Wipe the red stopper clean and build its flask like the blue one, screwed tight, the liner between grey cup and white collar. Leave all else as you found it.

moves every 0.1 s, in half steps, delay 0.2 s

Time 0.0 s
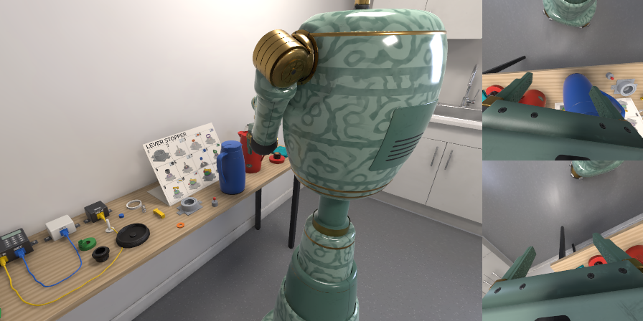C526 R612625576500600500414500449110e613584505 L520620524500600499414499449110e517580454

hold
L499500494500496504500
L495498490500490512500e501506491
L489496477502480523500e495510481
R501498498 L483496463506470536500e502516471
L478494451508462547500e509520463
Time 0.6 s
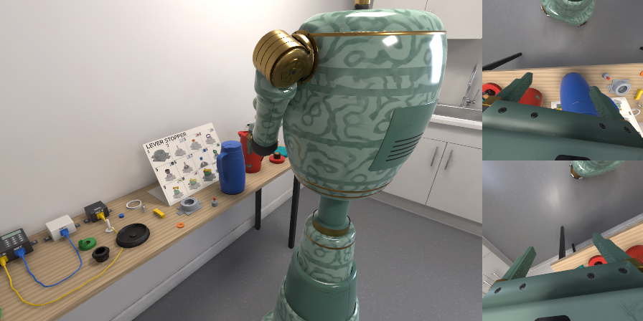C526 R612626576500600500414500449110e613584505 L519620522494600499417494445110e518581453

L474492444512456557500e513522459
L474490444517456557500e514518462
L478490449518462551500e515516464
L482490461515472540500e510510473
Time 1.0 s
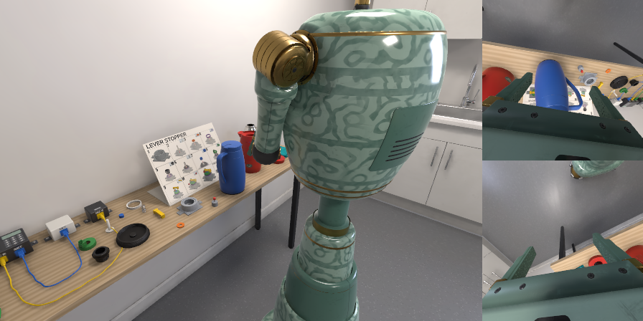C526 R612625576500600500414500449110e613584505 L515619511458591500443473423110e519585445

L488494474511480528500e508506484
L495496485505490515500e505502491
L499498494501496506500
hold
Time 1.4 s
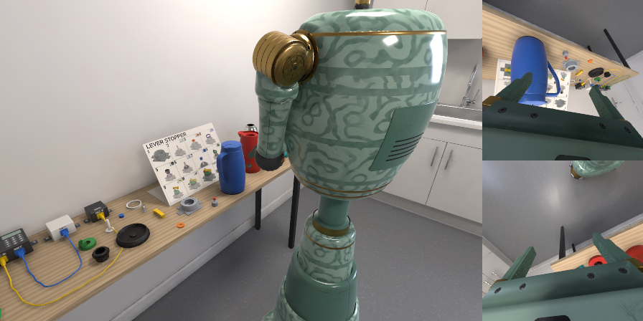C526 R612625576500600500414500449110e613584505 L511617504435576498467469411110e521587439

L500500500
hold
B501498501
B503493503
B507485506
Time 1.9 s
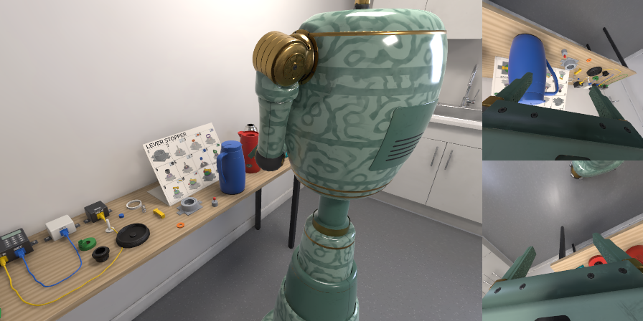C526 R612625576500600500414500449110e613584506 L511617504435576498467469411110e522587439

B510477509
B514470511
B517463514
B520457517
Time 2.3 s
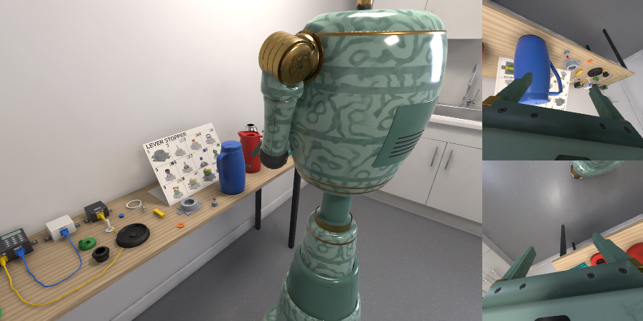C526 R614625583500600500415500447110e615584511 L514617509435576497469469410110e525587443

B522452519
B524447521
L502500501 B526443522
B528440523
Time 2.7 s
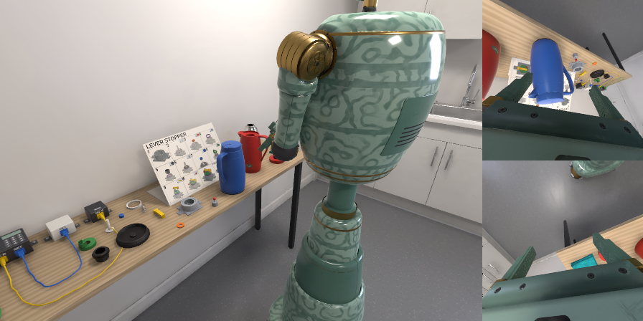C526 R618625602500600500418500443110e623584529 L523617523435576493474469408110e536587457

B529437524
B530435526
B530436525
B531436525
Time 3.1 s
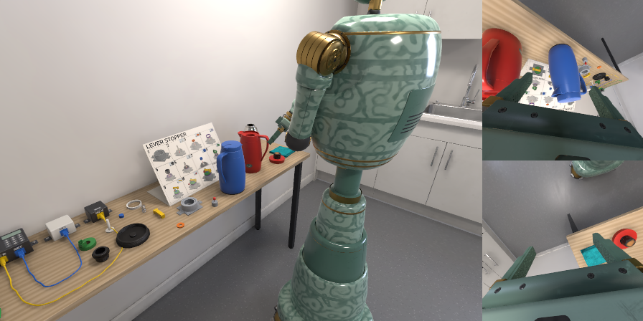C526 R623625629500600500422500437110e632584556 L533617543436576488480469407110e551587478

B530437525
B528440524
B526443522
B525446521
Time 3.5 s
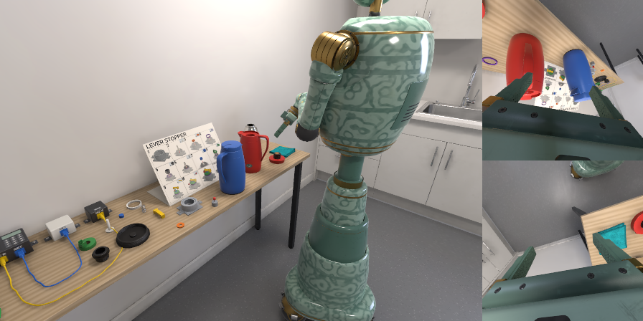C526 R625626658500600500427500431110e640584585 L542617565437576484488469406110e565587501

B523451519
B520457517
B517463515
B514469512
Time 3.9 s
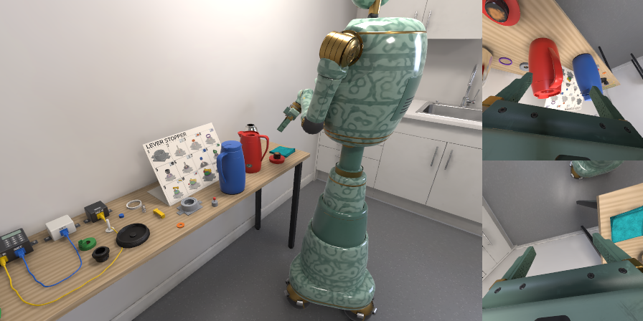C526 R625626681500600499432500427110e644584611 L548617584438576480493469405110e575587522

B510477509
B507483506
B504491503
hold
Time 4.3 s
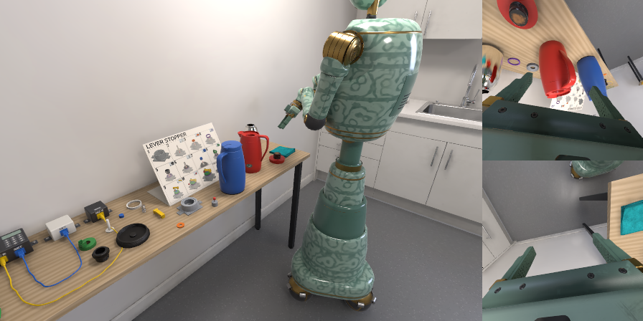C526 R624626694500600499434500425110e646584626 L551617594439576478497469405110e580587534

hold
hold
hold
hold
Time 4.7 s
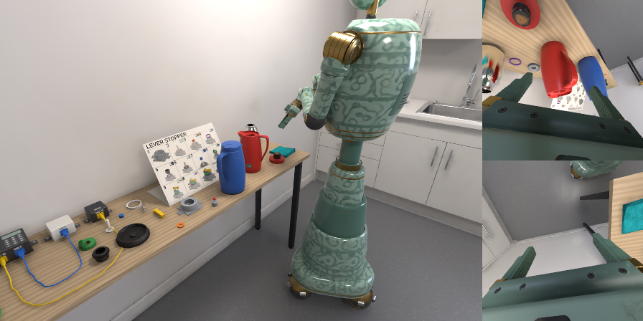C526 R624625695500600500434500425110e647584628 L551617594439576478497469405110e581587536

hold
hold
hold
R500502500e484500495 L500504500
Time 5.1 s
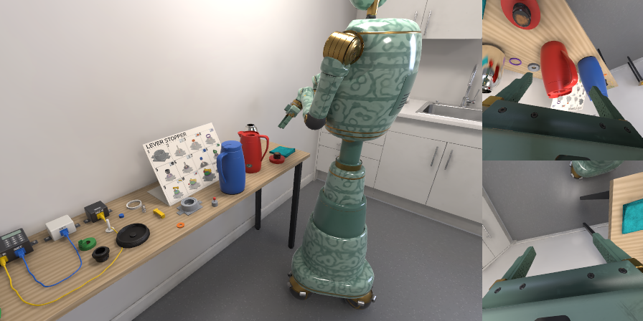C526 R624625695500600500434500425110e647584628 L551617595439576478497469405110e581587536

R500516500e457506485 L500516500e500516500
R500532500e441516482 L500530500e500534500
R498544499e441524485 L499544497e500544500
R500552500e447526486 L500554500e496546500
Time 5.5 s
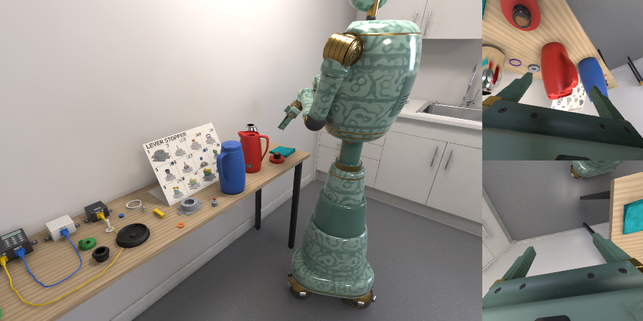C526 R624628695500600499434499425110e643585626 L551620595439576478497469405110e581589536

R500550500e459528491 L500552500e493544500
R501546498e468530494 L500544500e493544500
R501542498e474530496 L501542498e496544500
R500540500e475530499 L501540498e500542500
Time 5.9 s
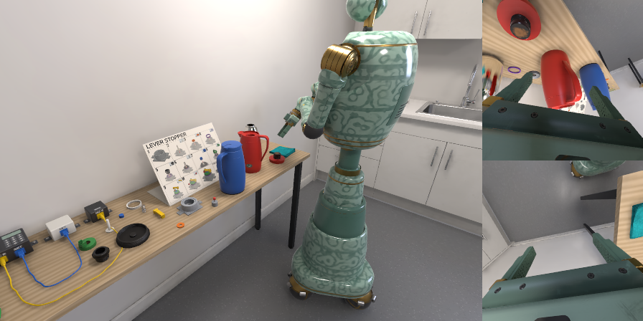C526 R624639695500600499434499425110e632590624 L551631595439576477497469405110e580598536

R500538500e472528499 L500540500e502542501
R500530500e469526500 L500530500e508544502
R500514500e472514499 L500514500e511532502
Re484502499
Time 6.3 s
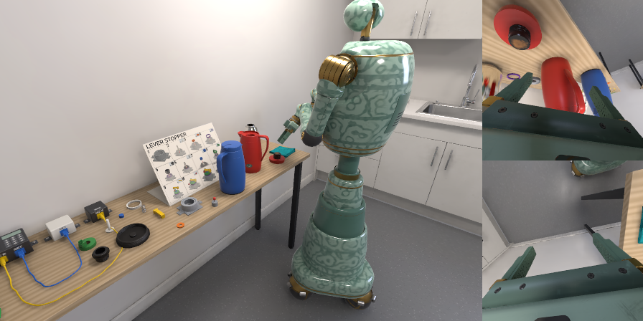C526 R624648695500600499434500425110e626597623 L551640594439576477497469405110e580608536

hold
hold
hold
hold
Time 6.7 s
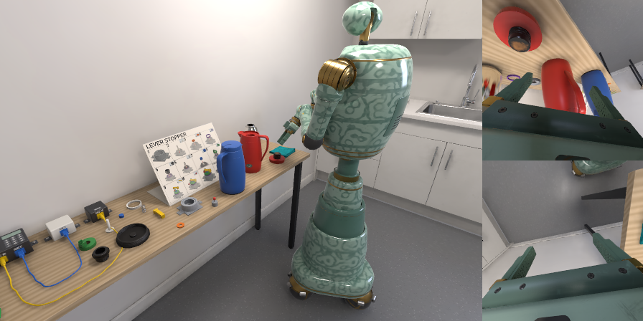C526 R624649695500600500434500425110e622598623 L551640595439576478497469405110e581612536

R500500500e515510502
Re536524503
Re551532505
Re557532507
Re556526509
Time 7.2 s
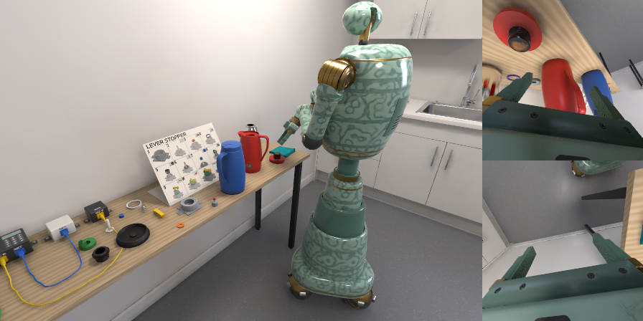C526 R624649695500600500434500425110e629602624 L551641595439576478497469405110e581612536

hold
hold
hold
B500499501
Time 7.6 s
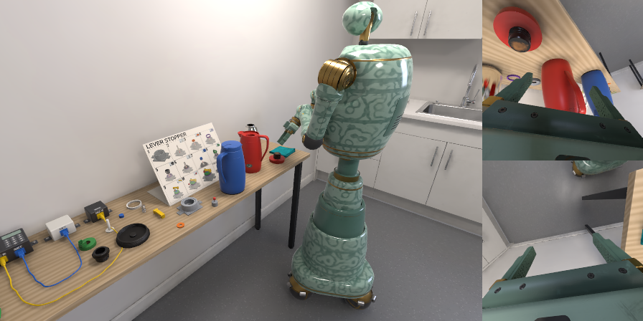C526 R624649695501600500434500425110e636606625 L551641595439576478497469405110e581612536

B499493509
B498483524
B498473538
B498466548
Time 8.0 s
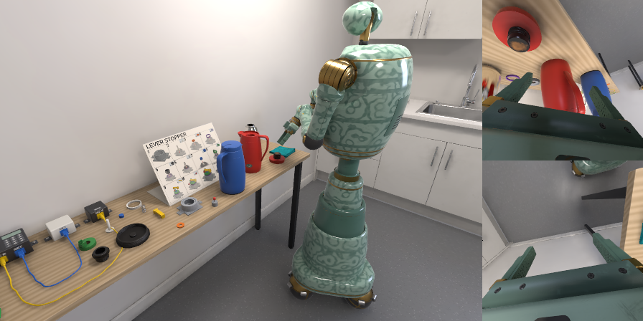C526 R623649696500600500436500423110e636606626 L551641594439576477498469405110e582612537

B497462553
B497462554
B498466549
B498475536
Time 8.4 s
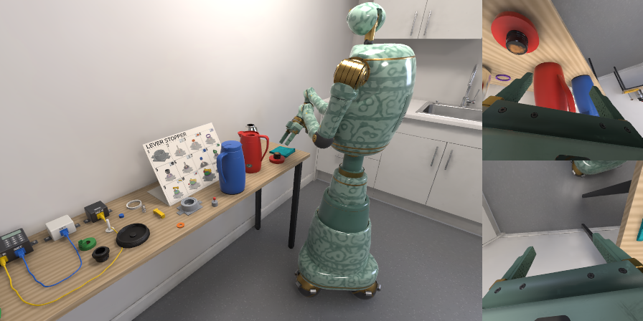C526 R611649705500600500449500414110e635606638 L558641592444576467514469406110e598612541

B499484522
hold
hold
hold
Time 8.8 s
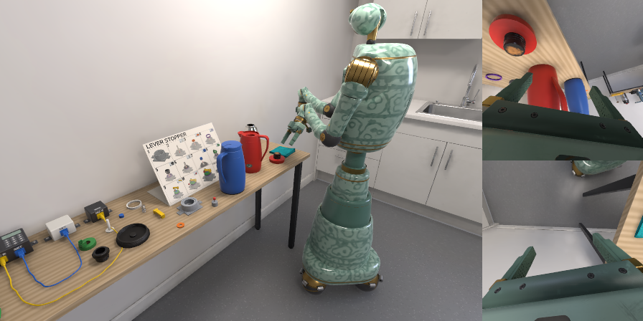C526 R605649708500600500456500410110e634606643 L560641592447576463521469407110e604612544

hold
hold
R494500491500488500500 L501504503504508498500
R486498477500470500460 L499512506508520495500e473502467
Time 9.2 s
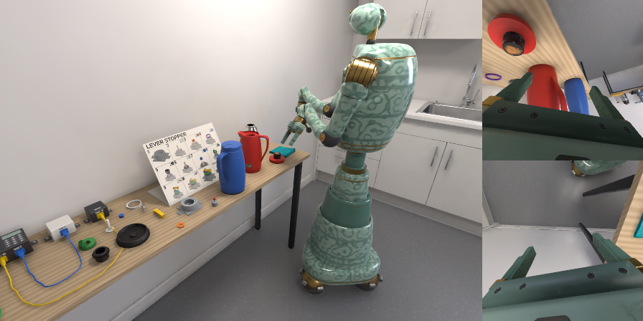C526 R605649708500600500456500410110e634606643 L560641592447576463521469407110e604612543

R471496459500444500460 L495522511515538495500e447500441
R461496445500424500460 L497528520521556496500e408488417
R454498434500408500488 L500534523525570497500
R448496428500398500500e514508473 L503540525527578498500
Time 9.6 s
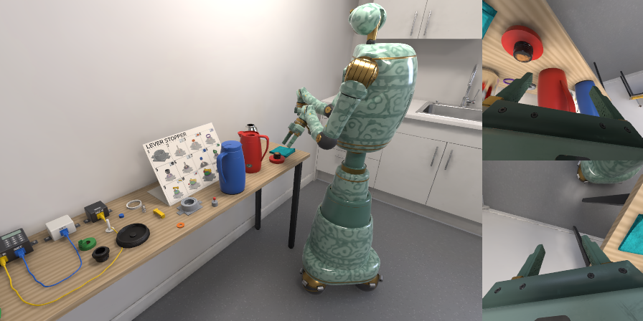C526 R601649702500600500484500401070e635606640 L560644594443580480501476403110e598612537

R447496425500394500500e522510488 L504542524528580503500
R448498424500392500500e522510495 L506540525530580509500
R449498426499394502500e515508498 L507532523529572513500
R447496425497394501500e507504500 L507526519527562514500
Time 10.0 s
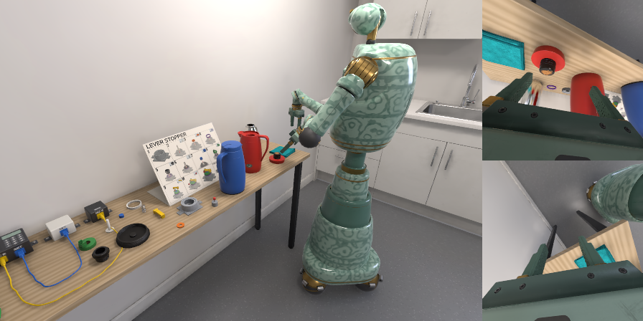C526 R589648684501600501565500424059e639609635 L560654600445577534443496418110e568598514

R447496425498394499500e501500503 L507520511519546512500
R447496425500394500500e497498505 L506512506512530507500
R448496428499394502500e490496508 L505504503507514504500
R450496429499396502500e485492509
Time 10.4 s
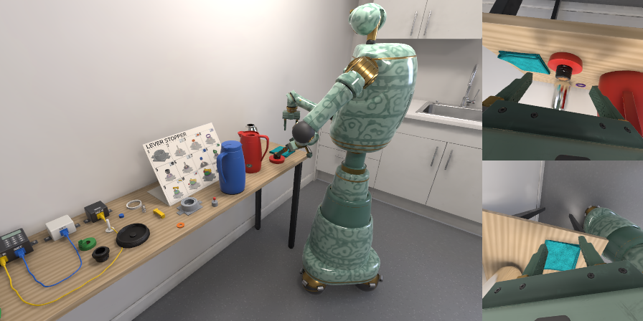C526 R577647667501600501600499494059e640609635 L561658602456565562418500443110e562591508

R450496432499402502500 Le505504496
R457496441499414502500 L500500500
R468498457500436500500
R479498473500460500500
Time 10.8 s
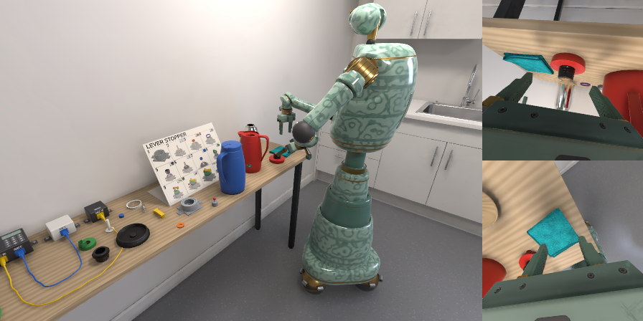C526 R568647654500600500583499556059e637608637 L561659602457564563417500444110e563592507

R490498489497482501500
R498498496
hold
hold
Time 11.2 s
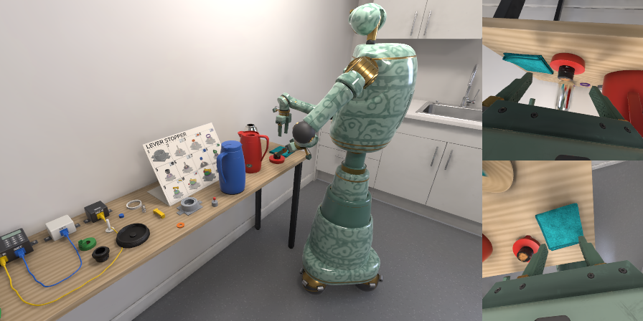C526 R564647649500600500565500576059e634606637 L561659602457564563417500444110e563592507

R501514498502498501500 L492508505
R501534498502496501500 L485520509
R500560496500494500500 L473534517
R501578494500494500500e508504491 L466542524
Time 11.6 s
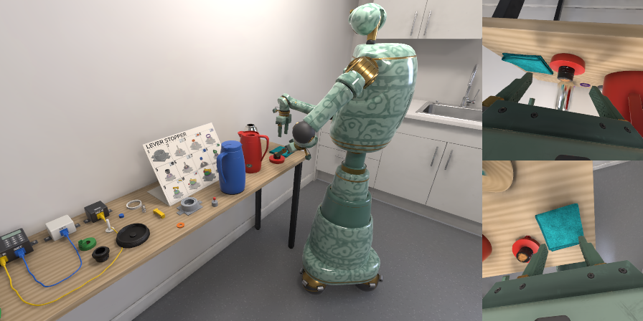C526 R564650649500600500564500577059e634607635 L560661604457564563417500444110e563592509

R501584494500494500500e507504497 L467546534
R502580497e502502497 L471544539
R502566497499498502500e499498497 L477538537
R500548500e500498504 L481528531
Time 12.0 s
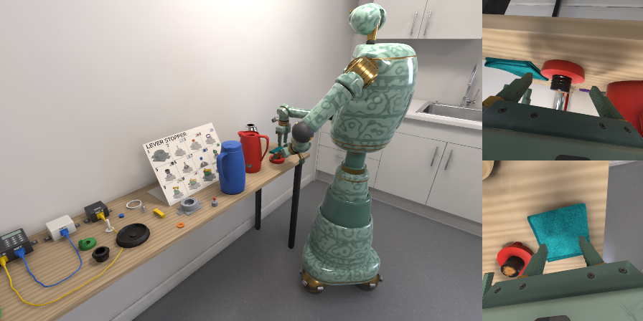C526 R565667647501600500561499579059e635607633 L552670610457564564417500444110e564595517

R500530500e498498503 L487520520
R500516500e499500502 L494510510
hold
R502506501 L500502500
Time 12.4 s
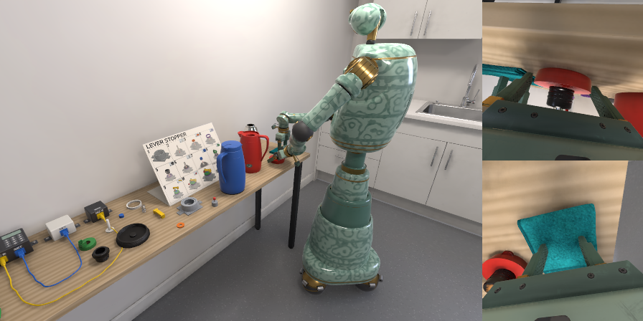C526 R565674647500600500561500579059e634607634 L549675615457564564417500444110e565596523

hold
L500500500500502500469
hold
hold
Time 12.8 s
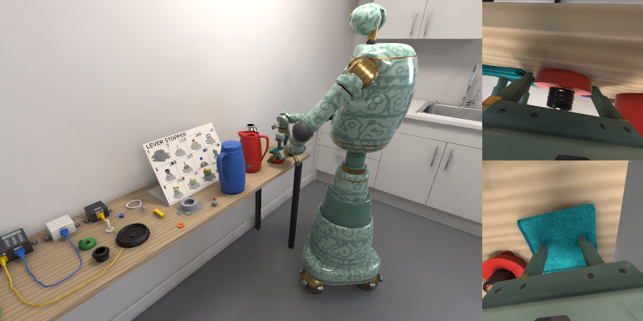C526 R565675647500600500561500579059e634607634 L549675615457564564417500444094e566596524

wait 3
R502504501500500500490
R502504501500500500490
R502506501500500500490
R502504501500500500490
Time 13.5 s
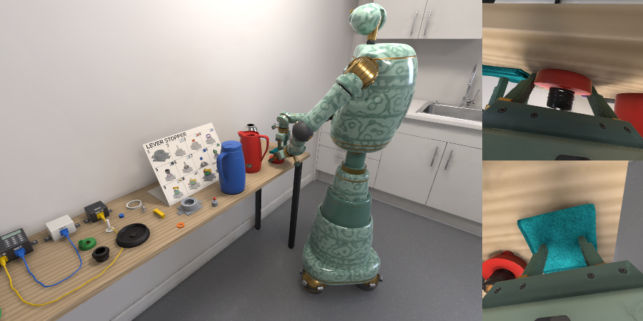C526 R565674647500600500561500579050e634607634 L549675615457564564417500444094e565596524

R502504501500500500490
R503506499501500498490
R503506499501500498490
R503504499500500500490
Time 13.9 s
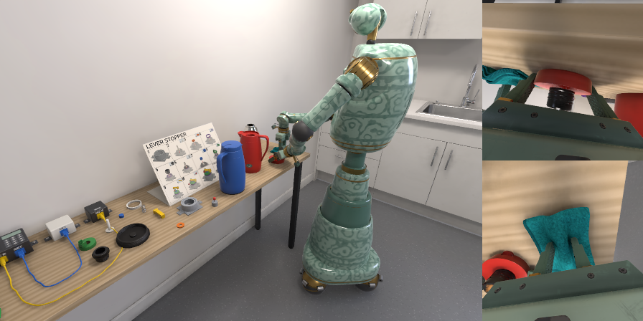C526 R564674648499600500561500579033e634607634 L549675615457564564417500444094e565596524

R502504501500500500490
R502506501500500500490
R503506499500500500491
R503506499500500500492
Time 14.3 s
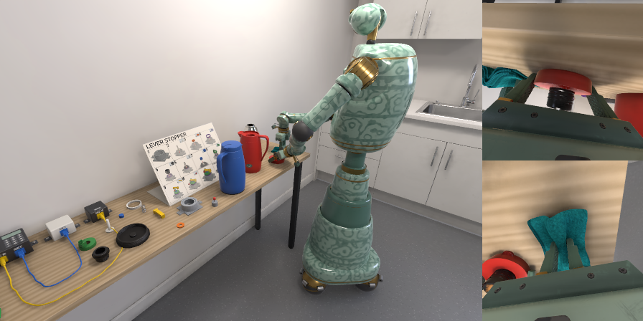C526 R564674647499600500561500579017e634607634 L549675615457564564417500444094e565596524

R503506499499500497493
R503506499499500497493
R503506499500500500493
hold
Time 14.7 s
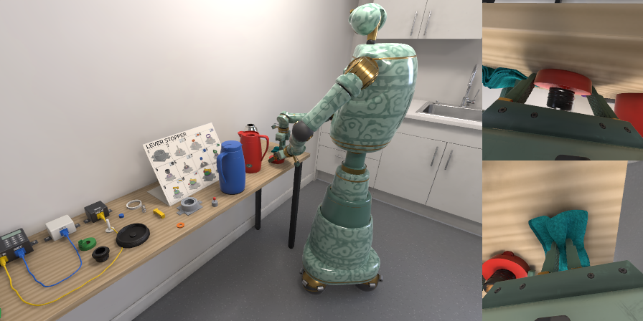C526 R564674648500600500561500579014e634607634 L549675615457564564417500444094e565596524

hold
hold
R503498499
R503486499
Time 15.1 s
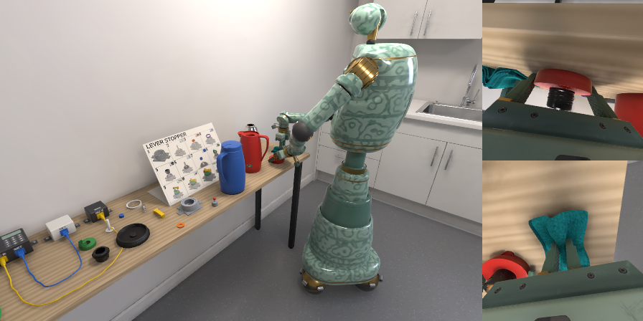C526 R564674648499600500561500579013e634607634 L549675615457564564417500444094e566596524

R503464499
R503434499
R500418496499494497500
R495416485499484497500e496494533
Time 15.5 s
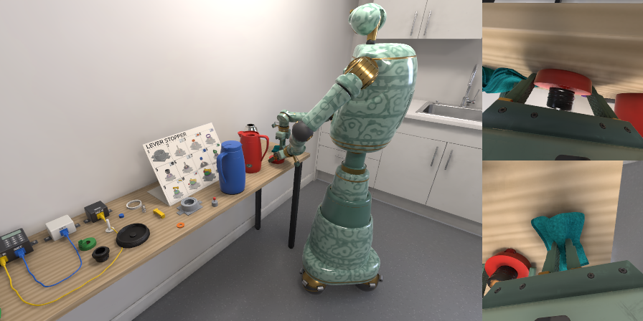C526 R564670647499600500561500579012e635607634 L549675615457564564417500444094e565596524

R486428466498462499500e487490532
R477450441498436499500e477486519
R469470420500414500500e467482503
R464486405500398500500
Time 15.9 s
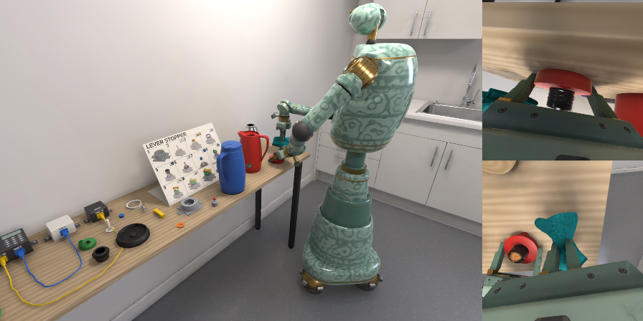C526 R563654644499600500550500587012e635607639 L549675615457564564417500444094e566596524

R463496404500396500500e460478466
R466502414500406500500e462478458
R473514429500426500500
R483530455497450501500
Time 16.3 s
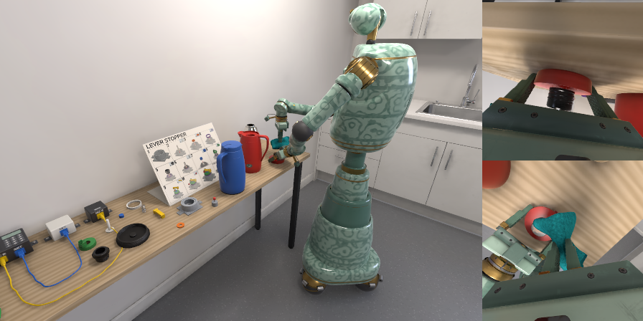C526 R556650625500600501482499598012e627602636 L549675615457564564417500444094e566596524

R491540476497472501500e490494489
R498544492e495496504
R500536500e497498505
R499522502
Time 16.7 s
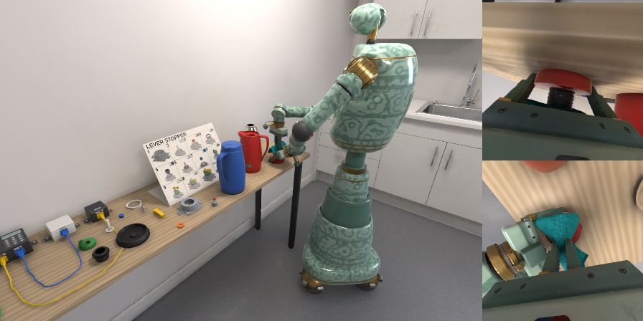C526 R552656614500600500445500584012e622599630 L549675615457564564417500445094e566596524

R500512500
hold
hold
hold
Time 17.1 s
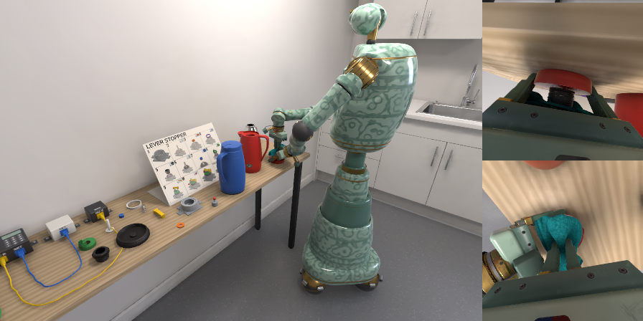C526 R552661614500600500445500583012e622598631 L549675615457564564417500444094e566596524

R497504498
R489504495
R485504491e482486498
R490504487
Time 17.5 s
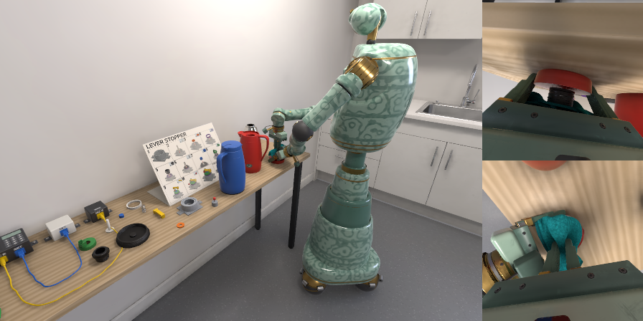C526 R551661614500600500445500583012e620597630 L549675615457564564417500444094e566596524

R504504490
R519504500
R529504511
R531504522
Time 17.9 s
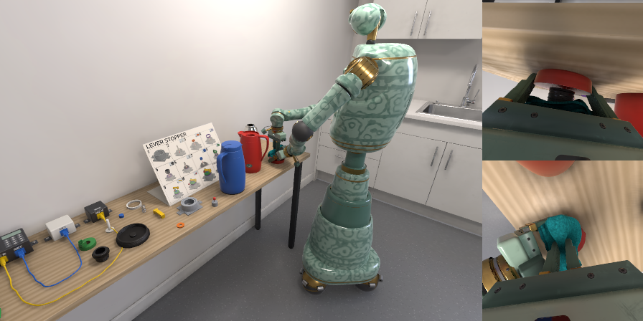C526 R551661612500600500444500583012e621598631 L549675615457564564417500445094e566596524

R523504524
R508506521
R493506512
R479504504
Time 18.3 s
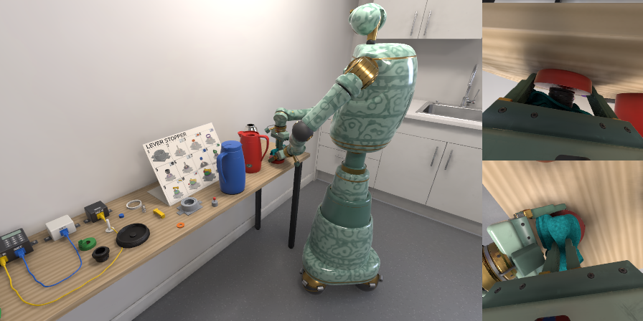C526 R555661616500600499444500583012e625601634 L549675615457564564417500444094e565596524

R472504492
R471504482e470476479
R480504479
R495504481
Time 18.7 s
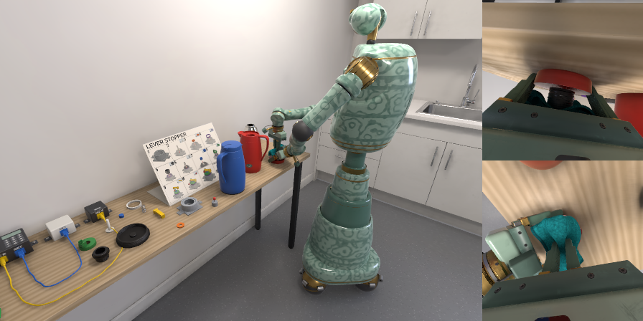C526 R551661615501600500445501583012e621598632 L549675615457564564417500444094e565596524

R512502488
R524504499
R532504513
R533504523e528522531
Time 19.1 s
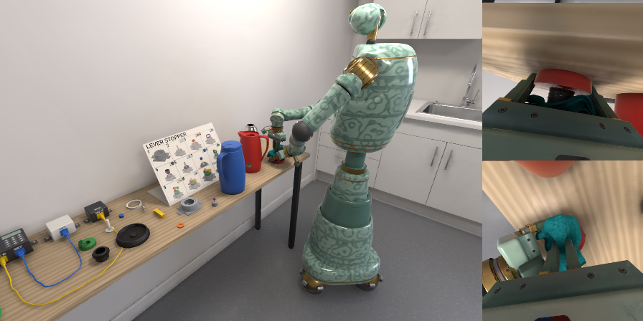C526 R551661612499600500444500583012e621598631 L549675615457564564417500445094e566596524

R523506524
R507506519
R494504510
R482506498
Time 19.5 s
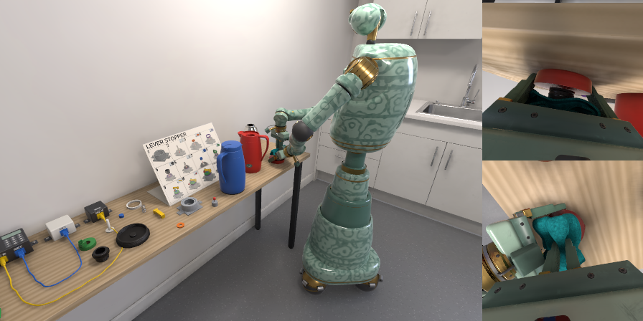C526 R555661615499600499444500583012e624601635 L549675615457564564417500445094e565596524

R480504490
R488504493
hold
hold
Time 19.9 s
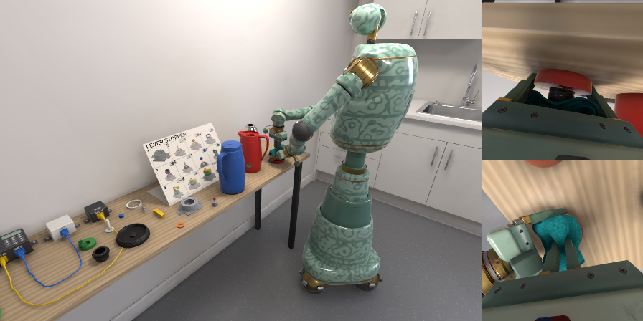C526 R552661615501600500444501583012e621598633 L549675615457564564417500444094e565596524

hold
R500494500
R502482501
R503466507500510500500e509506501
R506454513500522500500e511508497
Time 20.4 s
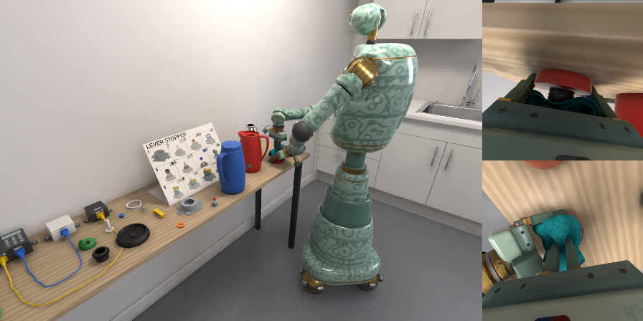C526 R552660615500600500444500583012e621598634 L549675615457564564417500444094e565596524

R513458529500546500500e518512502
R518468547500572500500
R526482561501592498500
R528488564501602498500
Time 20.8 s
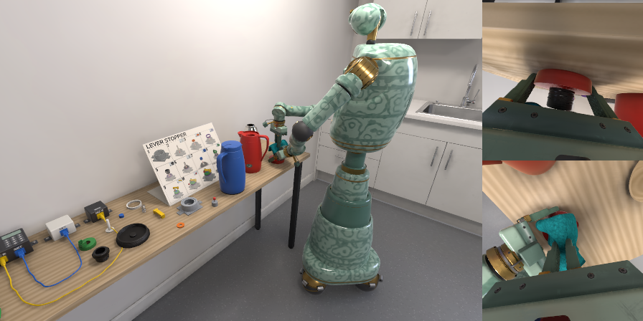C526 R553652619499600499467500594012e625601634 L549675615457564564417500444094e566596524

R528492562501600498500
R525494555501590498500e521512504
R517496541500566500500e514508504
R509496527502542501500e508504502
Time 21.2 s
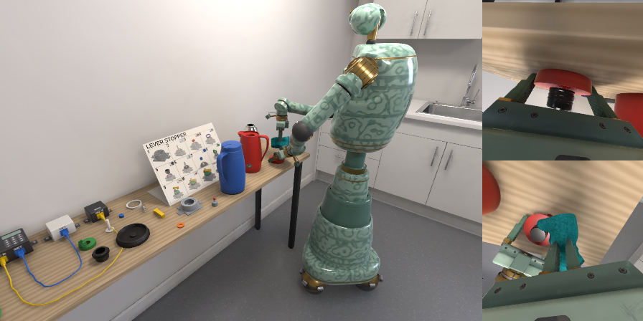C526 R558649631500600500530501595012e630604635 L549675615457564564417500444094e566596524

R504498512501520498500
R502500504501508498500
hold
hold
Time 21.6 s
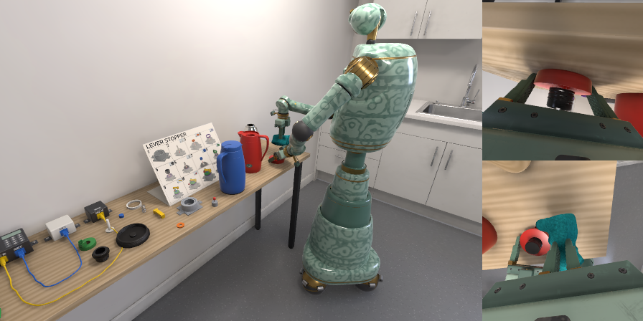C526 R561649638500600500561500580012e632605636 L549675615457564564417500444094e566596524

hold
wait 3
L500500500500500500516
hold
hold
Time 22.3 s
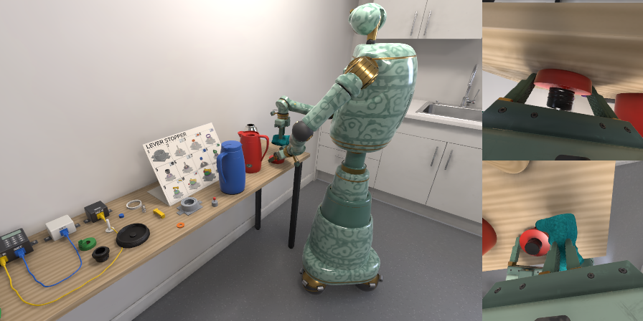C526 R561649638500600500561500579012e632605636 L549675615457564564417500444094e566596524

hold
R503504507 L502496497
R507514516 L507488488
R514532530 L516474474
R518550544499502502500 L527458460
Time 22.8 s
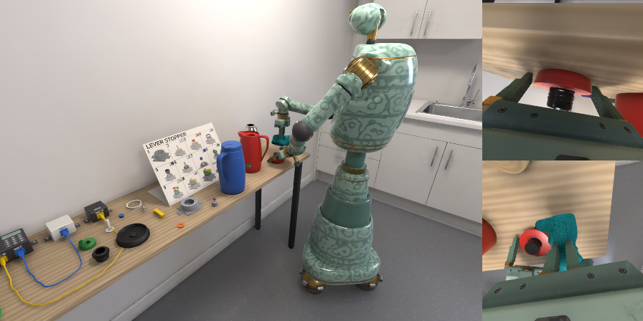C526 R561649638500600500561500579012e633606636 L549675614457564564417500444110e565596522

R517560541 L529446445497500498474e479474438
R512566526 L523438432491500495500e471460433
R504564512502500501500 L509432421485500491500e463442430
R501558503 L494428410476500485500e455422432
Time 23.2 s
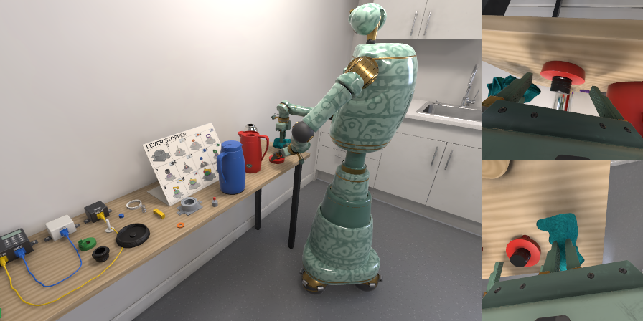C526 R564659646500600499561501579012e635607636 L554667607458565563417500444108e563593513

R501544498 L483428402468500480500e452404437
R500528500 L477426399464500478500e457394441
R500514500 L477424396463500477500e468388441
L478426395461500476500
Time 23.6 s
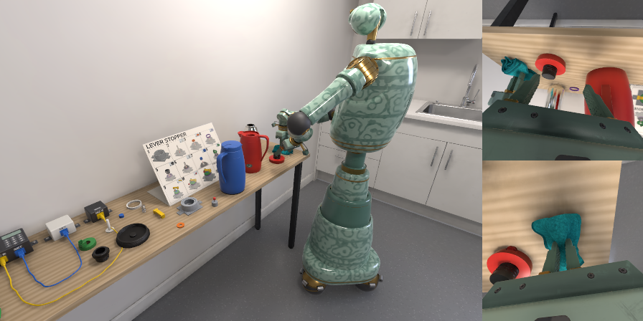C526 R565671647500600500561500580012e635607634 L554652588465579551417500444084e554577498

L475422391461500476500
L476422394461500476500
L476424398463500477500
L479428405464500478500
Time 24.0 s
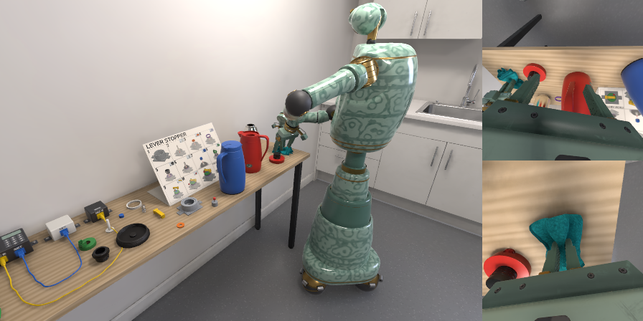C526 R565673647500600500561500579012e635607633 L550635565480594528417499444084e551554485

L484438422471500482500
L489456446480500487500
L491476469486500492500
L496490488
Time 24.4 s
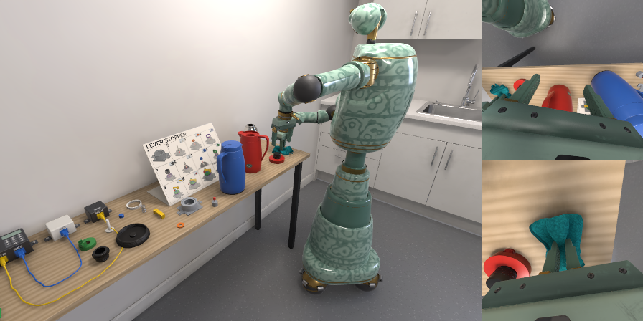C526 R565673647499600500561500579012e635607633 L547619546496600506417500444084e555542475

hold
hold
hold
hold
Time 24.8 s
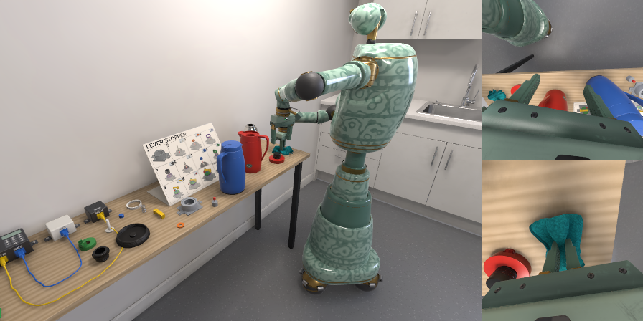C526 R565673647499600500561500579012e635607633 L546616542500600500417500444084e556540474

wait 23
R500500500500500500500
hold
hold
hold
hold
R500500500500500500500
hold
hold
hold
R502500501500500500540
R502500501500500500540
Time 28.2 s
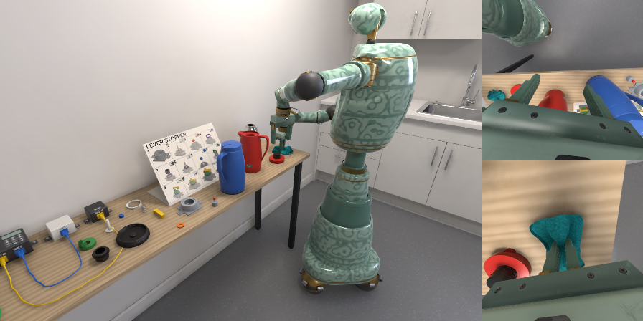C526 R564673647499600500560500580012e635607633 L546616542500600500417500444084e555540474

R500500500500502500533
hold
R501496498500500500500 L497498498
R501488498 L485500493
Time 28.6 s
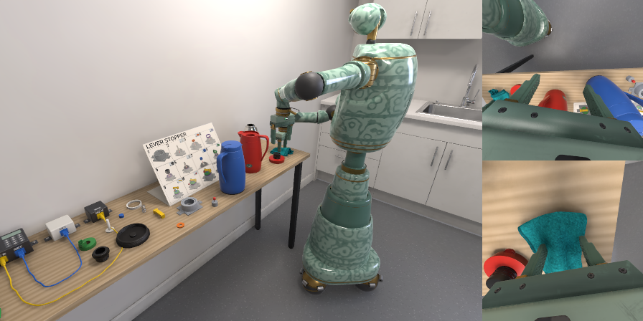C526 R564673647499600500561500579062e635607633 L546616542500600500417500444084e555540474

R503476499 L468500487500500500526
R503456499 L443500479
R501438498 L422498473
R501434498 L418498473
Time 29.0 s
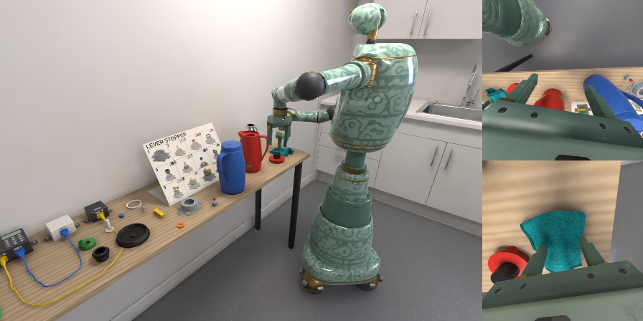C526 R565669647499600500560501580062e635607633 L541616540500600500417500444106e556540474

R500440500 L424500474
R500458500 L444500480
R502474501 L465498488
L486498496
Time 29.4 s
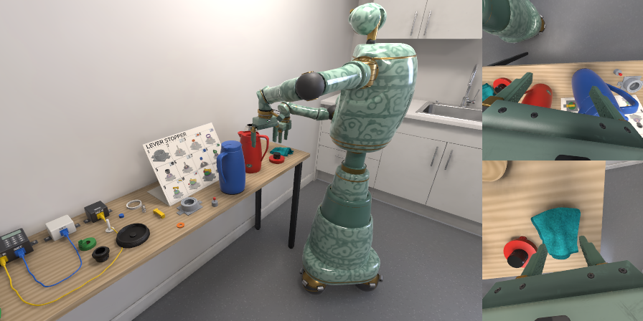C526 R565656647499600500560501580062e637607636 L524616534500600500417501444110e556540473

hold
R500500500
hold
B500500499
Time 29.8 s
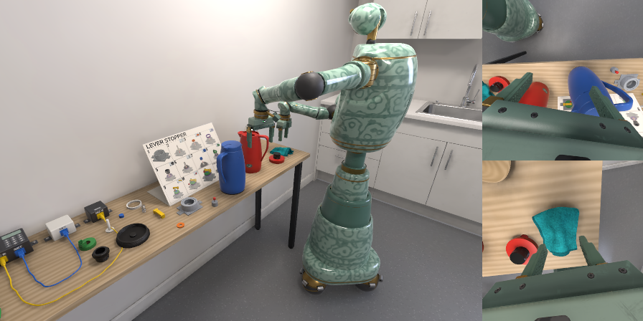C526 R565654647499600500560500580062e636607638 L521616533500600500417500444110e556540474

R500500500500502500500 B500499492
B501497481
R501498503500500500500 B501496469
R501500503 B502495458
B502493448
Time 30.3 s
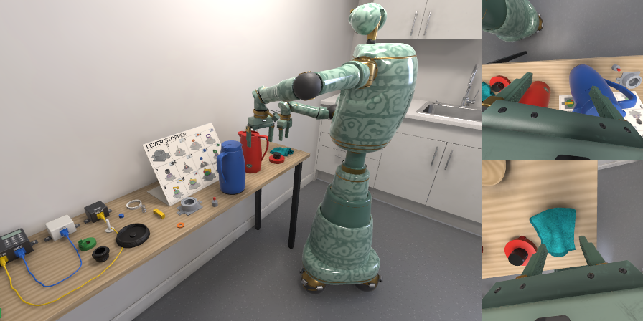C526 R567654649500600500563500577062e638607638 L520616536500600501415500447110e553540477

B502492439
B502491432
B502491427
B502490423
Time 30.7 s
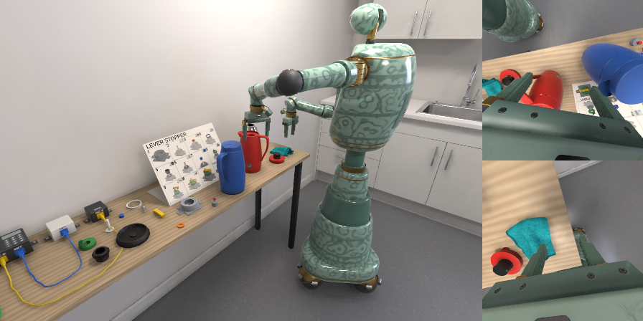C526 R580654664500600500574500567062e648607643 L517616560500600501408500460110e541540496

B502490422
B503490423
B503490424
B502490428
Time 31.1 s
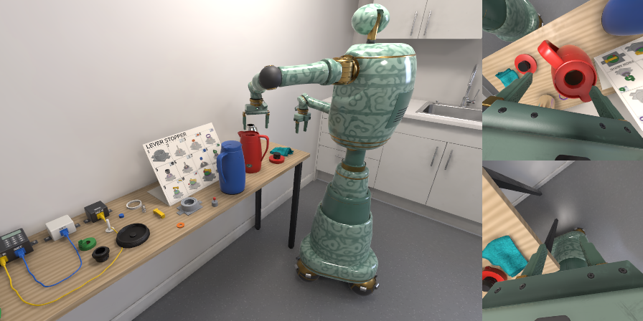C526 R607654684500600500589500546062e669607646 L519616599500600500401500484110e525540535

B502491434
B502493443
B502494451
B501495462
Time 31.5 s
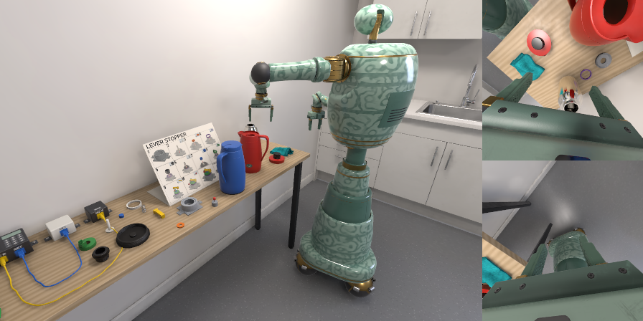C526 R632654695499600500596500527062e685607644 L529616630500600500400500505110e521540565

L498500499 B501496473
R501498498 B501498485
hold
hold
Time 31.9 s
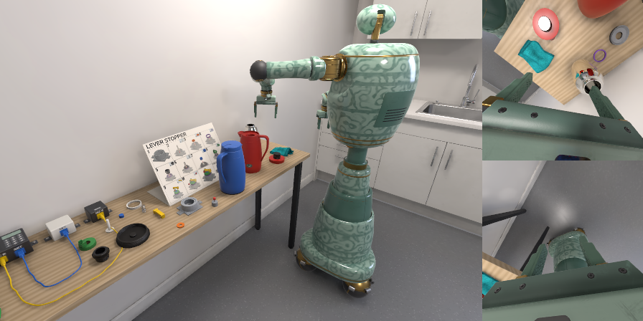C526 R644654698500600500598500517062e690607643 L535616644500600500401500515110e521540577

hold
hold
hold
hold
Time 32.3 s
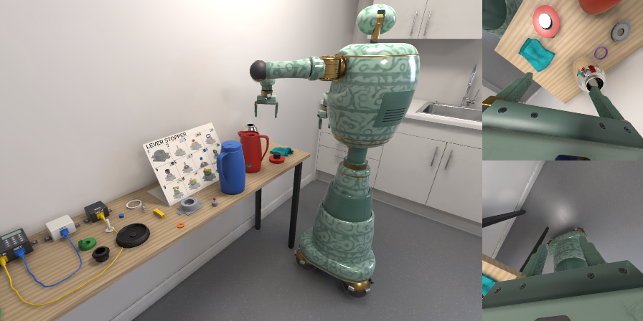C526 R645654698500600500599500517062e691607643 L535616645500600500401500516110e521540578

hold
L488504504
L474508512
L451516522
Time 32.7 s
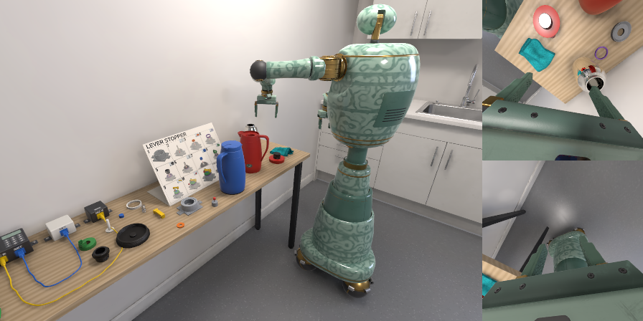C526 R645654699500600500599500517062e691607643 L535616645500600500401500516110e521540578

L432522531
L421526536
L424524536500500500500
L441518527
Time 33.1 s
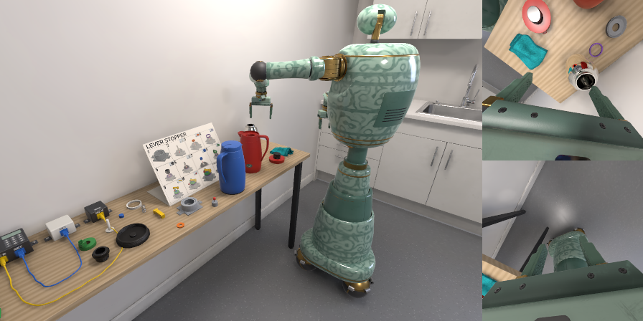C526 R645654699500600500599500517062e691607643 L525620649500600500401500516110e521541581

L464512516
L481504507
L494500501
hold
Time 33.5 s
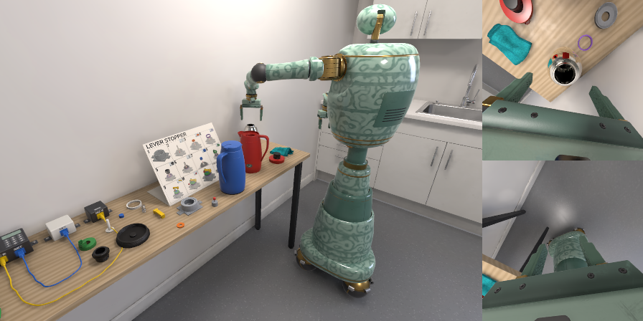C526 R645654699500600500599500517062e691607643 L512624655501600500401501516110e523544588

hold
hold
L501510494
L504524490
L502544489
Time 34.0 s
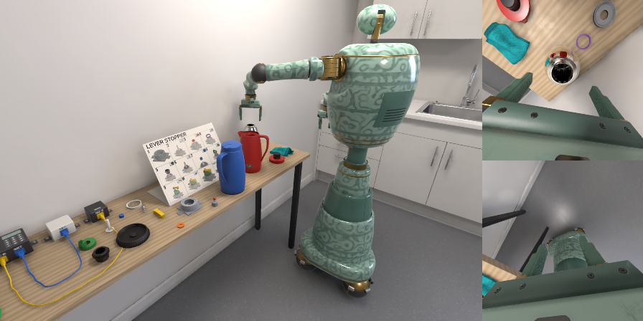C526 R645654699500600500599500517062e691607643 L512624655500600500401500516110e523545588

L502562492
L503574495
L503574499
L500566500
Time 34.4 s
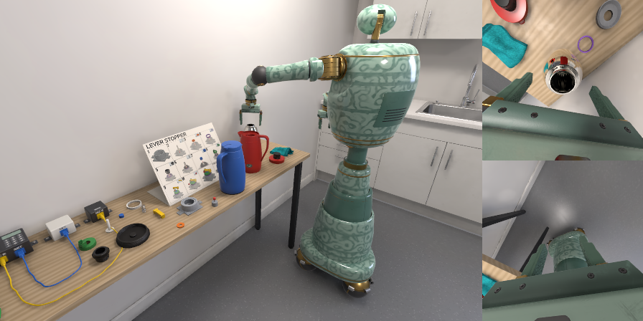C526 R645654699500600500599500517062e691607643 L512635653500600500401500516110e524550590

L501552498e510522522
L501532498500500500500
L502516501
hold
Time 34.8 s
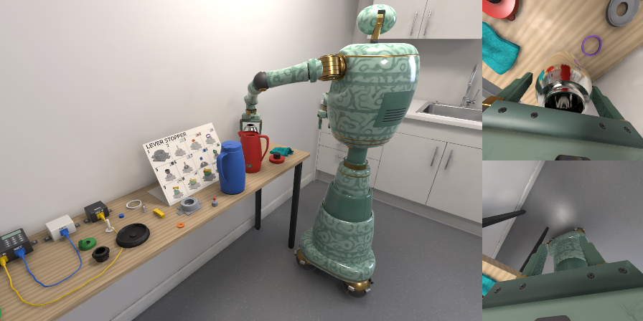C526 R645654699500600500599500517062e691607643 L512649653500600500401500516110e526555594

hold
hold
L500498500500500500475
hold
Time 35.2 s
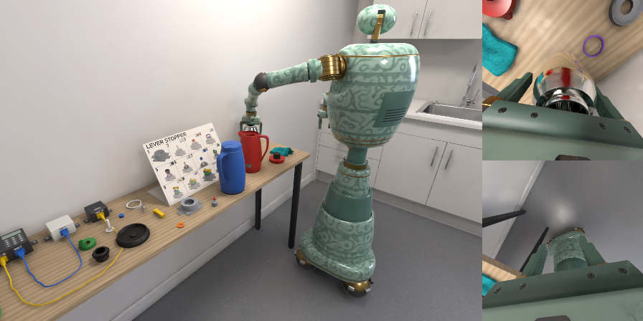C526 R645654699500600500599500517062e691607643 L512650653500600500401500516110e526556595

hold
L501500498
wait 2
L501500498500500500504
R503498499 L501498498
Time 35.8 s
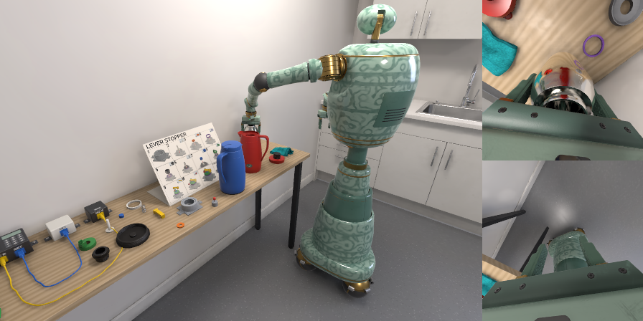C526 R645654699500600500599500517062e691607643 L512650653500600500401500516092e526556595

R514494497 L501488498
R530488493500500500522 L500474500
R558478489 L499452502
R582470485 L500432500
R599464484 L501414498
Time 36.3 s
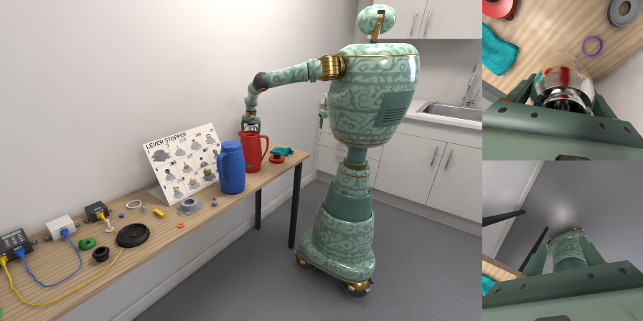C526 R650652698500600500599500517083e698609642 L512646653500600500401500516092e525553593

R609460480 L501402498499500502500
R613458480e619492505 L498394499
R613458480 L500388500
R603462481 L500386500
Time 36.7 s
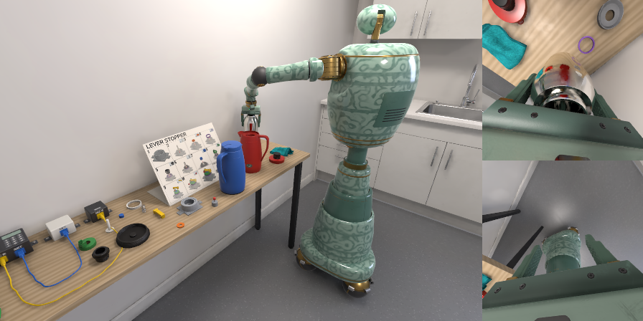C526 R668645695499600501599501517084e713611642 L512631653500600500401500516092e523547588

R590466483 L498386499
R569474486 L498392499
R545484492 L500406500
R523492498 L499430502e499470497
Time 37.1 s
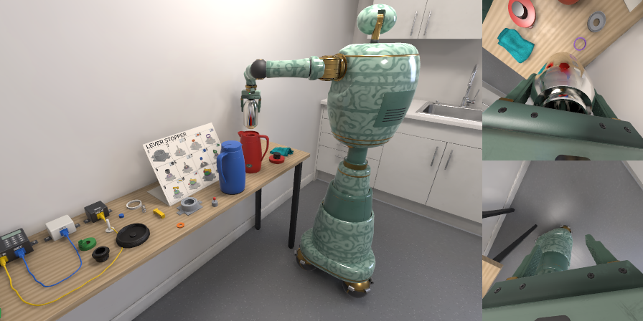C526 R690637691499600501599501517084e735607640 L512607653500600500401500516092e521538583

L499456502
L500478500
hold
R501500498
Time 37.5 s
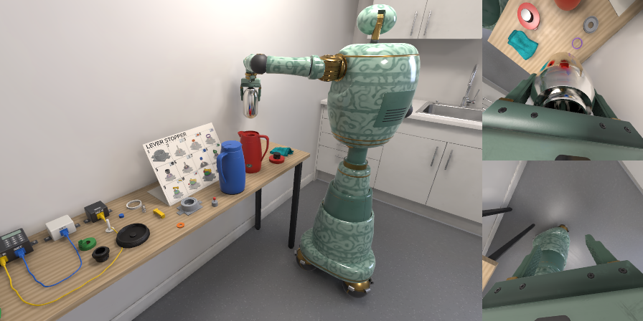C526 R696634690499600500599500517084e741606640 L512592653500600500401500516092e521532582

hold
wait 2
R500494500 L500492500
R500480500e494484499 L502478501e501498498
R501464498e488470493 L503462499e501492498
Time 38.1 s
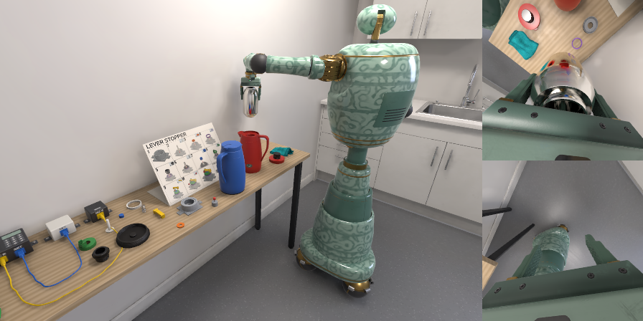C526 R696635690500600500599500517084e741605640 L512591653500600500401500516092e521532582

R501454498e489460495 L501452498e501482498
R501448498e496456502 L501448498e503476499
R500452500e496458502 L501452498e503474499
R500458500e492462498 L500458500e503474499
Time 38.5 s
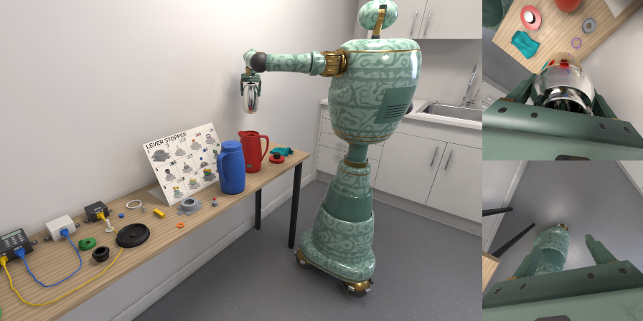C526 R696628690500600500599500517084e739600639 L512584653500600500401500516092e522530582

R501472498e482470487 L500470500e502480501
Re483486485 Le502492501
hold
hold
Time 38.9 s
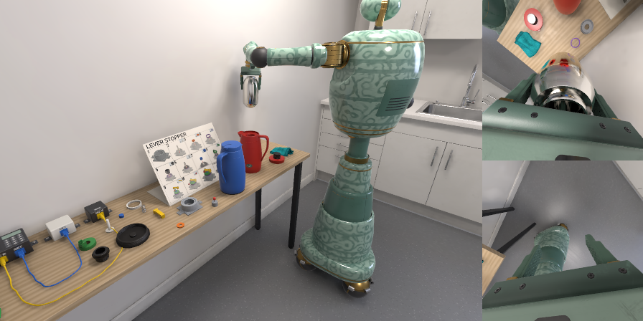C526 R696619690500600500599500517084e738592638 L512576653500600500401500516092e522525582

hold
hold
hold
B499504505
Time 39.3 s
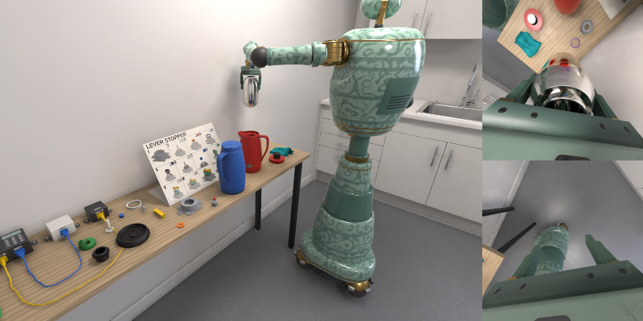C526 R696619690500600500599500517084e737591637 L512576653500600500401500516092e522525582

B497511513
B495519522
B494525530
B492531537
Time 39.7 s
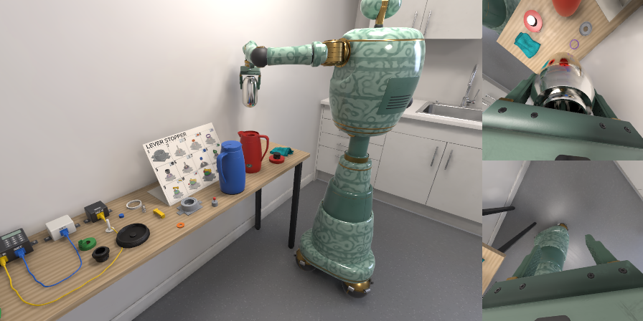C526 R691619690499600500598501519084e731591638 L509575648500600499401500514092e519525575

B491536542
B490539546
B489541549
B488543551
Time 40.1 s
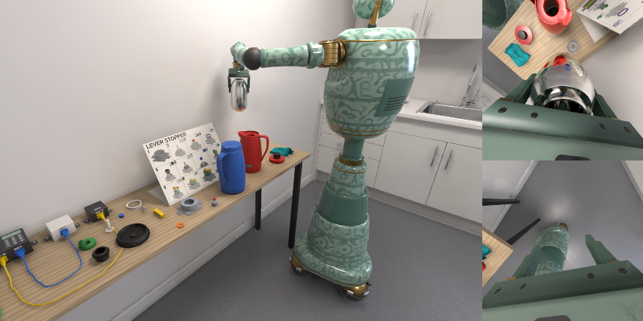C526 R667619684500600500595500530084e712591637 L490575621500600500400500502092e509525549

B488543551
B489541549
R503500499500500500500 B490538546
B491534540
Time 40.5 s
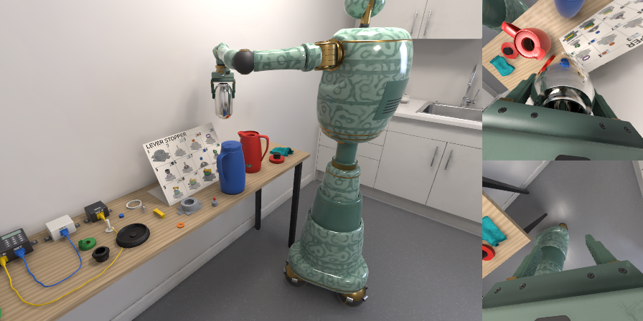C526 R640619674500600500590500543084e694591634 L473576588500600500401500489092e502525523

B493529534
B494522527
B496516519
B498509510
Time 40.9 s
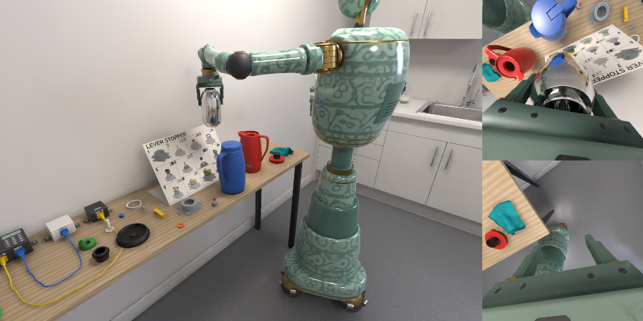C526 R615619660500600500584500554084e673591628 L461576553500600500403500476092e499525491

R502500504 B501504505
B504504506
B509509512
B513515520
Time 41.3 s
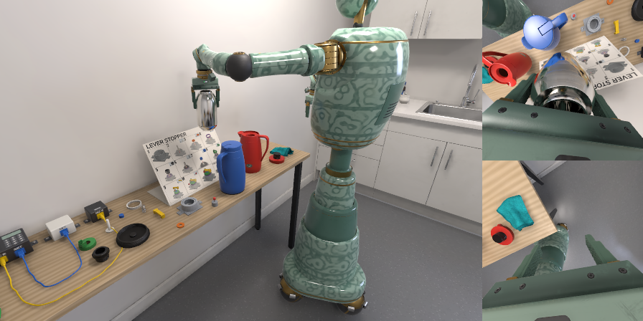C526 R610619658500600500582500557084e668591627 L459575545500600500404500473092e498525486

B517521527
B521525532
B524529537
B526532541
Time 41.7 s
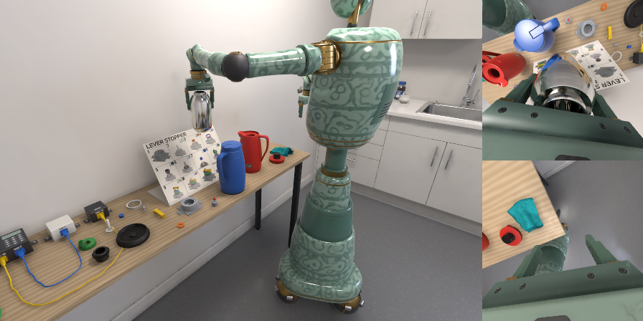C526 R596619656500600500579500561084e657591629 L452575536500600500405500468092e494525479

B528534543
B529534544
B530536546
B528535545
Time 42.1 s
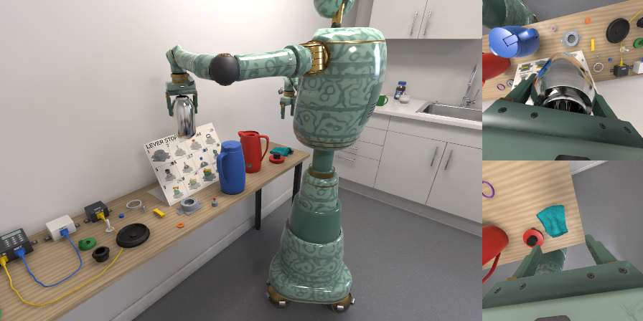C526 R562619649500600500570500571084e622591630 L435575511500600500411500455092e484525457

B528534544
B526531541
B524529537
B521525532
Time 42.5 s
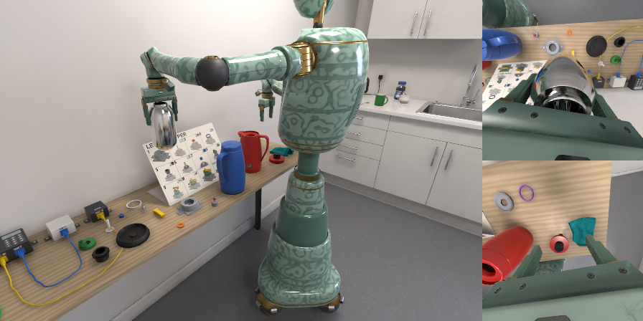C526 R529619638500600500560500580084e592591627 L422576483500600500418500443092e478525437

B517521527
B513516521
B509511514
B505505507
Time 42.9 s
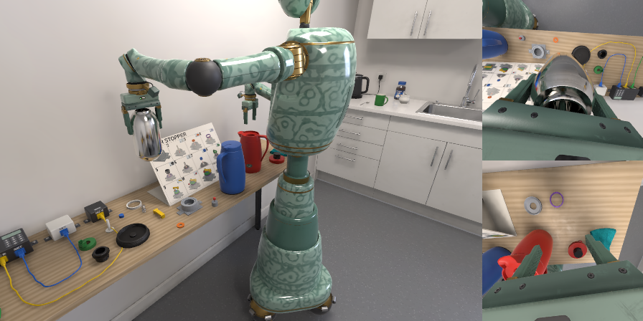C526 R508619627500600500552500585084e573591623 L416576463500600500423500436092e476525424

hold
hold
hold
hold
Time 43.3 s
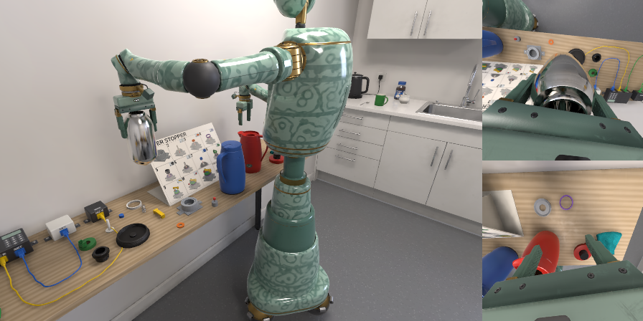C526 R504619625500600500550500586084e571591623 L415575460500600500424500435092e476525422

hold
hold
hold
R500500500
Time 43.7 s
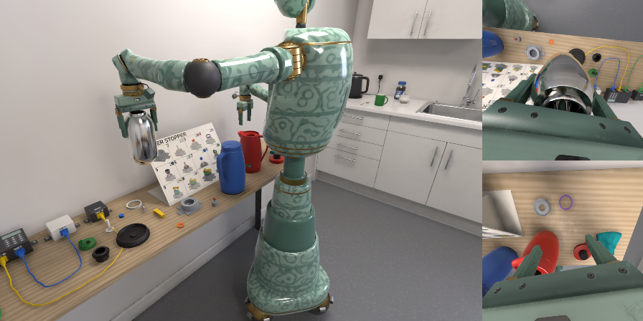C526 R504619625500600500550500586084e571591622 L415576460500600500424500435092e476525422

R489500495500494500500
R476502493500486500500
R461516490500472500500
R450534486500460500500
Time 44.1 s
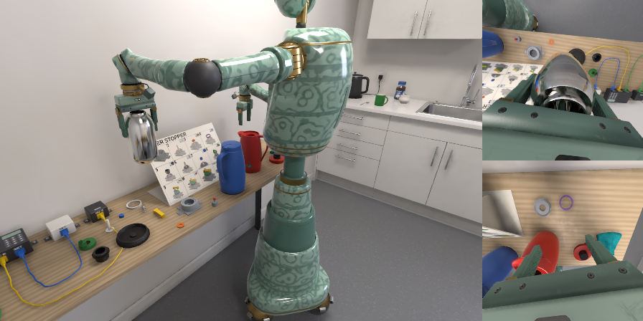C526 R502619624500600500548500588084e568591622 L415575460500600500424500435092e476525422

R447558484500452500500
R450580486500446500500
R455594486499444502500
R461600488501444503500
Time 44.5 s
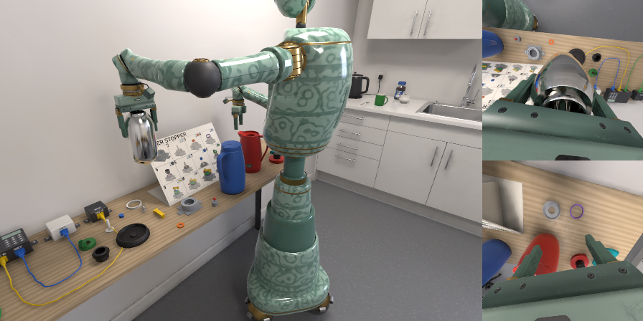C526 R492629621501600500519500598084e559594613 L415575460500600500424500435092e476525422

R465594488501448503500e470506442
R470582491501454503500e467502447
R478560494501466503500e472500457
R487536494502480501500
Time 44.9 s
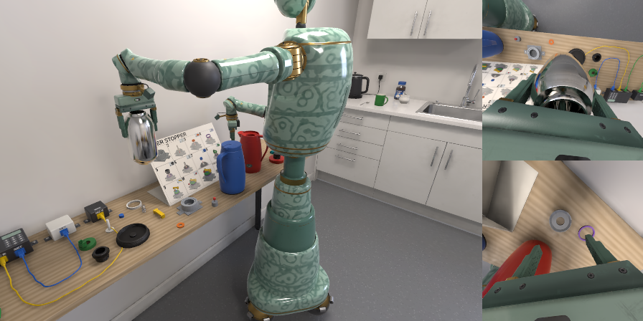C526 R483649619501600499479501598084e552595601 L415575460500600500424500435092e476525422

R497516498502490501500
hold
R502500501
hold
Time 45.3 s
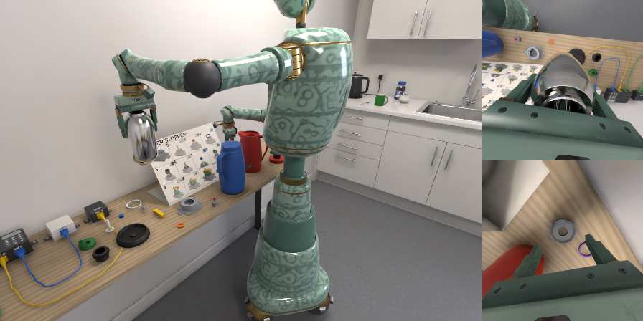C526 R481656618500600500466500594084e550595598 L415575460500600500424500435092e476525422

R500502500
R502514501
R502530501
R502554501e483496473
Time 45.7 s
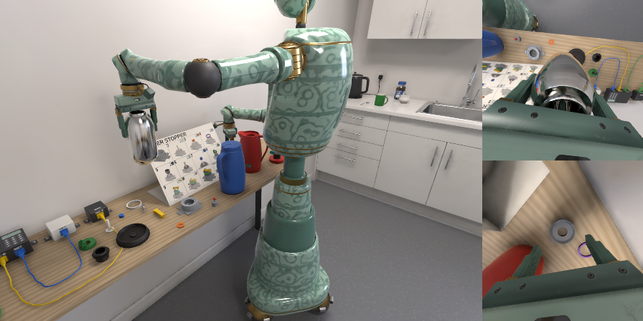C526 R481657618500600500466500594084e550595597 L415575460500600500424500435092e476525422

R503570499e476494471
R502568497
R503558499
R502536501
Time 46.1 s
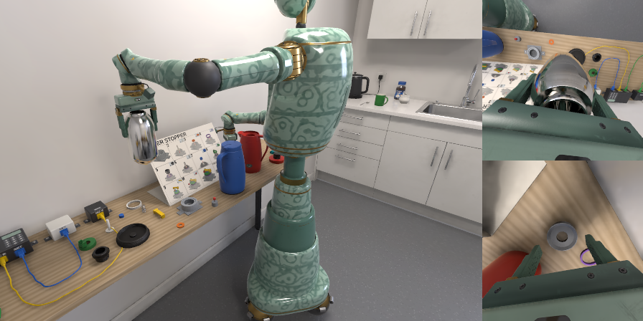C526 R481669618501600500466500594084e545594593 L415575460500600500424500435092e476525422

R502516501
R500506500e494498491
hold
hold
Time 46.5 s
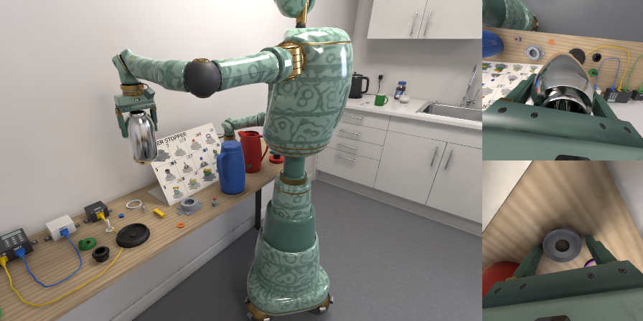C526 R481676618500600500466500594084e543593593 L415575460500600500424500435092e476525422

R500498500500500500477
hold
hold
hold
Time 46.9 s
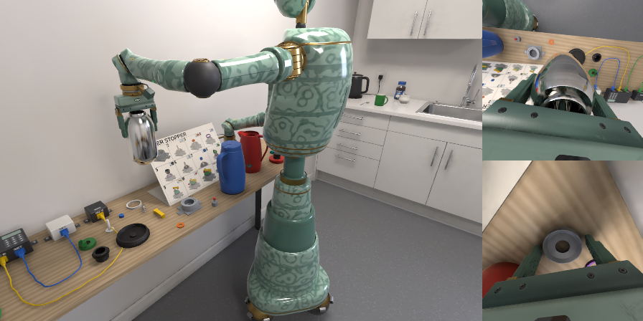C526 R481676618500600500466500594066e543593592 L415575460500600500424500435092e476525422

hold
hold
R502486501 L509506512
R502470501 L517520529
R502446501 L530538554
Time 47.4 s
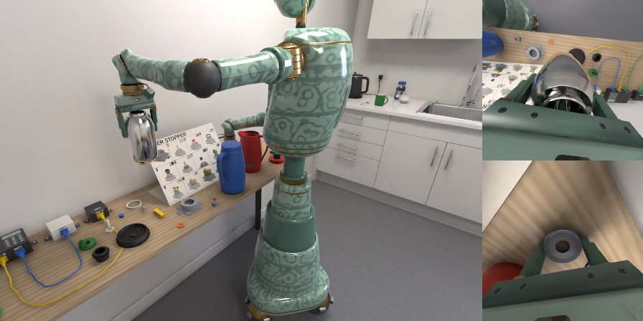C526 R481675618500600500466500594066e543593592 L415576461500600500424500435092e476525422

R503426502 L544550574
R509410508 L551562588
R519404519 L553566594
R533400534e539508547 L555568597503500499500
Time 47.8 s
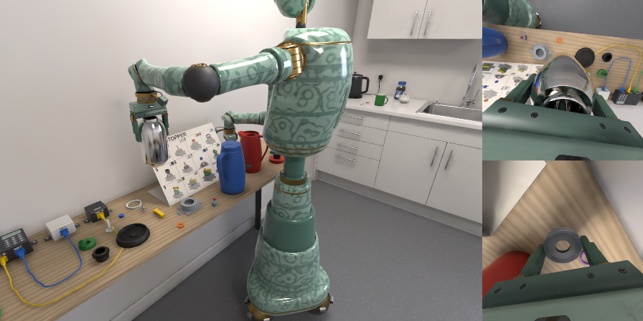C526 R481663618500600500466500594066e547594591 L422585473500600499424499435092e474528424

R543400548e544502569 L557568598
R551400555e546496585 L557568598
R553400559e547486599 L556568596
R557400561 L554564592502500501500
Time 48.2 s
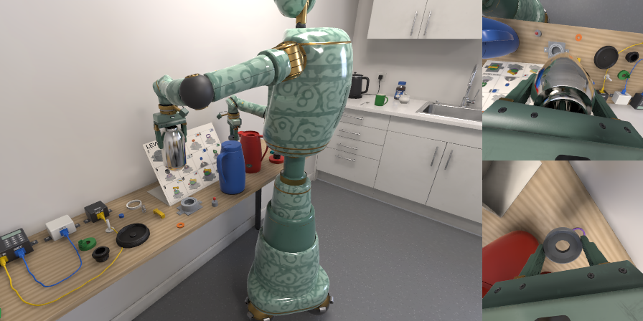C526 R488641626499600501466499594066e555596600 L433601494500600500424500434092e470535432

R556400558 L547558583
R554406545 L535542561
R550420526 L523524535
R544440485 L509510515
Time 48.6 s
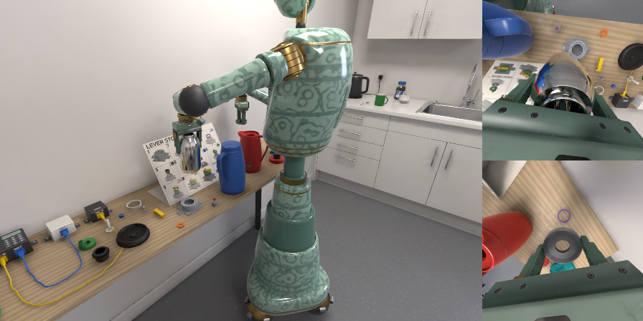C526 R500620638499600500466499594066e565591622 L444615513500600500424500435092e466544445

R538462441 L503502502
R534482406
R530494387
R526500385
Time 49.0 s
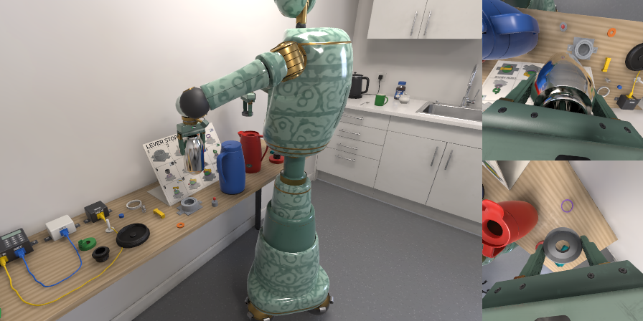C526 R509608629500600501466499594066e575583636 L445617516500600500424500434092e465547449

R523500394
R517500423
R512500451
R507500476
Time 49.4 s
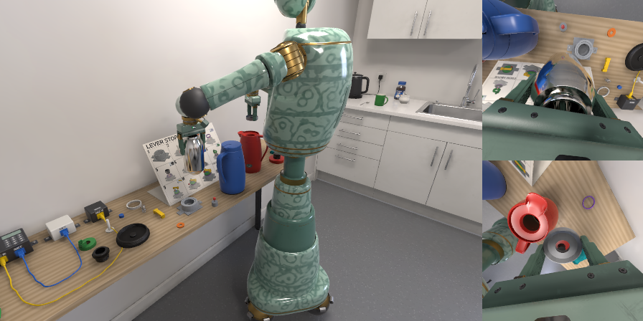C526 R514608608500600501466499594066e574583637 L445617516500600500424500435092e465547449

R502498492
hold
L500498500
hold
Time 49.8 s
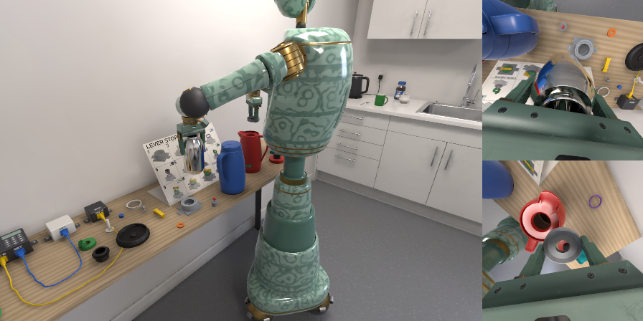C526 R515608604500600500466500594066e573583637 L445617516500600500424500435092e465547449

B502503502
B505509505
B508516508
B511522511
B515528514
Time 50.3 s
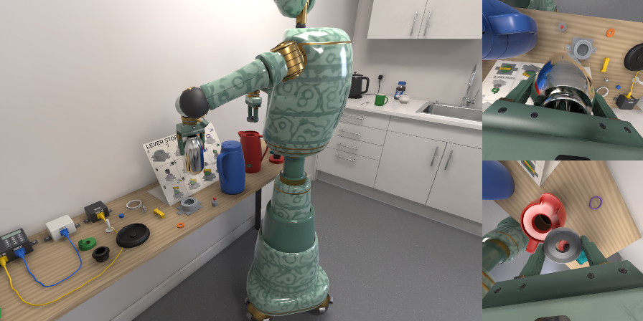C526 R514608603500600500465500594066e571583635 L445617514500600500425499434092e464547447

B518534517
B521539519
B522543521
B525549524
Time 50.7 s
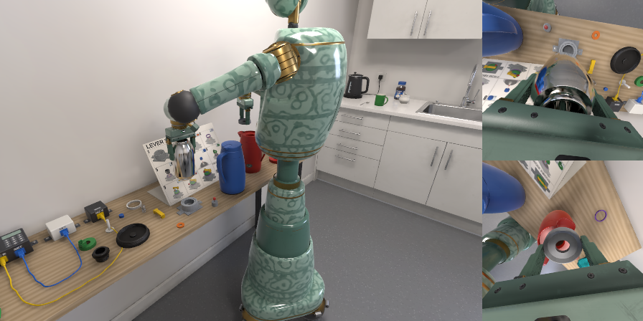C526 R501608592500600500462500592066e557583627 L436617500500600500428499431092e458547434

B526552526
B528555528
B529557528
B530559529
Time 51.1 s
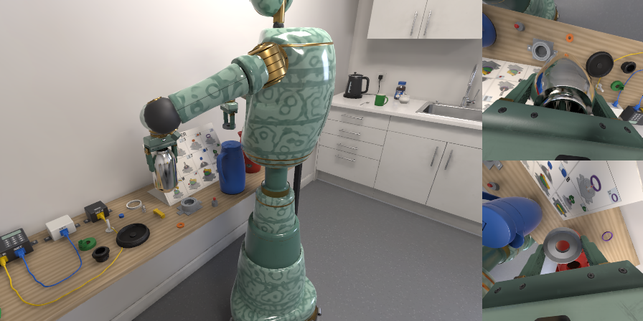C526 R480608572500600500455500589066e534583610 L421617475500600500433500426092e449547411

B530560530
B530559530
B530559530
B529557528
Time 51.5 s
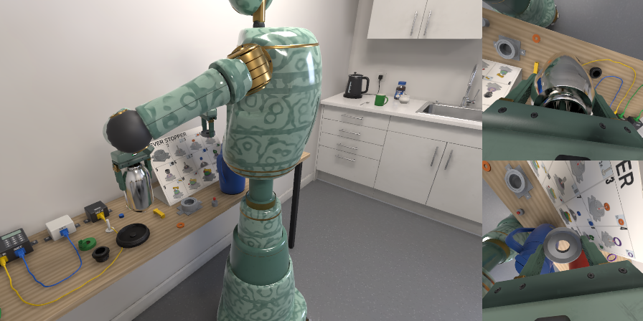C526 R457608544500600500448500585066e507583587 L406617443500600500439500421092e439547382

B528555527
B527553526
B525549525
B523544522
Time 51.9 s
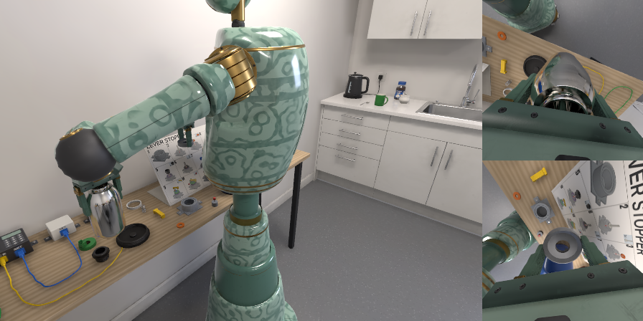C526 R434608512500600500440500580066e477583557 L393617406500600500447500415092e432547345

B521540520
B518535517
B515530515
B512523512
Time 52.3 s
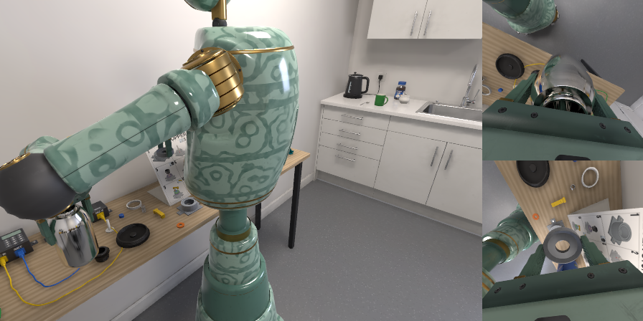C526 R420608489500600500434500576066e461583538 L387617381500600500453500412092e429547323

B509517509
B506511505
hold
hold
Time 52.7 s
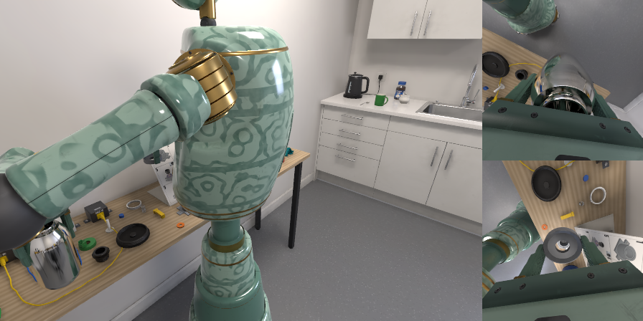C526 R414608477500600500432500573066e454583529 L384617368500600500456500410092e428547314

hold
R493510496500506500500
R481522488500512500500
R464542478500520500500
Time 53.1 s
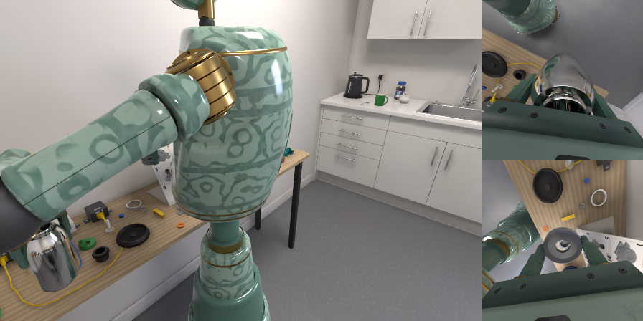C526 R414608477500600500432500573066e454583529 L384617368500600500456500410092e428547314

R451558472499528502500
R446566469501534503500
R448564470501534503500
R461550476501526503500
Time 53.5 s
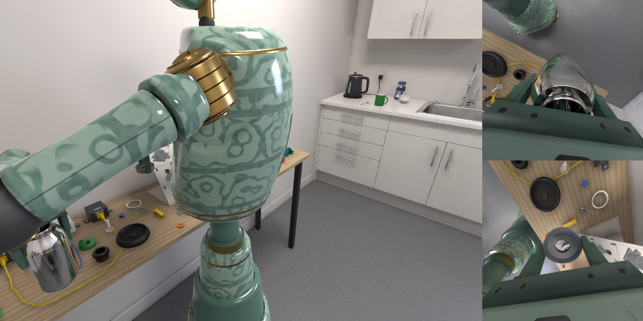C526 R405619472501600499446501584066e456591514 L384617368500600500456500410092e428547314

R474532484501516503500
R488514493
R497504498500502500500
hold
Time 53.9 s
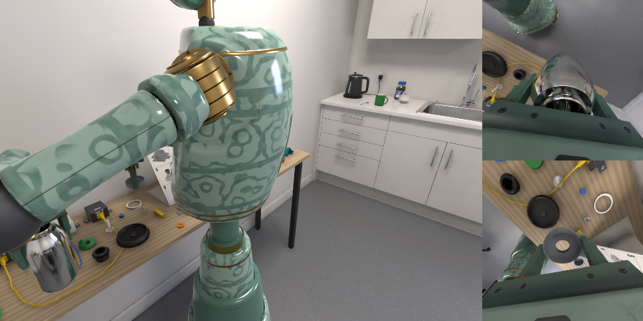C526 R398628467500600500460500592066e457595503 L384617367500600500456500410092e428547314

hold
R502498501
hold
R500506496
R498518487
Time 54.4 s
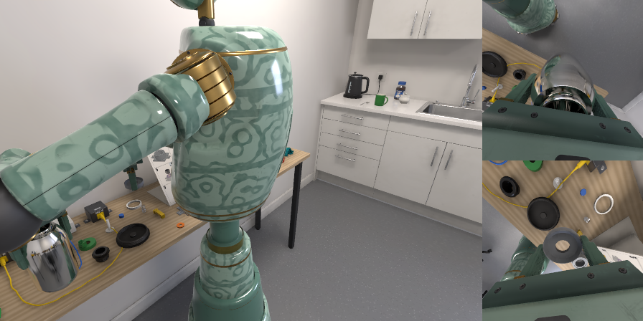C526 R397629467500600500461500592066e457595502 L384617367500600500456500410092e428547314

R495538474
R493560458e522514434
R492574448e522512422
R491580443e520508418
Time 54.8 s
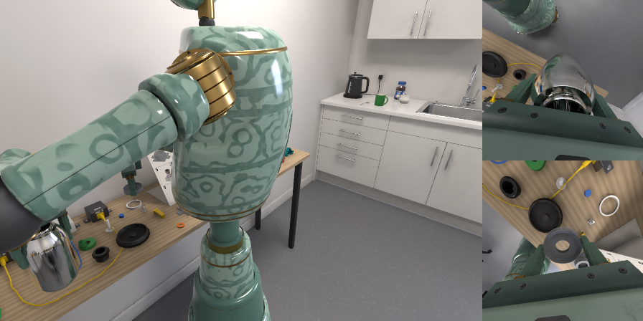C526 R397635463501600500461500592066e458597497 L384617368500600500456500410092e428547314

R493580446e515502427
R495578455e507498443
R497574467e501496463
R499566483e497498486
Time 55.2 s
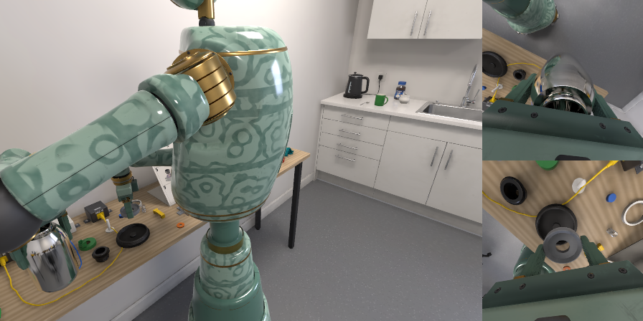C526 R395654450501600500461500592066e461598478 L384617367500600500456500410092e428547314

R500560493e494498499
R500554500e493498500
R499546502e494498494
R500536500e495498492
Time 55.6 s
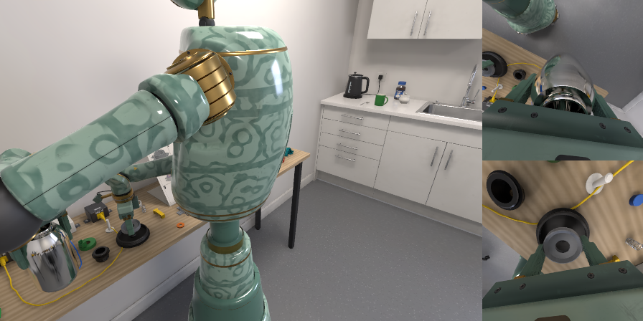C526 R395668448501600500461500592066e459597475 L384617368500600500456500410092e428547314

R500524500e497498498
R500512500e497500505
R502506501e499500506
Re500500504
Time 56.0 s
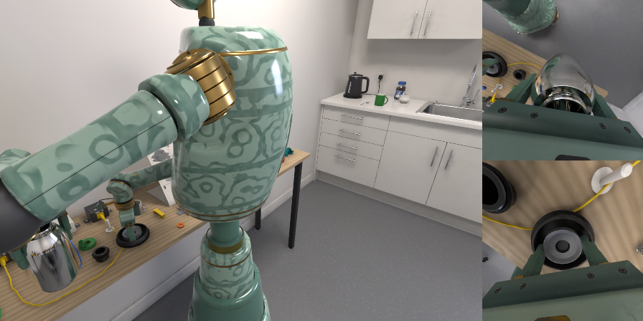C526 R395674448500600500461500592066e458597475 L384617367500600500456500410092e428547313

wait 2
R500500500
R499502502
R499504502
R500500500
hold
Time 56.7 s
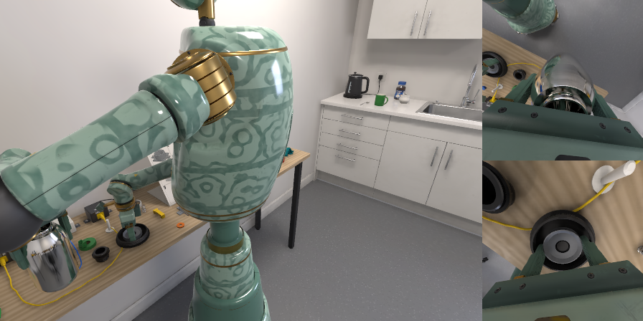C526 R395674448500600500461500592066e458597475 L384617367500600500456500410092e428547314

hold
hold
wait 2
R500500500500500500510
R500500500499500502509
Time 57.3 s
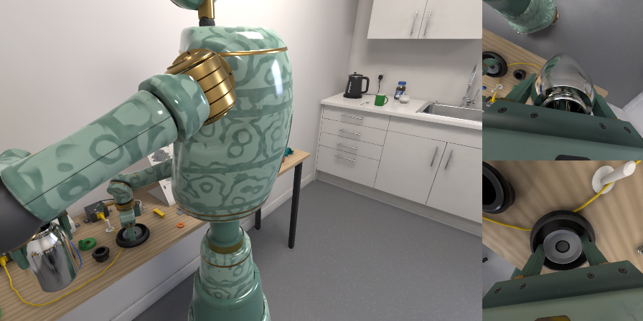C526 R395674448500600500461500592066e458597475 L384617368500600500456500410092e428547314

hold
hold
R500498500
R500488500 L503500514
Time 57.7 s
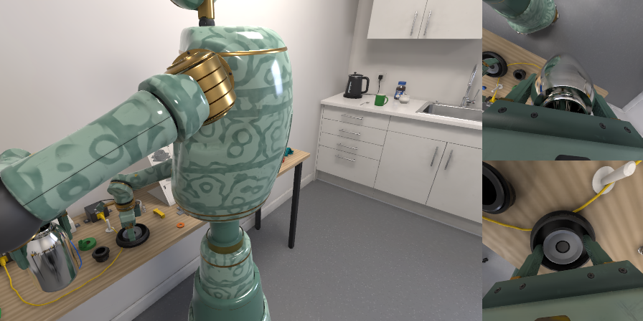C526 R394674448500600499461500592075e458597475 L384617368500600500456500410092e428547314

R500474500 L506504532
R502452501e512502500 L510508565
R501428503501500498504e514502499 L512512594
R502410513e509504520 L516516611
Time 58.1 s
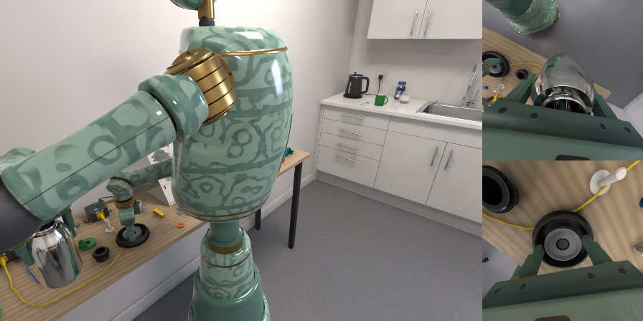C526 R394668448499600500461500592075e460598476 L385618375500600500456500410092e425548318

R502402527e498504546 L517516609
R502398546500500500500e489500568 L514512588
R501396564e478494585 L508506559
R500394573e467484599 L506502529
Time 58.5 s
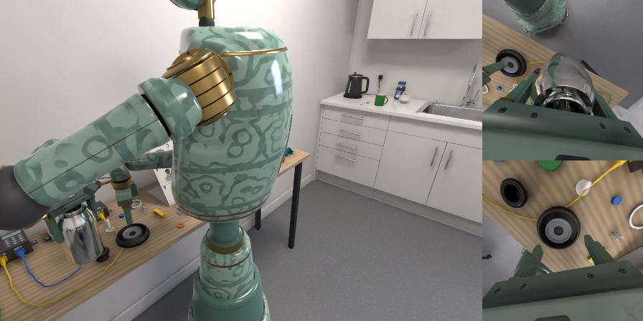C526 R394648454499600500461500592079e460598484 L387622396500600499456499410092e417553334

R501394575e459472609
R501396578e454460613
R502396581
R502398581
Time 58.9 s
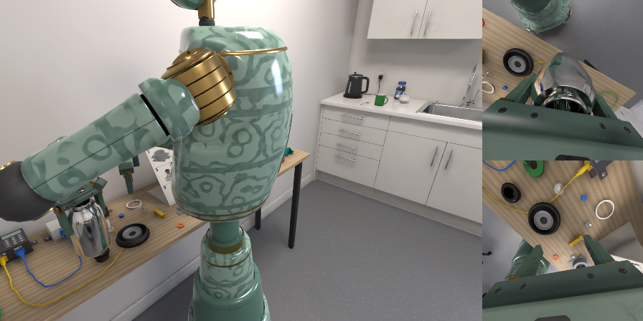C526 R394628467499600500461500592079e455595501 L388623400500600499456499410092e417554337

R501402585
R501422594
R502444604
R501470609
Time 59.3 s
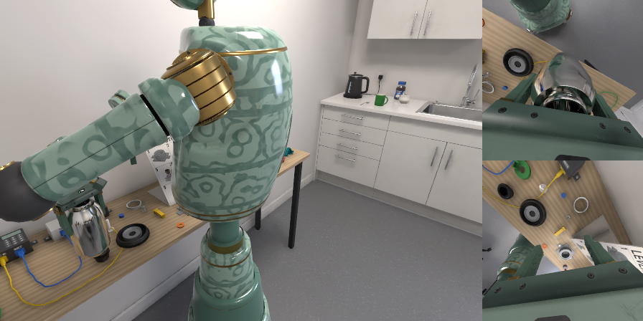C526 R394606488499600500461500592079e447580528 L388623400500600499456499410092e417554337

R500488610
R502498588
R501498559
R500498531
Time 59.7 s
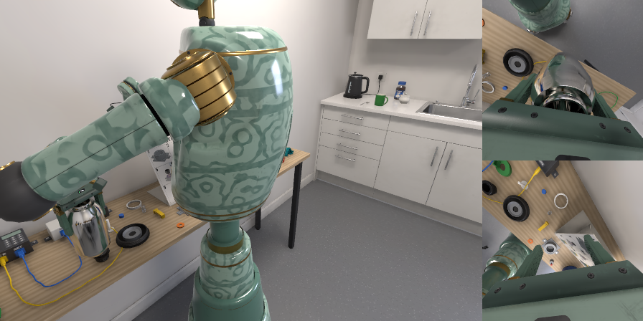C526 R394602510499600499461501592079e455576537 L388623400500600499456499410092e417554336

L500498500
hold
hold
L503500514
L508504533
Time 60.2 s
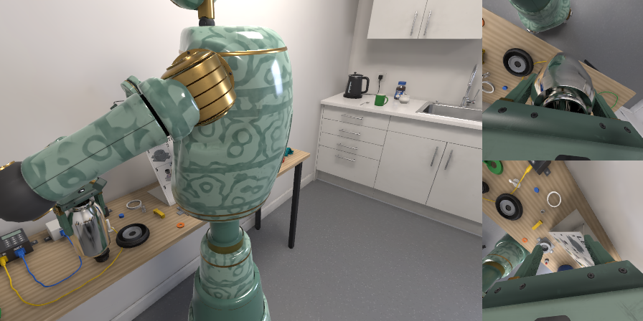C526 R394602513500600500461500592079e456575538 L388623400500600499456499410092e417554337

L511508558
L513510581
L517512595502500501500
L517514598
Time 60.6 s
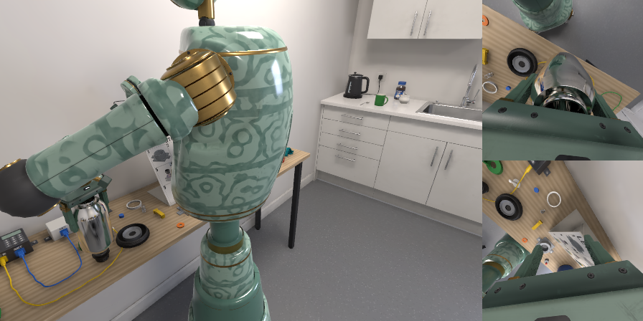C526 R394602513500600500461500592079e456575538 L389624409500600499456499410092e414556347

L518514596
L517514595
L515516589
L514522584503500499500
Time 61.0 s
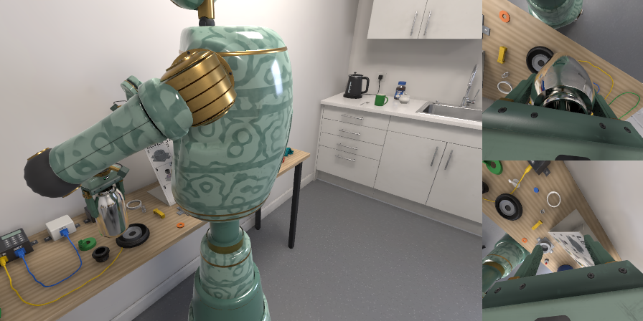C526 R394602513500600500461500592079e456575538 L392628428500600499456499410092e413558362

L511532558
L506542532
L502548513
L501548503
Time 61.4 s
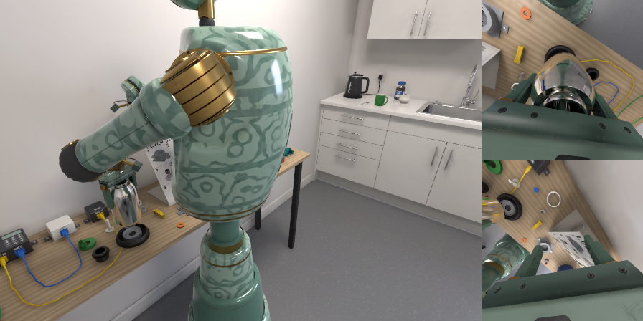C526 R394602514500600500461500592079e456575538 L395635446500600500456500410092e418562381

L501540498
L501528498
L499516497
L501510498
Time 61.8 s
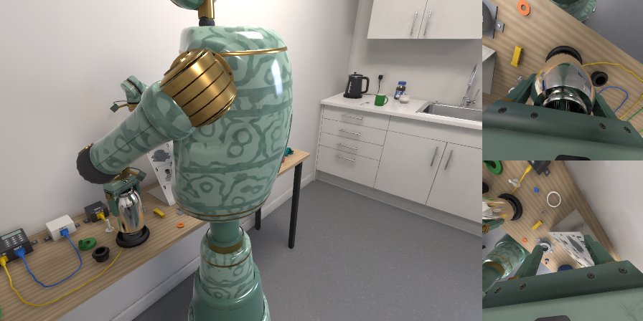C526 R394602514500600500461500592079e456575538 L395644447500600500456500410092e421566384

hold
hold
hold
L500498500500500500500
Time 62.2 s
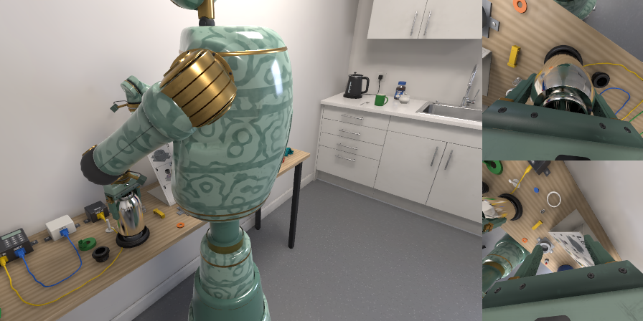C526 R394602513500600500461500592079e456575538 L394646446499600500456500410092e422566385

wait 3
L503498499500500500518
hold
L500500500
L498500499
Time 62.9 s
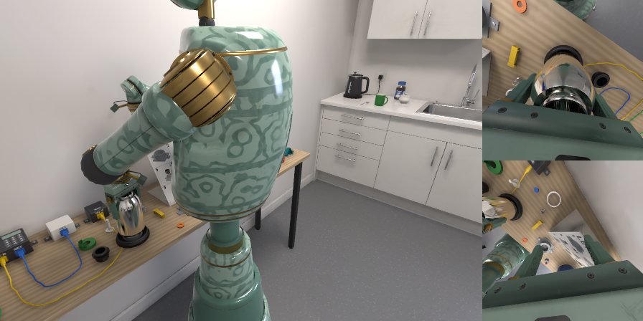C526 R394602513500600500461500592079e456575538 L395646447499600500456499410110e422566385

R501500494 L501496498
R506500483500502500500 L503484499501500498500
R512500461 L501468498
R519498432500504500500 L501444498
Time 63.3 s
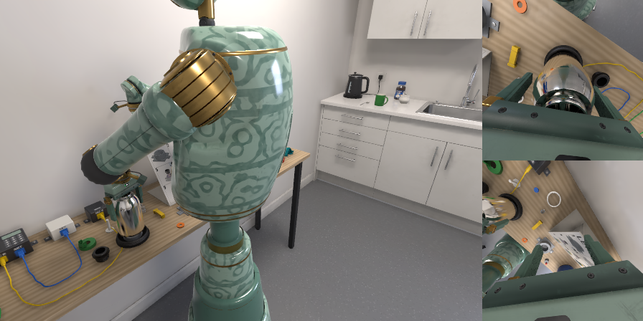C526 R394602513500600500461500592079e456576538 L395645446499600500456500410110e421566384

R524498407500504500500 L500424496
R528500393500504500500 L501414491
R523502390498506499500 L504416479
R509506398498506499500 L506428452
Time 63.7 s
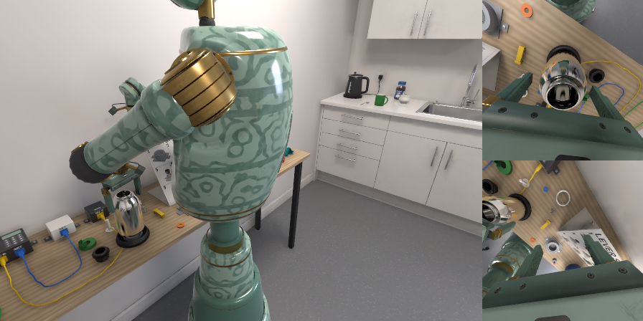C526 R399602497499600500464499593079e451577534 L395632446500600501456500410110e416560379

R491518424498506499500 L507444424
R470540461500506500500 L509460398
R458562495500506500500e516538456 L511468382498500499500
R455584527e536544456 L514470375
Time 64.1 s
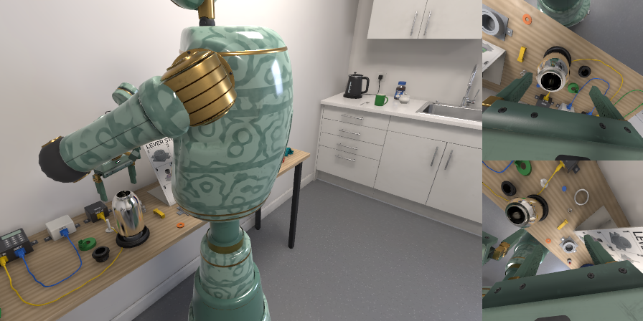C526 R400604479500600500467500595079e444578528 L396619437499600501456500410110e412555367

R458598545499504502500 L514470375
R459600552499506502500e546552430 L514472375
R457602555501506503500e535550404 L512472374
R458604554502506501500e518542387 L513472372
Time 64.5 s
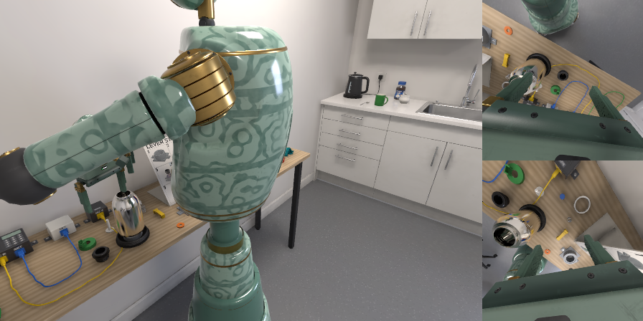C526 R391621483500600500471500596079e449587518 L399612411499600501456500410110e413550341

R461600551502506501500e497524402 L512472378
R465594549502506501500e481508420 L513474384
R471580543e474498447 L510478403
R479556530 L508484430
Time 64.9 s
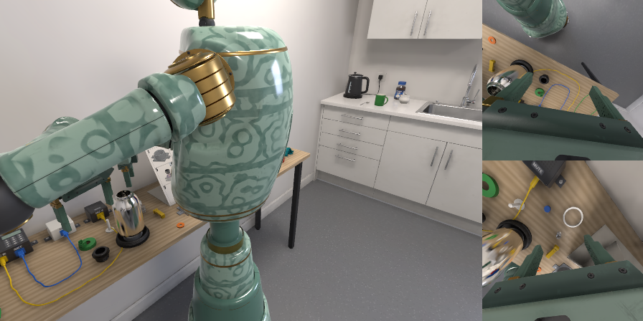C526 R380645495501600499476501597079e451595494 L402605382500600501456501410110e428543312

R486532519 L505490458
R494514510501502503500 L502496482497500501500
hold
hold
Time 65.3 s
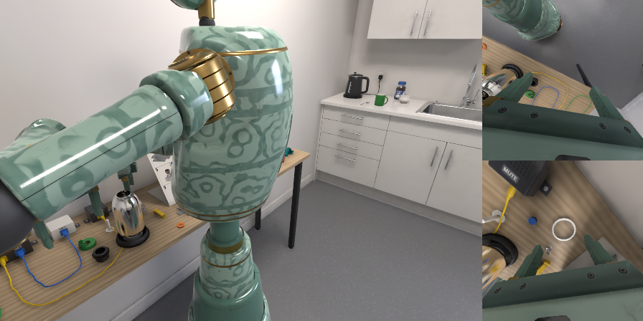C526 R376655500501600500477500597079e447594491 L404602369500600501456501410110e435540305

hold
hold
R502514501
R501532503e493498481
R501554503e484496469
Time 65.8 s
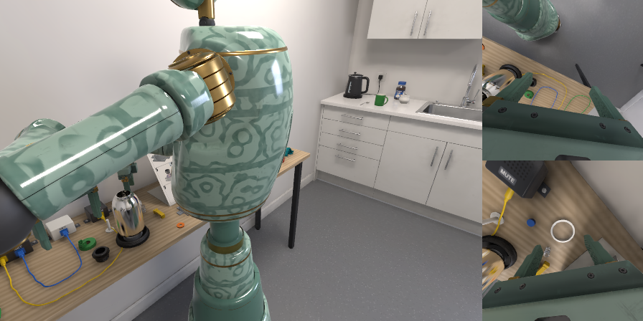C526 R376656500500600500478500597079e447594490 L404602369500600500456500410110e435540305

R501572498501500498500
R503570499
R502556501502500501500
R502538501e486494489
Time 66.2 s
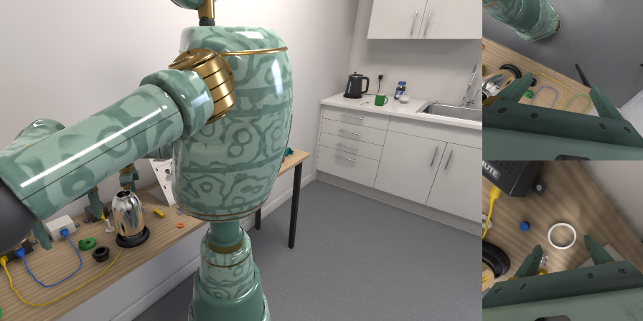C526 R376669500501600500478500597079e443593485 L404602369500600500456500410110e435540305

R501518498e490496487
R499506497e496498491
hold
hold
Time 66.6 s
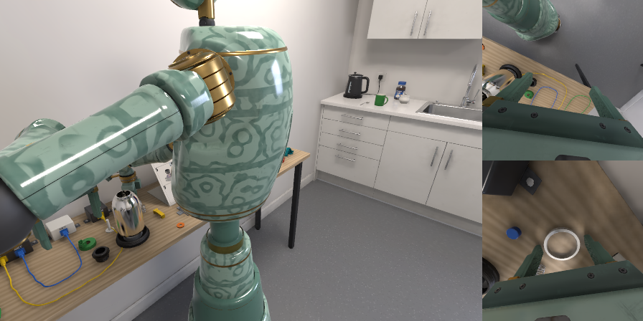C526 R376676500500600500478500598079e440592484 L404602369500600500456500410110e435540305

R502500501500500500479
hold
hold
hold
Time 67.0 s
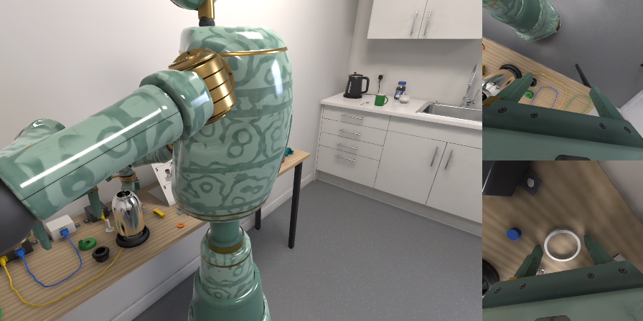C526 R376676500500600500478500598064e440592483 L404602369500600500456500410110e435540305

hold
R502498501
hold
hold
hold
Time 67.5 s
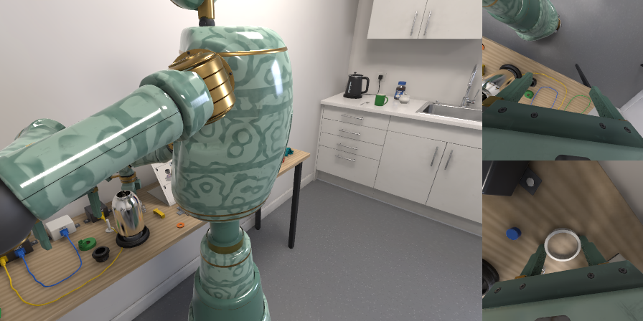C526 R376676500500600500478500598064e440592483 L404602369500600500456500410110e435540305

R500486500
R500468500
R500442500
R500422496500496500500
R502410482500480500500
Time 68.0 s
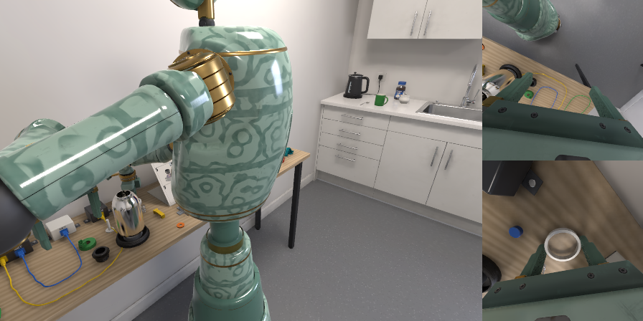C526 R376673500500600500478500598064e442593483 L404602369500600500456500410110e435540305

R500408465499460497500
R500412439499432497500
R501418418499406497500e509502536
R501424407498392499500e495496546
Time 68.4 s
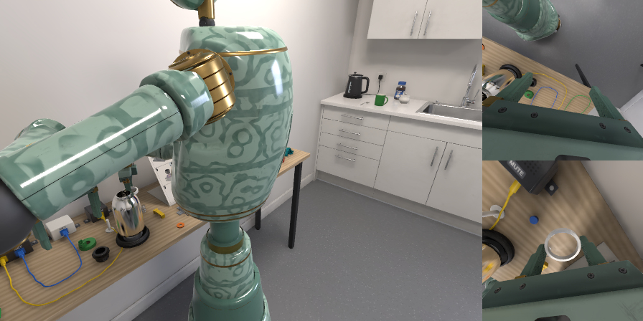C526 R376652495500600501458499591064e448595484 L404602369500600500456500410110e435540305

R501426402498388499500e478488547
R501426400498384499500e460478546
R501426402499386497500
R501430407499392497500
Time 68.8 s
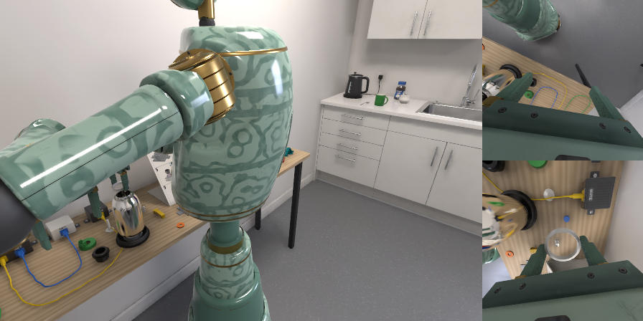C526 R376637478499600501410499543064e447594492 L404602369500600500456500410110e435540305

R502436417499400497500
R501452437498426499500
R501468461498454499500
R502484482500476500500
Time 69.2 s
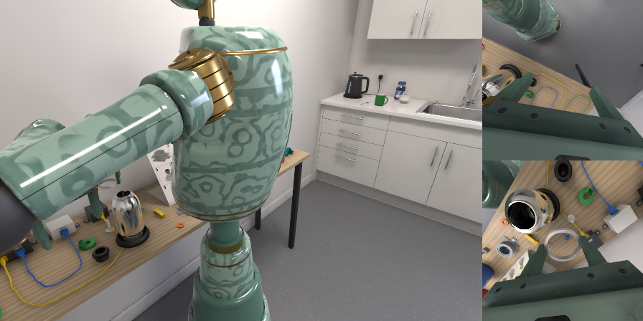C526 R377621456499600500409500459064e432585498 L404602369500600500456500410110e435540305

R500494496
hold
hold
R514500497
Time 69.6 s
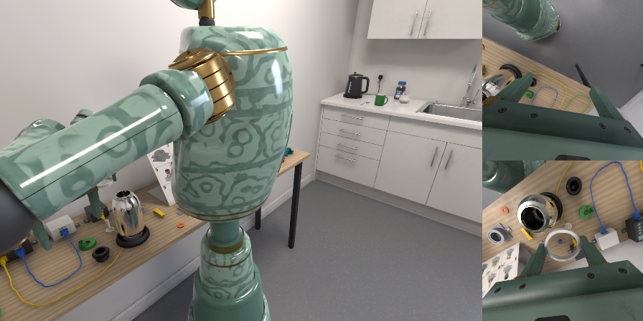C526 R377618452499600500416500446064e430584498 L404602369500600500456500410110e435540305

R530500493
R555500487
R572502483
R569514484499500497500
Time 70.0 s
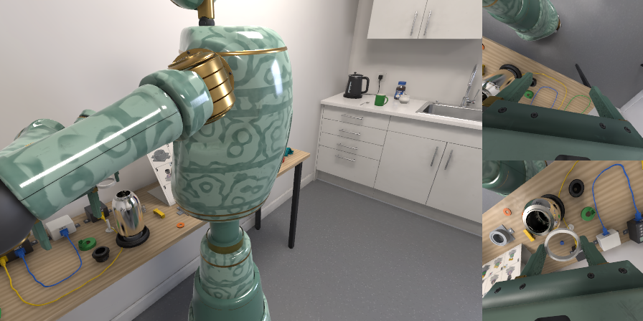C526 R381618451499600500416499446064e431585499 L404602369500600500456500410110e435540305

R551524489
R528532493
R511536497
R502530501
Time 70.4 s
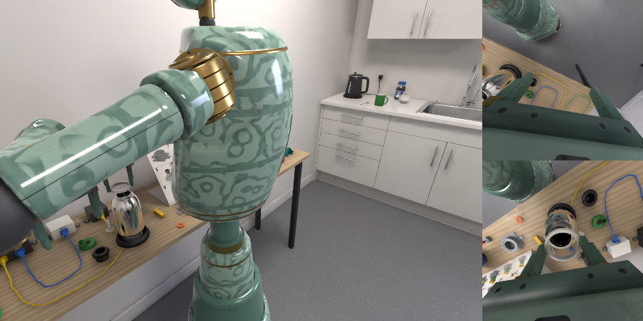C526 R394622448500600500416500446064e438589501 L404602369500600500456500410110e435540305

R500522500
R500514500
R500508500
R500504500
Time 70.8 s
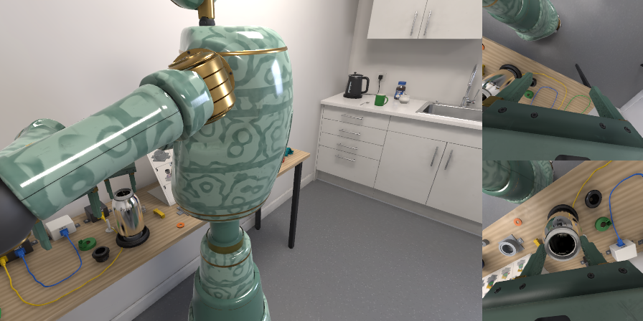C526 R395628448501600500416500446064e443592498 L404602369500600500456500410110e435540305

hold
hold
R500500500
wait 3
R500500500500500500518
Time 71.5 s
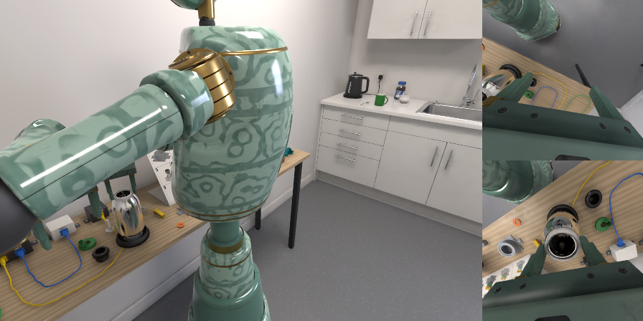C526 R395629448500600500416500446064e444592498 L404602369500600500456500410110e435540305

hold
hold
hold
R502494501 L500498504
R502484501 L496500518
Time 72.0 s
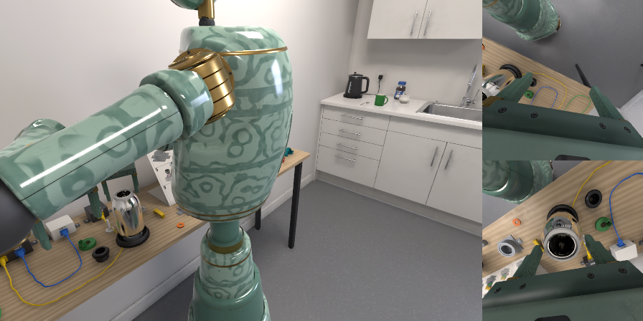C526 R394629448500600500416500446082e444592498 L404602369500600500456500410110e435540305

R501468503 L488502539
R500446507500502500500 L479502569
R500434519500504500500 L471504593
R499438547500510500500 L466504608
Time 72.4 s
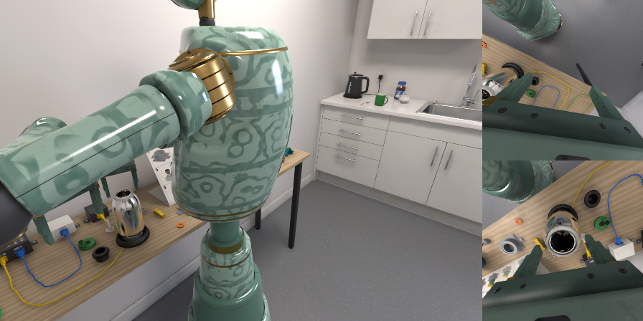C526 R395624448500600500416500446082e442591499 L402602375500600500456500410110e431541308

R501448575500518500500 L464504616501500498500
R502462600498524499500 L465504617
R502472619499526497500 L464504619e457514612
R502478626501528498500 L464504619
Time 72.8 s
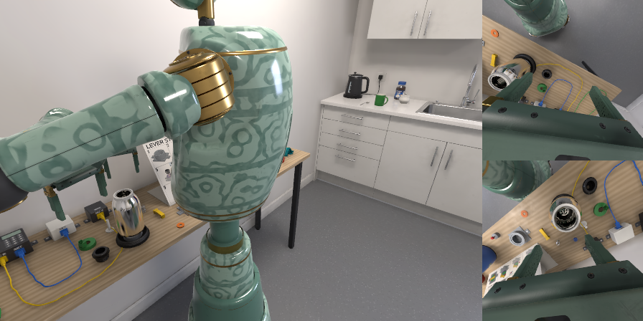C526 R394611463499600500410499457082e438583515 L393604401501600500456500410110e414543333

R500478627501530498500 L465506615
R500478627500530500500 L467504607
R502478623500528500500 L473504589
R501478616503528499500 L481502561
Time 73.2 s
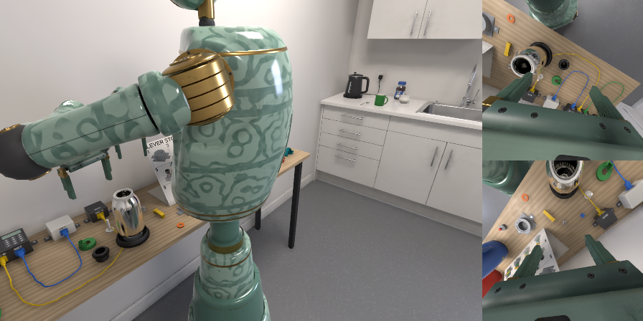C526 R394606490500600499403500477082e448579530 L385605425501600499456500410110e408544358

R502482600503524499500 L490502536
R501488571503516499500 L493500515
R501494540501510498500
R498498518
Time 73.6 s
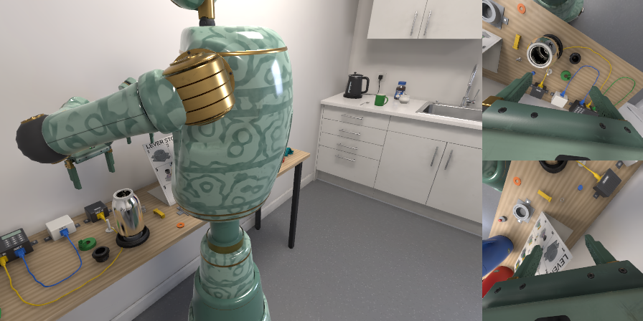C526 R394602511500600500400500493082e455575538 L382606435500600500456500410110e408544368

R500500504
R502498501502500501500
hold
hold
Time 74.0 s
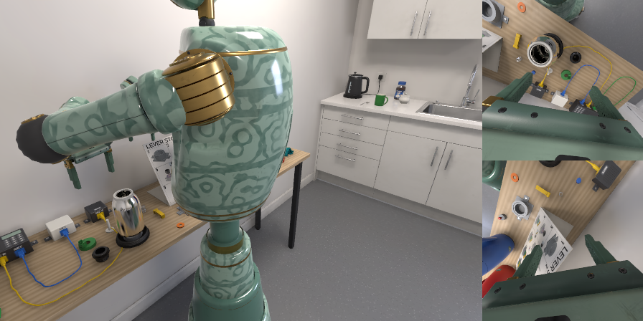C526 R394602514500600500400500495082e455574539 L381606434500600500456500410110e408544368

hold
B499498497
B497495494
R502500501 B496491490
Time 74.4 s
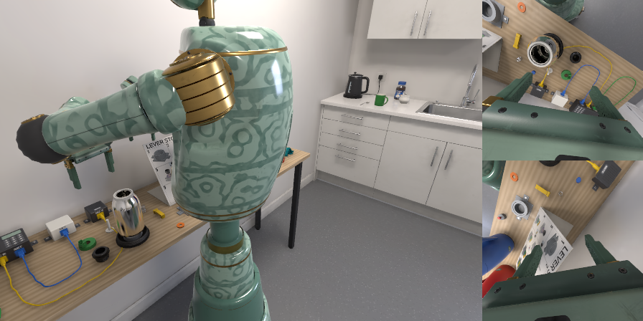C526 R394602514500600500400500496082e456574539 L381606435500600500456500410110e408544369

B494488486
B492485483
B491482480
B490480476
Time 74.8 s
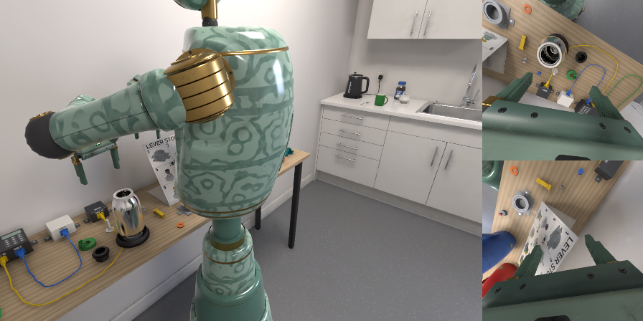C526 R399602521500600500400500499082e460574543 L383606442500600500453500412110e408544374

B488477473
B487474470
B486472468
B484471465
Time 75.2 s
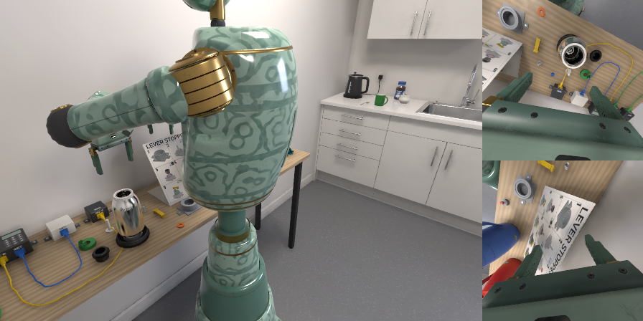C526 R410602536500600500400500506082e473574553 L389606459500600500446500416110e408544388

B483468463
B483467461
B481465458
B480464457
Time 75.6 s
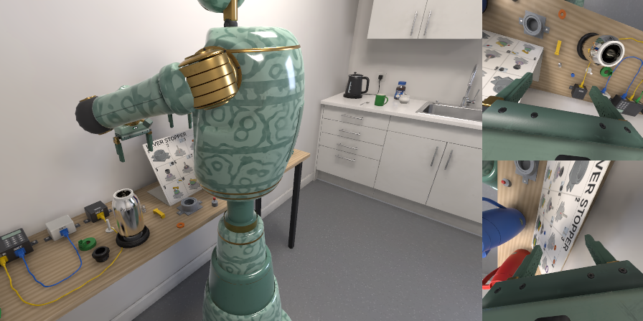C526 R432602560500600500402500519082e498574571 L402606486500600500436500423110e412544416

B480462456
B480462455
B479462454
B479461454
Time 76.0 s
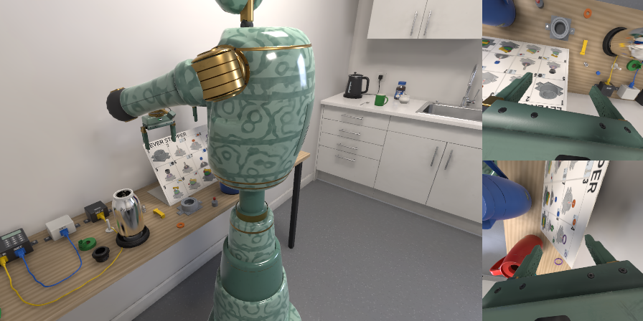C526 R459602583500600500405500531082e525574584 L418606513500600500427500432110e419544442

B479461455
B479460454
B479461454
B480462455
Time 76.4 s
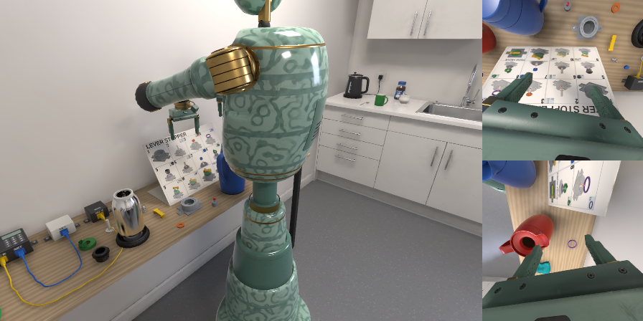C526 R489602602500600500410500544082e555574594 L440606539500600500418500443110e431544468

B481464457
B481465458
B482466460
B483468462
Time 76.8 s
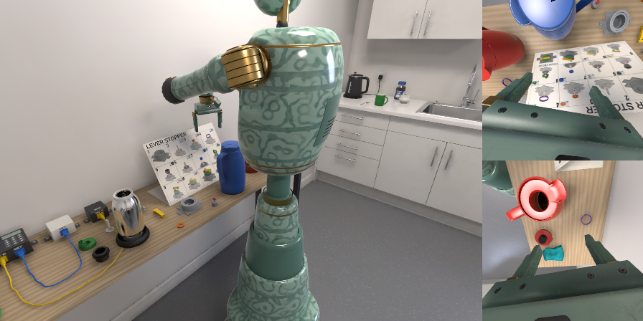C526 R520602616500600500417500556082e585574600 L463606560500600500411500454110e445544491

B484469464
B485471467
B486474469
B487476472
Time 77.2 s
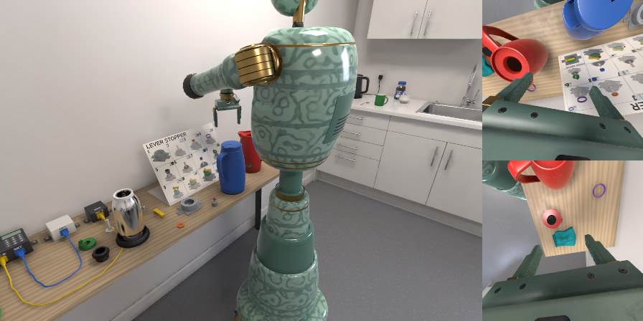C526 R545602624500600500423500564082e605574601 L482606574500600500407500463110e456544505

B489478475
B491481478
B492484481
B493487485
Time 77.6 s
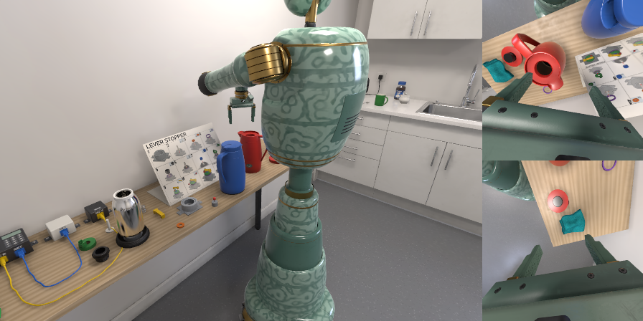C526 R566602629500600500428500570082e624574601 L499605584500600500404500471110e468544518

B495490488
B497494492
B498497496
hold
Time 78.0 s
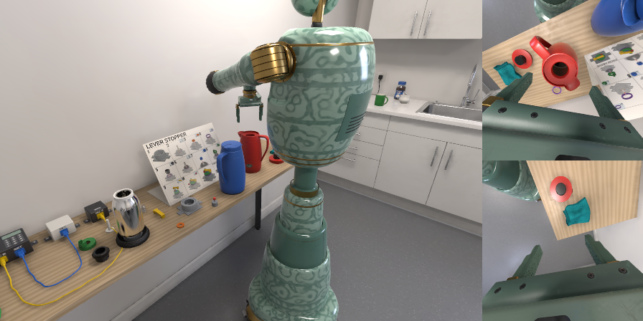C526 R577602631500600500431500573082e635574600 L508605589500600500403500475110e475544525

hold
hold
hold
hold
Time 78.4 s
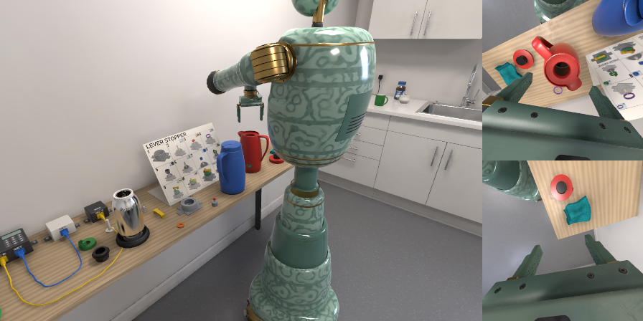C526 R577602631500600500432500573082e637574600 L509606589500600500403500475110e476544526

L500510500500488500500
L500522500500474500500
L502542501500456500500
L503556502501442498500
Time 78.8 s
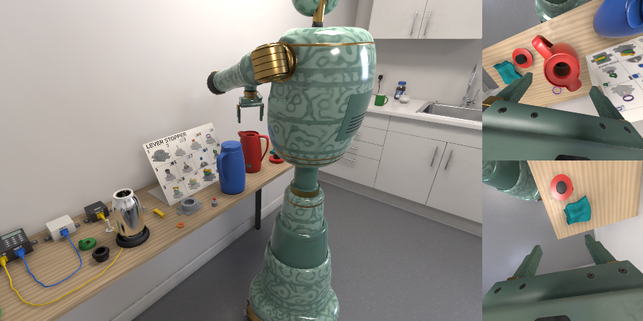C526 R577602631500600500432500573082e637574600 L509607589500600500405500469110e476545526

L502562501501444498500
L500560500500456500500
L500550500500476500500
L502536501
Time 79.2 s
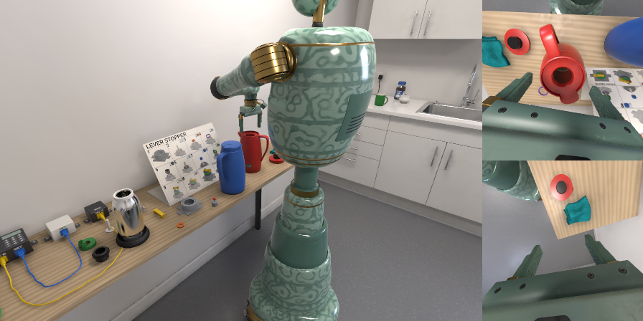C526 R577602631500600500432500573082e637574600 L509621589500600499426500433110e480551526

L500522500502498501500
L500510500502498501475
L500504500500500500500
L501500498
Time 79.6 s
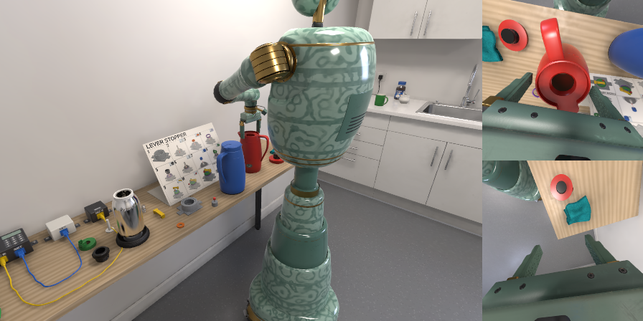C526 R577602631500600500432500573082e637574600 L509627590500600500429500430102e482554525

hold
hold
hold
R508512498500502500484 L500488500
R521530496500504500500 L500472500
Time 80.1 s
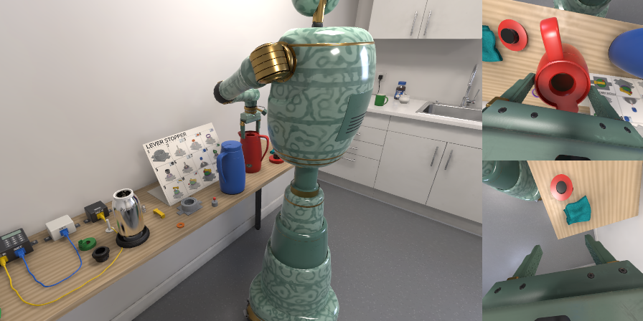C526 R577602631500600500432500573082e637574600 L509626590500600500429500430101e482554525

R536558494500508500500 L500448500
R550580495500510500500 L499426497
R561596493500512500500e497562397 L494410491500498500500
R568604493501514498500e482562388 L485402486500494500500
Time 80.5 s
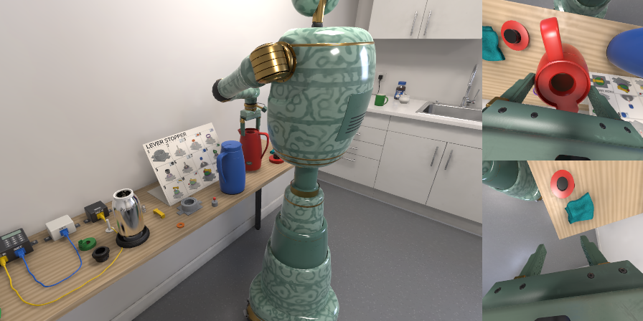C526 R582609630500600500434500575066e639579594 L509621590500600500428500430101e480551526

R571610492501514498500e465556389 L471398475500488500500
R568606493501514498500e458544404 L459394463500484500500
R565602490501514498500e461532422 L451390453498480499500
R556590492503512499500e458522442 L446390450498478499500
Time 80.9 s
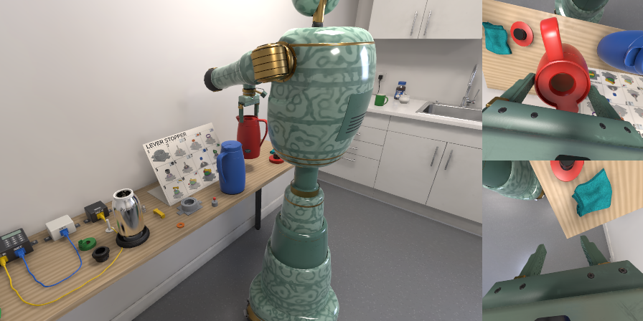C526 R595630629499600499442500581066e635591571 L506601587500600500432500427101e472540524

R543568496503508499500e456518461 L444390449498478499500
R528544496501506498500e467512477 L444392447500478500500
R513520498 L439404443500476500500
L433418438498476499500
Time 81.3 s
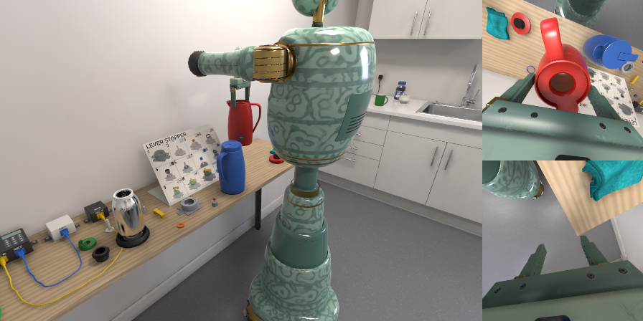C526 R608650628499600500449500586066e627597558 L495577576500600500444500417101e459523514

L424446430498478499500
L411470419499478502500
L404486412499476502500
L402496411498476499500e468510388
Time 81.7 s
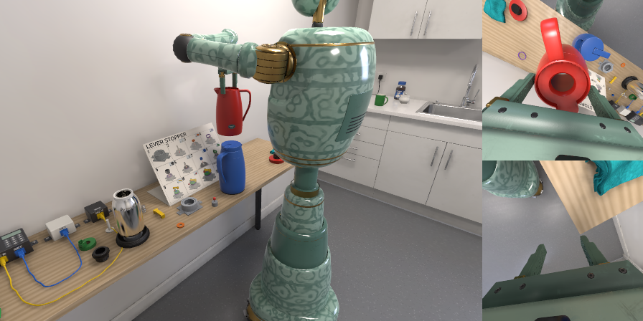C526 R609652628500600500450500587066e625597557 L481561563500600501459501409101e451510498

L402502411498478499500
L404508412499478502500
L414518419499478502500
L425528431500480500500
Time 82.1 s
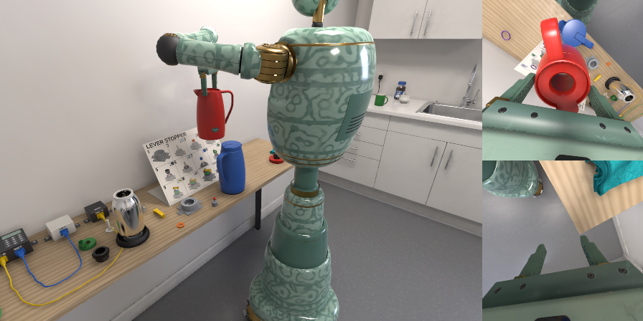C526 R609652628500600500450500587066e625597557 L461559544500600500474500403101e444511475

L446530450500484500500
L467524470499490502500
L485514486
hold
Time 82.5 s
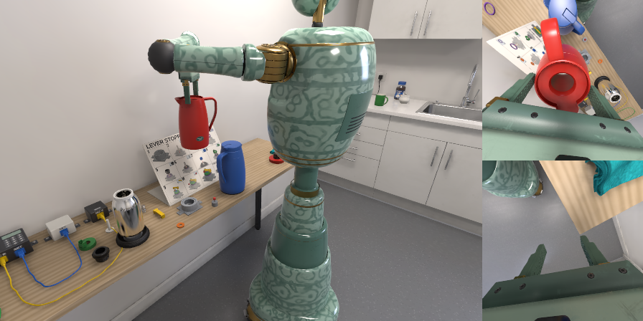C526 R609652628500600500450500587066e625597557 L446565529500600501488501401101e443515458

hold
hold
B500501501
B500506510
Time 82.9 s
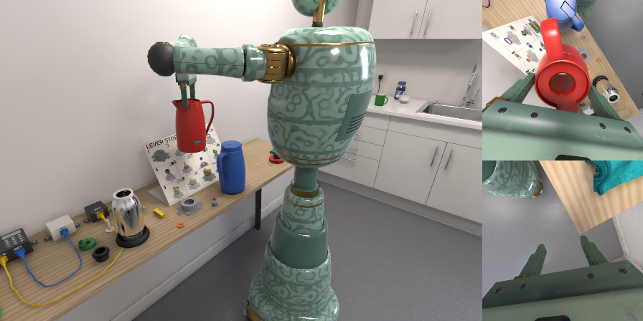C526 R609652628500600500450500587066e625597557 L444567528500600500490500400101e444516456

B501514525
L496498495501500498500 B501524542
B500532556
B500537564
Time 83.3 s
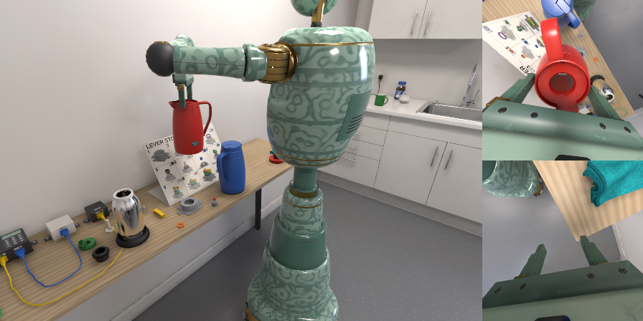C526 R597653627500600500444500583066e617597557 L439566516500600500497500400101e443516444

B501538565
B501535560
L505498503 B500529551
B500520536
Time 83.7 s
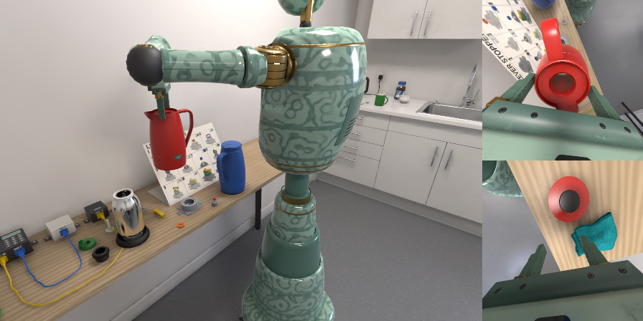C526 R561652618500600500429500571066e595597554 L427567479500600500516500401101e445516410

R503500502 B500510518
hold
hold
hold
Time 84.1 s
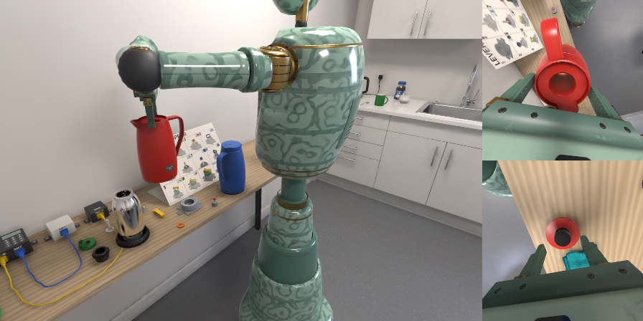C526 R549652613500600500425500566066e587597552 L425567464500600501523501403101e448516398

hold
hold
hold
hold
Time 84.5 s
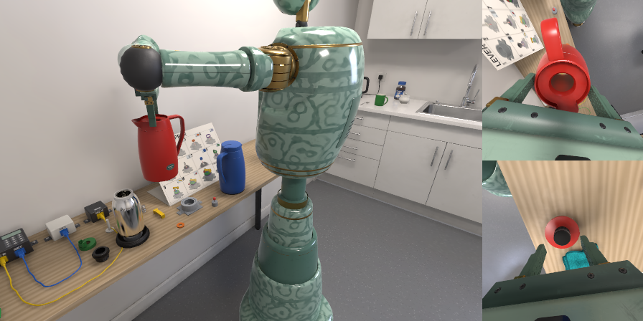C526 R550652613500600500425500566066e587597552 L426567465500600500523500403101e448516398

hold
hold
R504512500 L498498485500494500500
R508528502 L497496467500484500500
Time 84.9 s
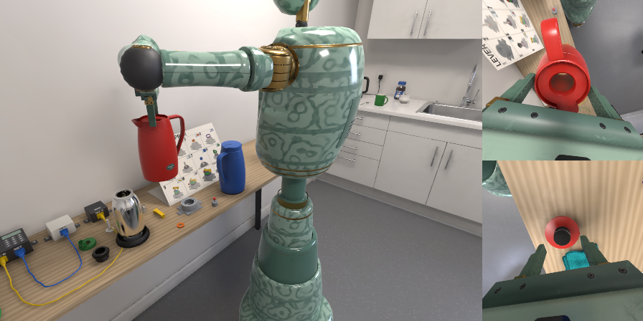C526 R550652614500600500425500566066e587597552 L426567466500600500523500403101e448516398

R510548504 L492496441500470500500
R510562504 L488494420500458500500
R506560501 L484494401500450500500
R501550498 L483492391500446500500
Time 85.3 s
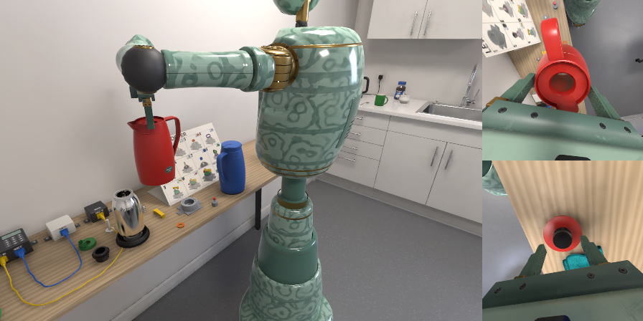C526 R552660614500600499425500566066e585598551 L424566457500600500538500408101e451516392

R500534500 L483494393500446500500
R502516501501500498467 L486494409500452500500
L490494433497464501500
L495496459497480501500
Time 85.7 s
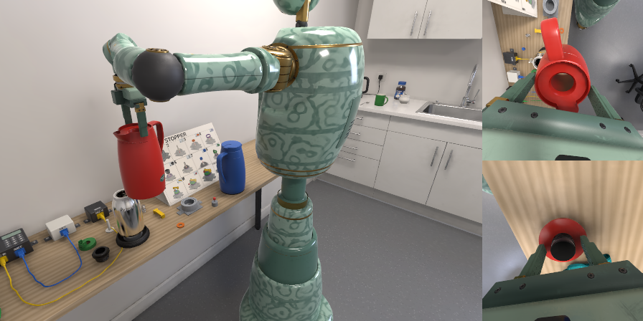C526 R552670614500600500425500566065e580598550 L421565432500600501574500432101e464517376

L497498482500492500500
hold
R500500500
hold
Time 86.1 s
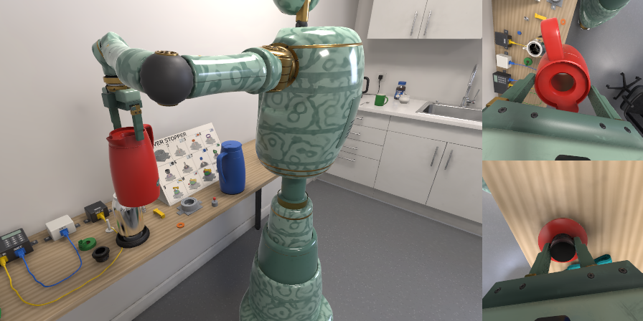C526 R552670614501600500425501566042e580598550 L420565427500600500580500440101e467518373

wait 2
L488502512
L475506525
L455512543
L438518558
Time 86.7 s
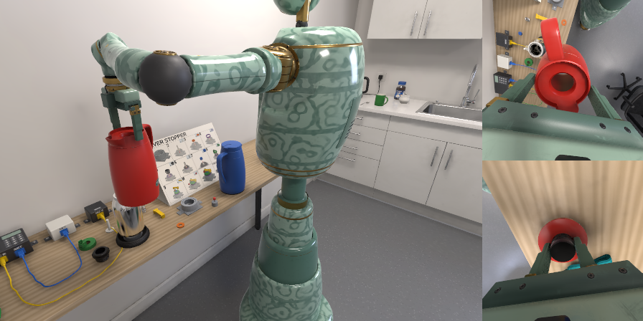C526 R552670614501600500425500566042e580598550 L419566428500600500580500440101e466518374

L429520566
L429522566499498502500
L440532559501492503500
L453544546501484503500
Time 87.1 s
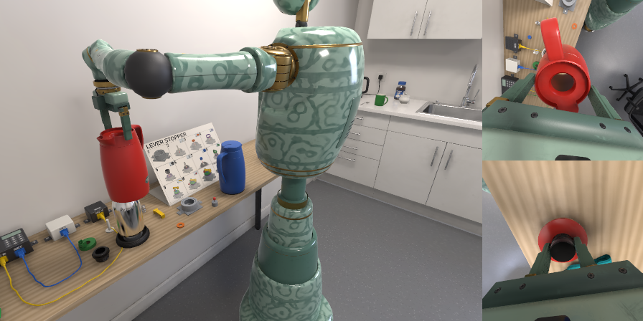C526 R552670614501600500425500566042e580598550 L403570442501600500580499440101e452518391

L473562525502474501500
L489574510502466501500
L499582502502460501500
L503586499500458500500
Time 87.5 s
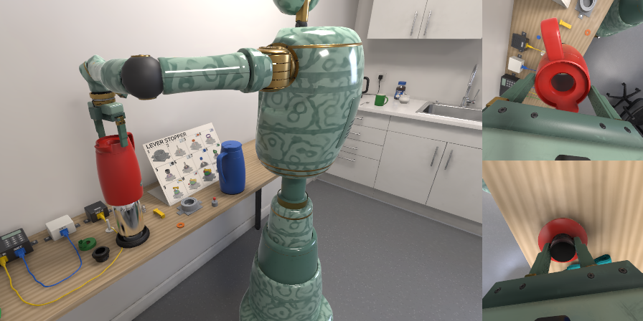C526 R552670614501600500425500566042e580598550 L396583448500600500589500455101e448522399

L503586499500458500500
L502586501500458500500
L500586500500458500500
L501582498500460500500
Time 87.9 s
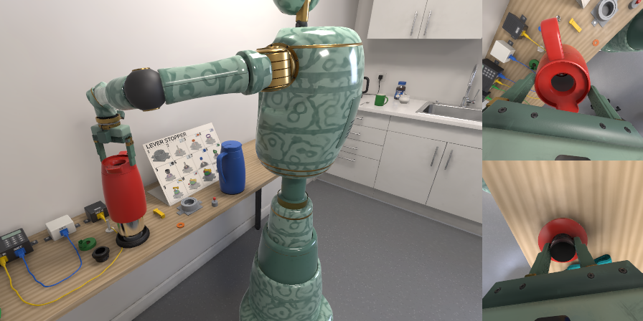C526 R552670614501600500425501566042e580598550 L396602448500600500599500486101e447530402

L503572499502466501500
L503560499502474501500e498520515
L503542499500486500500
L503528499
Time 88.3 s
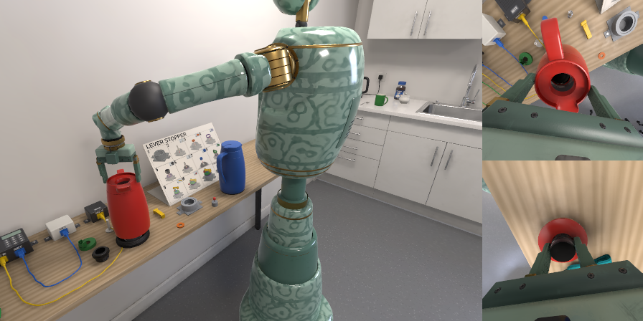C526 R552670614501600500425501566042e580598550 L396617448500600500600500509101e447535404

L503520499
L501522498
hold
hold
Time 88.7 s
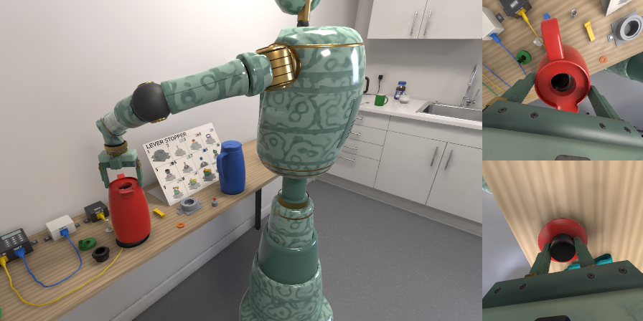C526 R553670614500600500425500566042e580598550 L396620448498600500599502513101e446537406

L499516497
L499508497
L498498496
L495488497
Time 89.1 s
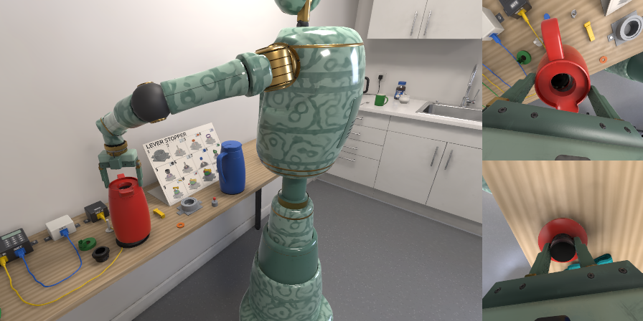C526 R552670614501600500425500566042e580598550 L396620448499600500599501513101e446537406

L492488498
L493494500
L496506500
L497512498
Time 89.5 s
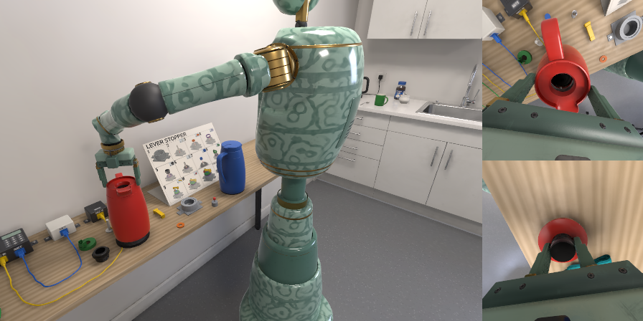C526 R552670614501600500425500566042e580598550 L394619448500600500599500513101e446536407

L498514496
L502512497
L502510497
L502506497
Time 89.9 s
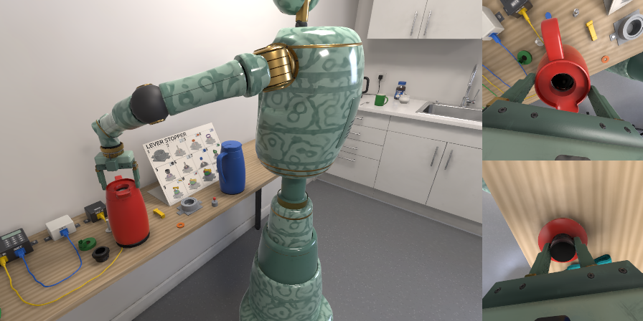C526 R552670614501600500425501566042e580598550 L394622448500600500599500513101e446538408

hold
hold
hold
L501506503500514500500
L501508503500540500500
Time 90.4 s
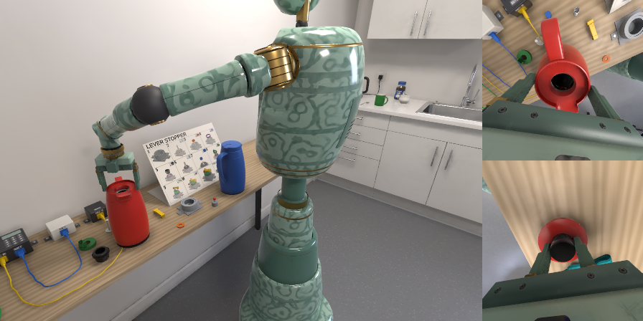C526 R552670614501600500425500566042e580598550 L394622447500600500599500513101e446538407

L502510501500568500500
L502512501500592500500
L502512501500606500500
L501512503498610499500
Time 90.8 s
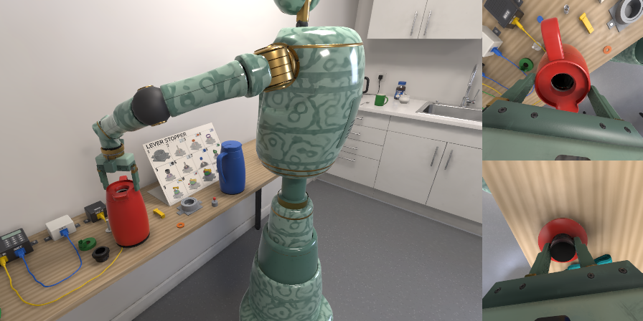C526 R552670614500600500425500566042e580598550 L394622447499600500597500476101e447539407

L499510502498610499500
L499512502500610500500
L502512501500610500500
L502512501500610500500
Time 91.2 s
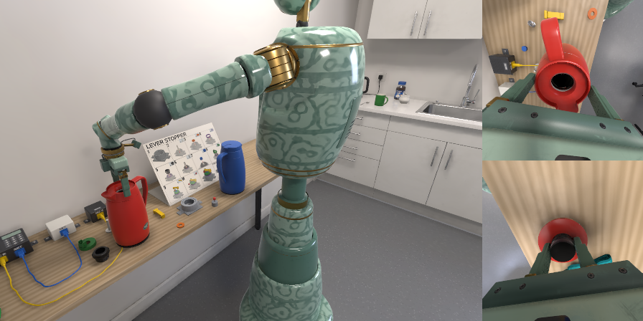C526 R552670614501600500425501566042e580598550 L394622447500600500558500418101e447541407

L501512503498610499500
L501510503498612499500
L501512503498610499500
L502512501500612500500
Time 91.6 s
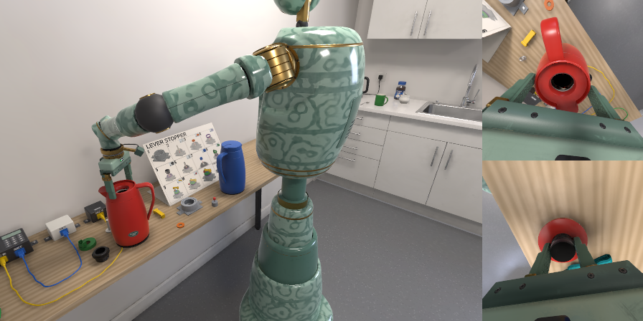C526 R552670614501600500425500566042e580598550 L394622447500600500470500405101e448543407

L503512502499610502500
L503512502499610502500
L502512501499610502500
L502512501499612502500
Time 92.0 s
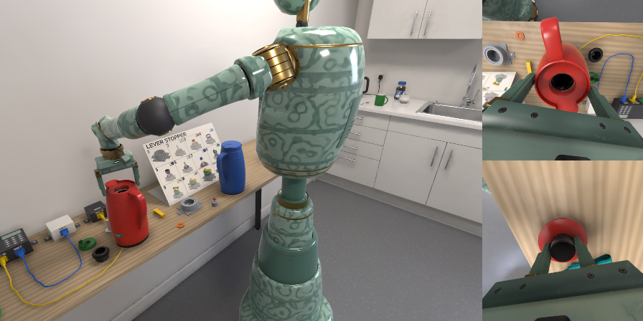C526 R552670614501600500425500566042e580598550 L394623447500600500409500458101e449545407

L502512501499610502500
L503512502499608502500
L503512502499610502500
L503512499500612500500
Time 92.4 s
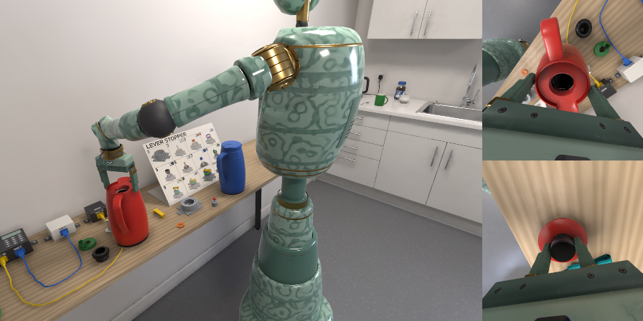C526 R552670614501600500425500566042e580598550 L394623447500600500404500528101e449547407

L503512499500610500500
L503512499500610500500
L506512499500610500500
L504512498500612500500
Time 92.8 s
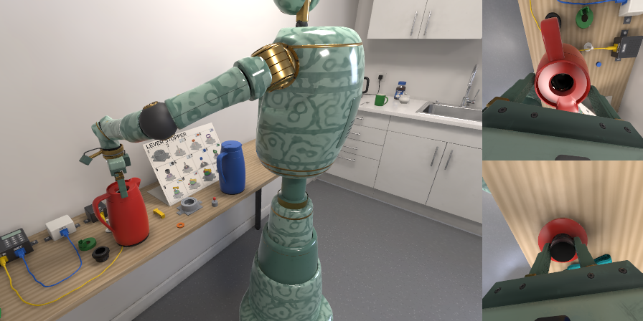C526 R552670614501600500425500566042e580598550 L393623447500600499464500593101e450549407

L505512496501612498500
L505514496499612497500
L503514495498598499500
L504512493498580499500
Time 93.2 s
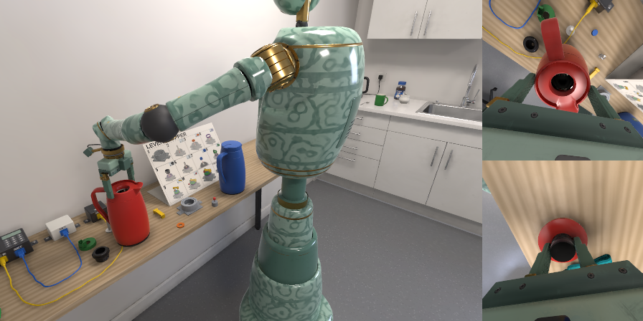C526 R552670615500600500425500566042e580598550 L394623448499600500545500589101e450550407

L504512493498552499500
L502512492497524498500
hold
hold
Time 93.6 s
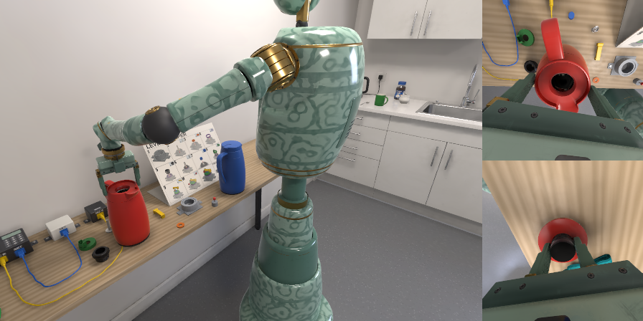C526 R552670615500600500425500566042e580598550 L394623448499600501583500556101e451551407

L502506492
L502502492498500499510
hold
hold
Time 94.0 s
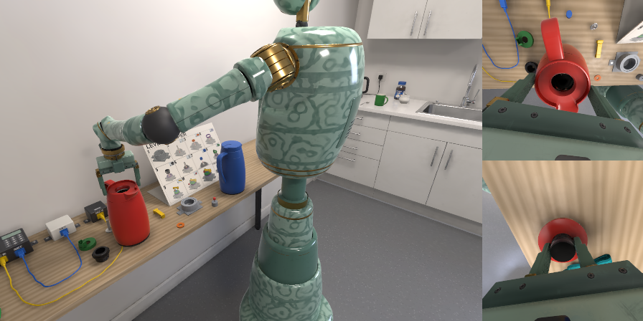C526 R552670615501600500425500566042e580598550 L394623447499600500583500556110e451551407

hold
L502496501500496500500
L500492500500476500500
L500486500500450500500
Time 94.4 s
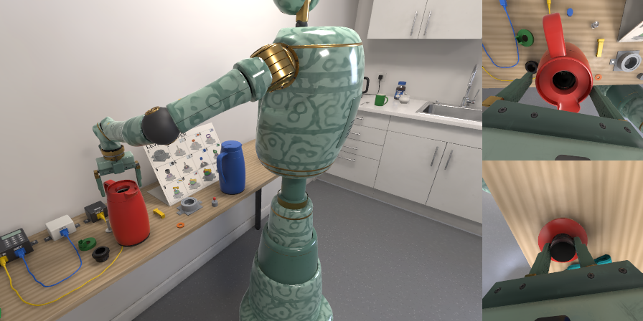C526 R552670614501600500425500566042e580598550 L394623447500600500583500556110e451551406

L500480500501424498500
L500476500501408498500
L500478500500400500500
L502484501500398500500
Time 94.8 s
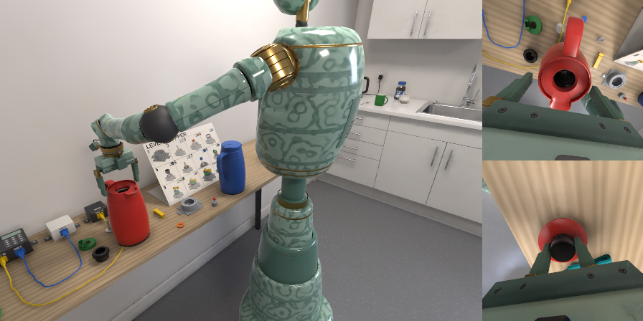C526 R552670614501600500425500566042e580598550 L394620447500600500552500586110e450549406

L502490501500400500500e495484497
L501496498500400500500
L501498498500398500500
L502500501501398498500
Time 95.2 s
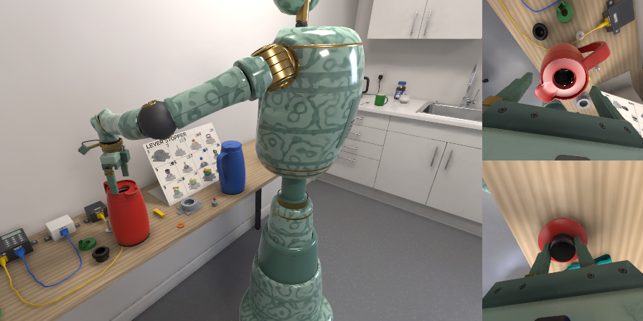C526 R552670614501600500425500566042e580598550 L394617447500600500479500598110e450547405

L499500502500400500500
L500500500500398500500
L500500500502400501500
L500500500502400501500
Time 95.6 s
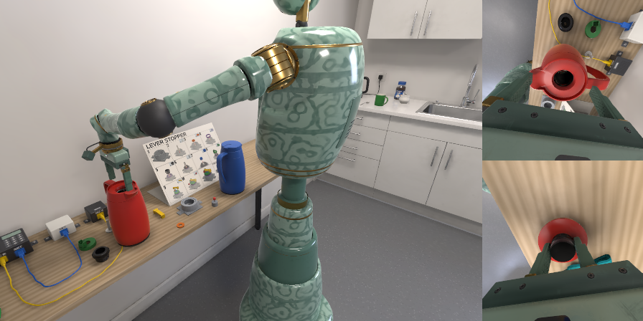C526 R552670614501600500425500566042e580598550 L394617447500600500412500548110e449545405

L500498500500400500500
L502498501501398498500e494486501
L502500501501400498500
L501500498500400500500
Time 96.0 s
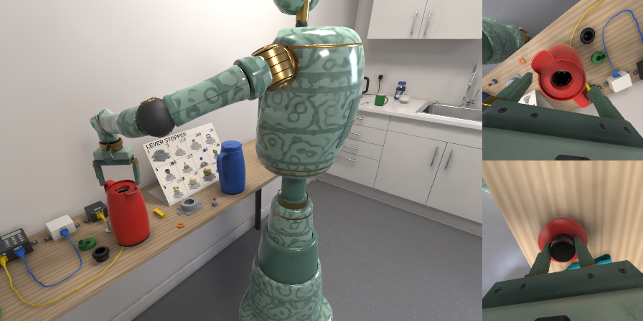C526 R552670614501600500425500566042e580598550 L394617447500600500403500475110e449544405

L501506498500400500500
L500514500500398500500
L500520500500400500500
L502524501502402501500
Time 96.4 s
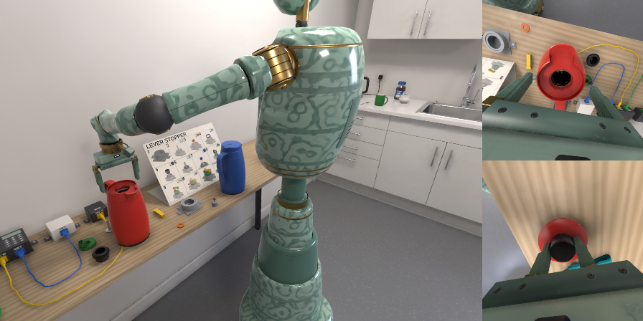C526 R552670614501600500425500566042e580598550 L394618447500600500439500421110e448543405

L502520501502418501500
L500514500500438500500
L501508498500468500500
L501502498500488500475
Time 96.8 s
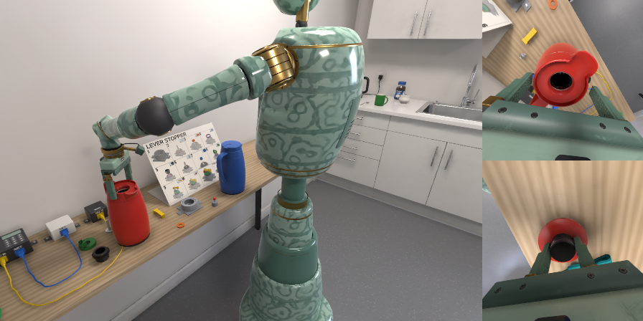C526 R552670614501600500425500566042e580598550 L394623447500600500500500400110e448545406

hold
hold
hold
L500500500
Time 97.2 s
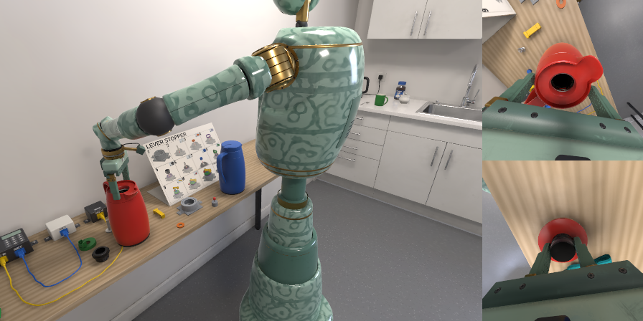C526 R552670614501600500425500566042e580598550 L394623447500600500510500401103e448545407

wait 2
L501500498502506501500
L501506498500526500500
L500512500500552500500
L501518498501578498500
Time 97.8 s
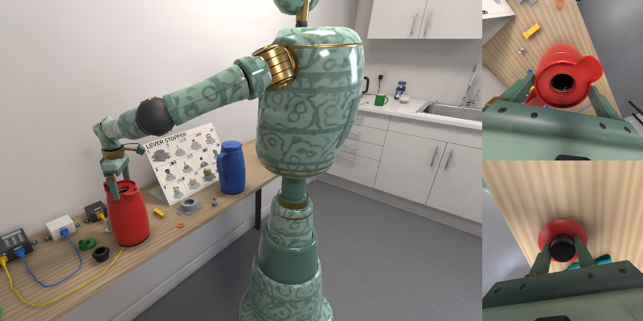C526 R552670614500600500425500566042e580598550 L394623447500600500502500400103e448545407

L501520498501596498500
L501524498501604498500
L499524497501602498500
L502526497499604497500
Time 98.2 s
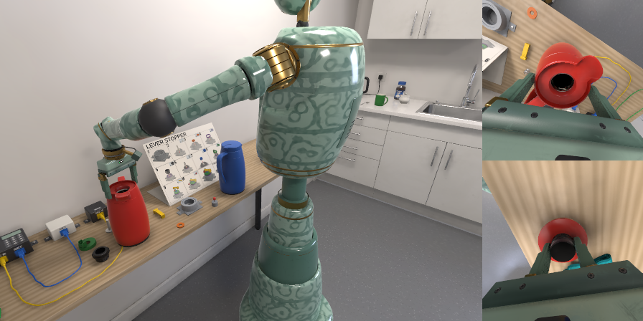C526 R552670615501600500425500566042e580598550 L394624447499600500448499414103e449546407

L502526497499604497500
L502526497498606499500
L502528497498606499500
L502528497497604498500
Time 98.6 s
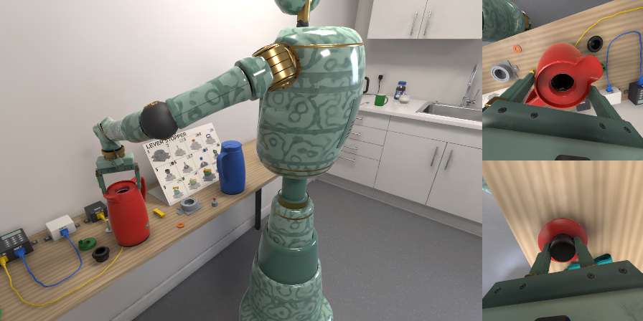C526 R552670615500600500425500566042e580598550 L394624447499600501401499485103e450548407

L502526497496604500500
L502528497498602499500
L502528497498604499500
L502528497498606499500
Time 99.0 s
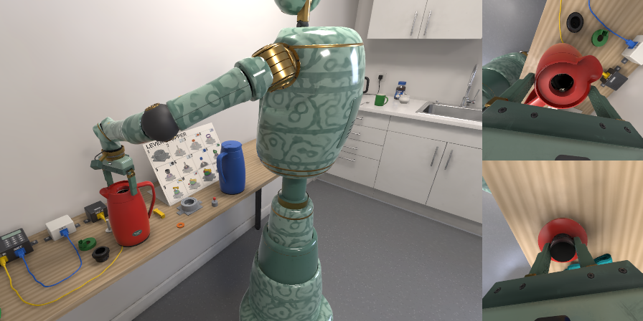C526 R552670614501600500425500566042e580598550 L394624447499600500414499551103e450549407

L502528497498606499500
L502526497498604499500
L502528497498600499500
L503528495497578498500
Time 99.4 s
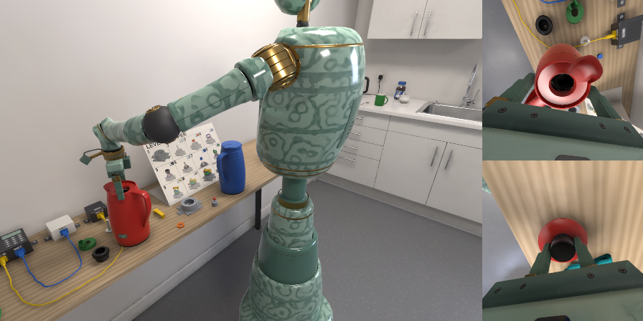C526 R553670615501600500425500566042e580598550 L394624448499600501485499599103e450551407

L503528495497556498500
L503528495497544498500
L503528495496542500500
L503528495496542500500
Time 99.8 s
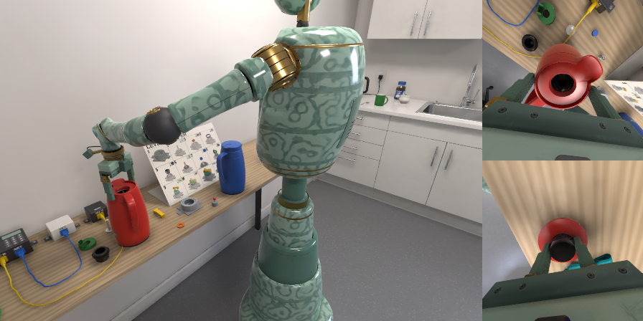C526 R553670615500600500425500566042e580598550 L394624448500600501527499596103e451551408

L503528495496542500500
L503528495496544500500
L503530495496546500500
L503528495496546500500
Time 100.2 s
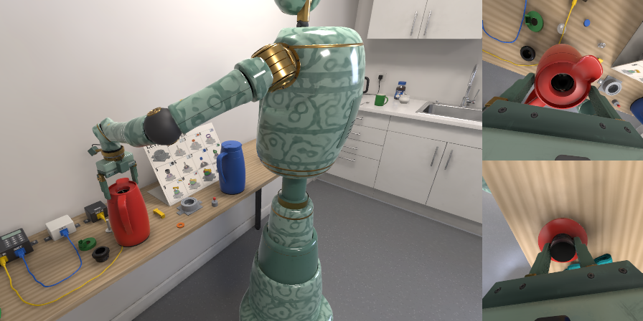C526 R553670615500600500425500566042e580598550 L394624448500600501556499583103e451552408

L496502500500498500500
L496502500
hold
hold
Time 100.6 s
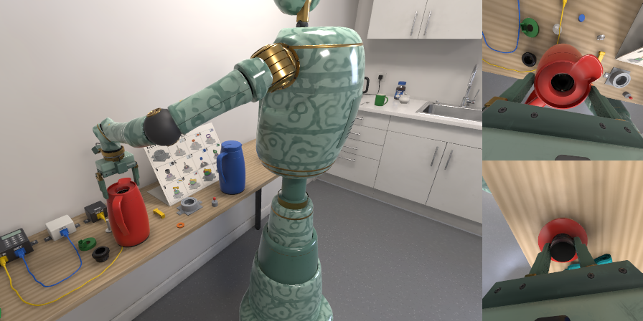C526 R552670614501600500425500566042e580599550 L393624447499600501562500579103e451552408

hold
L500502500501500498510
hold
hold
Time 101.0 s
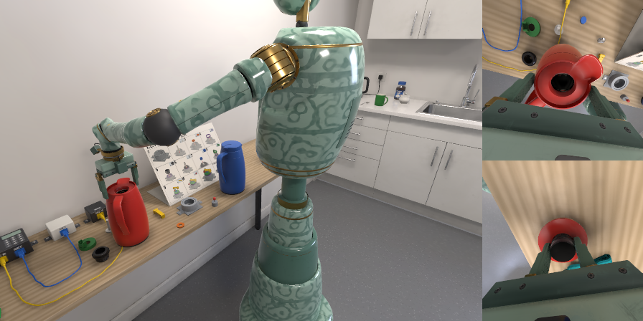C526 R552670614501600500425500566042e580599550 L393624448499600501561500579103e451552408

hold
hold
Re509498505
Re523496512
R502498501e528494515
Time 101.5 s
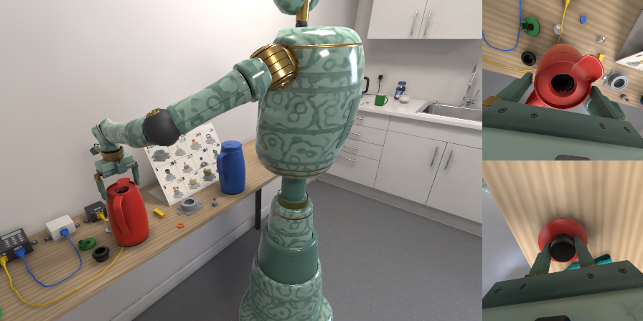C526 R552670614500600500425500566042e581598551 L393625448500600501561499579110e451552408

R501488498e517496506 L502490501
R500476500e501500494 L500478500
R501452498e499502490 L500458500501498498500
R499428497e515498498 L503440502502496497500
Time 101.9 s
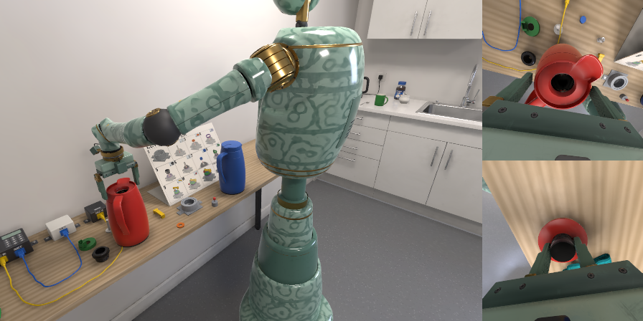C526 R552668614501600500425500566042e584598552 L393623448500600501561499579110e451551407

R491414492497500501500e529494511 L514434516508484491500
R478410482492500505500 L528440531516468482500
R459412463488500509500 L541452551523450470500
R438416448484500511500 L552462567529436457500
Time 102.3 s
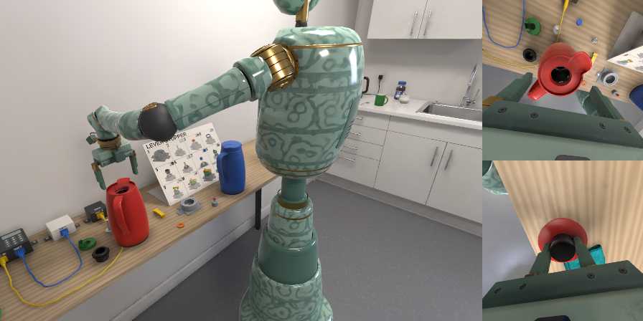C526 R551653613500600499425500566042e589597553 L395611450504600506554493584110e450546404

R425420435482500515500 L559468576529430445500
R418422431480500518500 L561468577526430439500
R416422427478500517500 L562468578520432433500
R416422427478500517500 L562466578516436428500
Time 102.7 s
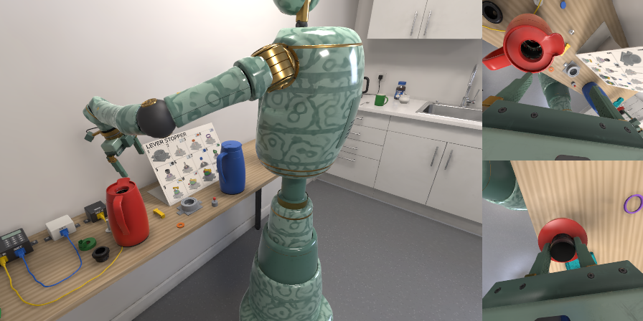C526 R537635602491599488425501566042e591595558 L406603465527591533504465594110e449546405

R415422429477500519500 L561464577510444422500
R416420430477500519500 L559464576508450418500
R416420430478500517500 L557462575504454413500e512546526
R416418427478498517500 L556460572502460409500e522568532
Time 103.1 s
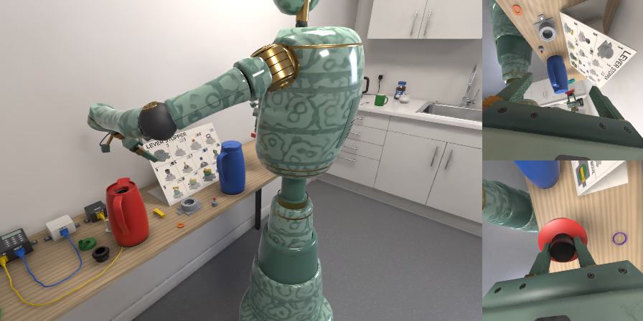C526 R522620588480595475425502566042e586595562 L417596479546569556450467580110e449548407

R416418427480498518500 L558460571499470406500e532584543
R416420430480500518500 L556460570499478406500e544594558
R415418429477500519500 L555460571496486404500e559600576
R418418431478500517500 L551460566495494405500e566590588
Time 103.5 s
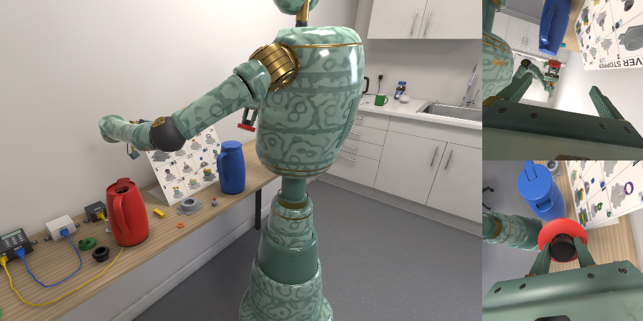C526 R502601571468586460424503565042e569595565 L430587497562526574421518559110e456566417

R417416428480500518500 L552460567494502403500e574582602
R418418431480500518500 L550460564496510404500e578566607
R418418431480500518500 L548464560497518409500e575546607
R418418431480502518500 L542466554498522419500e570528600
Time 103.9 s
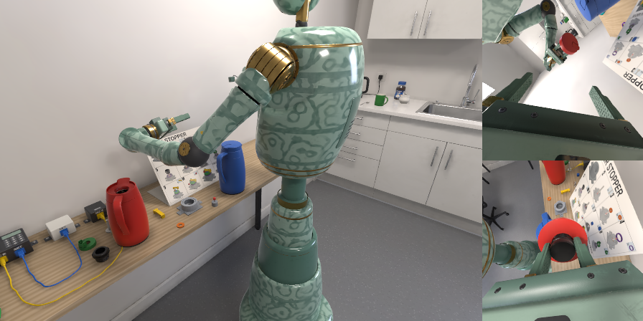C526 R486586557460576448424503565042e555594562 L440579511563488576445563555110e467580432

R423422434480502518500 L531472540500520439500e554514576
R431428441481500516500 L520484524500514462500e536506548
R445442452485500512500e447474453 L512490512500508481500e518502525
R463462468490502508500e467482473
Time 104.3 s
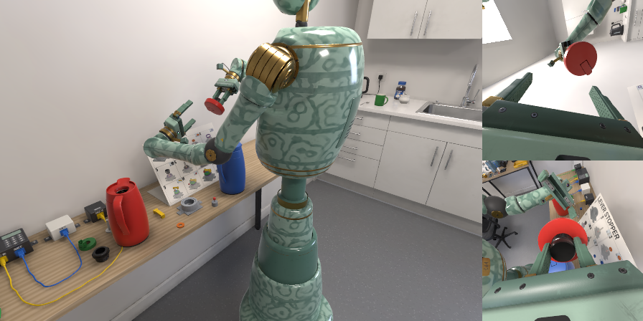C526 R467567541450560437423504564042e532587547 L449572523555451567500581559110e483587454

R482482484
R496494495499500502500 L502500501500500500500
R500498500
hold
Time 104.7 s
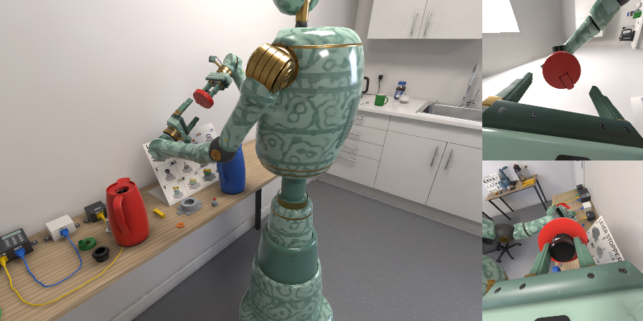C526 R460561535447553434423504564042e528585544 L449571524554448566506581559110e484588455

hold
L505494503
L511486509
L522476518498500499500
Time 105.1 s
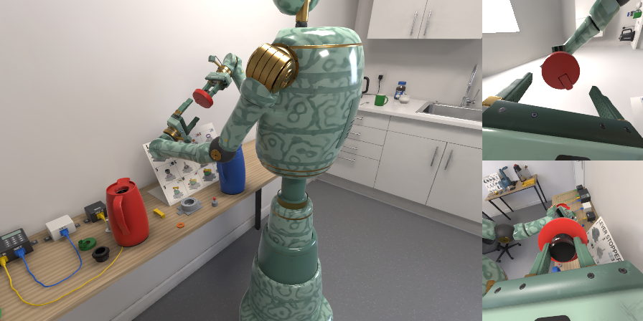C526 R460560535448553434423504564042e528585544 L449571524554448566506581559110e484588455

L531468526
L531468531
L529472529501502498500
L520480521
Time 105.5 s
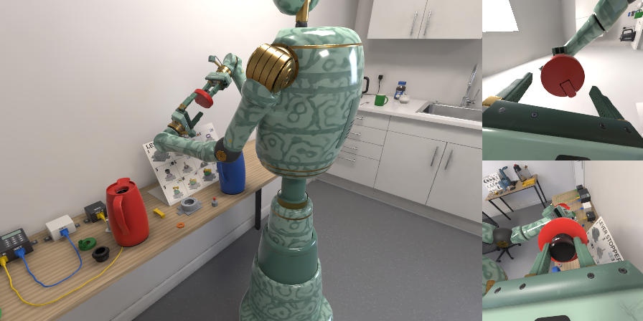C526 R460560535448553434423504564042e528585544 L454565528554448566506581558110e488589457

L510488513500500500500
hold
L503498499
L501500498500500500467
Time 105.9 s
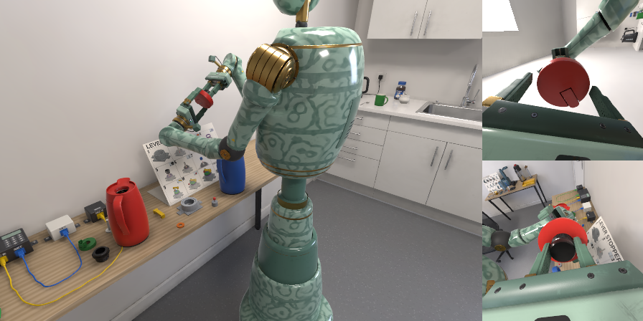C526 R460560535448554434423504564042e528585544 L458562533554448566507581558110e491589461

hold
L500498500
hold
hold
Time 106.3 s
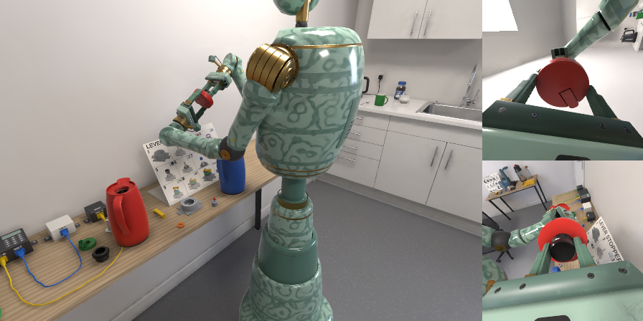C526 R460560535447553434423504564042e528585544 L458562533554448566507581558092e491589461

hold
hold
hold
L501496498
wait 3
R500498500500500500500
hold
hold
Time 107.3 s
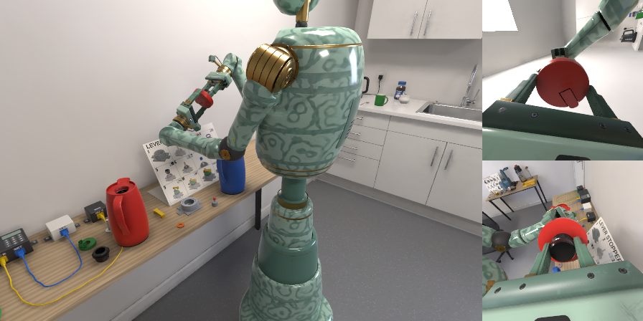C526 R460560535447553433423504564042e527585543 L458562533554448566507581558092e491589461

hold
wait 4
R500498500500500500529
hold
hold
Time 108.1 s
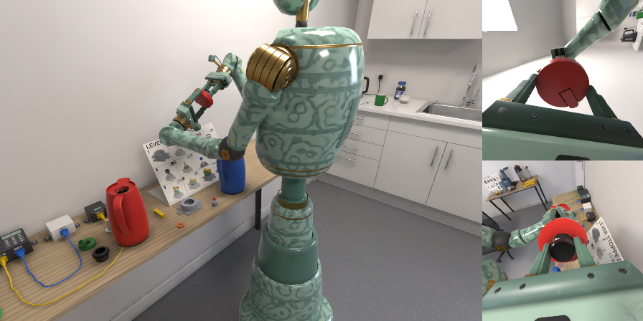C526 R460560535448553433423504564042e527585544 L458562533554448566507581558092e491589461

R501500498
R503500499 L501500498
R507496504 L495504492
R510494511 L489510484497500501500
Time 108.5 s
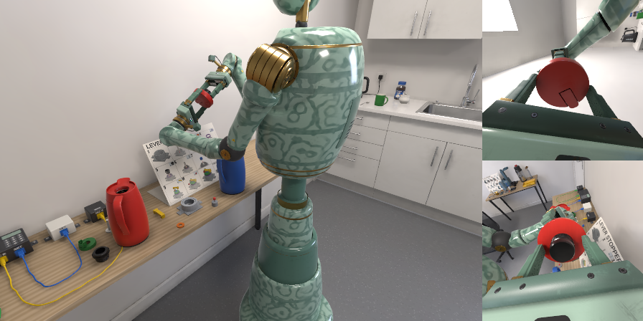C526 R460560535448553433423504564071e527585544 L458562533554448566507581558092e491589461

R514488516 L480520467487504499500
R518484520 L470530449472508499500
R516484519 L464536429453512499500
R512488512 L461538415434516500500
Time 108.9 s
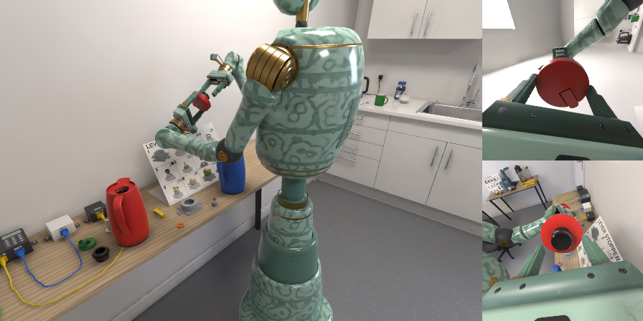C526 R463558539448553433423504564071e528585548 L454566526556455570509587549092e487590453

R507492504 L462540406419514497500e439480382
R503496502 L460542400413508496500e440466381
L460540400412502495500e443452383
L460540398410496494500e445440387
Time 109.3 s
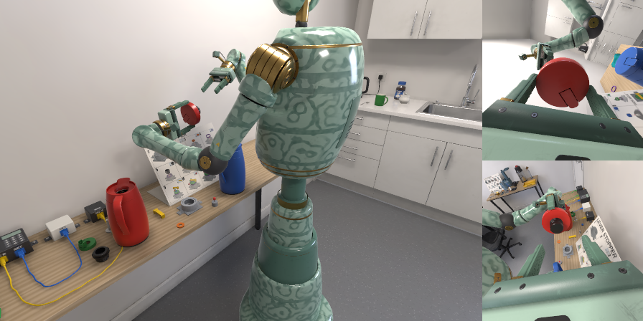C526 R464556541448553433423504564071e528584551 L445575506562496579514599494092e475586429

L456540396411486497500e455432395
L453540393411478499500e464428405
L454538392415472501500e474426416
L454536392418466504500e481430427
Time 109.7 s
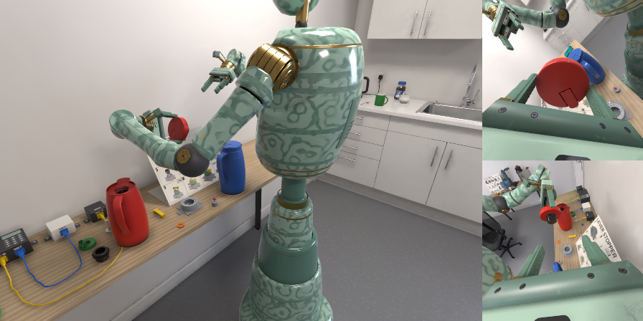C526 R464556541448553433423504564071e528584551 L436584484555546570522573435092e465572406

L451534392422460508500e490434435
L449534389424454512500e495440443
L449532389428448517500e504446448
L450528390433444522500e507454455
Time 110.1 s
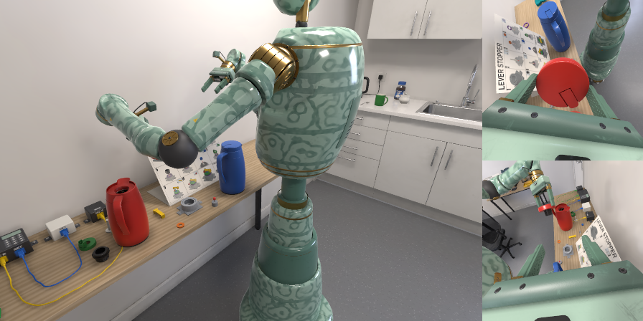C526 R464556541448553433423504564071e528584551 L426592460535583544543528414092e463558391

L452524395440446524500e509462463
L457522406449452525500e510474473
L469514429463462522500
L481508458477476514500
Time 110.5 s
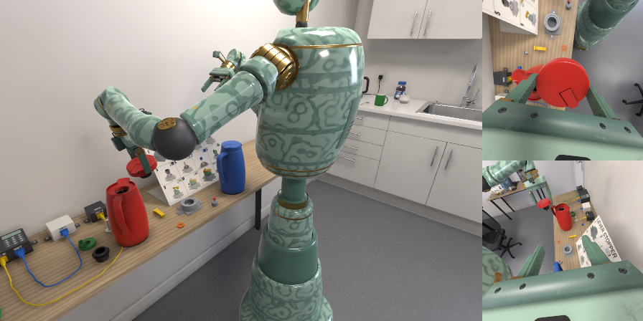C526 R464556541448553433423504564071e528584551 L416597437508599511573501431092e465550383

L491504480489488507500
hold
hold
L502498501
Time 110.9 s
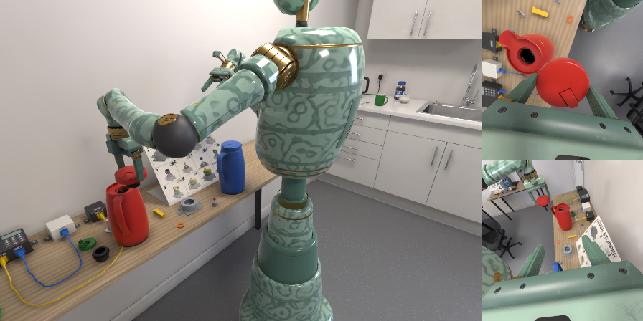C526 R464556541448553433423504564071e528584551 L413599431501600500580499440092e465548382

hold
hold
hold
L502500501
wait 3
L489502510500490500500
L476506523500476500500
L457514539499458502500
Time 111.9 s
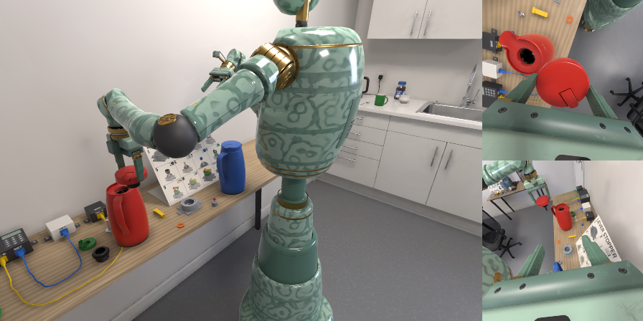C526 R464556541448553433423504564071e528584551 L413599431501600500582499442092e465549383

L441520550499442502500
L434524558499434502500
L437528557501436503500
L452536543501450503500
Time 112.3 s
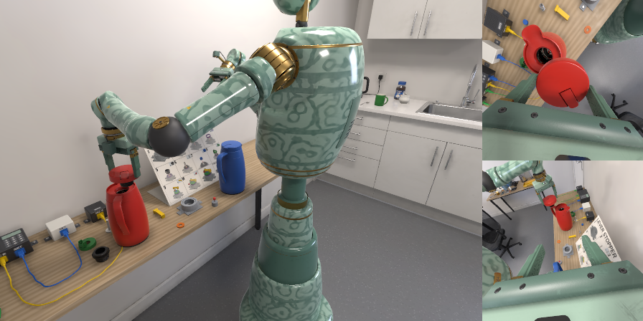C526 R464556541448553434423504564071e528584551 L401603441501600500598499478092e457554397

L469540528501468503500
L485540512499484502500
L498536503
L503530499
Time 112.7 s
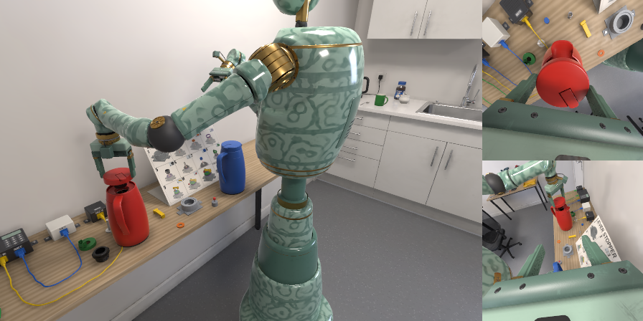C526 R464556541448553433423504564071e528584551 L393612448501600500600499504092e453557408

L501522498
L500514500e504512505
L500508500e505510503
hold
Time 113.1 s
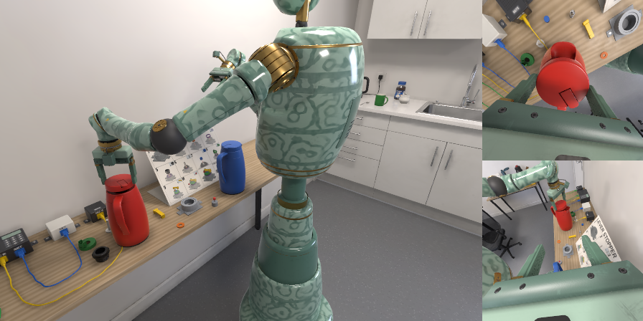C526 R464556541448553433423504564071e528584551 L393617448500600500600500504092e454560410

L501502498
hold
hold
L500504500500514500500
L500508500500540500500
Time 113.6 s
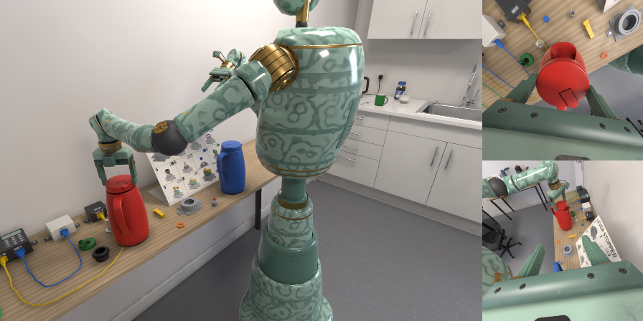C526 R464556541448553433423504564071e528584551 L393617448501600500600499504092e454560410

L501510498501570503500
L501512498501594503500
L498512499499606502500
L500512500499610502500
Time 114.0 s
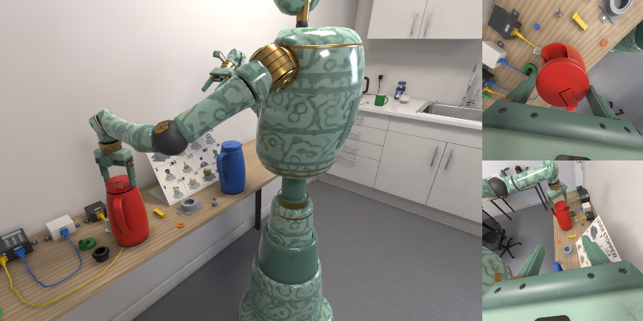C526 R465556541448553433423504564071e528584551 L393617448501600500591500458092e454560410

R498500499 L501512498501612503500
L501512498502612501500
L500514500500610500500
L500512500500610500500
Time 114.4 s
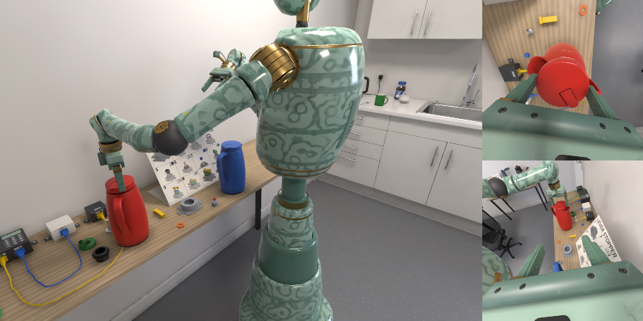C526 R465556541448553433423504564071e528584551 L393617448500600500531500405092e454560410

L500512500500612500500
L500514500500612500500
L501514498500610500500
L501512498500612500500
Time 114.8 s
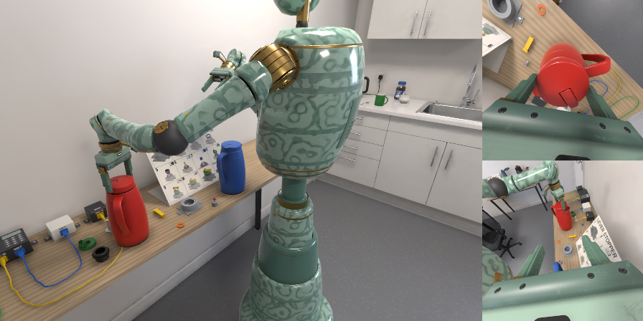C526 R465556541448553433423504564071e528584551 L393617448500600500452500412092e454560410

L500512500500612500500
L500512500498612499500
L501514498498612499500
L501512498500612500500
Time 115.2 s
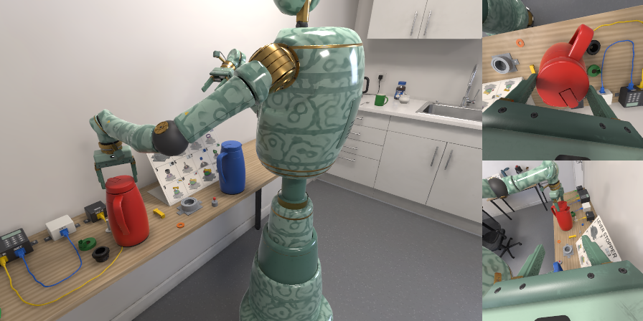C526 R465556541448553433423504564071e528584551 L393618448500600500403500475092e454560410

L501514498499612502500
L500514500499612502500
L500512500499610502500
L500512500499610502500
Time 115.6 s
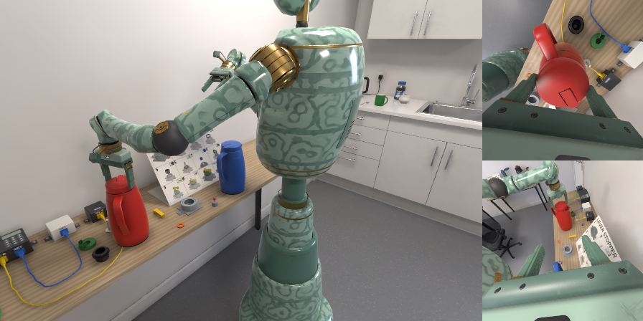C526 R465556541448553433423504564071e528584551 L393618448500600500411500546092e454560410

L500514500499612502500
L501514498500612500500
L501512498500612500500
L501512498500612500500
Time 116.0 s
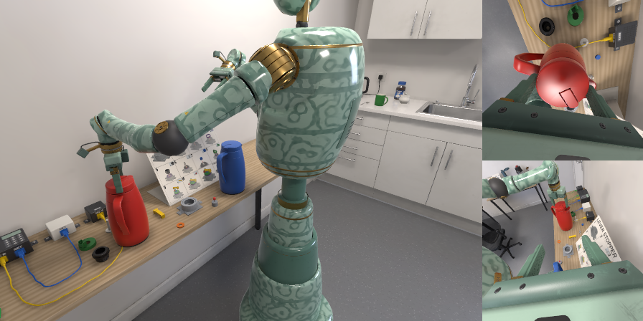C526 R465556541448553433423504564071e528584551 L393618448500600500473500596092e454560410

L501514498500612500500
L501514498500610500500
L501512498498600499500
L501512498498580499500
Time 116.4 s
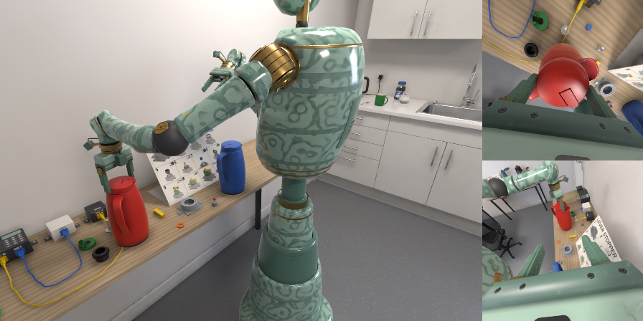C526 R465556541448553433423504564071e528584551 L393618448500600501552500585092e454560410

L501512498500554500500
L501512498500526500500
hold
hold
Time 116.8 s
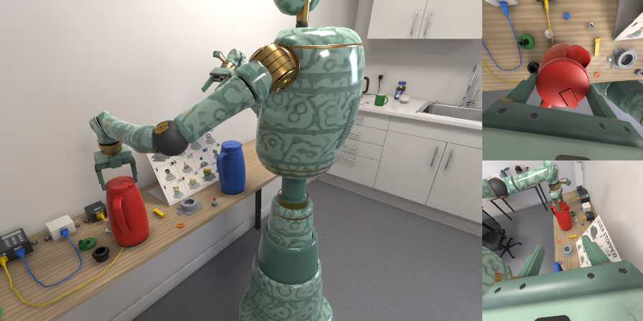C526 R465556541448553433423504564071e528584551 L393618448500600501587500549092e454560410

L501506498
L501502498497500501518
hold
L501500498500500500500
hold
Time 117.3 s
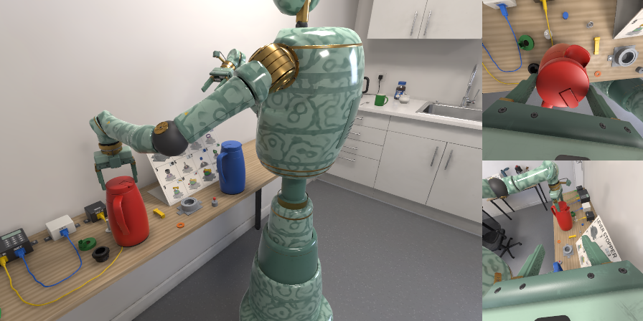C526 R464556541448553433423504564071e528585551 L393619448500600500588500548109e454560410

L500498500500496500500
L500500500500478500500
L500500500500454500500
L500498500500430500500
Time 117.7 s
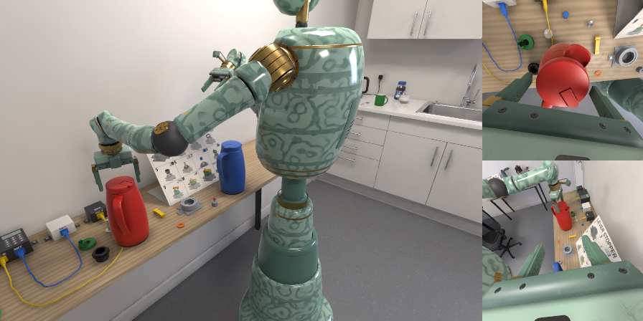C526 R464556541448553433423504564071e528584551 L393619448500600500587500549110e454560410

L500498500500414500500
L502498501500406500500
L502500501500408500500
L500500500500424500500
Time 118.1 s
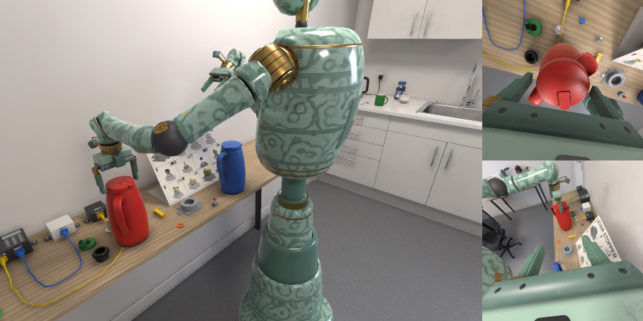C526 R464556541448553433423504564071e528584551 L393619448500600500554500584110e454560410

L501500498500442500500
L501498498500468500500
L503500499500488500467
hold
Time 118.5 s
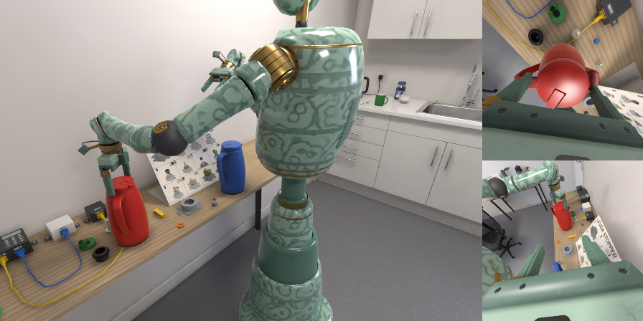C526 R464556541448553433423504564071e528584551 L393619448500600500497500600110e454560410

L500500500
hold
hold
hold
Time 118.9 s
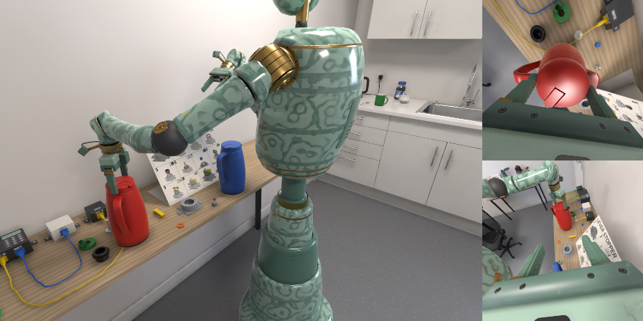C526 R464556541448553433423504564071e528584551 L393619448500600500495500600092e454560410

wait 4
L499504497
L499508497
L500514500
L500520500
L501524498500514500500
L501526498500536500500
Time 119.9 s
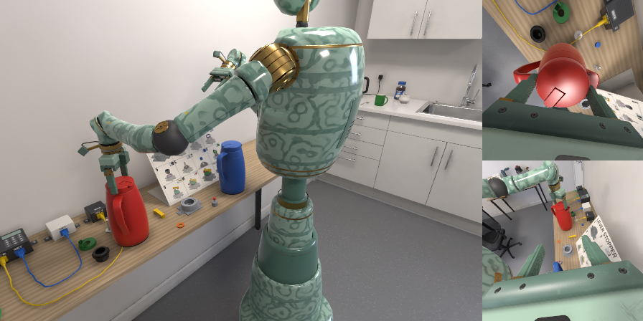C526 R465556541448553433423504564071e528584551 L393619448500600500495500600092e454560410

L501526498498550499500
L501528498499548497500
L501528498499544497500
L501528498498544499500
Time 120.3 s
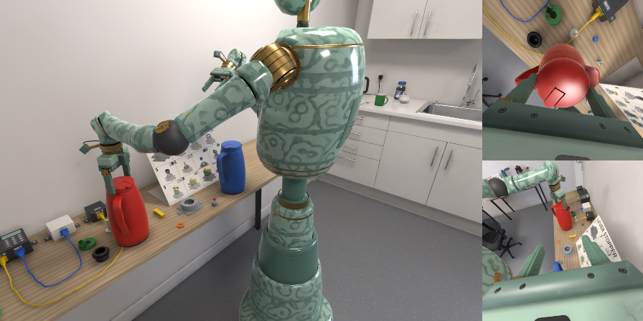C526 R465556541447553433423504564071e528584551 L393619448499600500516500599092e454560410

L501528498498544499500
L501528498498544499500
L501528498498544499500
L504528498498548499500
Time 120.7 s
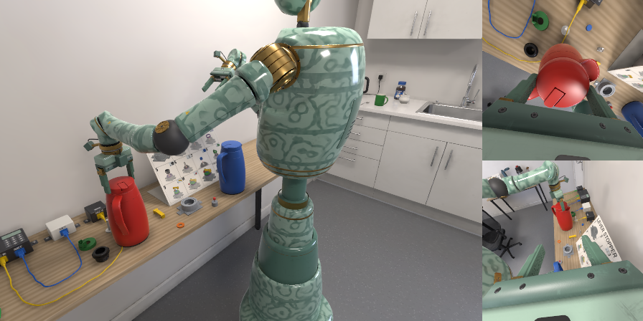C526 R465556541447553433423504564071e528585551 L393619448499600501545500589092e454560410

L497502498500488500500
hold
hold
hold
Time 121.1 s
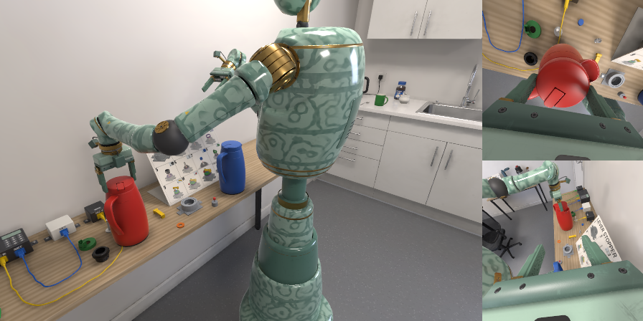C526 R464556541448553433423504564071e528585551 L392619448499600501553500585092e454560410

hold
hold
L500502500498500499518
hold
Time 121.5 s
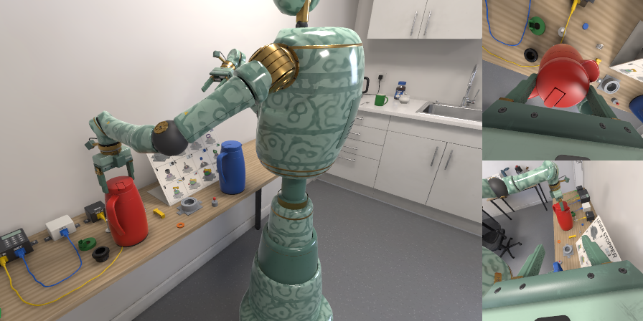C526 R465556541448553433423504564071e528584551 L392619448499600501552500585092e454560410

hold
L502500501
L503496499
L503488499
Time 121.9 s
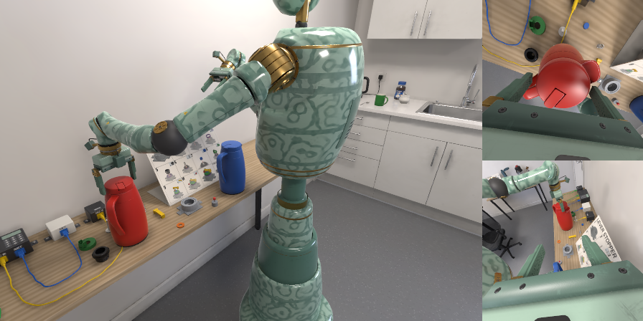C526 R464556541448553433423504564071e528584551 L392619448499600501552500585110e454560410

L500474500
L500456500
L500444500
L500440500
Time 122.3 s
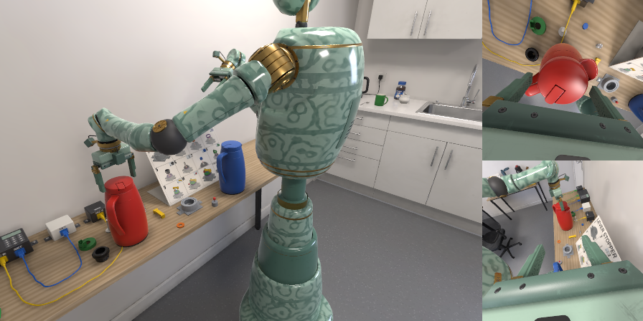C526 R464556541448553433423504564071e528584551 L392615448499600501552500585110e454559410

L501446498
L501460498
L500476500
L500490500
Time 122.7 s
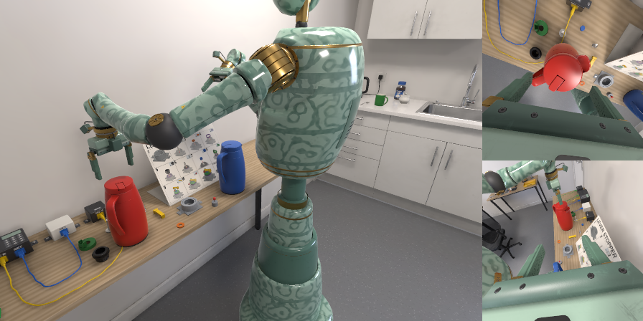C526 R464556541448553433423504564071e528584551 L392603448499600501552500585110e452554407

hold
hold
hold
hold
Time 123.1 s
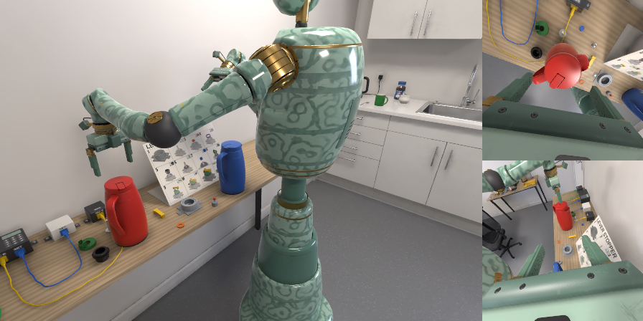C526 R464556541448553433423504564071e528584551 L392602448499600501552500585110e452553407

hold
hold
hold
hold
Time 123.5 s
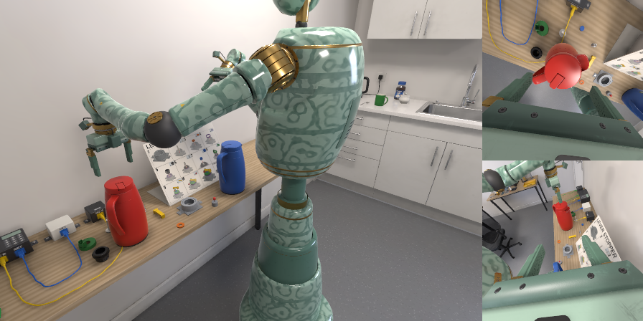C526 R464556541448553433423504564071e528584551 L392602448499600501552500585110e452553407

hold
hold
hold
hold
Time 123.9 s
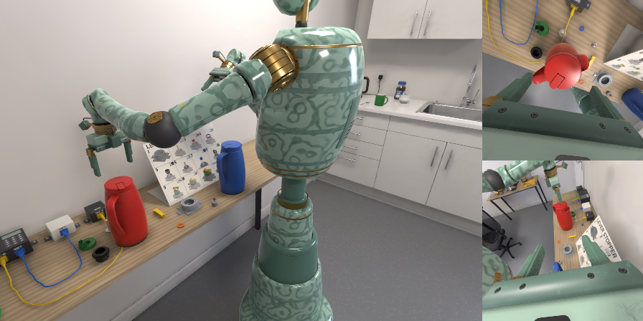C526 R464556541448553433423504564071e528584551 L392602448499600501552500585110e452553407

done
